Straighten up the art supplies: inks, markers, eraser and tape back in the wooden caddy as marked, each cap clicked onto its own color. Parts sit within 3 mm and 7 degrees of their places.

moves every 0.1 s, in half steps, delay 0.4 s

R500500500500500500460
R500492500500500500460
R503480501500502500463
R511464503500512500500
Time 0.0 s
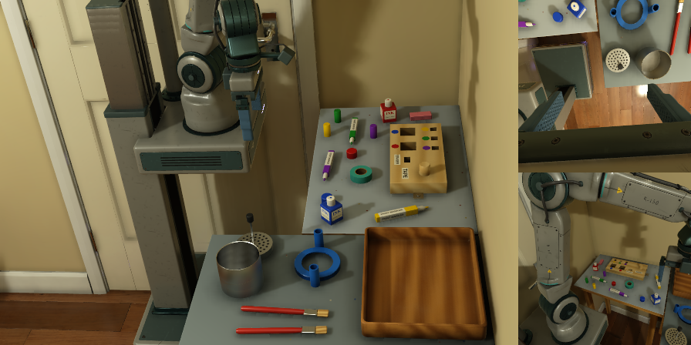C533 R479689588500600500486500401110e463609672

R526448507500526500500
R549446515500540500500
R573454522500550500500
R589472527500556500500
R595486526500556500500
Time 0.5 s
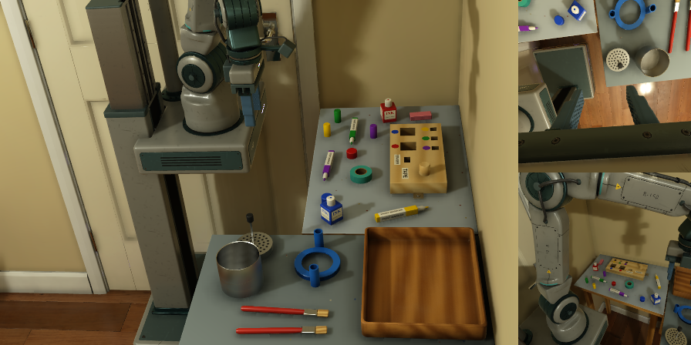C533 R480683589500600500480500402056e462609673

R594498527500556500500
R589504527500554500500
R580508523500546500500
R567510519502534499500
R547512511502522499500
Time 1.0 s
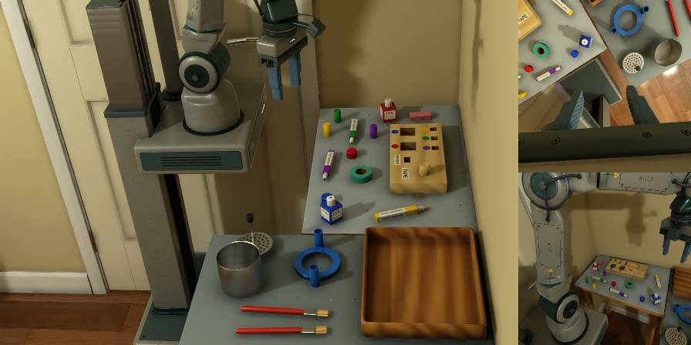C533 R500675594500600500439500421056e465609675

R527516508
R514512504
hold
hold
hold
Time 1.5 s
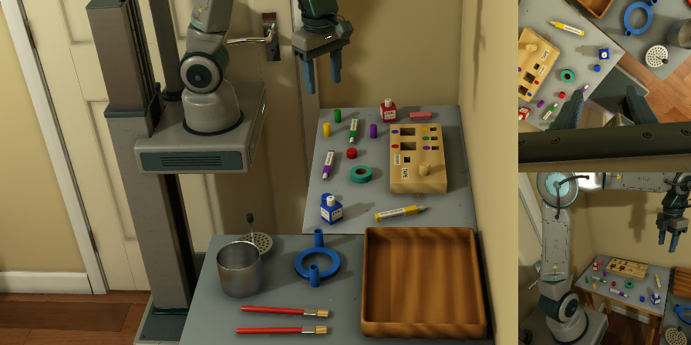C533 R517677599500600500417500444056e475611676

hold
R500506500e503506505
R500514500e503514505
R500524500e502524504
R500530500e498532501
R500540500e498540501
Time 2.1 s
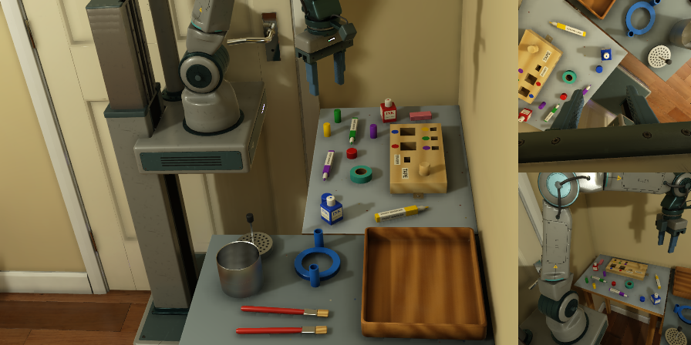C533 R519678600500600500417500443056e476612676

R500546500e499544503
R500554500e501544502
R500552500e501542502
R500546500e500542500
R500542500e498542501
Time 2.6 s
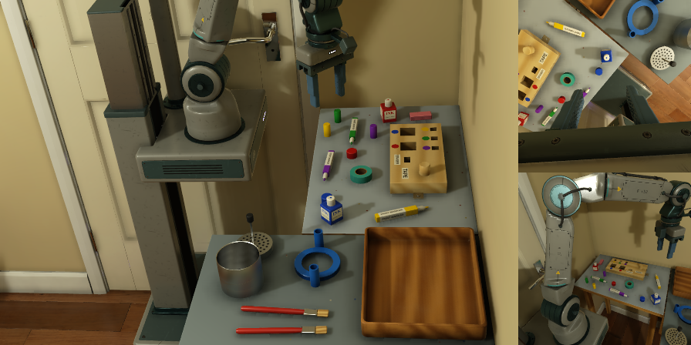C533 R519686600500600500417500443056e477618676

R500540500e498542501
R500540500e499542503
R500540500e499542503
R500544500e501542502
R500542500e498542501
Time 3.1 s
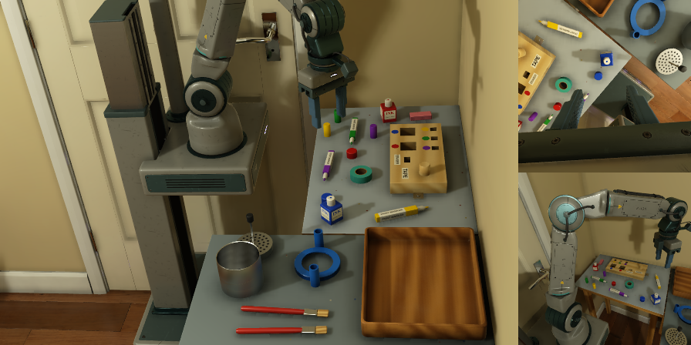C533 R519699600500600500418500443056e477630676

R500540500e498542501
R500538500e498542501
R500544500e501542502
R500544500e501542502
R500542500e498542501
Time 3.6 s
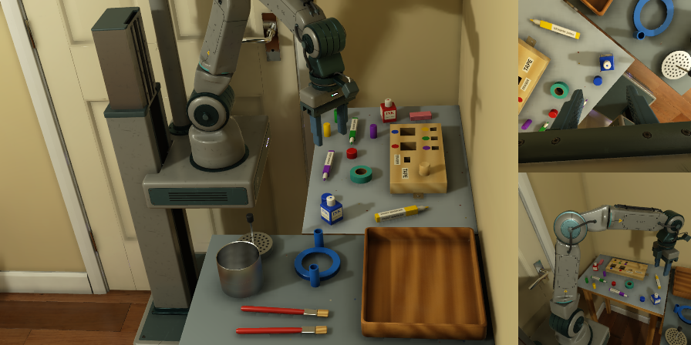C533 R519710600500600500418500443056e477640676

R500538500e498542501
R500542500e498542501
R500540500e498542501
R500542500e498542501
R500542500e501542502
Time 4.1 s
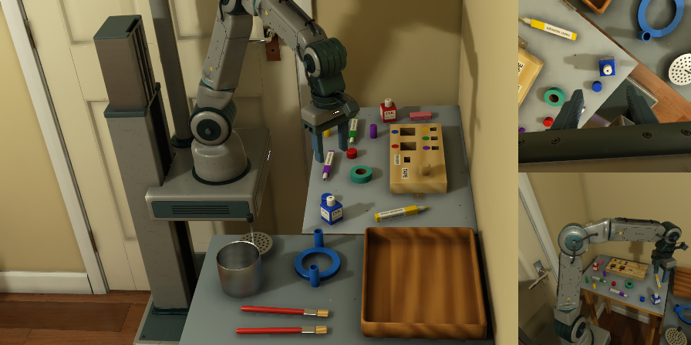C533 R519721600500600500418500443056e477651676

R500542500e501542502
R500542500e500542500
R500542500e498542501
R500542500e498542501
R500542500e498542501
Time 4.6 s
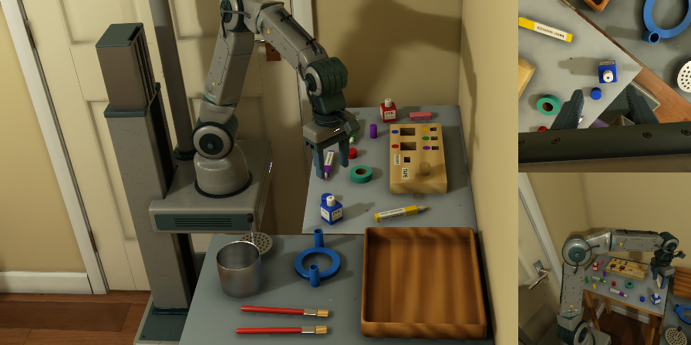C533 R519731600500600500417500443056e477662676

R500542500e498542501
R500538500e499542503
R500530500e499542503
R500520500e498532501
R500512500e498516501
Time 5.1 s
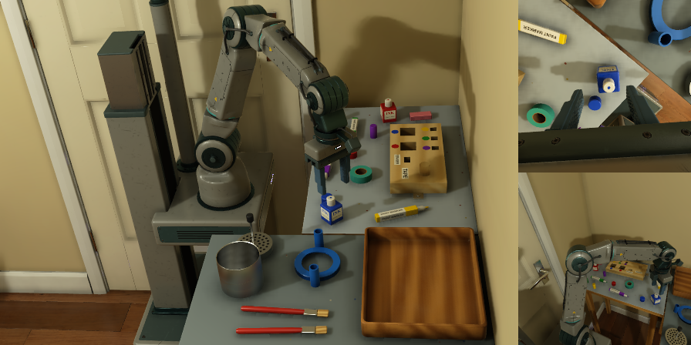C533 R518742600500600500418500443056e477673676

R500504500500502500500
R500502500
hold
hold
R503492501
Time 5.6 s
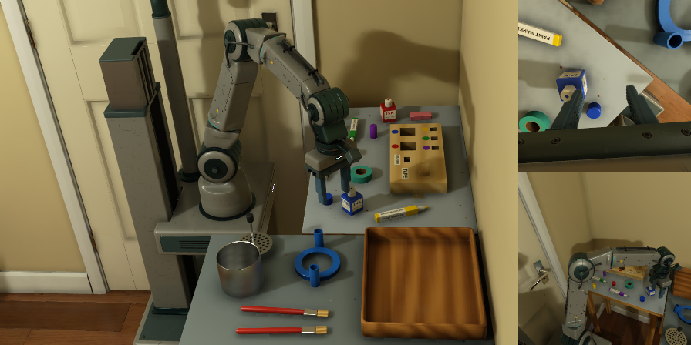C533 R518748600500600500417500444056e477682676

R507482505
R524476515
R543478525
R558488533
R562500535
R554512530
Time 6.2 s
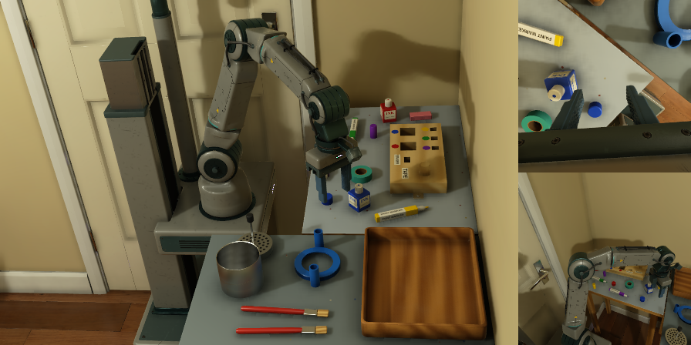C533 R519746600500600500417500444056e477682677

R539520522
R520522512
R507520505
R500512500
R500506500
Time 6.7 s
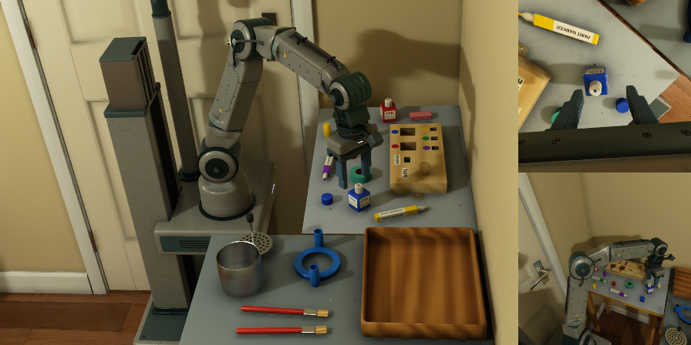C533 R532744608500600500417500444056e481683679

hold
hold
R495508503
R491518505
R491532505
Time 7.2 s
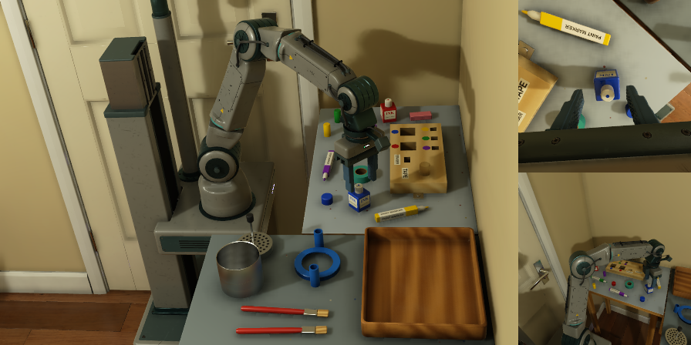C533 R535748609500600500417500444056e482683679

R495538503
R498534501
R500522500
R500510500
hold
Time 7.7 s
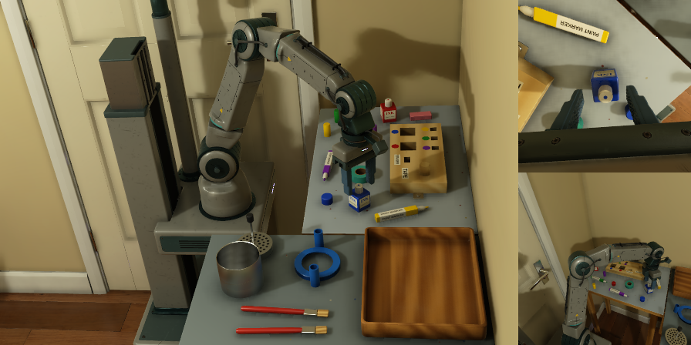C533 R534752610500600500417500444056e481683679

hold
R500500500500500500476
hold
hold
hold
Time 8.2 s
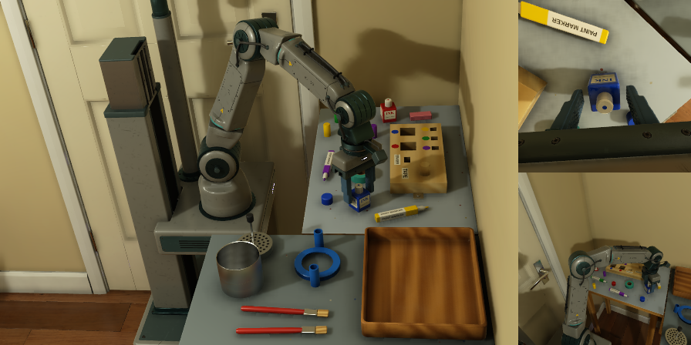C533 R533757610500600500417500444056e482683679

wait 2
R500488500
R501472502
R509448513497494499500
R519436531500486500500
R534440559500476500500
R548456578500468500500
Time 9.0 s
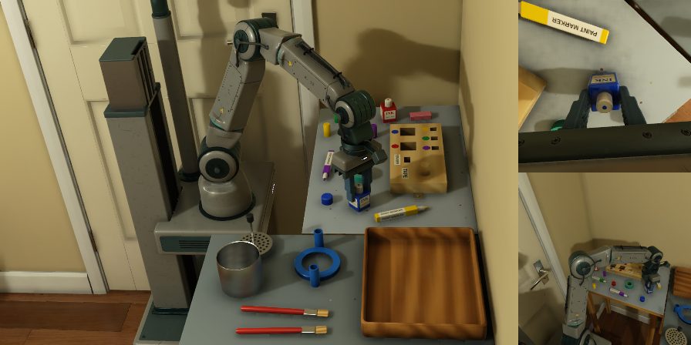C533 R533756610500600500417500444037e482683679

R557474594500464500500
R559490598500462500500
R559498598500462500500
R556498597500462500500e510504527
R558500596502464499500
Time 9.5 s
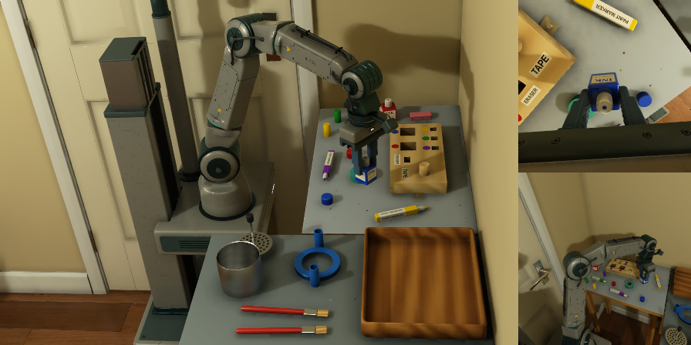C533 R540743620500600499427500432037e477681683

R559500598502464499500
R558500596501464502500
R555502595501464502500
R552504590500468500500
R547506579502472499500
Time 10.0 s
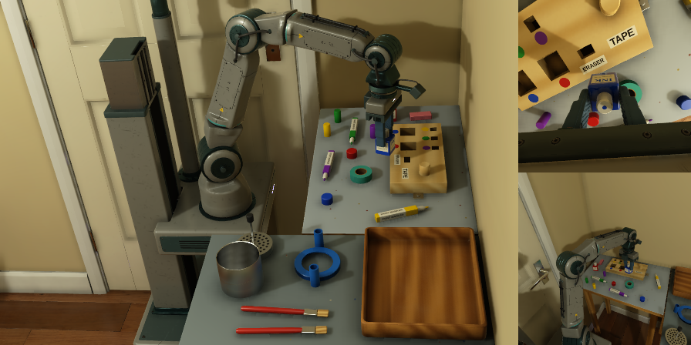C533 R555742645500600499453500412037e478682689

R538512563502482499500
R529520546502490499500
R514522527
R506520511
R500512500500500500500
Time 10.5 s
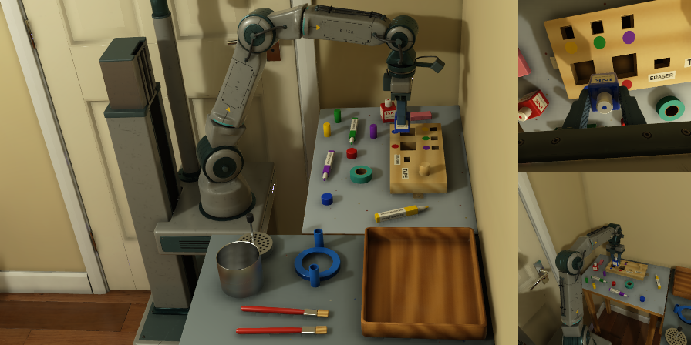C533 R569742669499600500481500402037e485684694

hold
hold
hold
R499502498
R497504495
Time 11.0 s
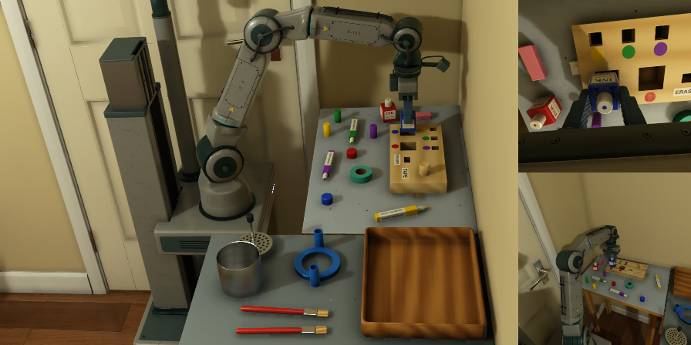C533 R573747675500600500486500401037e488686696

R497508495
R498510496
R499512498
R500510500
R500510500
R498512501
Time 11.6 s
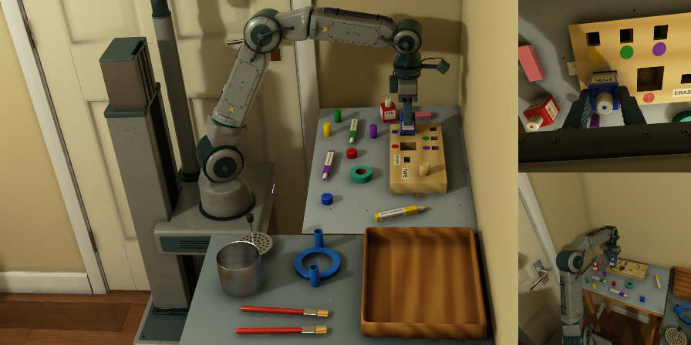C533 R572748674500600500486500401037e487686696

R498512501
R500512500
R500512500
R500512500
R500510500
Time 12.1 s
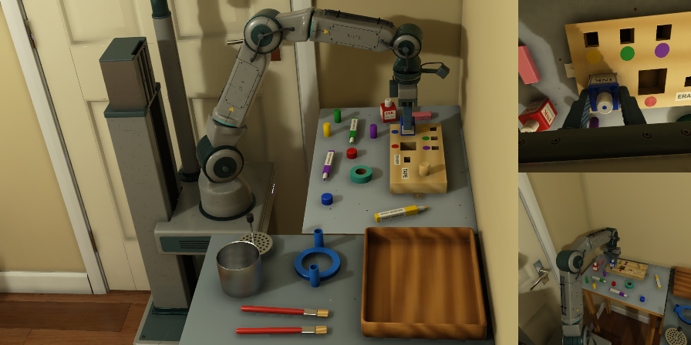C533 R572751674500600500486500401037e488686696

R500508500
R500506500
hold
R500502500500498500511
hold
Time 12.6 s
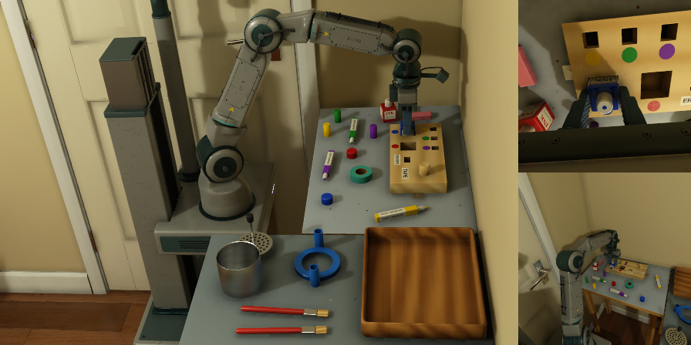C533 R572754674500600500486500401037e488686696

hold
hold
hold
hold
R500488500
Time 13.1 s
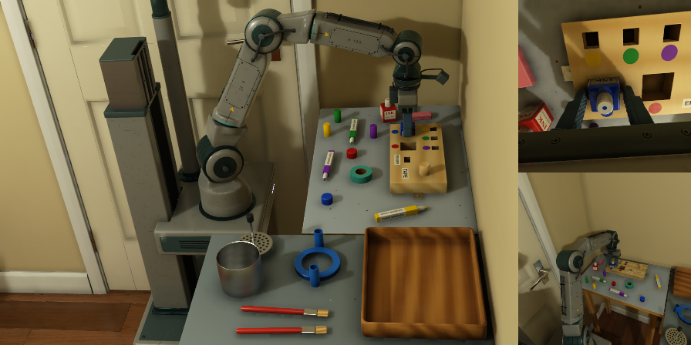C533 R572755674500600500487500401048e488686696

R500476500
R500456500
R498444505500498500500
R490442532500492500500
R483450561500486500500
R477468585500484500500
R474486593500482500508
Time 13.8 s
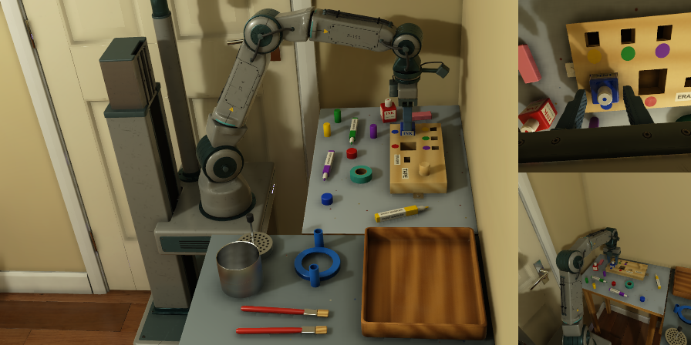C533 R572749674500600500487500401048e488686696

R474500593500482500500e468490521
R478506582500484500500
R483512566500490500500
R487518548500492500500
R492520527
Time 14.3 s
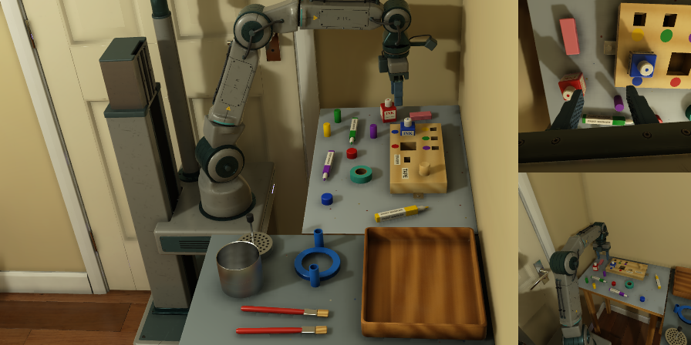C533 R568740692500600500500500400056e481683698

R497520511
R498512501
hold
hold
hold
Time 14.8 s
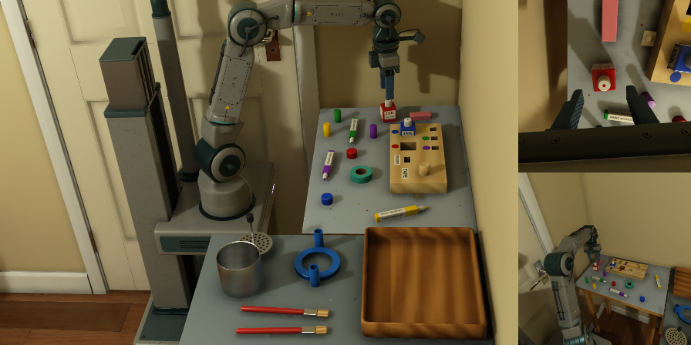C533 R564744705500600500507500400056e476682701

R502508499
R504516498
R504532498
R504540498503502501500
R502542499
R502536499
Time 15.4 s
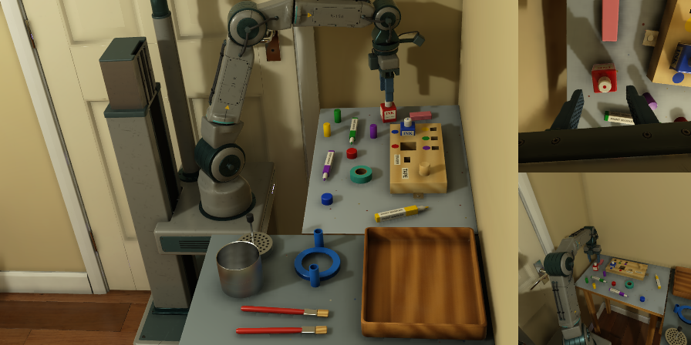C533 R564746705500600500507500400056e476682701

R500526500
R500516500
R499508498
hold
R500500500
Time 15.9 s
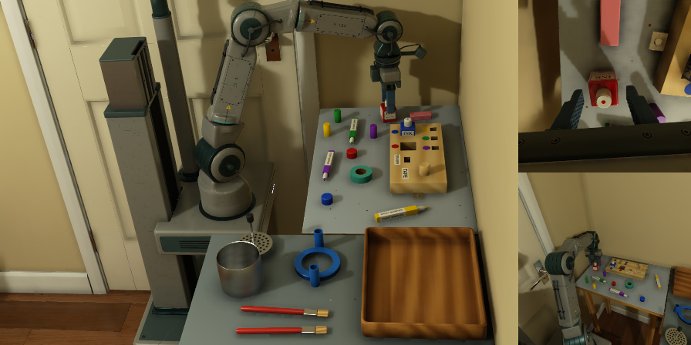C533 R565755705500600501506501400056e478682702

R500498500499500498476
hold
R500500500500500500500
hold
R500500500
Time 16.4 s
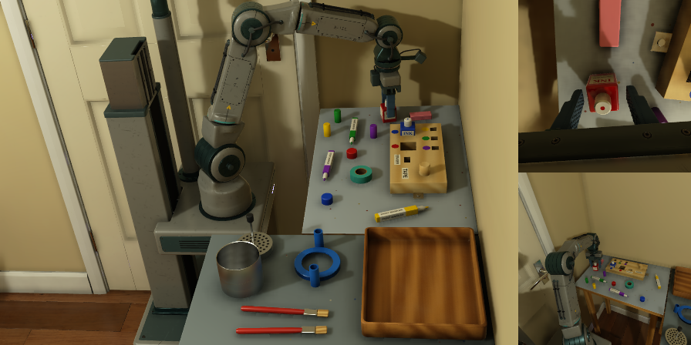C533 R565757705500600501506501400056e478683702

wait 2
R500488500
R500472500
R501446497
R501426493
R503414476500504500500
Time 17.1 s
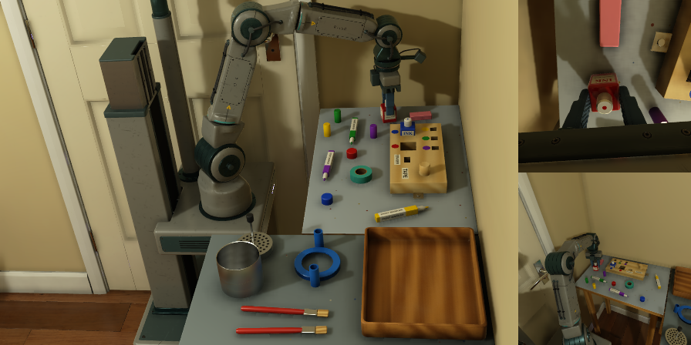C533 R565757705500600501506501400037e478682702

R507416453500508500500
R511444422500512500500
R513478400500512500500
R513498389498512501500
R512502387498514501500
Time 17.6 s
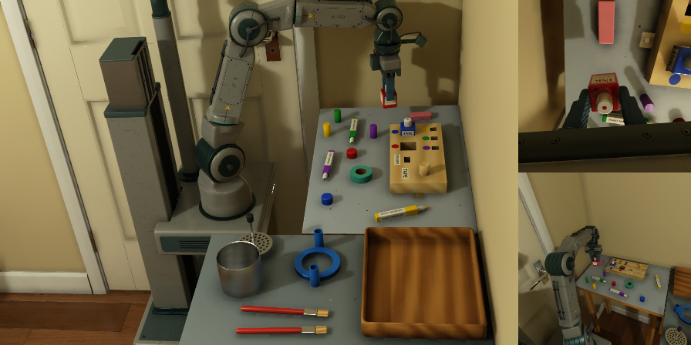C533 R565743703500600501505501400037e477682700

R513500389500514500500
R513502391500512500500e536514483
R511516406500510500500
R509532427497508499500
R505544454
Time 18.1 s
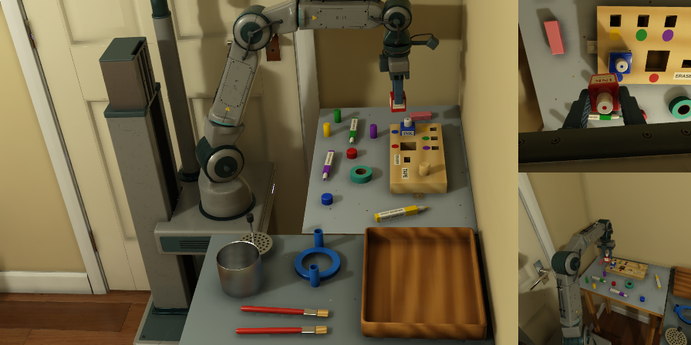C533 R568736679500600500495500400037e482683695

R500548479500502500500
R500540496
R499526498500500500500
R500512500
hold
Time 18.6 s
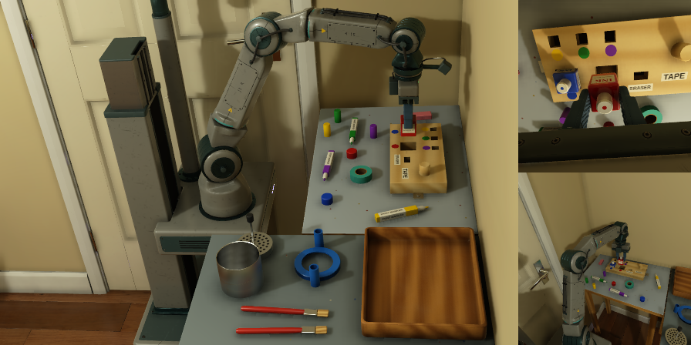C533 R570741658500600500487500401037e489686691

hold
hold
R501500502
R499504503
R499508503499502498500
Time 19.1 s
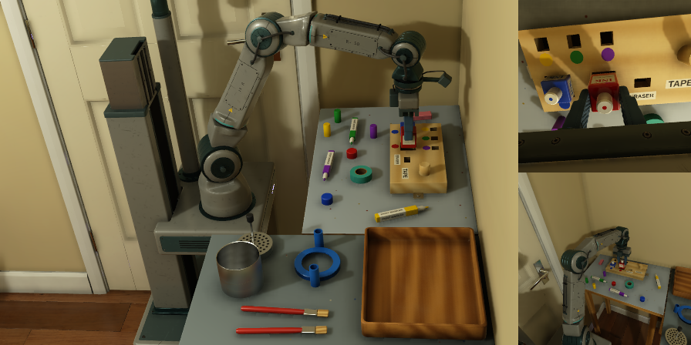C533 R570747657500600500486500401037e489686691

R498510501
R498510501
R500510500
R500510500
R500512500
R500512500
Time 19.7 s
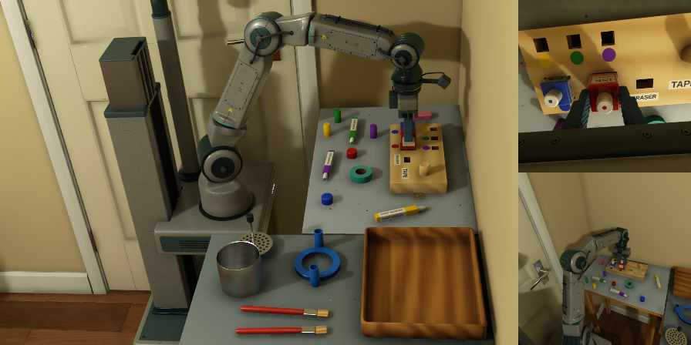C533 R570749657501600500485500401037e489686692

R500512500
R500512500
R500510500
R500510500
R498508501
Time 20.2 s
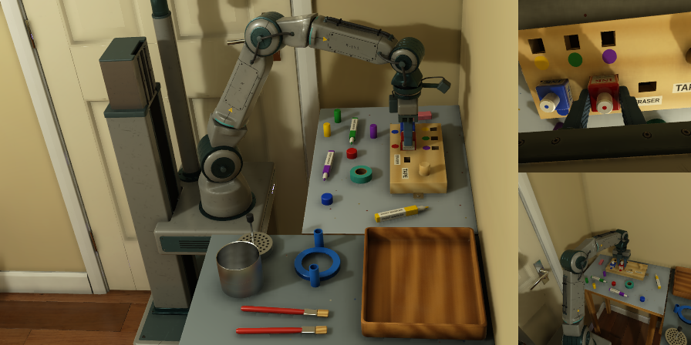C533 R570752657501600500485500401037e489686692

R500506500
R500502500
R500500500500500500511
hold
hold
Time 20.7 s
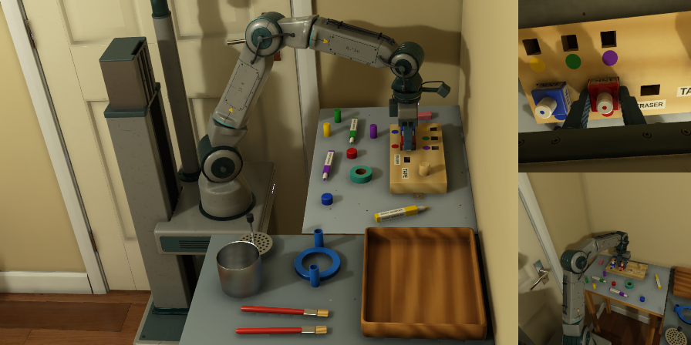C533 R570755657501600500485500401037e489686692

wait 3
R500488500
R500474500
R496454505504506500500
R490442510509516500500
R474448527518536500500
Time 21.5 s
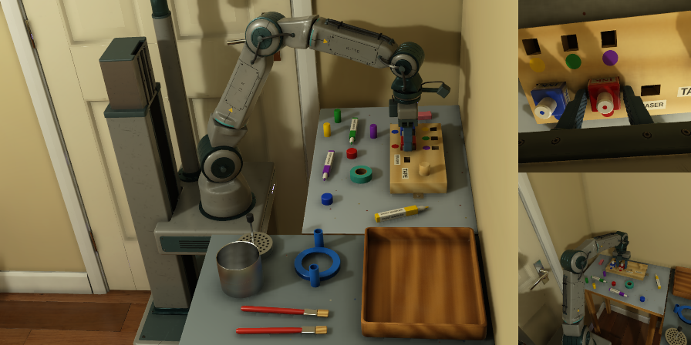C533 R570755657501600500485500401048e489686692

R461466546527556499500
R451482558533566503500
R450488558536568508486
R451494558538568512500
R450494556537566514500
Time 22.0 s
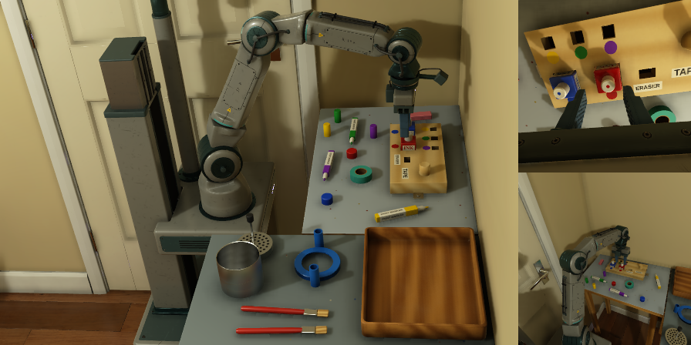C533 R568744660502600506473506404048e486684691

R450498556537564519500
R451500558539562522500
R450506556539562527500
R451510553539560531500
R456518548539554531500
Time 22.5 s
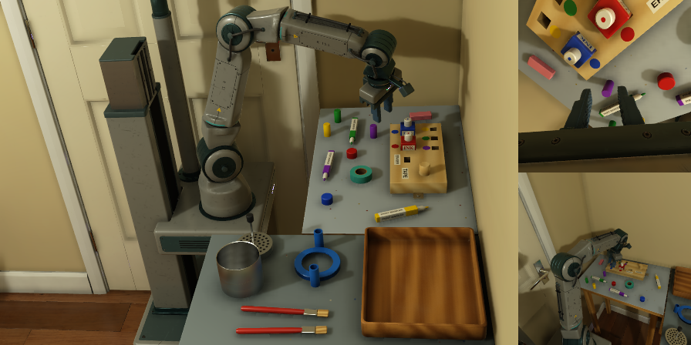C533 R555741675507594534424527441034e470679689

R463526542537546530500
R473536530527536526500
R483542520519524519500
R491536509510512510500
R496526502505504504500
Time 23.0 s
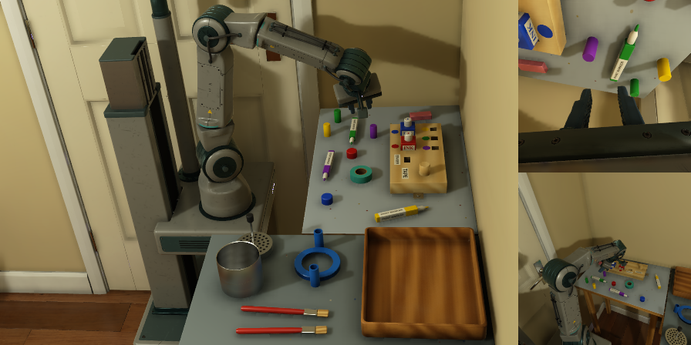C533 R543743689512579560401517498034e457677686

R500514500
hold
hold
R501510502500500500500
R502522504
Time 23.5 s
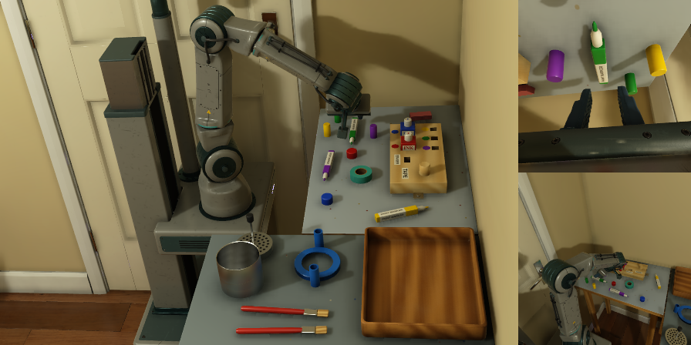C533 R539752693513571569402501518034e457677685

R503534505
R501538506
R501534506
R500522504
R501510502
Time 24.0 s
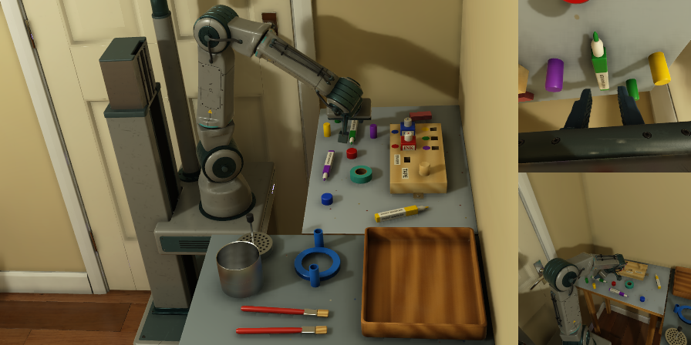C533 R539756694513571569402501518034e459677686

hold
hold
R500500500500500500476
hold
hold
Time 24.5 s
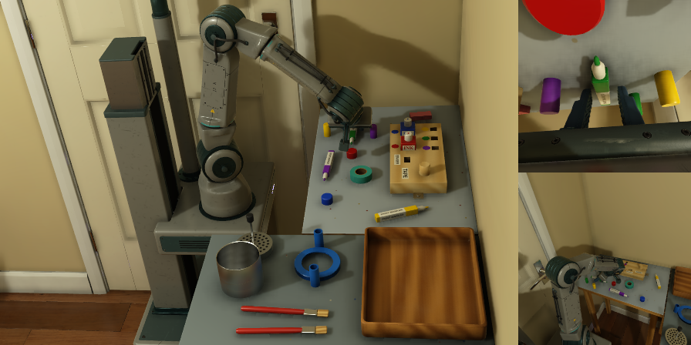C533 R540762695513571569402501518034e462677687

hold
hold
R500500500500500500495
R500500500500500500504
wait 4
R500488500
R500472500499500498500
R504450498494494489500
R506436494486488478500
R513426491474480464500
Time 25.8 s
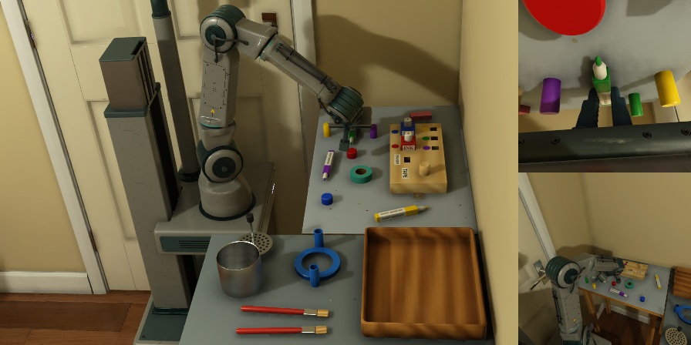C533 R540762695513571569402501518015e462677687

R518422486467474454500
R526424481460468451500e440500477
R535430477458466450500
R546438471455466454500
R556446466453466455500
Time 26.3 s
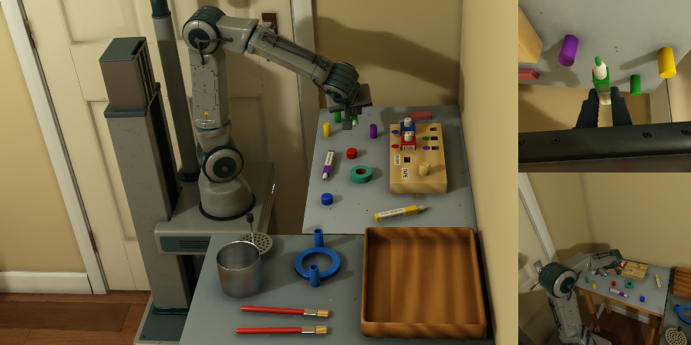C533 R542747694520576561402521507015e452676684

R564460459451464458500
R570474456450464461500
R573488454449464464500
R574496452447466465500
R576502451445466468500
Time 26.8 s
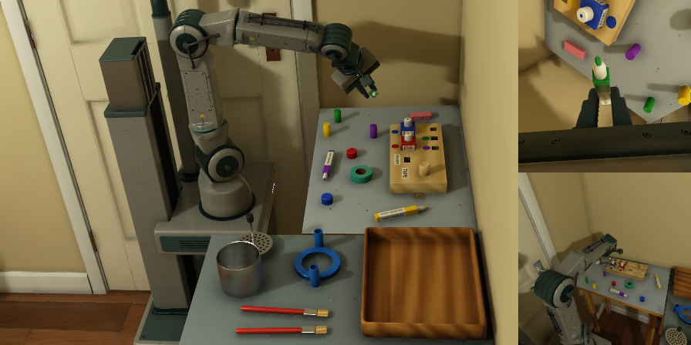C533 R552731686539584538423552464015e443676681

R574504452441466470500
R572512453440466473500
R567520455442468476500
R559534462447474481500
R545542469454480486500
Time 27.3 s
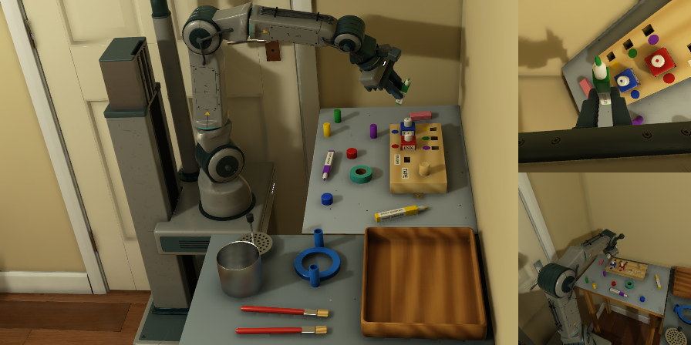C533 R571729674556582513457542420015e451676685

R527548479468486490500
R514548488481492494500
R504538495492496498500
R502526499
R499514498
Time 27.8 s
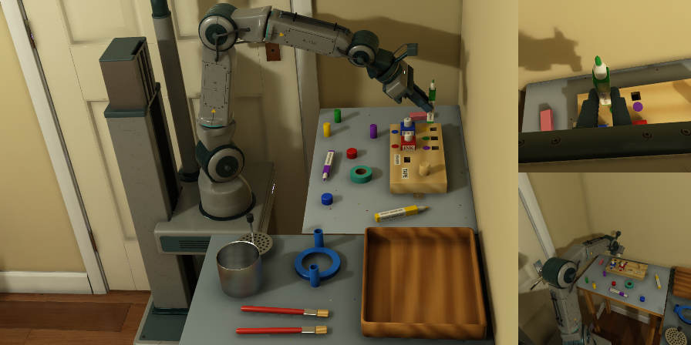C533 R586736664569572492483505402015e461677689

hold
hold
hold
hold
R500504500
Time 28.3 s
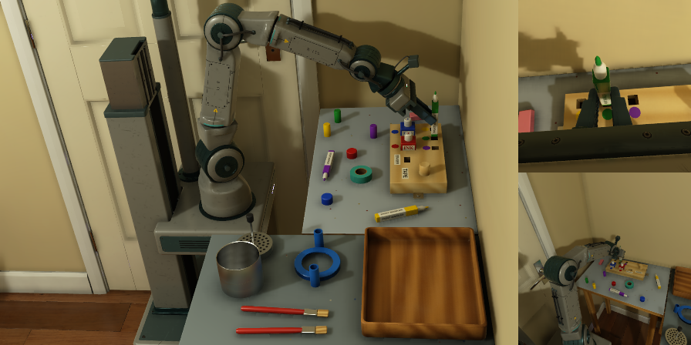C533 R587743663570571490486499401015e464678690

R502510499499502498500
R502512499
R500510500
R500510500
R500512500
R500512500
R500512500
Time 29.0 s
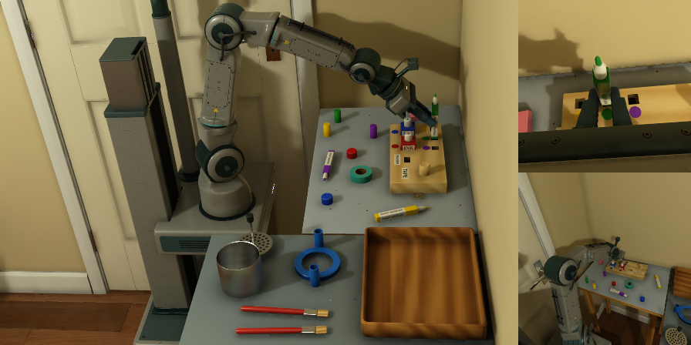C533 R587745663571570489485499401015e464678690

R500512500
R500514500
R500512500
R500512500
R500510500
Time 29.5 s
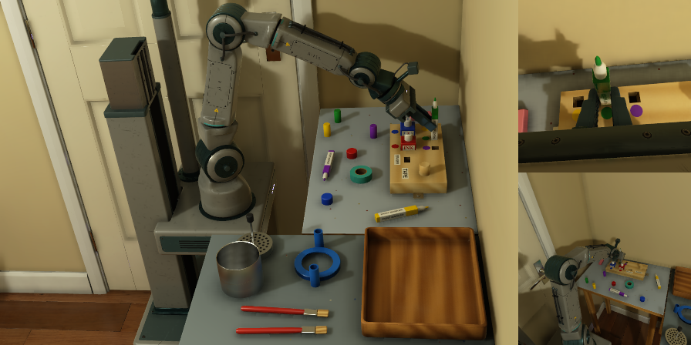C533 R587748663571570489485499401015e465678690

R500508500
hold
R498502501500500500511
hold
hold
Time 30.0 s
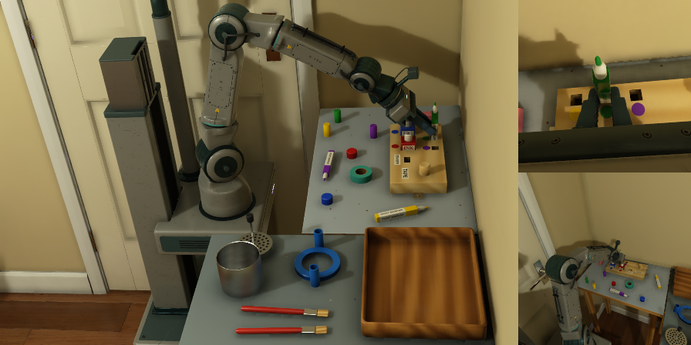C533 R587751663571570489485499401015e467678690

hold
hold
hold
hold
hold
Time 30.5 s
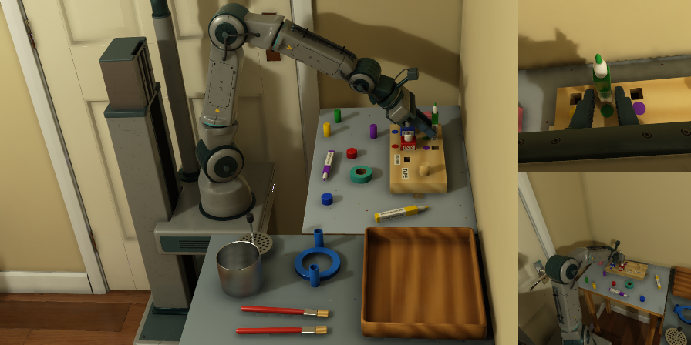C533 R587751663571570489485499401026e467678690

hold
hold
hold
hold
hold
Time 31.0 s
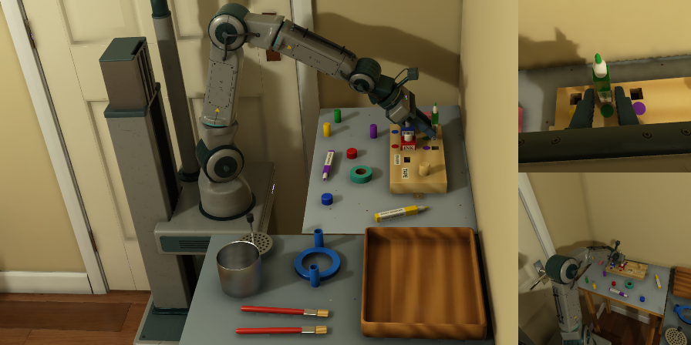C533 R587751663571570489485499401026e467678690

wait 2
R491490500
R480478504501500502500
R463456506510504502500
R450444508522510507500
R437448502542520512500
R429466495557530517508
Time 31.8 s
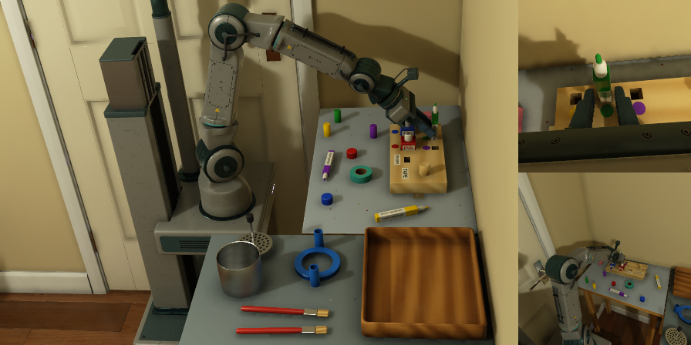C533 R587751663570570489485499401026e466678690

R423484487567536523500
R418492487569538527500
R417498485566538531500
R415500484563540532500
R416502483562540535500
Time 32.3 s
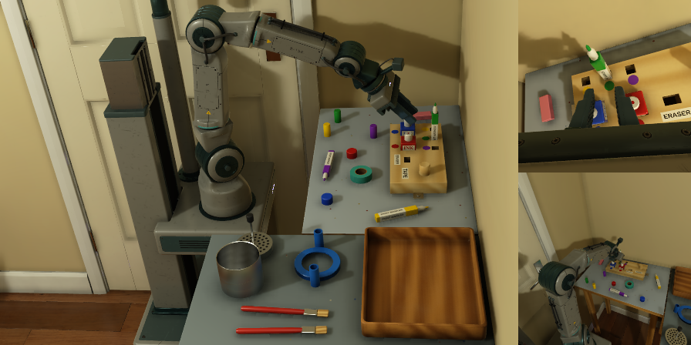C533 R573740664564576500471523407033e452676685

R417502485561540538500
R419502484559540543500
R417504485557540547500
R416508483553540549500
R419512484550538552500
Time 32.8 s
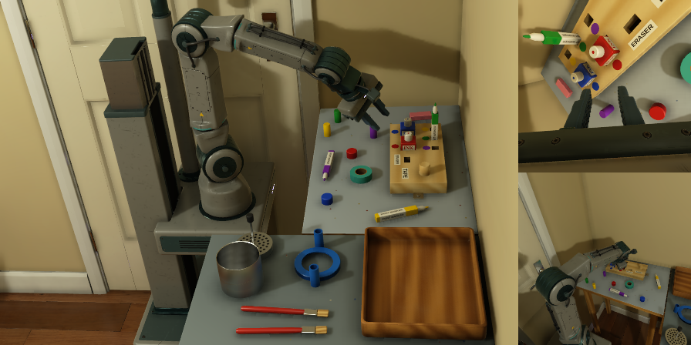C533 R552739660548583527435555447034e445676682

R425524486547536554500
R434536487543532552500
R447546490533524541500
R467552493522516529500e564508502
R483546498510508515500e550508505
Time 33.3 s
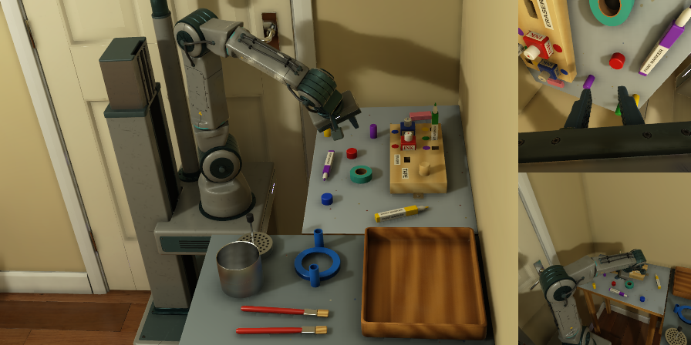C533 R531740657529579554406535500034e448676682

R496532500503502505500e531506504
R498516501
hold
hold
hold
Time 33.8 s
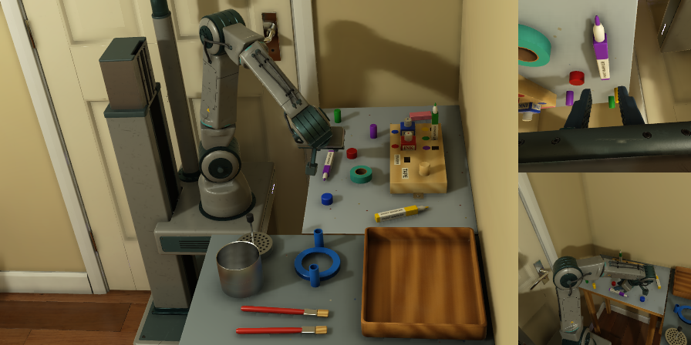C533 R519751655518570569403502523034e463678682

R500510500
R501522502
R502534504501500502500
R501538506
R501532506
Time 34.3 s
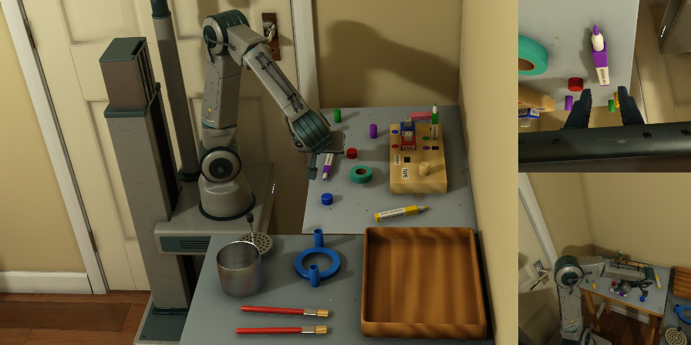C533 R519753655517571569403501523034e464678682

R500522504
hold
R500504500
hold
R500500500500500500475
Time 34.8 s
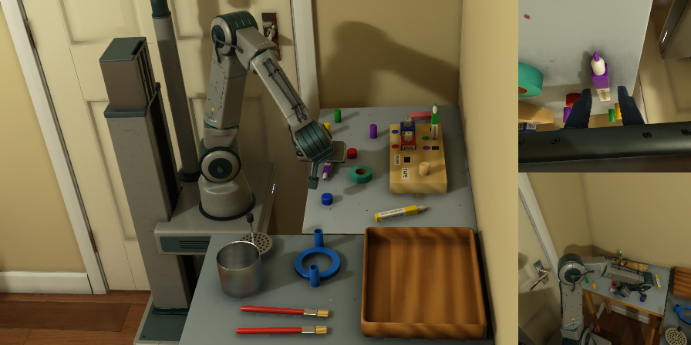C533 R519761656517570569403501523034e469679682

hold
hold
hold
hold
hold
R500486500500498500504
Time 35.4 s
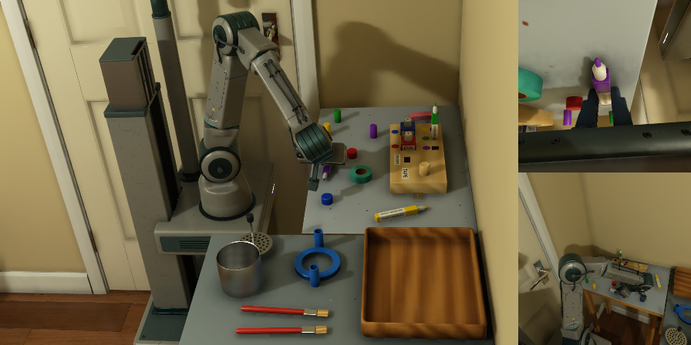C533 R520762656517570569403501523015e470679682

R500470500499498498500
R504446500492494489500
R510426497484488479500
R516414496475480466500
R527414495465474455500
R540418495459468449500
R554424496456466451500
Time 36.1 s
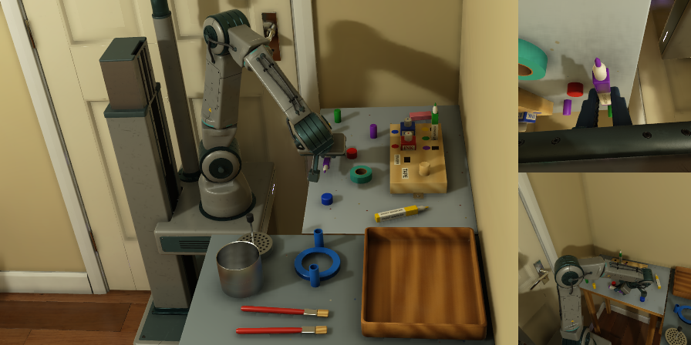C533 R520754656518572567402506520015e464678682

R571440497453464455500
R580454496452464457500
R590474495452464460500
R596488497450464461500
R598496498446464463500
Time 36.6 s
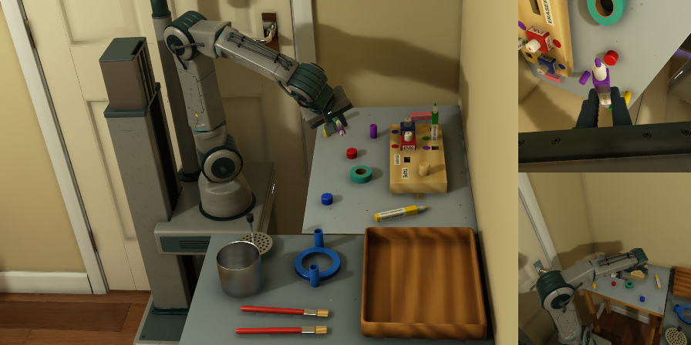C533 R530733655533581548411544486015e441677680

R597500496445464466500
R596502494443464469500
R596504494442466472500
R595508495441466475500
R591518497440468477500
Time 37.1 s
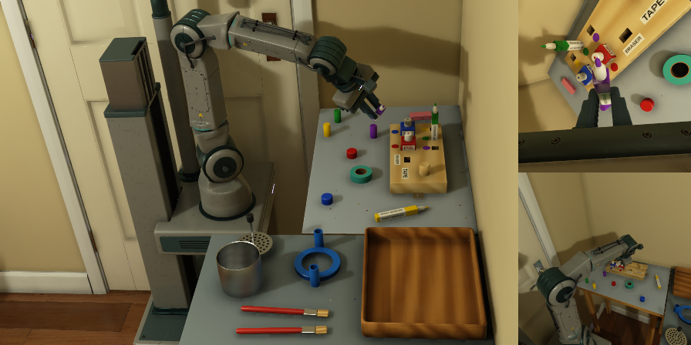C533 R553728653550583523442552438015e445676681

R581532495445472482500
R565544495451478485500
R543554495466484491500
R523554497479492495500
R507546496
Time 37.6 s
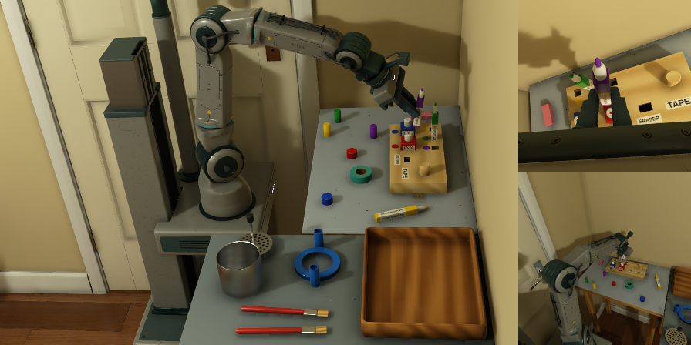C533 R577730652565576499475520405015e457677686

R502532499
R500516500500500500500
hold
hold
hold
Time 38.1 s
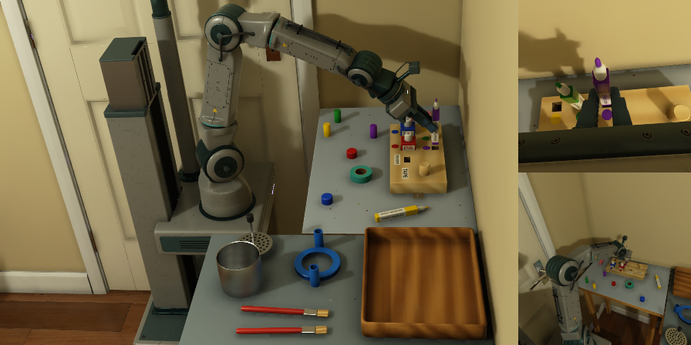C533 R586742652570571489485500401015e465678689

R500502500500498500500
R498504501
R498508501
R500508500
R500510500
R500512500
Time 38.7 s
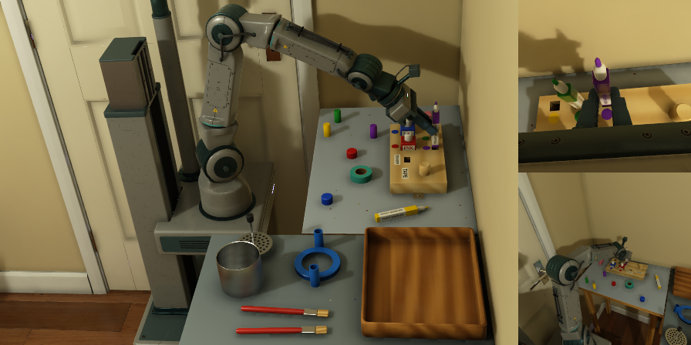C533 R586743652570571489485500401015e466678689

R500512500
R500514500501500502500
R500512500
R500512500
R499512498
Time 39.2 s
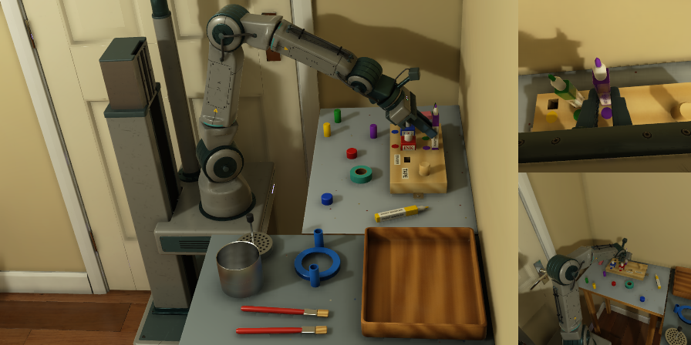C533 R586746652570571490486500401015e466678689

R499512498
R500510500
R498508501
R498506501
hold
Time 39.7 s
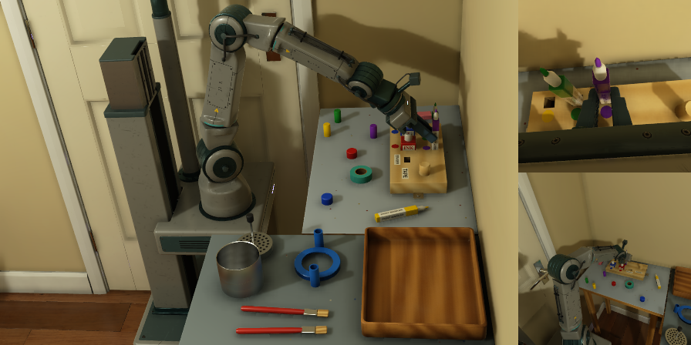C533 R586749652570571490486500401015e468678689

R500502500498500501511
hold
hold
hold
hold
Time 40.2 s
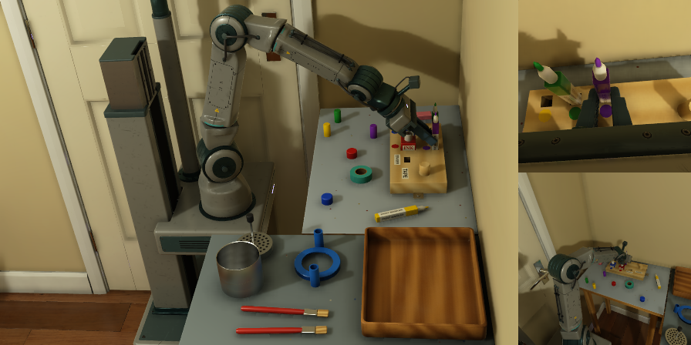C533 R586751652570571490486500401015e468678689

hold
R491492500
R482482500
R466470491
R457466475501498502500
R455474445499496512500
R459490418497492524500
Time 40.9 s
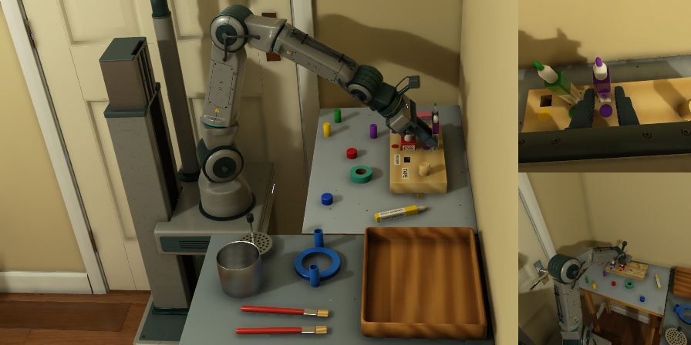C533 R585751652570571489486499401026e468678689

R463502404496488539500e558510503
R460506403495484546504e585518502
R462506407497482549500
R460506403499482550500
R460508403499482550500
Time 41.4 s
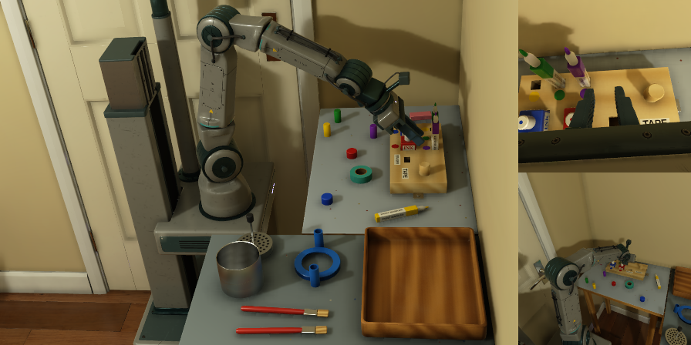C533 R575745642564576491489497401026e462677686

R459510406501480549500
R461510410504482546500
R465514417505484538500
R473520433502490526500
R480526449502494512500
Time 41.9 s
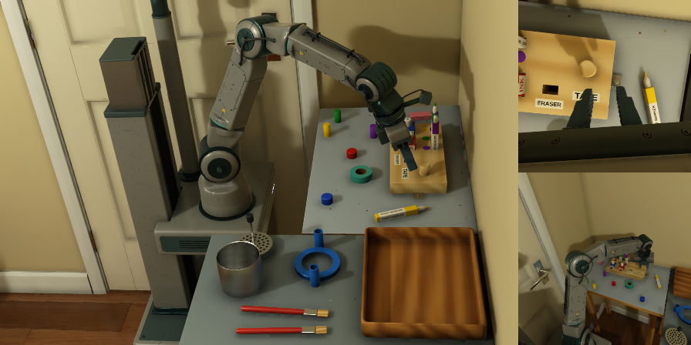C533 R565745618528596496507494400030e486685682

R489526472
R496522488
R500512500
hold
R501500502
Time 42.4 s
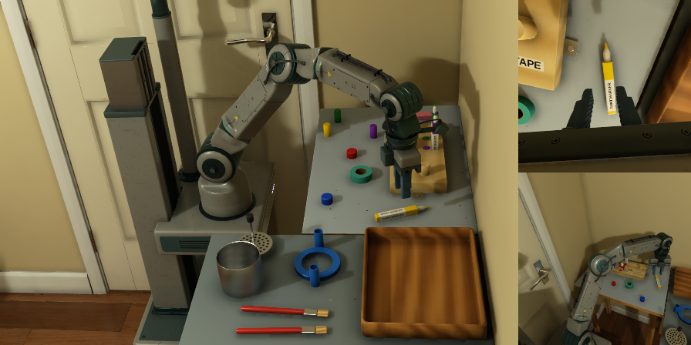C533 R557750599500600500520500402030e502697667

hold
hold
hold
R500506500
R500514500498500501500
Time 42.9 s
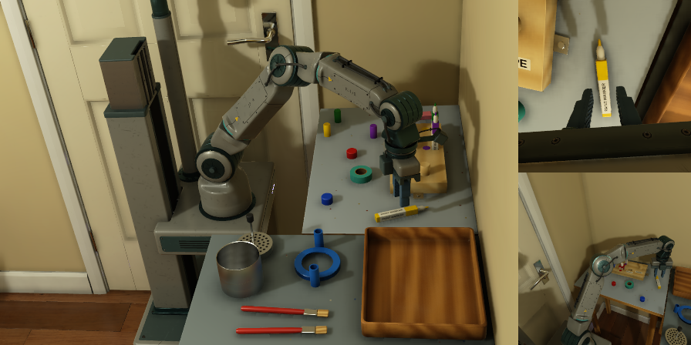C533 R556753597500600500520500402030e503697666

R501528502
R501536502
R500536500e509504509
R500530500e509506509
R501522502
R500516500
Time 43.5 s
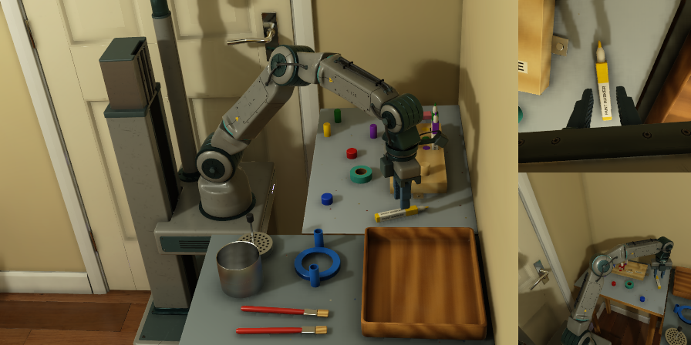C533 R557756598500600500520500402030e503697667

hold
hold
hold
R500500500499500498479
hold
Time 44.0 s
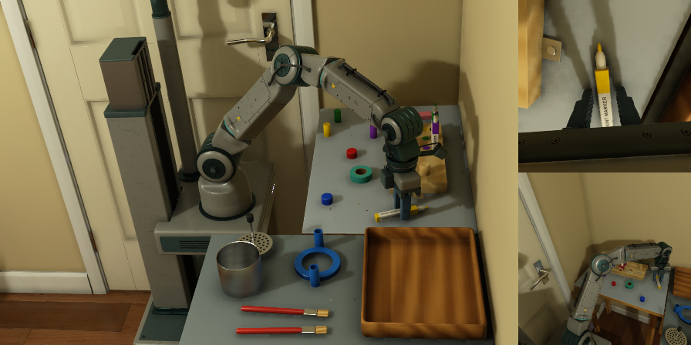C533 R557763598500600500520500402030e505699668

hold
hold
hold
R500500500500500500504
hold
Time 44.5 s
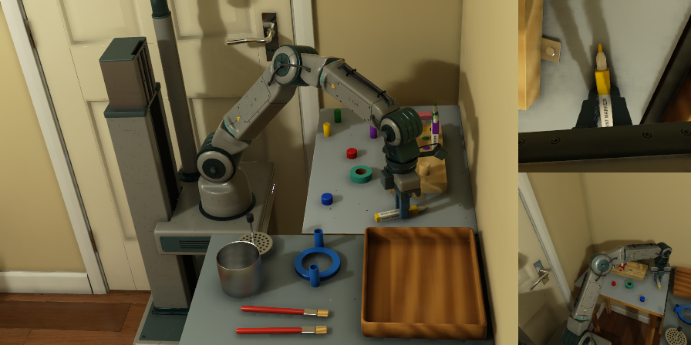C533 R557763598500600499520499402015e504698668

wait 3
R497490499500498500500
R496480500500494500500
R485476501500482500500
R475482504501468502500
R466492504501460502500
R467504506500462500500
R478514505500472500500
R489520501500482500500
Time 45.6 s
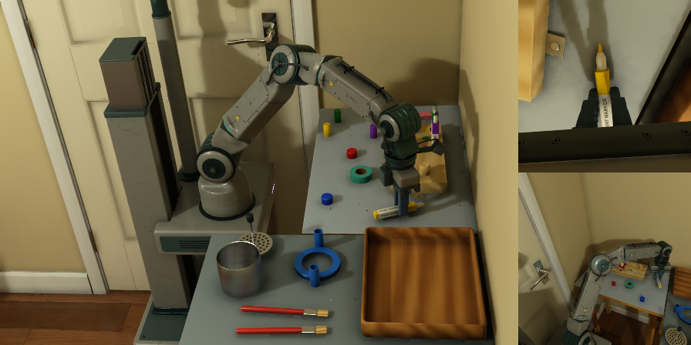C533 R555760598500600499525499403015e503697668

R499520498500490500500
R500514500
R500506500
R500504500500502500511
hold
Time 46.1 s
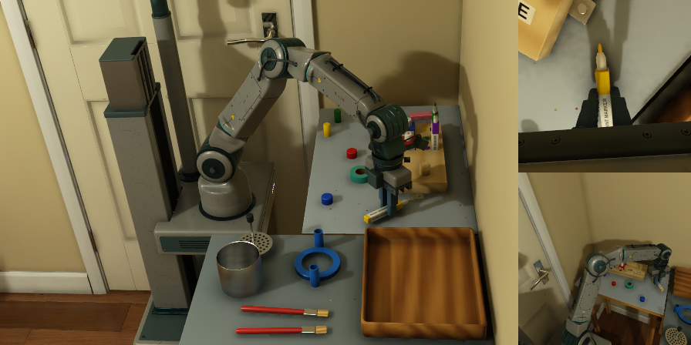C533 R549762599500600500551500414015e497693669

hold
hold
hold
hold
R500486500
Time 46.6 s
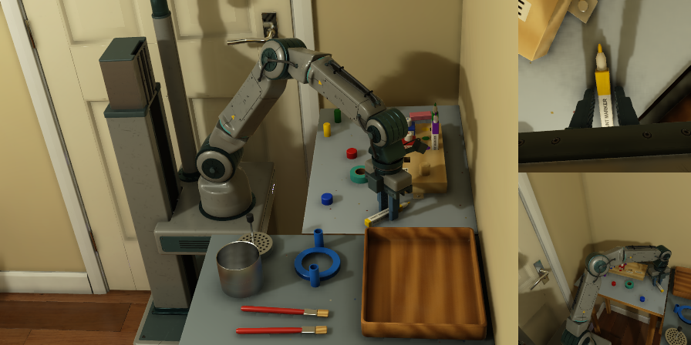C533 R549764599500600500552500415026e498693669

R499472498497500504500
R493464495485500524500
R487466493472500546500
R487466493463498563500e571546535
R486464491460498569500
R494472497461500564500
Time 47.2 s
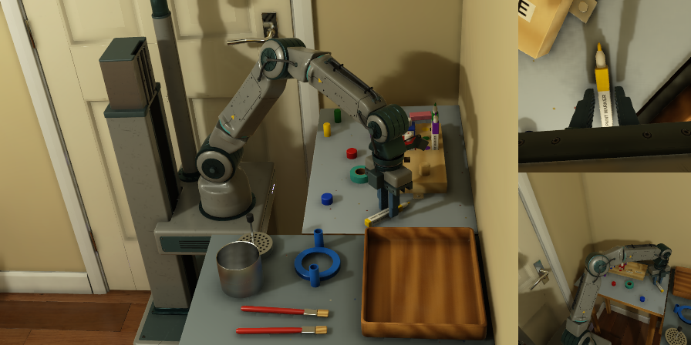C533 R549760598498600498552500414026e497693669

R499482498468500551508
R500496500480500535500
R500508500488500520500
hold
R498504501499500503500
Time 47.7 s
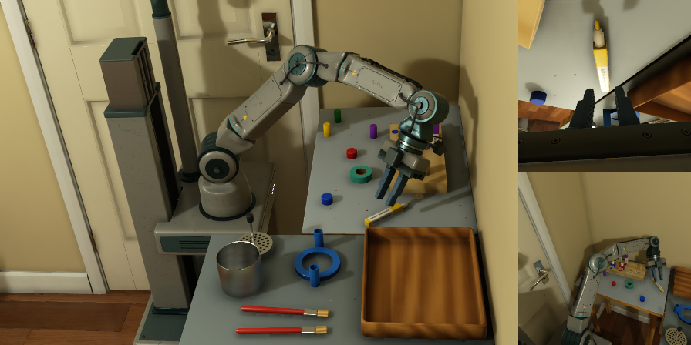C533 R546752597449580469552500415026e512704677

hold
hold
hold
hold
R499510498
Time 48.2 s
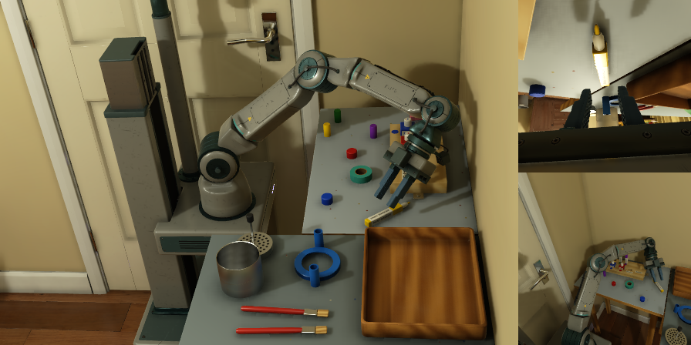C533 R546752597439571464552501414034e518709679

R498522496
R498534496
R496538497499502498500
R495532498
R496522497
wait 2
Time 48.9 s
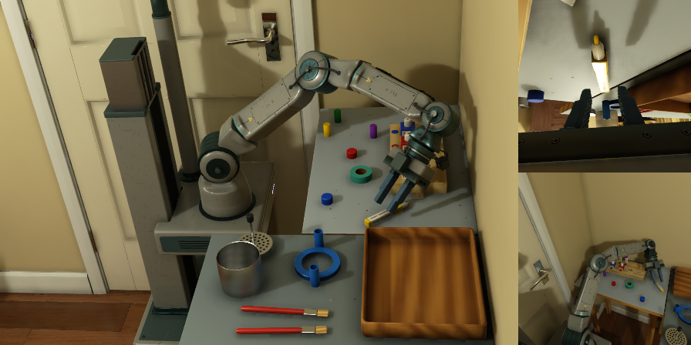C533 R546756597439571464552501414034e519710679

hold
R500500500500500500475
hold
hold
hold
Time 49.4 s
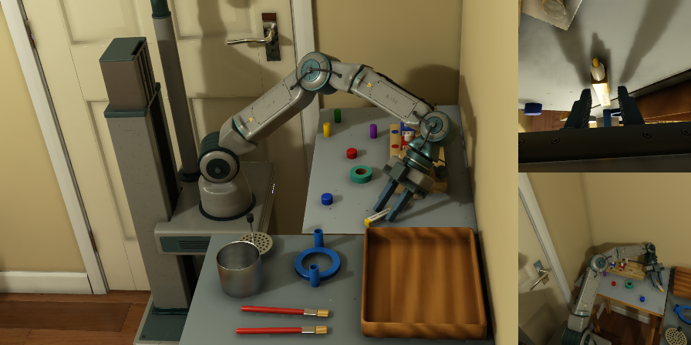C533 R545761596439571464551500414034e519711679

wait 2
R500486500500500500504
R500468500
R500442500
R500420500499500498500
R503400501500502491500e482480491
R504388503500504482500
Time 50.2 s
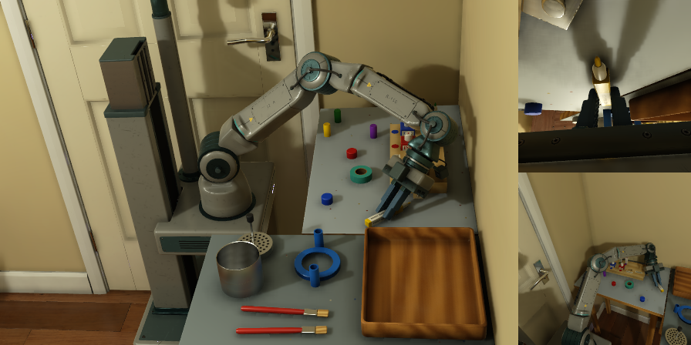C533 R545761596439571464551500414015e519711679

R507388505499506473500
R510390506499508464500
R513392511501510459500
R517396520502510456500
R528420544502512456500
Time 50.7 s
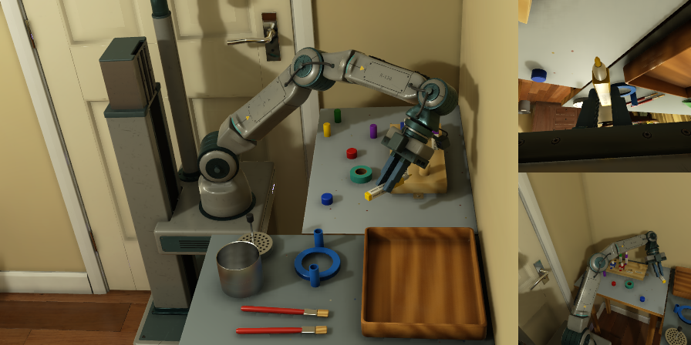C533 R546740597444575465550497413015e515706677

R539448570503512458500
R552476594504512457500
R555492604504512457500
R556502606507512458500e450460572
R556502606507512458500e446464565
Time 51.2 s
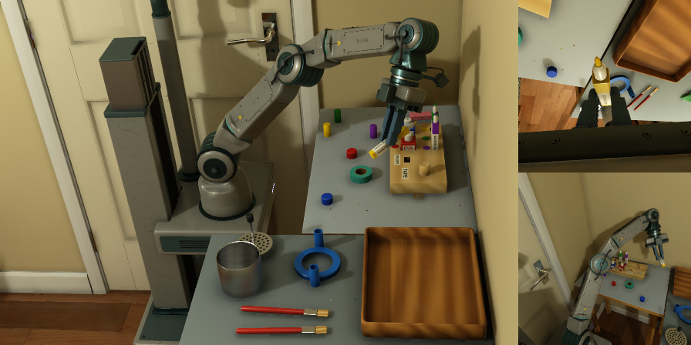C533 R550714602470590468538481410015e506699671

R556502606510512459500e441466556
R554498610510510459500e434468546
R554498607512510458500e435472539
R554498607512512458500
R554498607514512459500
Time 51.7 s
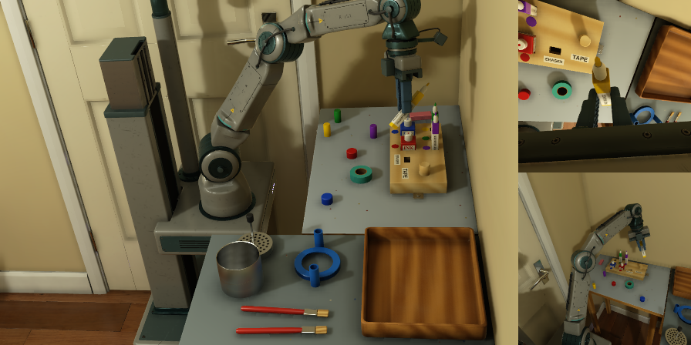C533 R564711627503596474519474406015e494689687

R554500605514510459500
R550512598514510459500
R544532588515510460500
R533564562516508462500
R520590537515506465500
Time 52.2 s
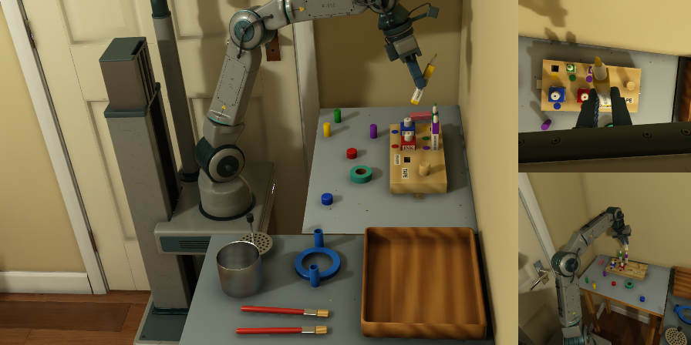C533 R578711654536591481500479402015e478682696

R508600516511504474500
R504594507507504483500
R501582502504502491500
R499566498
R499546498
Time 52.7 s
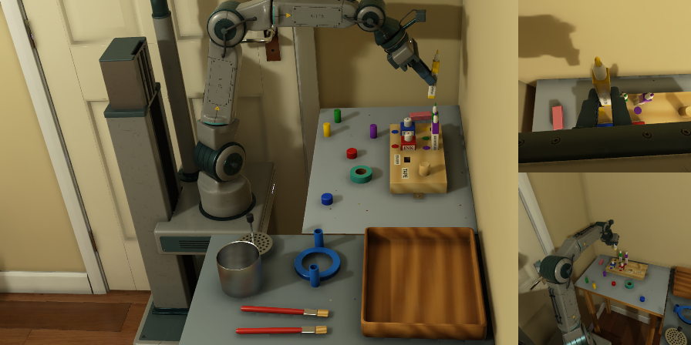C533 R588723673564576488487495401015e464678695

R501528497
R500514500
hold
hold
hold
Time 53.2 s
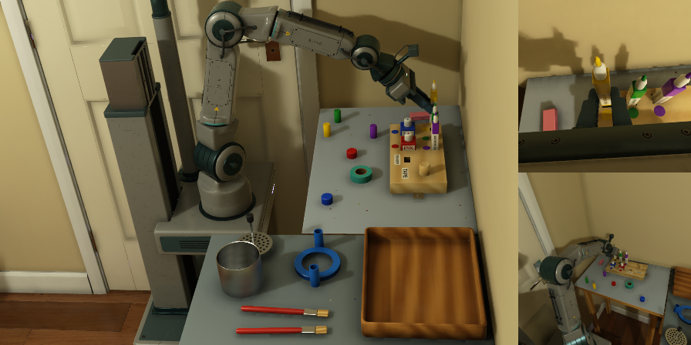C533 R589742674570571490486500401015e464678694

hold
R500502500499502498500
R503504501
R503508501
R500510500
R498512501
R500512500
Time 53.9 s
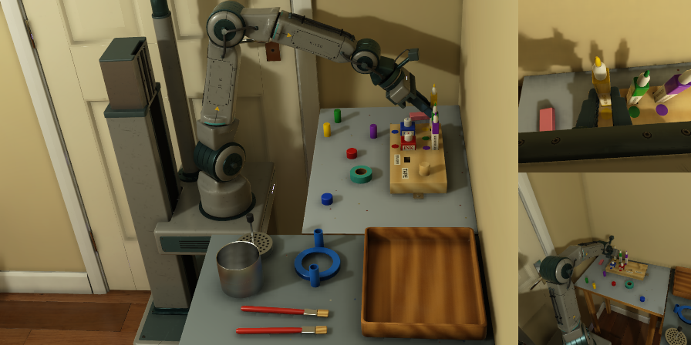C533 R589744674570571489485499401015e465678695

R500512500
R499512498
R499512498
R499512498
R500512500
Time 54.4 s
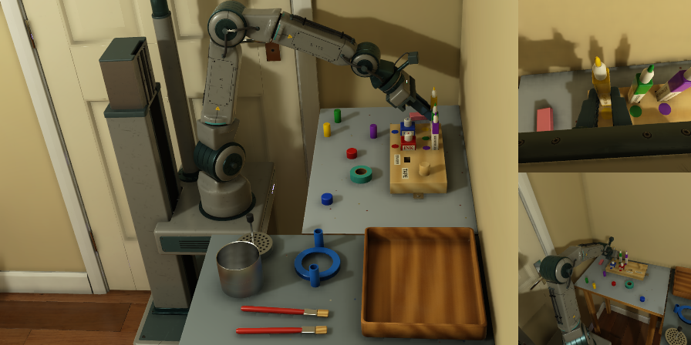C533 R589747674570570489485499401015e466678695

R500512500
R500510500500500500500
R500506500
R500504500
R500502500500500500511
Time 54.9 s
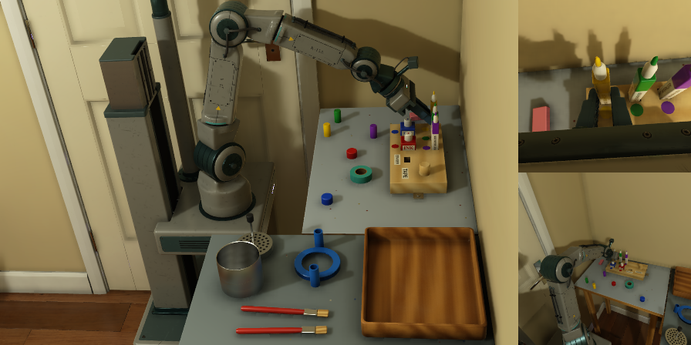C533 R589750674570570489485499401015e467678696

hold
hold
hold
hold
hold
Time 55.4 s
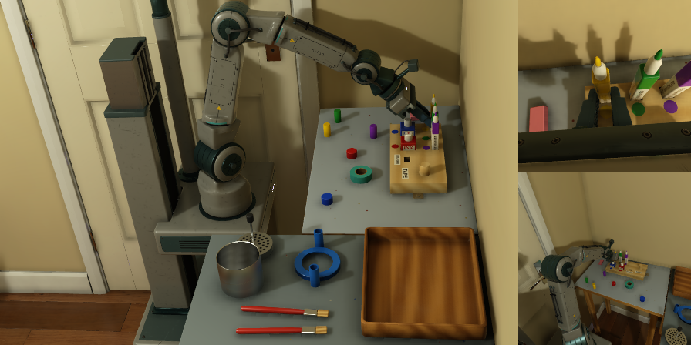C533 R589751674570570489485499401023e467679696

hold
hold
R491492500
R481478503
R464456508
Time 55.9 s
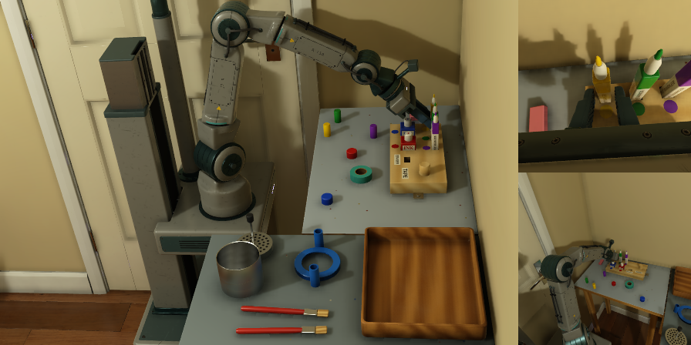C533 R589751674570570489485499401026e467679696

R456444512496494500500
R464448517477476503500
R483462523456454507516
R495480530445442511500
R499490528440436511500
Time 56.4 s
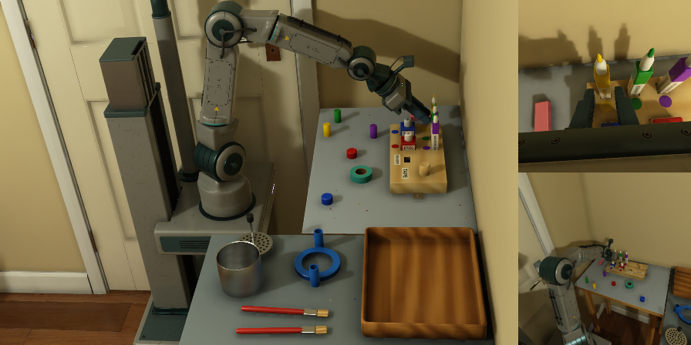C533 R585747675570570489485499401026e462677693

R502496529440436511500
R503498528439436510500
R503500528441434509500
R503500528441434509500
R502500529441434509500
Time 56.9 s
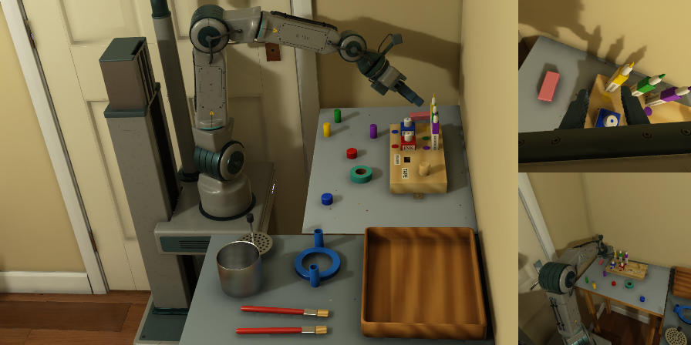C533 R580739680569571490524464410042e454676686

R502502529439434510500
R503502528441434509500
R503502528441434509500
R503504528443432508500
R502508526443432508500
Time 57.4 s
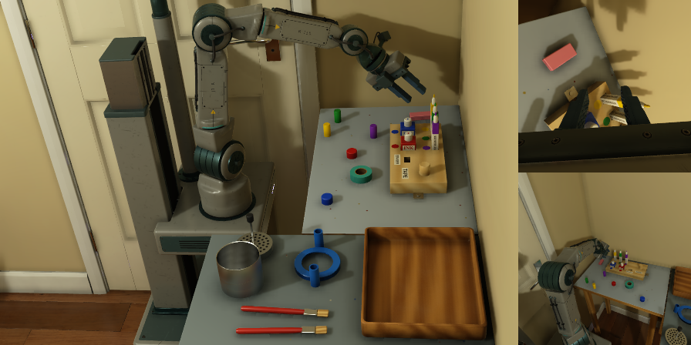C533 R581738688568573492567434466042e455676688

R503512523443432508500
R501512524442432506500
R503514523444432505500e508502519
R502518521444432505500
R501522520446434506500
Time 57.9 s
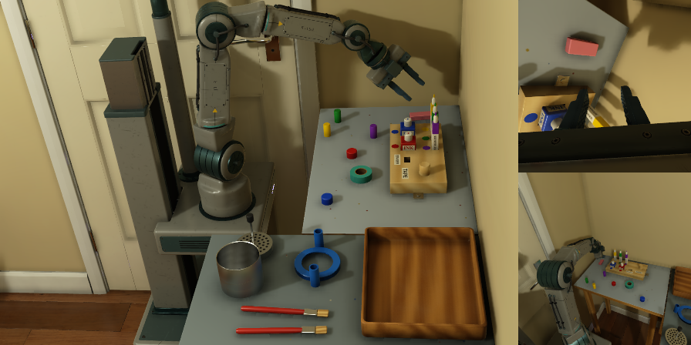C533 R582739695566575494569442543042e457677691

R499526512450440504500
R501536511462452505500
R501542511474468502500
R501538506
R499528503
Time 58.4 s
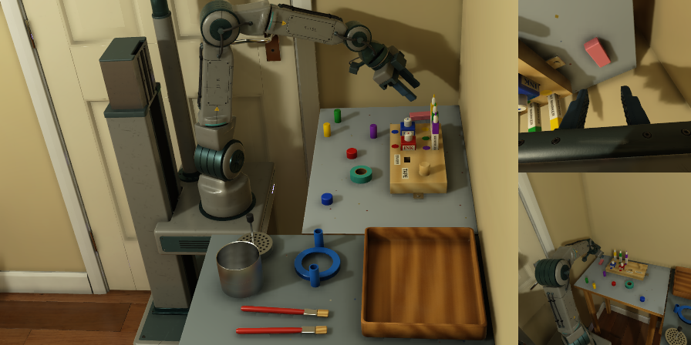C533 R583744700565576496529481594042e460677695

R500514500500500500500
R499506498
hold
hold
R504508500
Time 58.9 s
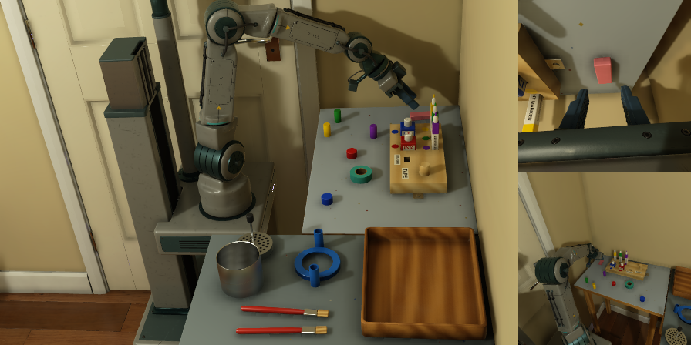C533 R583752703564576497505501600042e463678698

R506520499
R509534500
R507540501501498502500
R507534501e522504502
R504522500e513502495
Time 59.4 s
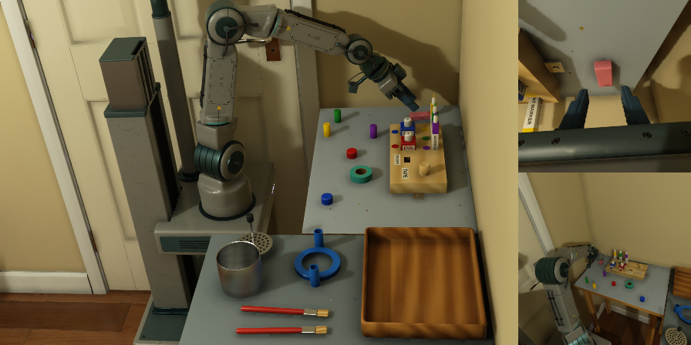C533 R583754702564576497504501600042e463678699

R500510500
hold
hold
R500500500500500500476
hold
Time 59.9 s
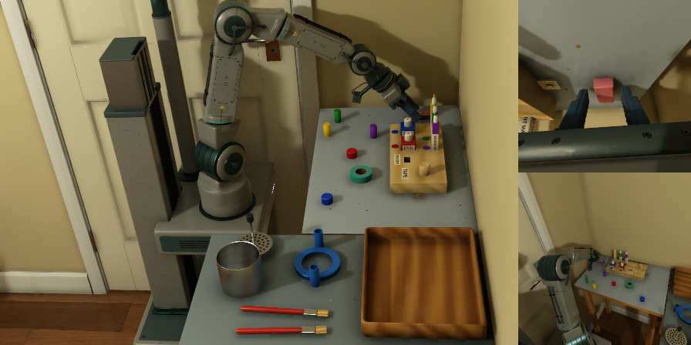C533 R585762702564577497504500600042e468679700

hold
hold
hold
hold
R500486500
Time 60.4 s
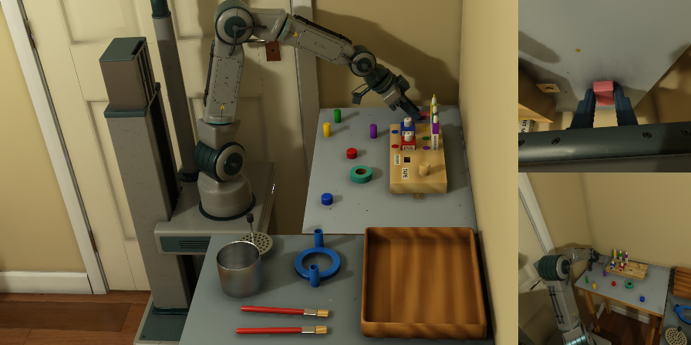C533 R585762703564577497504500600023e468679700

R500470500502504499500
R499448498510512497500
R500430496519524497500
R500420491532538497500
R498422488543552495500
R494426480548560493500
R493430474550562492500
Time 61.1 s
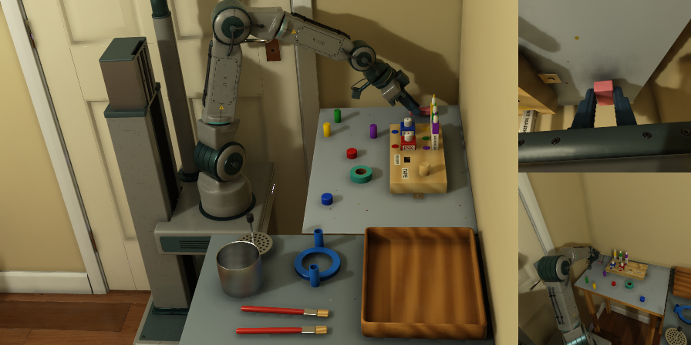C533 R585757703564577497507498600022e466679699

R491436466551560493500
R489444458553560492500
R485452447553560492500
R482464441552560491500
R481476435553560490500
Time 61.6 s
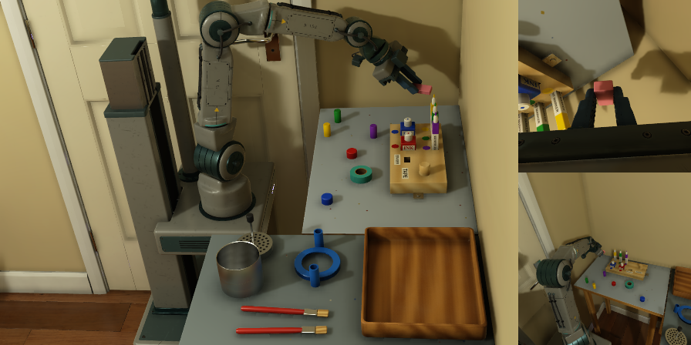C533 R584737698567574495547463580022e459677693

R480486432553558490500
R479494430554558492500
R480498432554558492500
R480500432556556491500
R479500430555556489500
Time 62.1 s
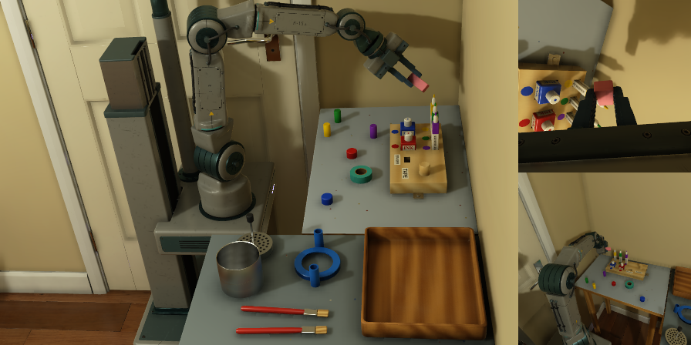C533 R580726685570572493571433521022e451676684

R479500430555556489500
R480502432555556489500
R480506432558554490500
R480514432558554490500
R481526435557554488500
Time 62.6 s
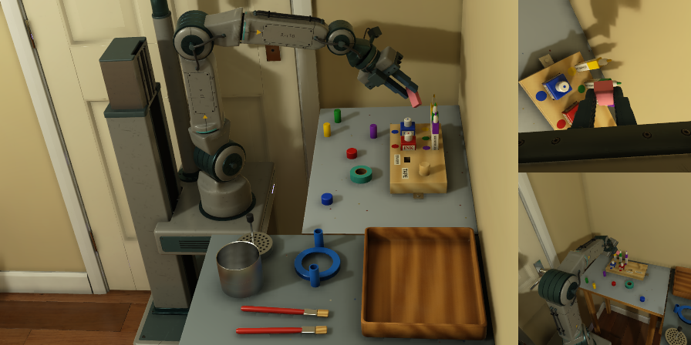C533 R574726667572569492558434453022e444676679

R483538443555552489500
R485550454549546490500
R488556465541538492500
R493558479528526494500
R496554488516514496500
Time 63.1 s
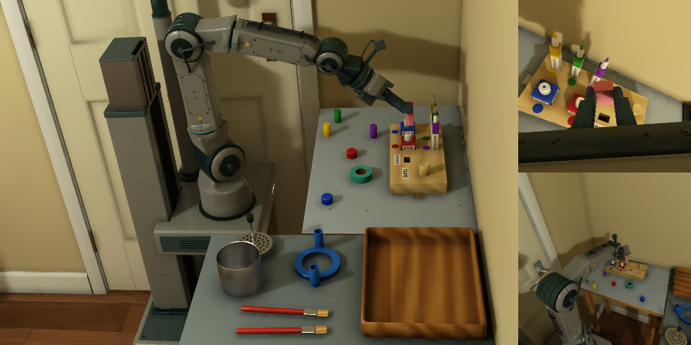C533 R569729650575566490517467407022e441677677

R498540496506506499500
R499526498
R500514500
R500504500500500500500
hold
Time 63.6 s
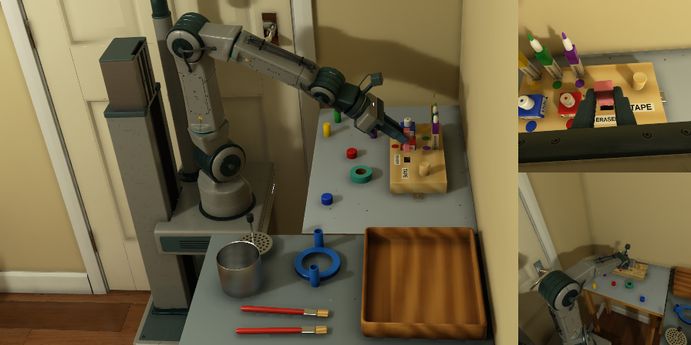C533 R566742642576564489487498401022e443677677

hold
R500500500
R503504501
R504508500502500499500
R503510501
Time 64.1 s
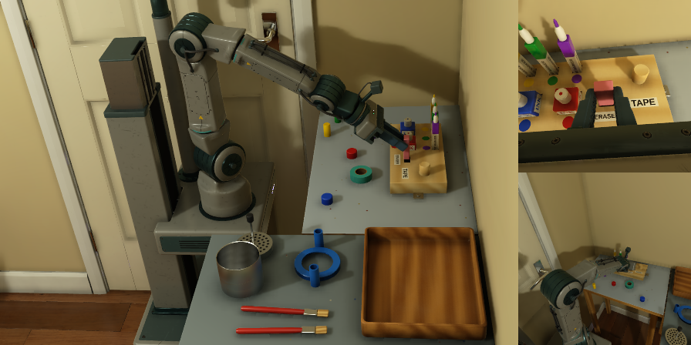C533 R566746642576564488486499401022e444677676

R500510500
R500512500
R500512500
R499512498
R499512498
R501512502
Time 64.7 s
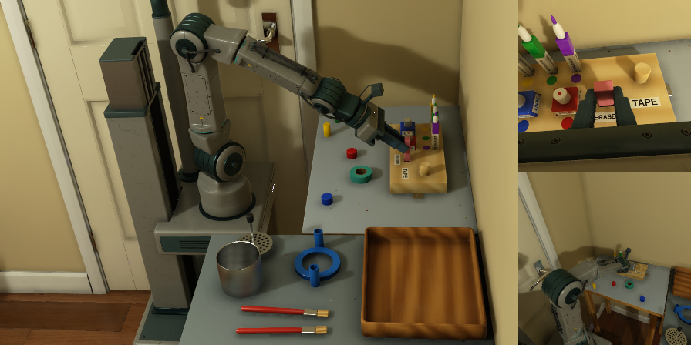C533 R567748642576563489486500401022e445677676

R501512502
R500512500
R499512498
R500510500
R500508500
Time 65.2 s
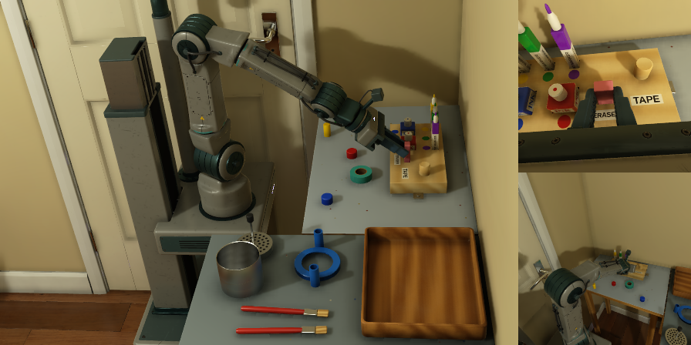C533 R567751642576564489486500401022e446677675

hold
R499500498500500500512
hold
R500500500
hold
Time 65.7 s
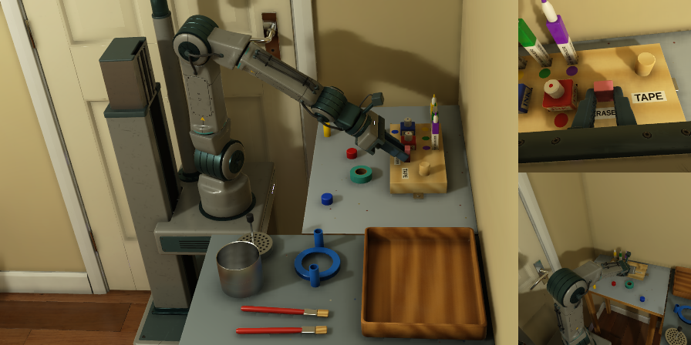C533 R567754642576564489486500401022e447677673

hold
hold
hold
R491492500
R481482503501500502500
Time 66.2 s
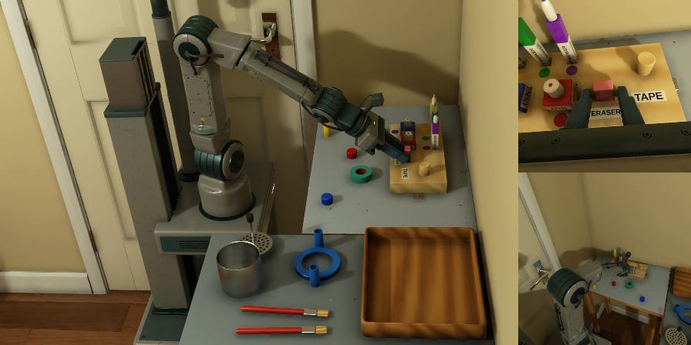C533 R567754642576564489486500401034e447677673

R472478503500500509500
R473480505502500517500
R471484504503500523500
R462486500506500533500
R444490493508500553500
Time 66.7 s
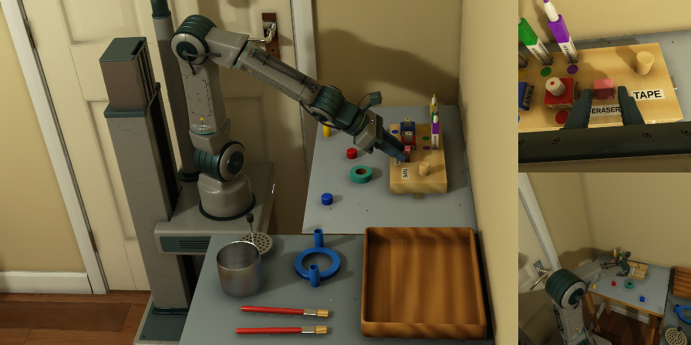C533 R565752642576564489486500401034e445677674

R429496486508500570500
R423504482509500577500
R428510484511500571538
R442516485510500561500
R459522490508500545500
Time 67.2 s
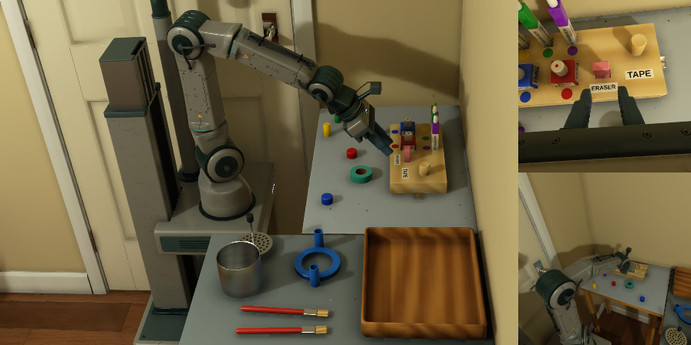C533 R555748642557582492486500401034e444676681

R477524494504500525500
R491520500501500511500
R498510501
hold
R500500500
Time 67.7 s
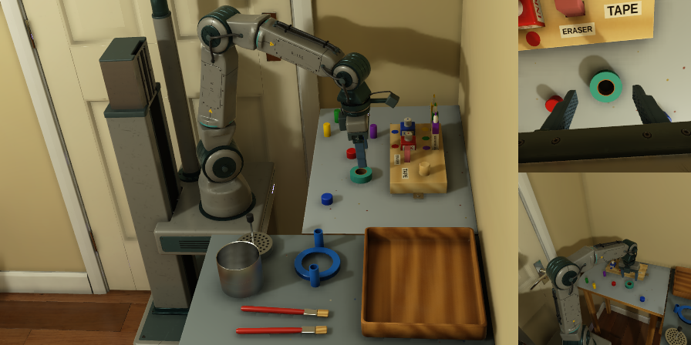C533 R539750639505600499485500401072e463677686

hold
R500504500
R500510500
R500518500
R500530500500498500500
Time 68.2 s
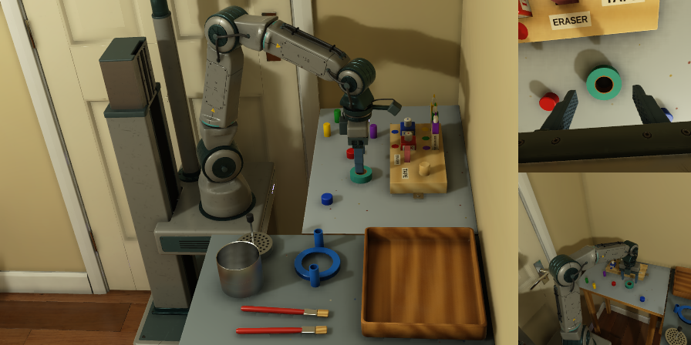C533 R538753639500600500485500401072e465678686

R500538500
R500538500
R500530500
R500520500
R500512500
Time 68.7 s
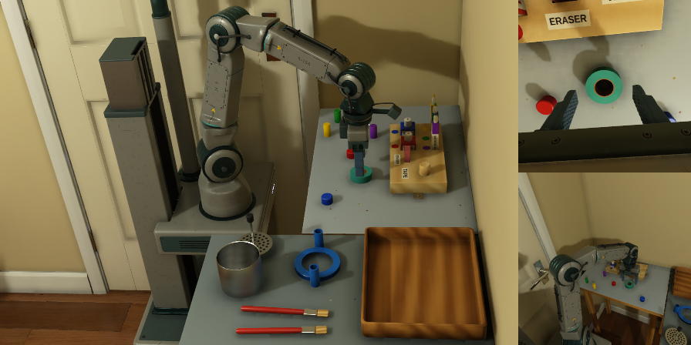C533 R538757639500600500486500401072e466678687

hold
hold
R500500500502500499476
hold
hold
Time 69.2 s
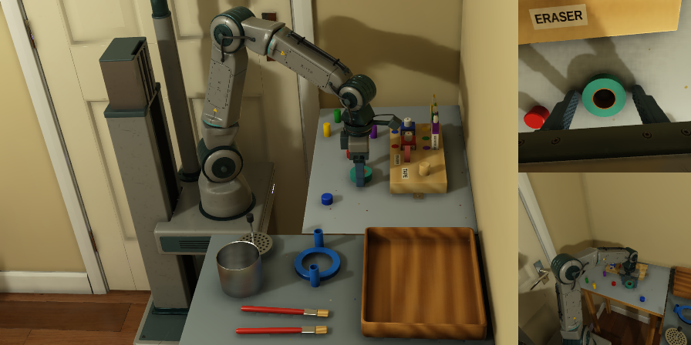C533 R538764639500600500486500401072e469679687

hold
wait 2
R500488500
R502474499
R506454499
R512438496
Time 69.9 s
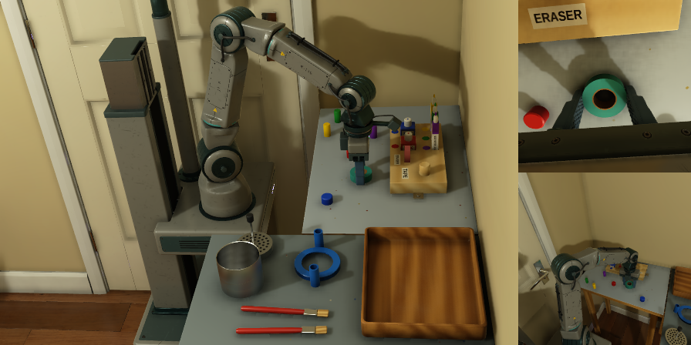C533 R538764639501600501486501401053e469679687

R528426489
R547424482
R571442476
R585464468
R595486466e612546493
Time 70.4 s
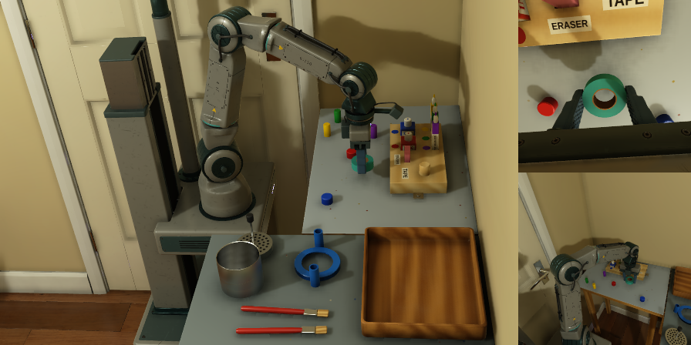C533 R539753638501600501486501401053e467678686

R593498466500502500500
R586506470
R573512471
R554516478
R538522487
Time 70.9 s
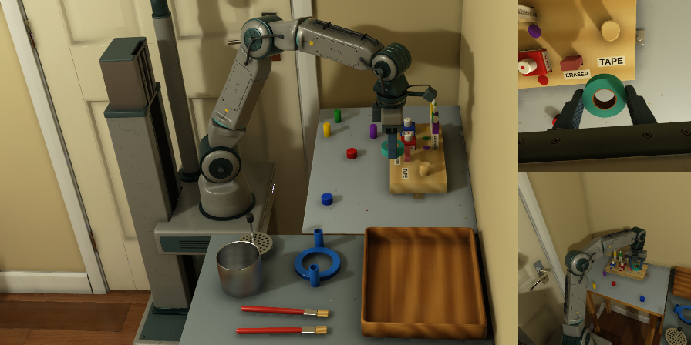C533 R559742631500600501487501401053e487685686

R521522493
R508518498
R500510500
hold
hold
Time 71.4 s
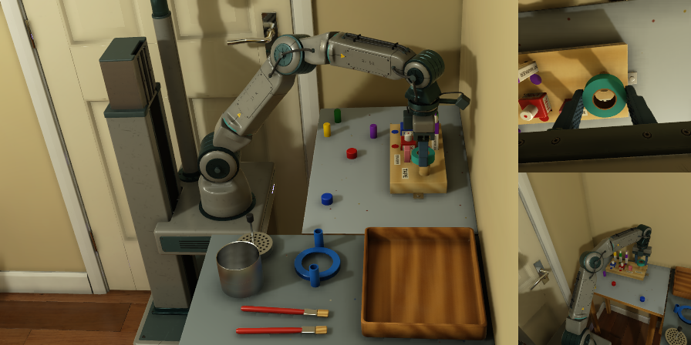C533 R574746626500600500486500401053e504696680

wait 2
R498502501498500501500
R499504503498498501500
R499506503
R500508500
R500510500
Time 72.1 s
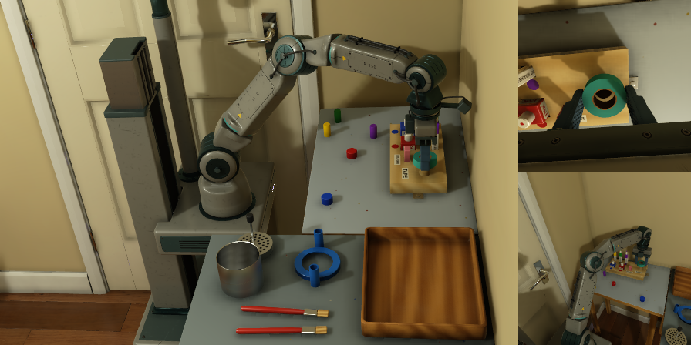C533 R574748626500600500486500401053e505697680

R501512502
R500512500
R500512500
R500512500
R498512501
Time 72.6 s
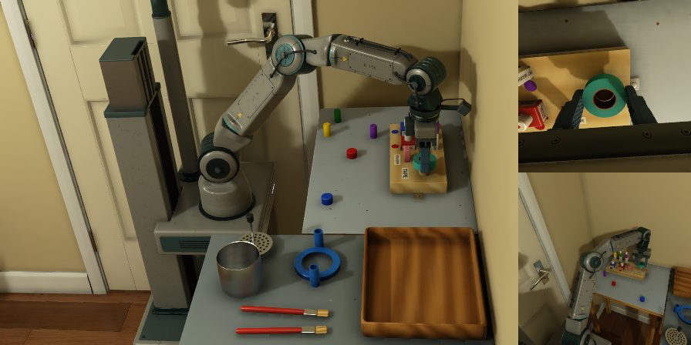C533 R574750626500600499487499401053e505697680

R500512500
R500512500
R500512500
R500510500
R500506500
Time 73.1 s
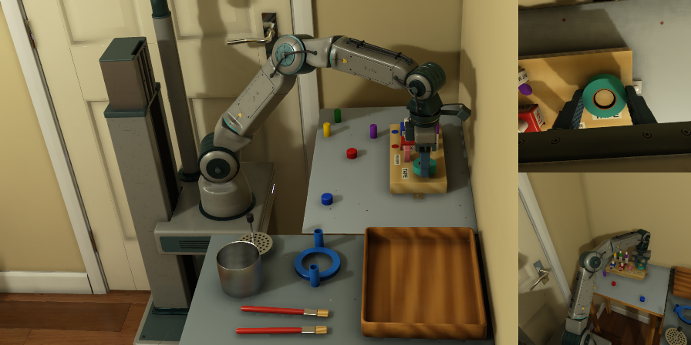C533 R574753626500600499487499401053e505697681

hold
R500502500500500500511
hold
hold
hold
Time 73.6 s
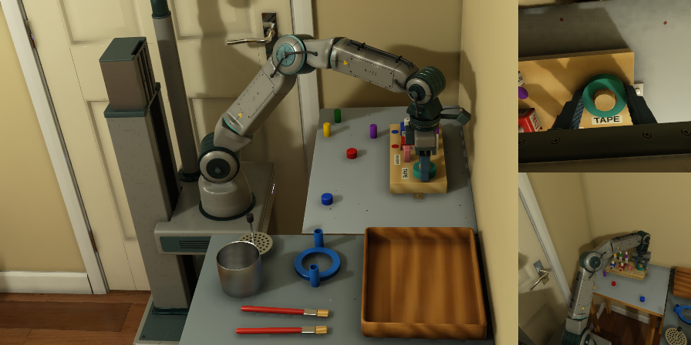C533 R574755626500600499487499401053e505697681

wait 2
R500488500
R498472501
R495450503
R490436510
R469442530
R444458552500500500482e437454543
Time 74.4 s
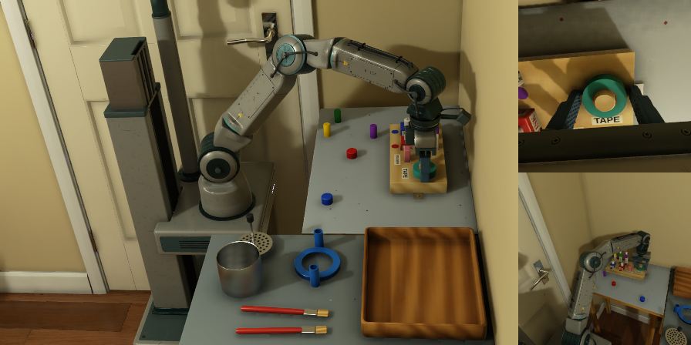C533 R574755626500600499487499401064e505697681

R427476568
R424492574
R422500575
R420500576
R419500574
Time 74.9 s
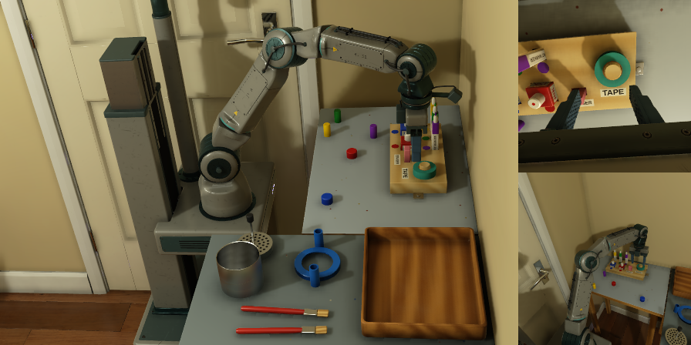C533 R568742632500600499487499401062e498691684

R421502573
R427510568
R438524558
R459540538
R479548520
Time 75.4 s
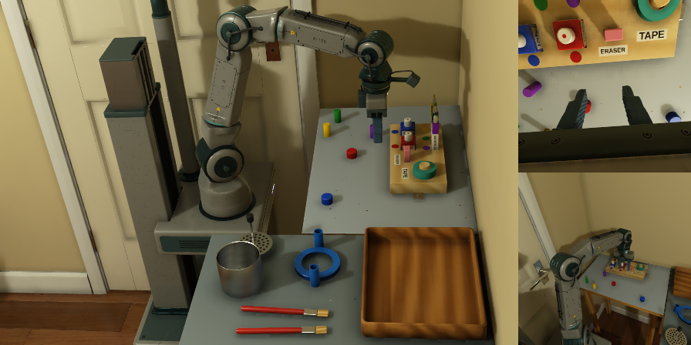C533 R548742651500600500487500401046e469679690

R494542506
R498528501
R500514500
hold
hold
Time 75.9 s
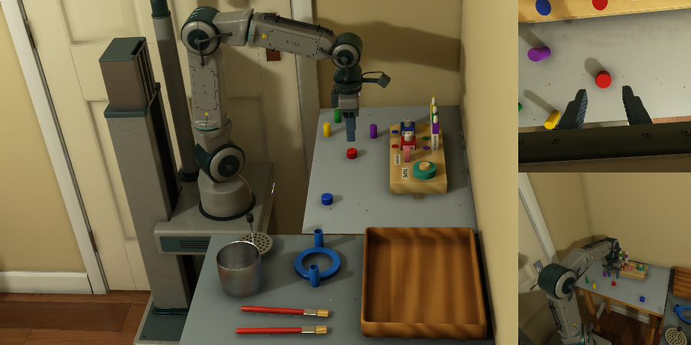C533 R535749663500600500486500401046e451676684

hold
R500506500
R500516500500502500500
R502528499
R502536499
R499538498502500499500
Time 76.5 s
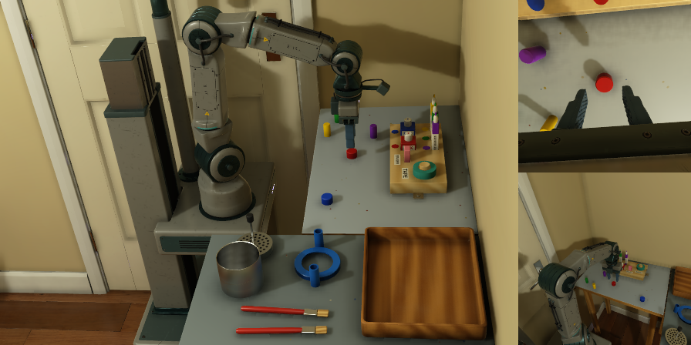C533 R535753664500600500486500401046e451676684

R499532498
R499524498
R500516500
hold
R500502500
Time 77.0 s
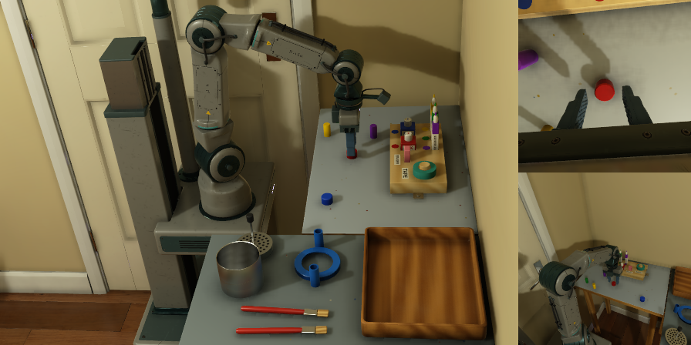C533 R535760663500600501486501401046e454676685

hold
R500500500500500500468
hold
hold
hold
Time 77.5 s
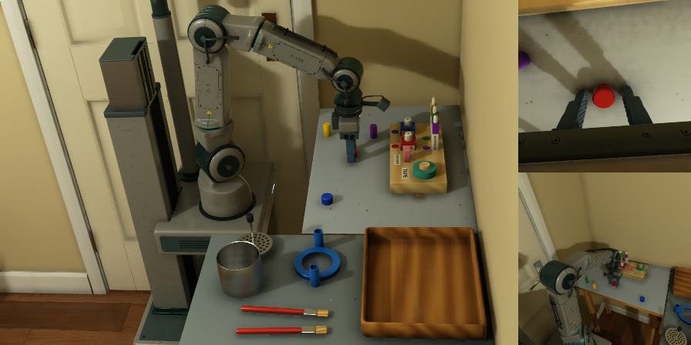C533 R535764663500600501485501401046e455676686

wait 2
R500488500
R500474500
R502454499
R508438498
R520422496
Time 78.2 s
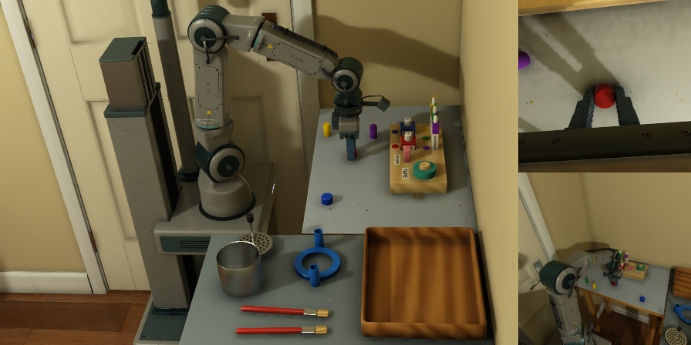C533 R535764663500600501485501401027e455676686

R537416494
R561428490498500501500
R581448486
R594474482e611522543
R596494481
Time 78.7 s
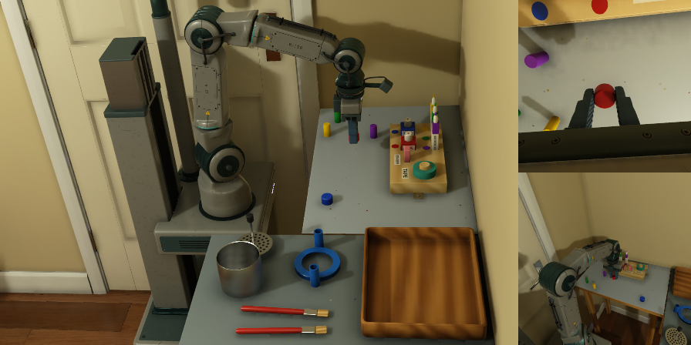C533 R537749663500600501485501401027e453676685

R589506484
R577512484
R557516488
R541522492
R520522496
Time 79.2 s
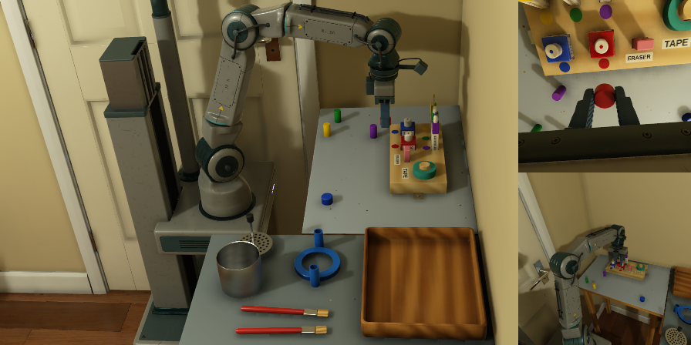C533 R559739659500600500486500401027e475680693

R508520498
hold
hold
hold
R501502502
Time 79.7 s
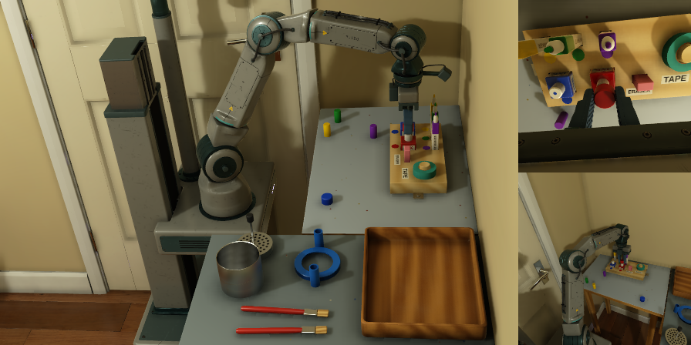C533 R570744657500600500486500401027e490687694

R502506504501498502500
R502512504
R500518500500500500500
R498520501
R498520501
R500520500
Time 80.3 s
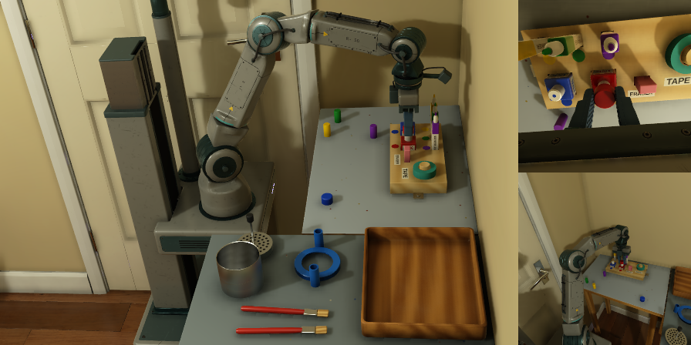C533 R570745657500600500487500401027e490687695

R500522500
R500524500
R500528500
R500530500
R500526500
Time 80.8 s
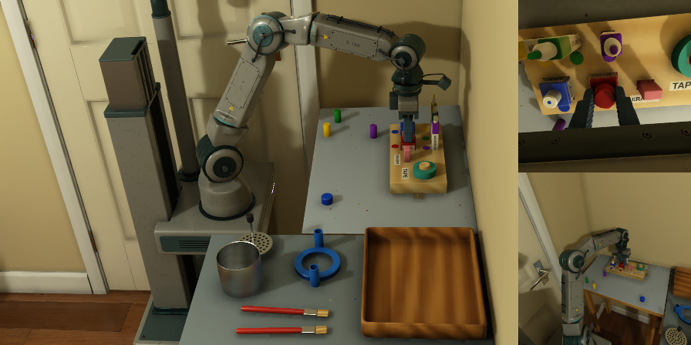C533 R570750657500600500486500401027e491687695

R500518500
R500508500
R500502500
R500498500501500502511
hold
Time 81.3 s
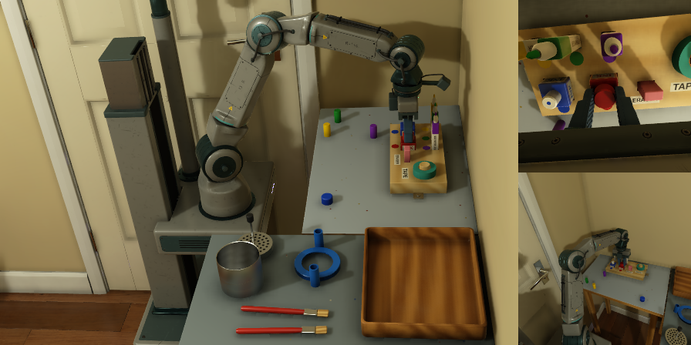C533 R570750657501600500486500401027e490687695

hold
hold
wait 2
R500486500
R496474497
R477464483
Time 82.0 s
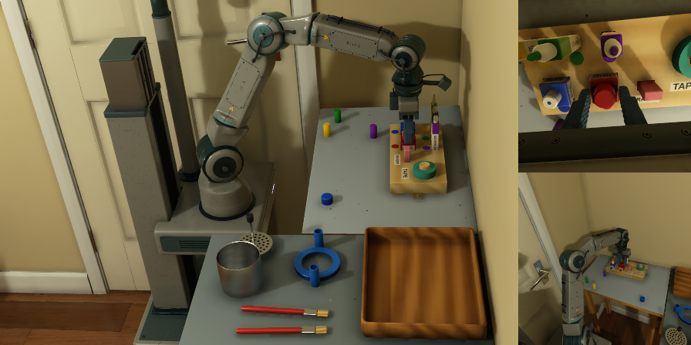C533 R570750657500600500486500401038e491687695

R454462465
R429470447
R415484439500500500508
R409494431
R407498432
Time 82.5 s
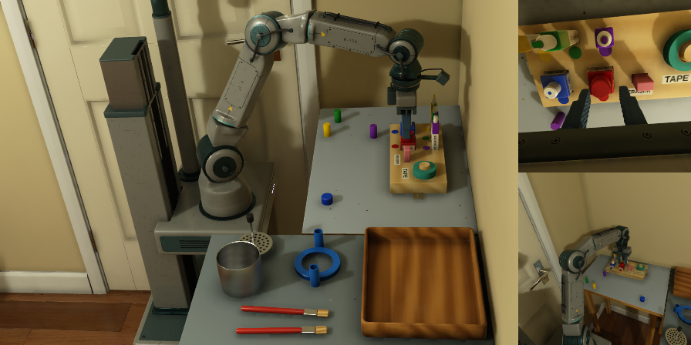C533 R567744655500600500486500401038e489686694

R407500432
R407500432
R409502431
R410504432
R413514435
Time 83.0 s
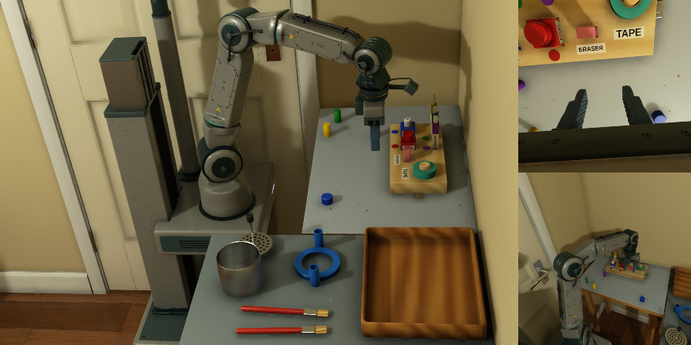C533 R545741639500600501486501401046e473680688

R421524440
R440538455
R462546471
R482542487
R494530497
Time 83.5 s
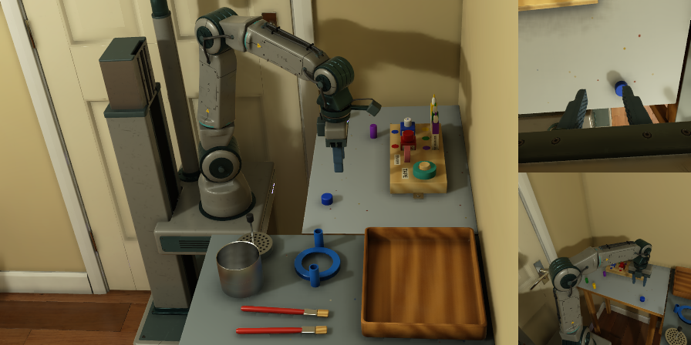C533 R522744622500600501486501401046e460677683

R500514500
hold
R500500500
hold
hold
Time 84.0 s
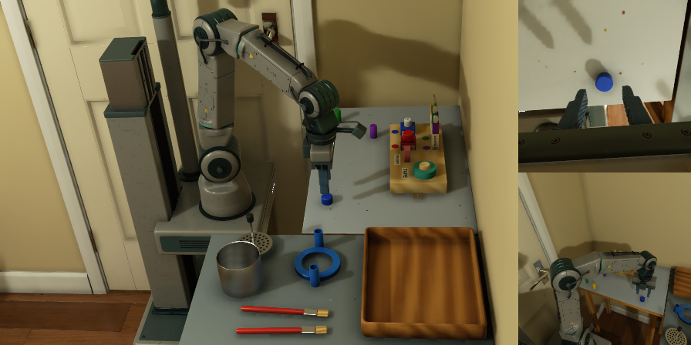C533 R515753617500600501486501401046e458677682

R500506500
R500516500
R500528500
R500536500
R500538500
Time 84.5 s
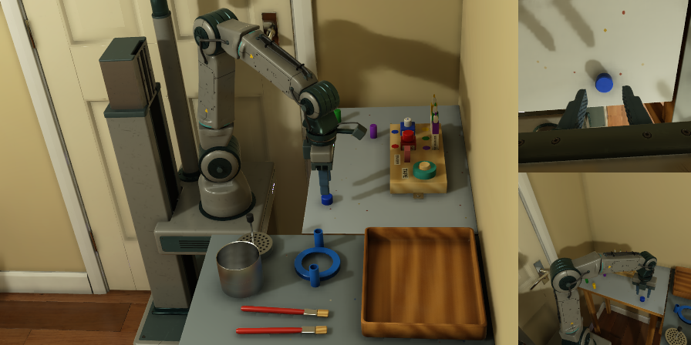C533 R515753617500600500486500401046e458677682

R501534502
R500524500
R498514501e507502505
R500506500e506502506
Re502500504
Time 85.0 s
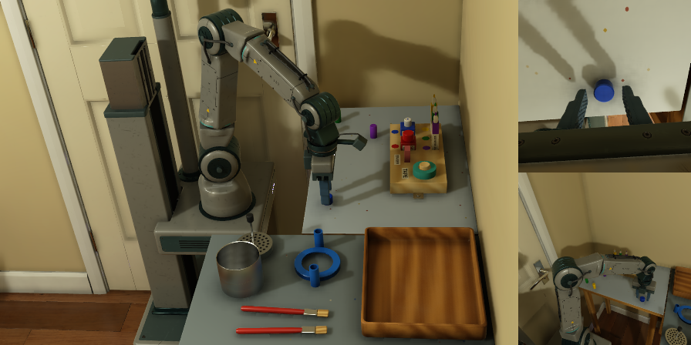C533 R515761617500600501486501401046e461677682

hold
R499500498500502500468
hold
hold
hold
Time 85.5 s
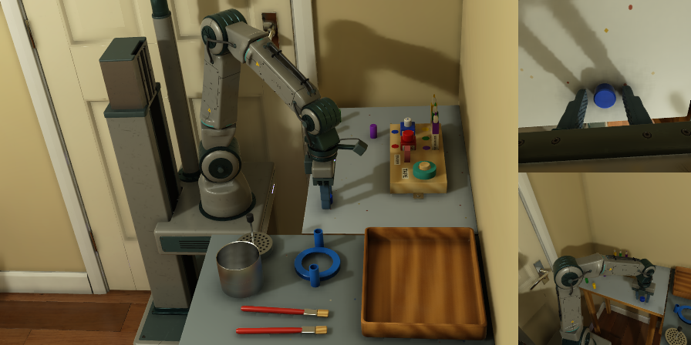C533 R515764617500600500486500401046e463678682

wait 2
R500486500
R501470502
R505446504
R510426510
R525412525
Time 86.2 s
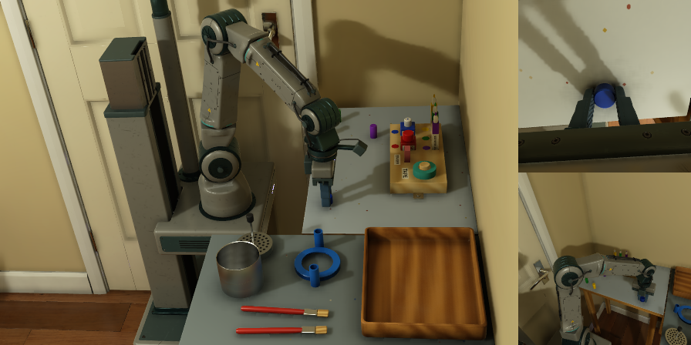C533 R515764617500600500485500401027e463678682

R543416543
R560436561
R572458573500498500500
R578480579
R582494581
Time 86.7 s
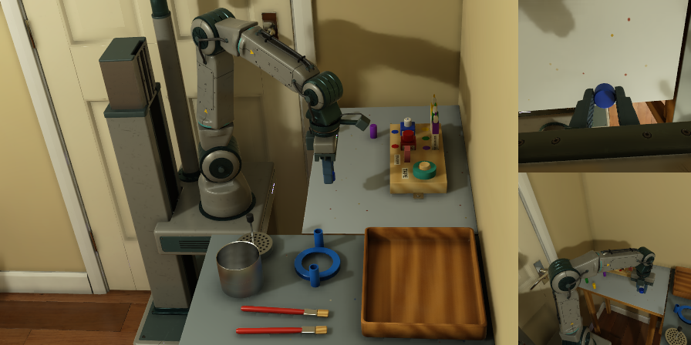C533 R518747620500600500485500401027e457677682

R582502581
R580502582
R580502582
R582502581e556516534
R582502581
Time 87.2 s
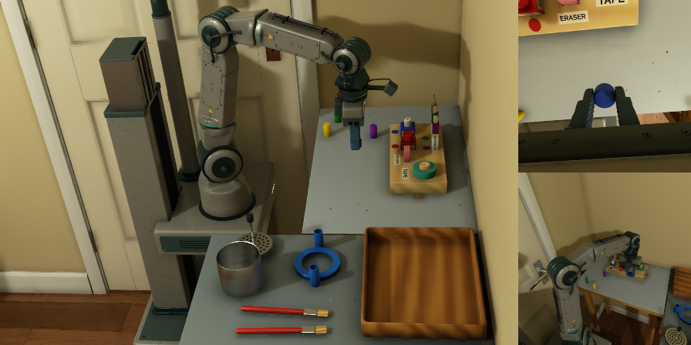C533 R537739639500600500486500401027e462677685

R579502580
R572504573
R566508565
R552514552
R539520538
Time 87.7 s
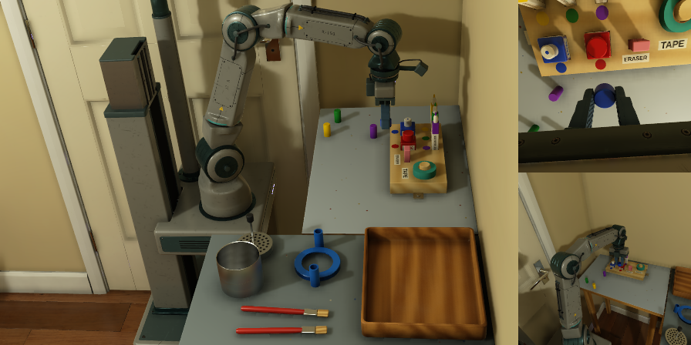C533 R558739660500600500486500401027e475681692

R520522521
R508520507
R500512500
hold
hold
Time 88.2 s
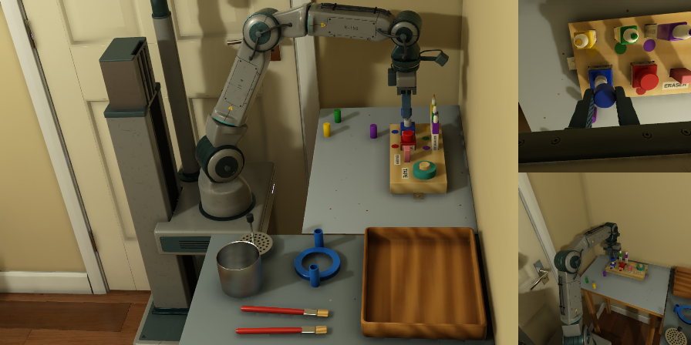C533 R572742674500600500486500401027e487686698

R499500498
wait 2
R500502500
R498506501501500502500
R498512501
R500518500
R500520500
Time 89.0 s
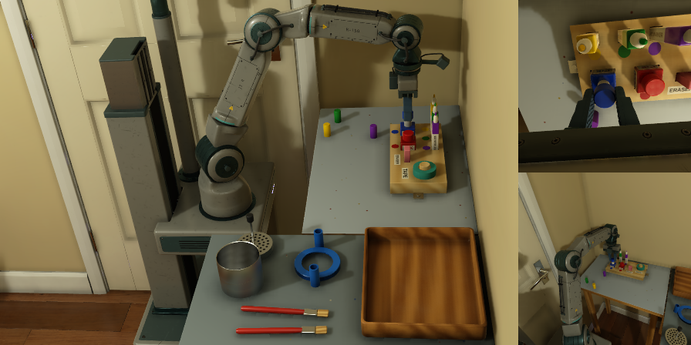C533 R572745674500600500486500401027e488686699

R500524500
R500522500
R500520500
R500524500
R500528500
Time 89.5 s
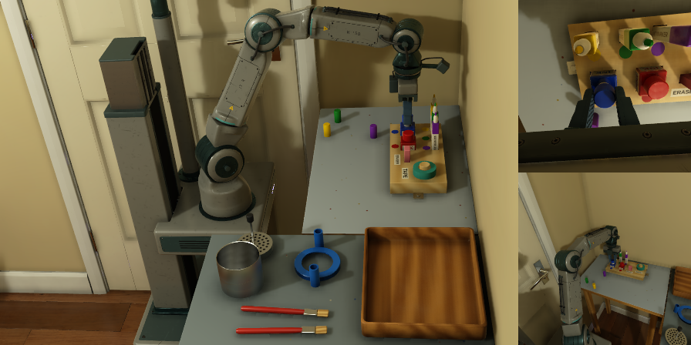C533 R572748674499600500486500401027e488686699

R500528500
R500526500
R500518500
R500508500
R500502500
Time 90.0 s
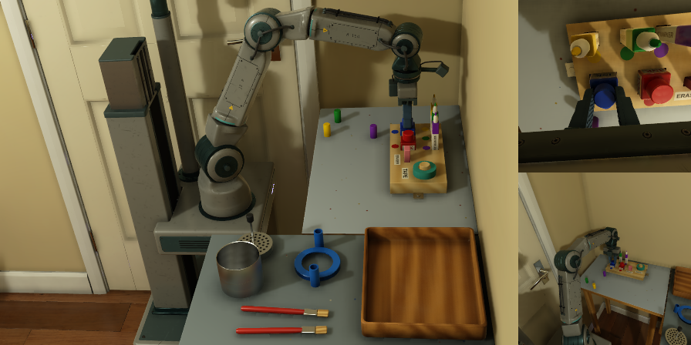C533 R572750674501600500486500401027e488686699

R500500500501500502511
R500498500
R500498500500500500500
hold
hold
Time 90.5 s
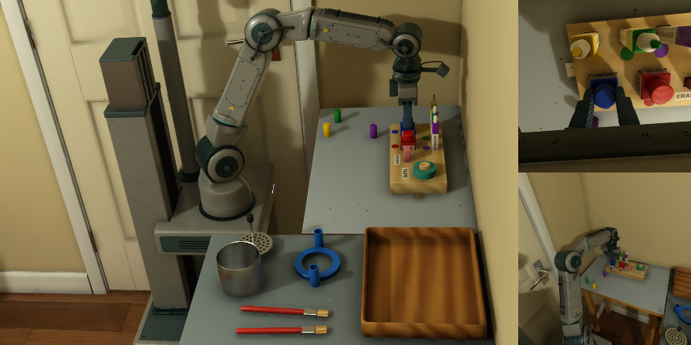C533 R572750674500600500486500401027e488686699

hold
R499490498
R497478499
R485464506
R470460516
R444468527
R427486537
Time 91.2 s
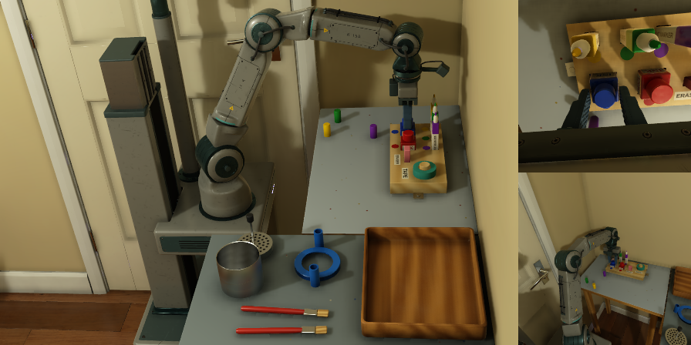C533 R572749674500600500487500401038e488686699

R420506538
R432524534
R453538523
R474544511
R491538505
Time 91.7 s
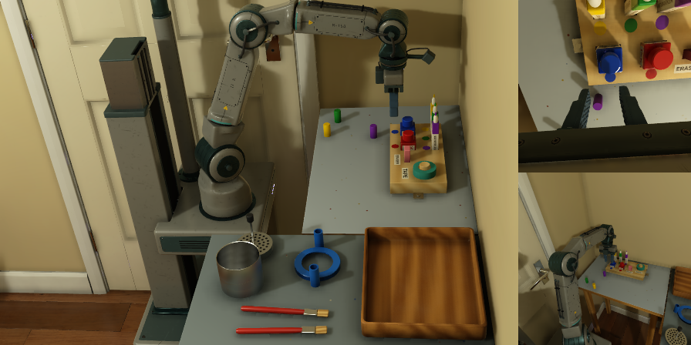C533 R562742679500600500486500401038e476681697

R498526501
R500512500
hold
hold
R500510500
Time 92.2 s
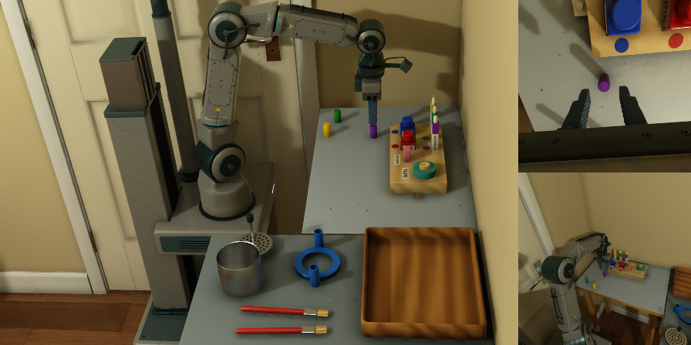C533 R552751684500600501486500401038e465678694

R500522500499502498500
R500536500
R500540500
R500534500
R500522500
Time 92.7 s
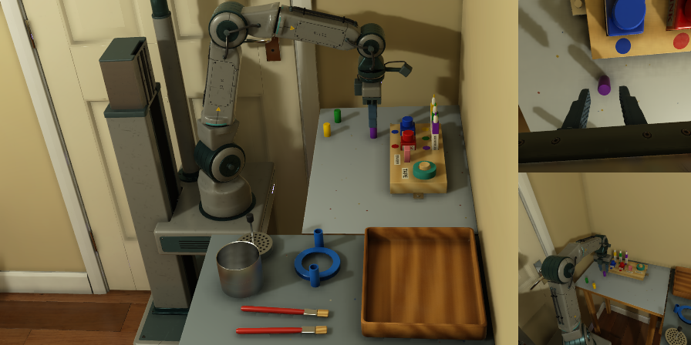C533 R552753684500600501486500401038e466678694

R500512500
hold
R500500500
R499498498500500500470
hold
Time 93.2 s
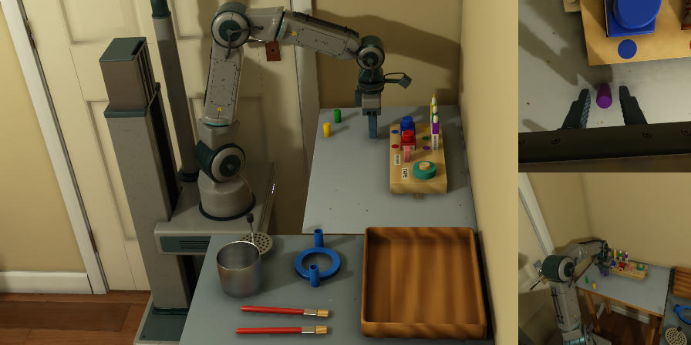C533 R552761684500600500485500401038e467679695

R500500500
hold
hold
hold
R500486500
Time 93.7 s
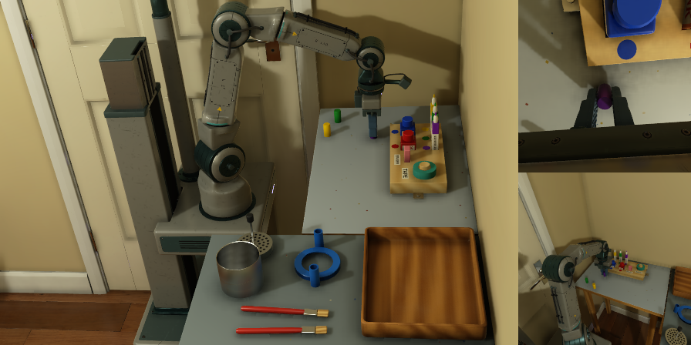C533 R552761684500600500485500401018e467679695

R500468500
R502440499
R504420495
R509400491
R515390485e509502509
R528390476
R540398465
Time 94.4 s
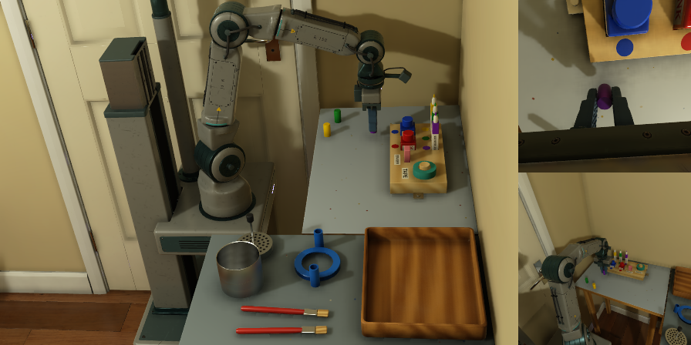C533 R552755684500600500485500401018e466678694

R558420447
R571444433
R582472425
R586492418
R582506420
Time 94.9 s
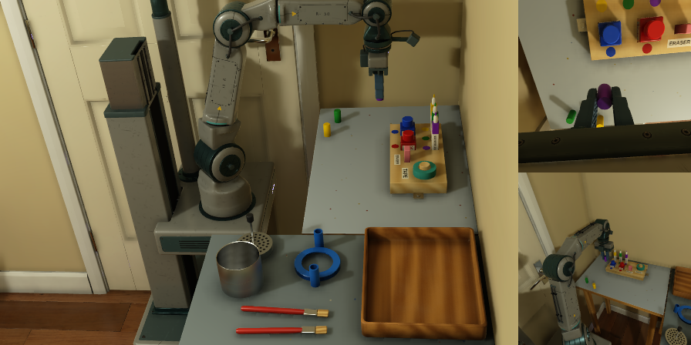C533 R557728680501600500486500401018e471679696

R575512428
R559516441
R545522456
R524524476
R509522491
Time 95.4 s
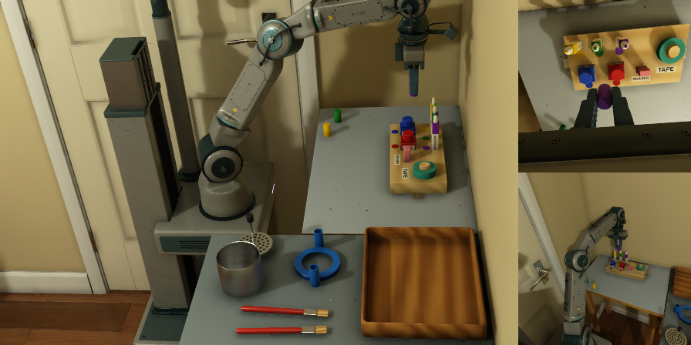C533 R576720662500600500486500401018e499692692

R500512500
hold
hold
hold
R500502500500498500500
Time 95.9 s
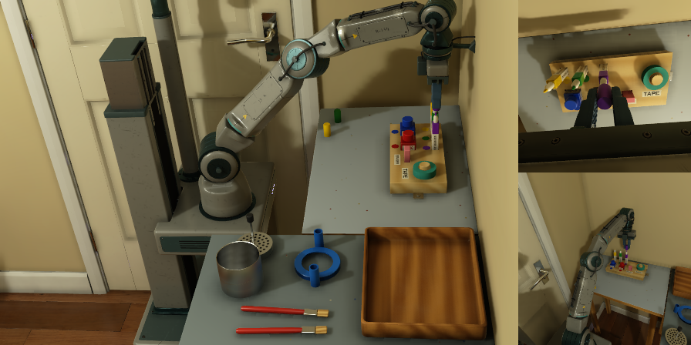C533 R586725652500600500486500401018e511701683

R499506503501498502500
R499514503
R498522501
R498524501
R498522501
R501524502
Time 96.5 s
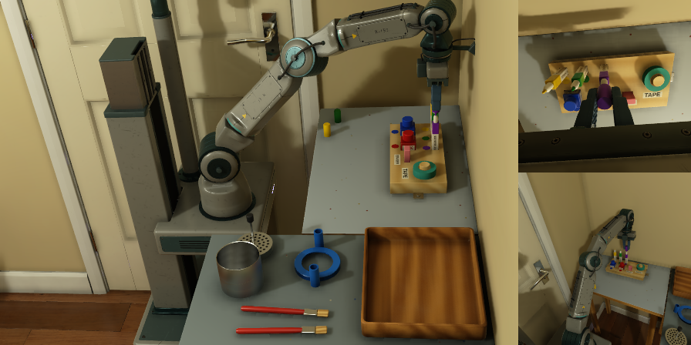C533 R586727653500600500487500401018e510701684

R500524500
R500522500
R500520500
R500522500
R500528500
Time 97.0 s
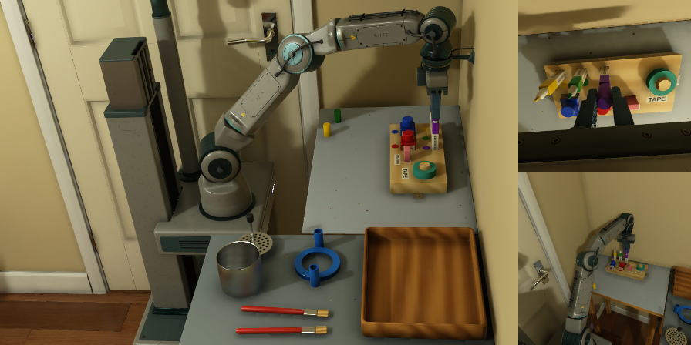C533 R585733653500600500487500401018e508699686

R500530500
R500528500
R503520501
R503510501
R502504499
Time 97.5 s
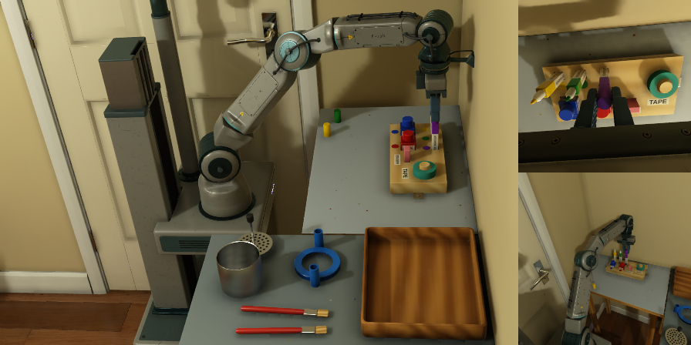C533 R585734653502600499487499401018e507698688

R500500500501500502511
R500500500
hold
hold
hold
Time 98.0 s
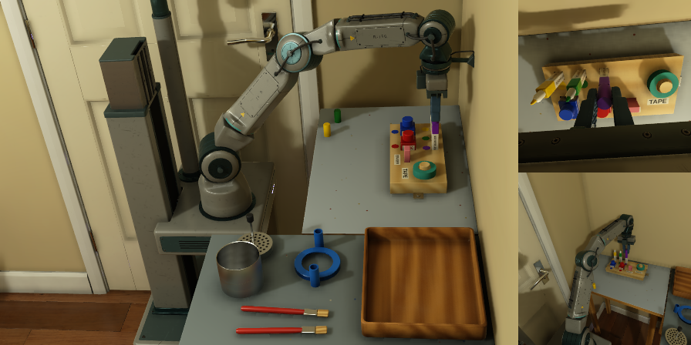C533 R585734653500600500487500401020e508698687

hold
hold
hold
hold
hold
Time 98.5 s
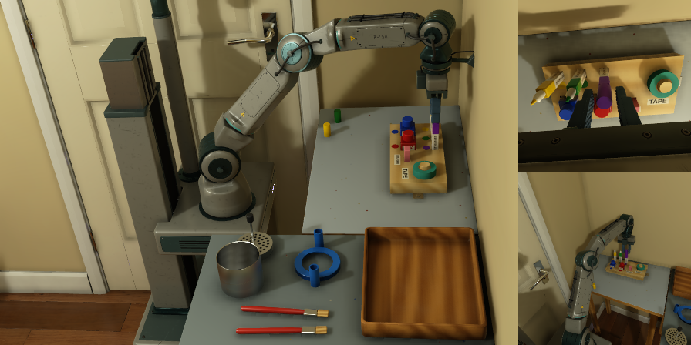C533 R585734653500600500487500401029e508698687

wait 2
R500486500
R498472501
R484456508
R466448521
R439456539
R417476553500500500508e405436551
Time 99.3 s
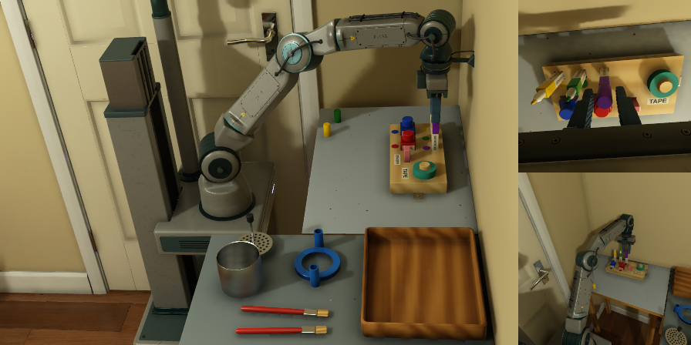C533 R585733653500600500487500401029e508699687

R403490560
R400494560
R402498559
R400498560
R401500561
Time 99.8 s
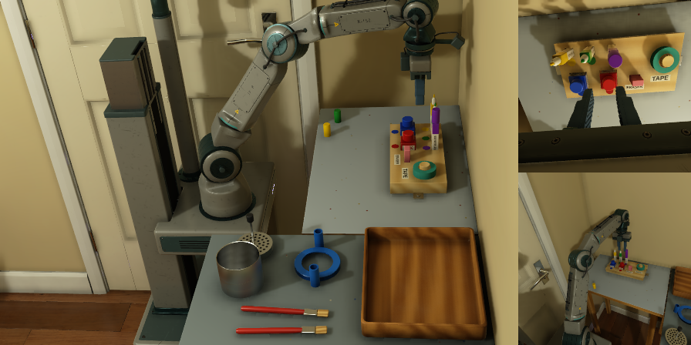C533 R574724660500600500487500401033e496690692

R402500559
R405506560
R406514557
R413538553
R424562545500500500500
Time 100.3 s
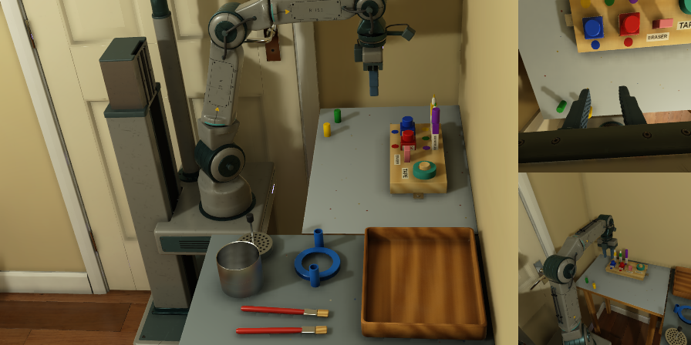C533 R549723675500600500487500401037e463678691

R445582534
R464588521e475506475
R481584510
R491570505
R496548502
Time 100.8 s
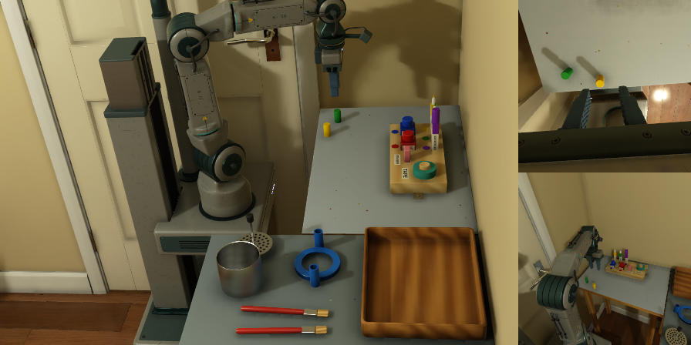C533 R526731689500600500486500401037e439677677

R498532501
R499516498
hold
hold
hold
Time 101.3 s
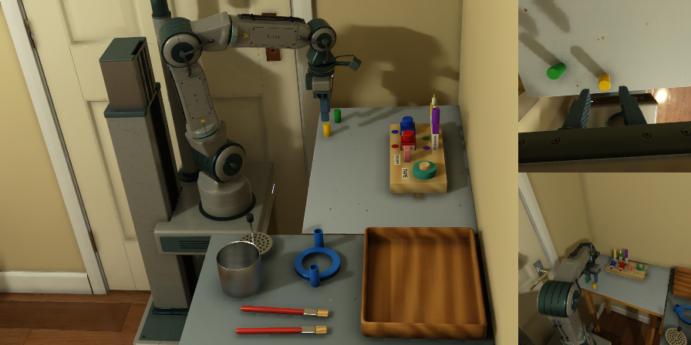C533 R521750692500600500486500401037e436678674

R503510501500502500500
R503522501
R502536499
R500540500501500502500
R500534500
R500522500
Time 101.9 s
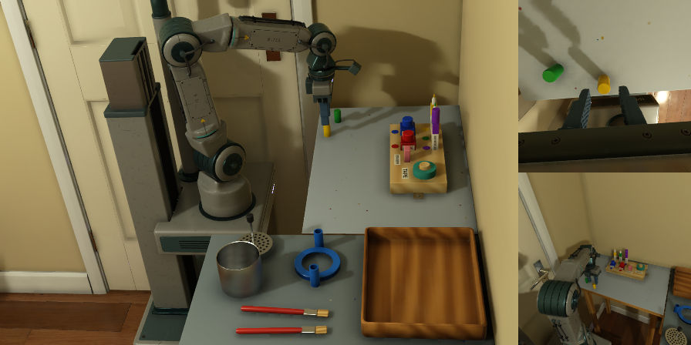C533 R521753692500600500486500401037e437678674

R500510500
R500504500
hold
R500500500500500500471
R500500500
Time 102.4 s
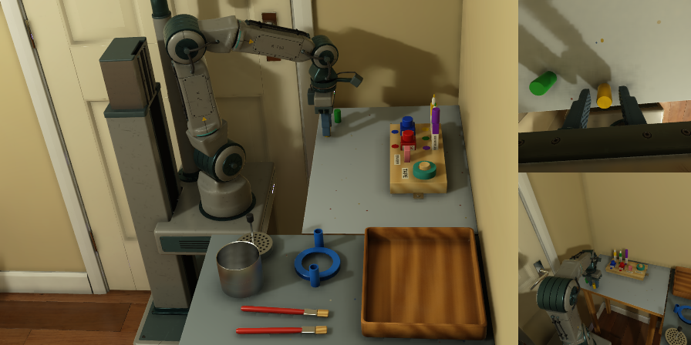C533 R521761692499600501485501401037e439677676

hold
hold
hold
hold
R500486500
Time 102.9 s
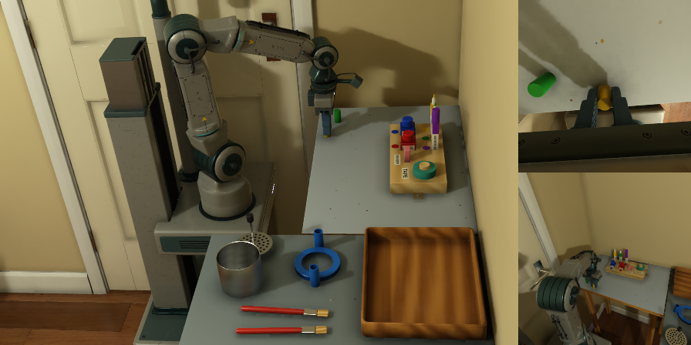C533 R522762692499600501485501401017e439677677

R500468500
R502442499
R504420500
R512400498
R520390496e509498500
R535392493
R550400487
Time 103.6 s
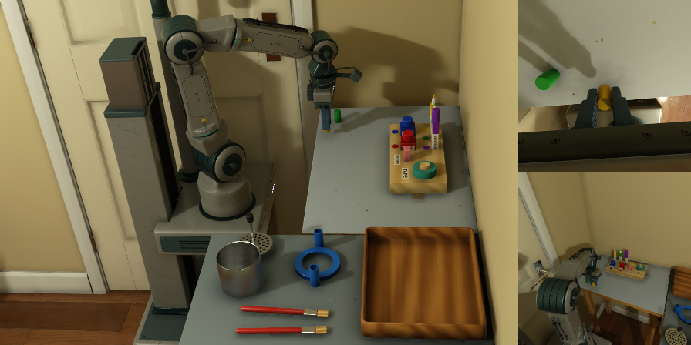C533 R522756692499600501485501401017e438677676

R572418482
R592440476
R606468473
R614490471
R617502469
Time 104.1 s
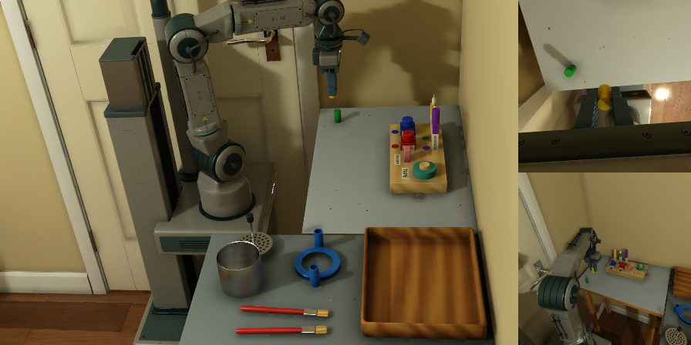C533 R528729690499600501486501401017e442677678

R618504467
R616502468
R615504469
R607508471
R594510473
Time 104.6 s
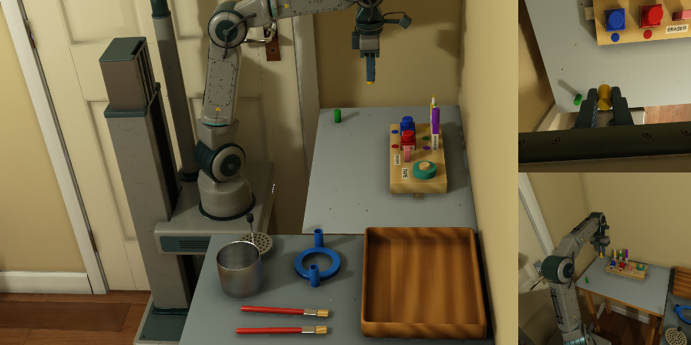C533 R554720684499600501486500401017e469679695

R575514479
R557520483
R531522490
R510522497
R499512503
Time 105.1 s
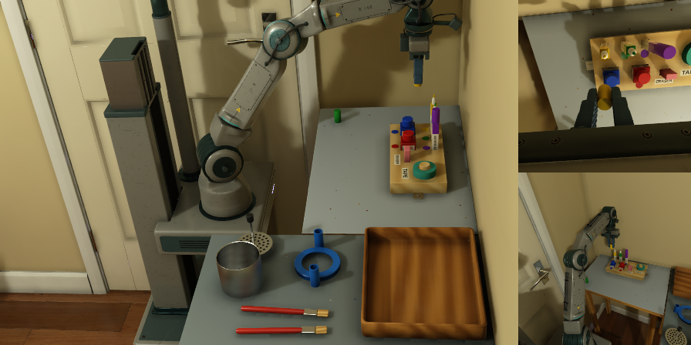C533 R581721677499600500486500401017e502694696

hold
hold
hold
R500502500
R501506502500498500500
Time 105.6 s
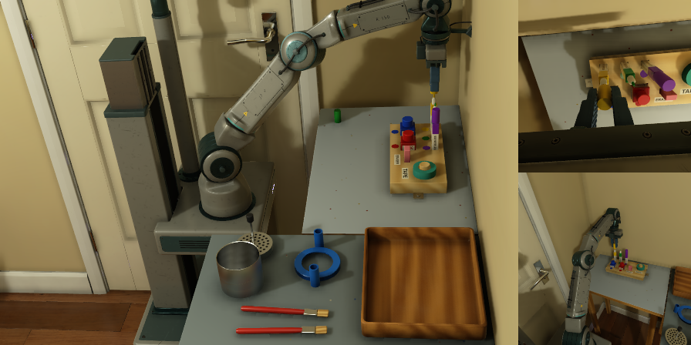C533 R589726675500600500486500401017e510700693

R501512502
R501520502
R500524500
R498524501
R498522501e496498514
R500522500e498500513
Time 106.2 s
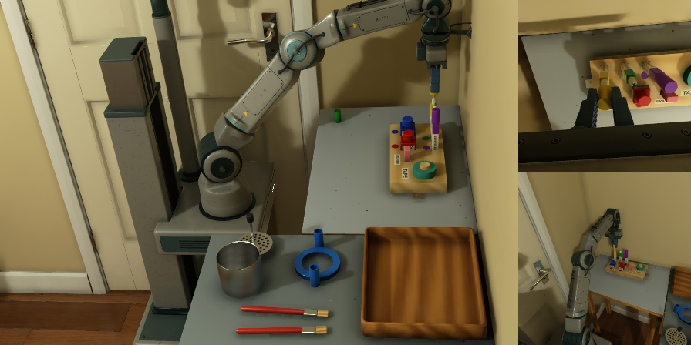C533 R589727675500600500487500401017e509700694

R500522500e498498510
R499520498
R500522500
R500528500499500503500
hold
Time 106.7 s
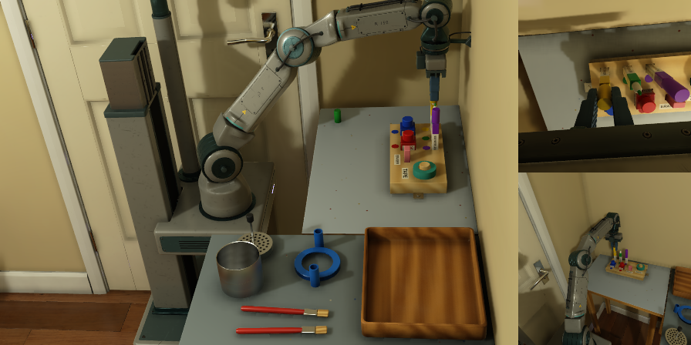C533 R589733675500600500487500401017e508699697

hold
R502518499
R502510499
R502504499
R502500499501500502512
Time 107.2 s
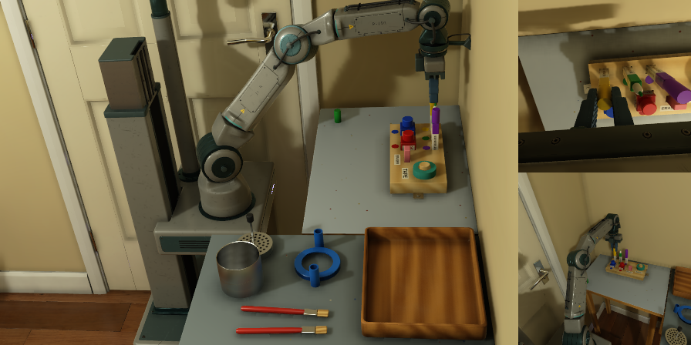C533 R589734675501600499487499401017e506698697

hold
hold
hold
hold
hold
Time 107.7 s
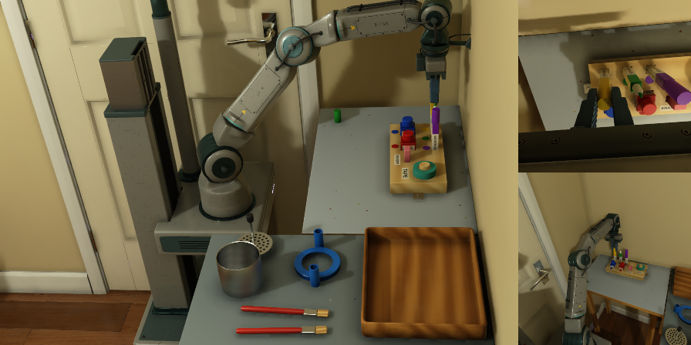C533 R589734675500600500487500401017e507699697

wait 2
R500488500
R498474501
R488458507500498500500
R470450516500494500500
R443456533500486500500
R421474547500478500508
R409488555500472500500
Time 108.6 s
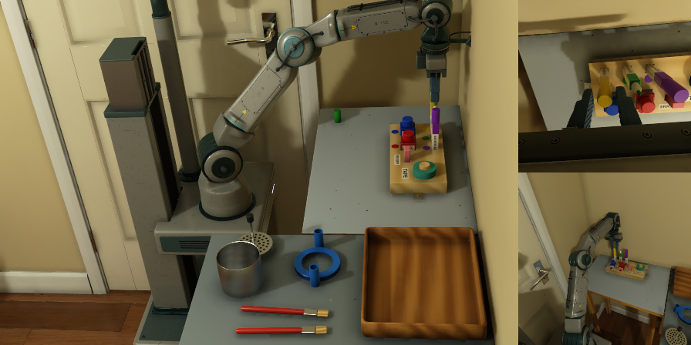C533 R589732675500600500487500401029e508699696

R406494554500470500500
R406498554500468500500
R406498554500468500500
R406500554499470503500
R406502554499470503500
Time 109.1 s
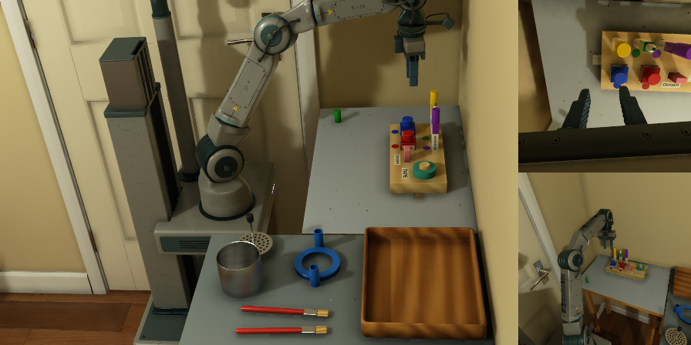C533 R574723684500600500501500400037e491688700

R408510553500468500500
R411522550502468499500
R421546544500470500500
R434566537501470502500
R453582527501472502500
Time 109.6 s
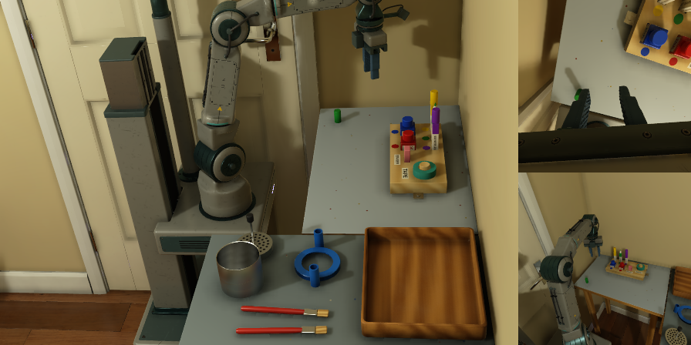C533 R550724697499600500528500404037e464678695

R470586516500476500500
R484578508500484500500
R493562504500492500500
R497544499
R500530500500498500500
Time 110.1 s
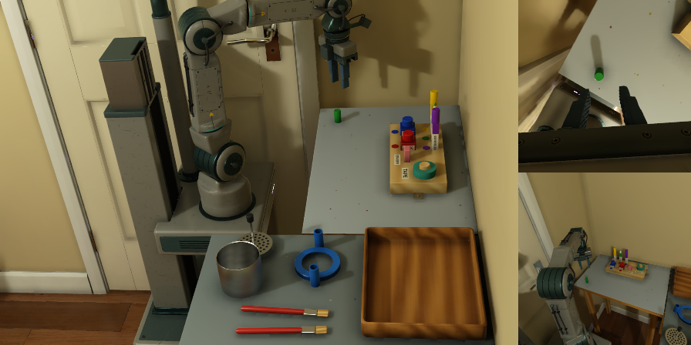C533 R532737708500600500553500415037e447676684

R500514500
hold
hold
R501510497
R502522499503502501500
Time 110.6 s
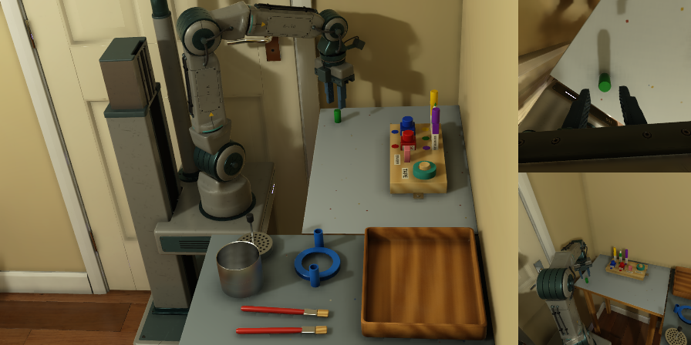C533 R530752709500600500560500420037e447676684

R502536499
R502540499
R500534500
R500522500
R500512500
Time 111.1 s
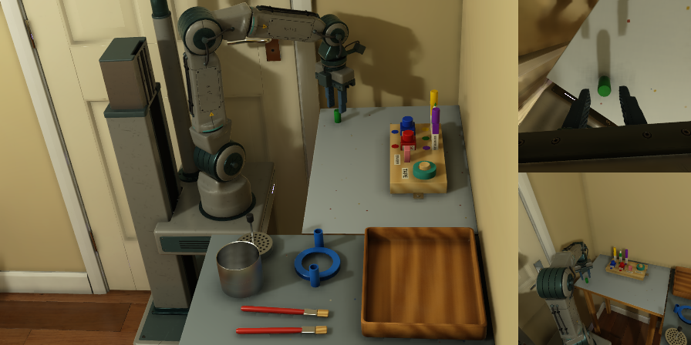C533 R530755709500600501560501420037e448676684

hold
hold
R500500500500500500470
hold
hold
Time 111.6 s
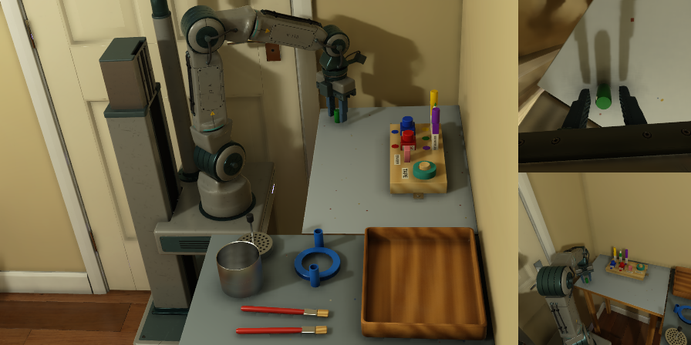C533 R530762709500600501560501420037e450676686

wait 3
R500488500
R500472500
R502448499
R504428498
R506408494e492500484
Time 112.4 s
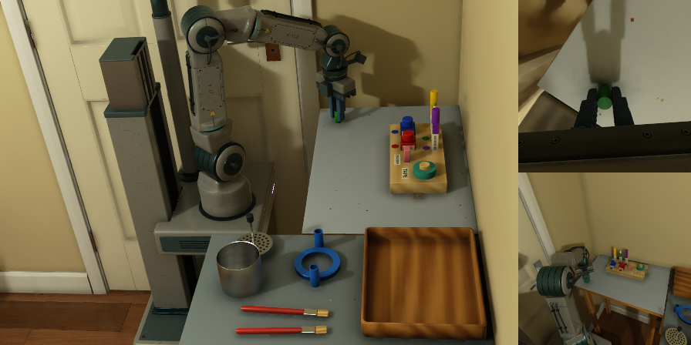C533 R530762709500600501560501420018e450676686

R512398489e499500489
R523396483
R533400476
R547414464498500501500
R561430452
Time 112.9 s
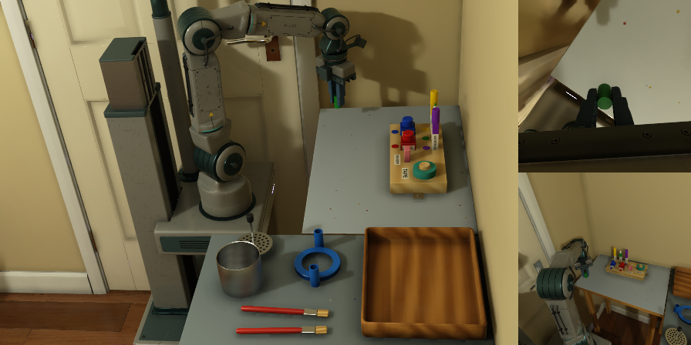C533 R531747708500600501559501420018e447676683

R576456442
R585478434
R590496430
R590502430
R589502428
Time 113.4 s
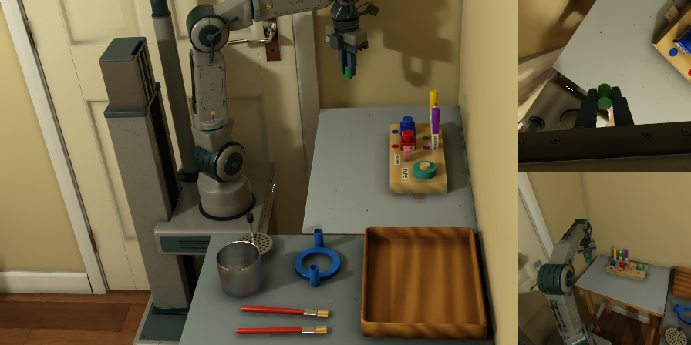C533 R540723701499600501560501420018e454676688

R587502429
R585504430
R583504431
R578506438
R568508444
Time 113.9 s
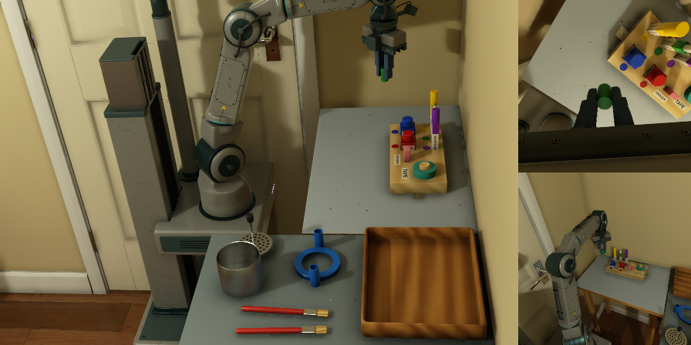C533 R562720684499600500560501420018e478682698

R552514457
R538520469
R521522484
R509520495
R500512500
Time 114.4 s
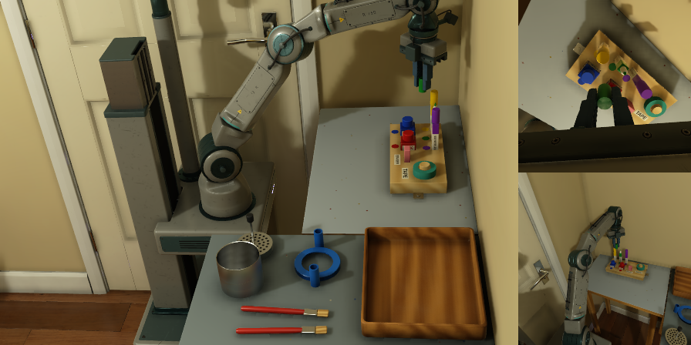C533 R582721668499600500560500420018e504696691

hold
hold
hold
R501502502500498500500
R502504504
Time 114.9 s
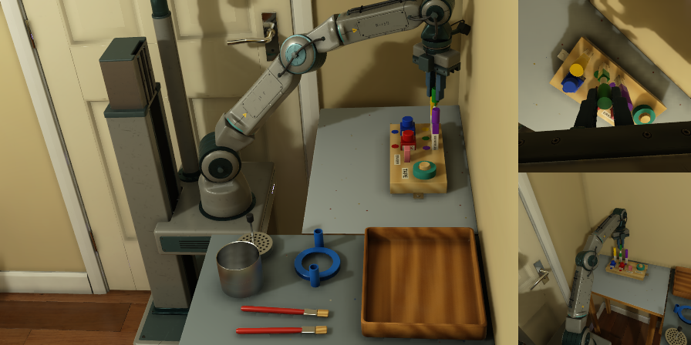C533 R587726663500600500560500420018e510700688

R502512504
R501520502e495496516
R500524500
R498524501
R497524499
R500522500
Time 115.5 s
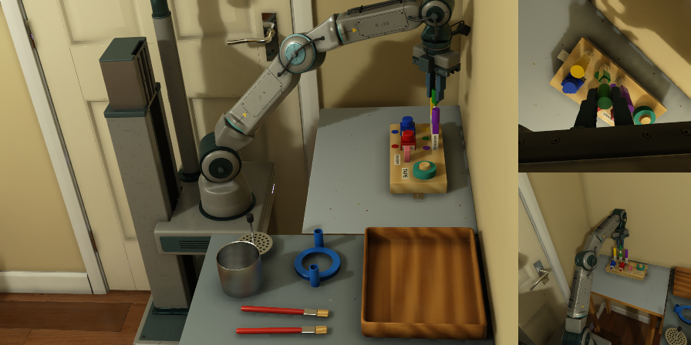C533 R587727664500600499561500421018e509700689

R500522500
R500520500
R500522500
R503526501
R503528501
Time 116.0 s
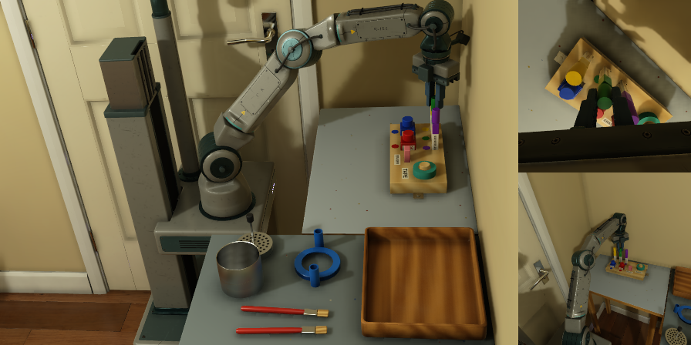C533 R587733664500600500561500421018e508698692

R503526501
R503518501
R503508501
R503504501
R502500499501500502511
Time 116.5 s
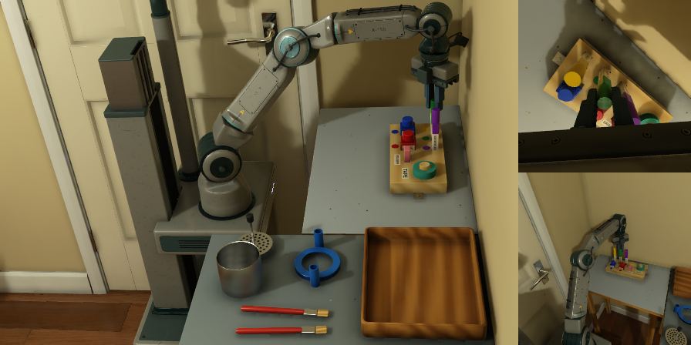C533 R587734664501600499561499421018e507697693

hold
R500498500500500500500
hold
hold
hold
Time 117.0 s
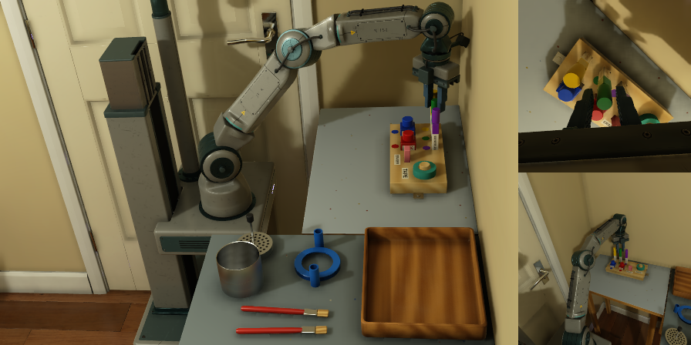C533 R588734664500600500561500421029e507698692

hold
R500488500
R500474500
R497450499
R488432499
R463422504
R438426508500500500540
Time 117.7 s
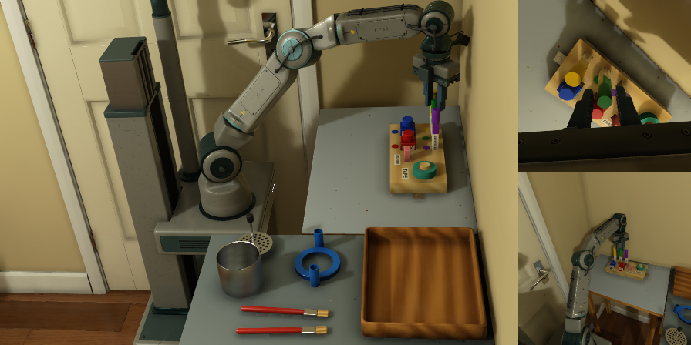C533 R587732664500600500561500421029e508698692

R412442513500500500540
R399466515500498500524
R391486517e375432528
R390496515
R395502515
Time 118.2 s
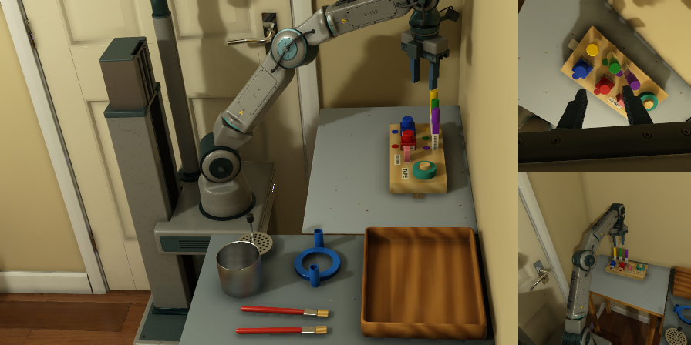C533 R579716665500600499561500421061e505696689

R401504514
R418508512
R435512510
R460514505
R477512503
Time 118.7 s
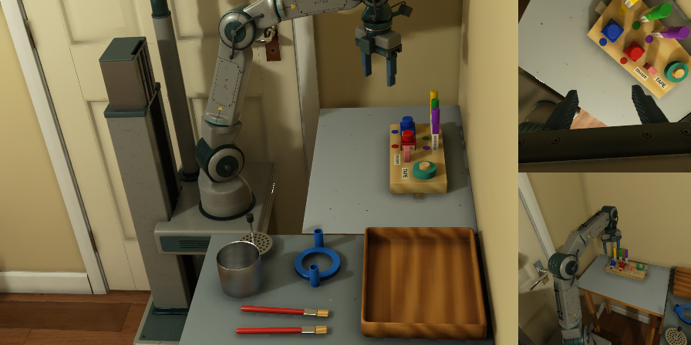C533 R551713668500600500561500421070e473680693

R490508503
hold
hold
hold
hold
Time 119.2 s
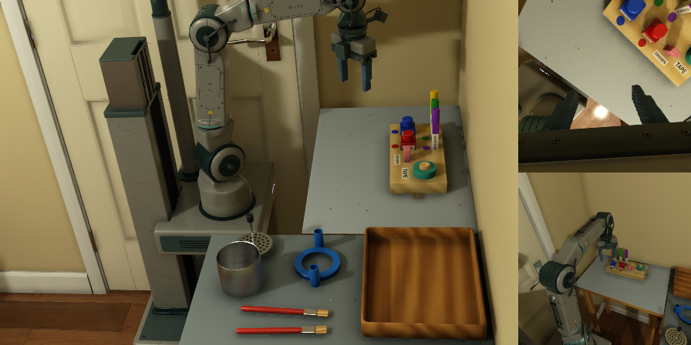C533 R539716670500600500561500421070e455676686

hold
hold
hold
hold
hold
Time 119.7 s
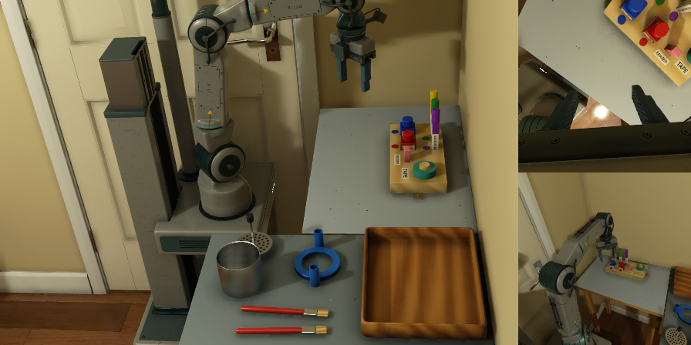C533 R539717670500600500561500421070e454676686

hold
hold
hold
hold
hold
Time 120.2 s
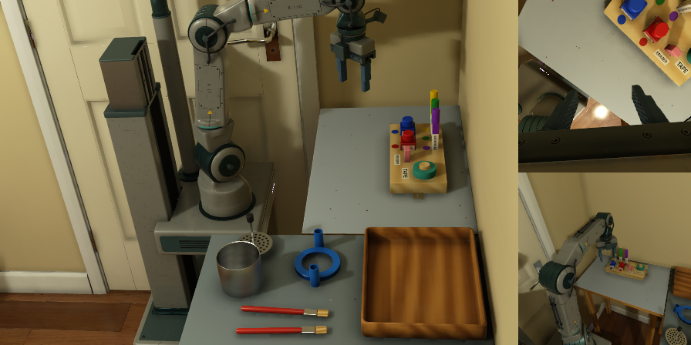C533 R539717670500600500561500421070e454676686

done
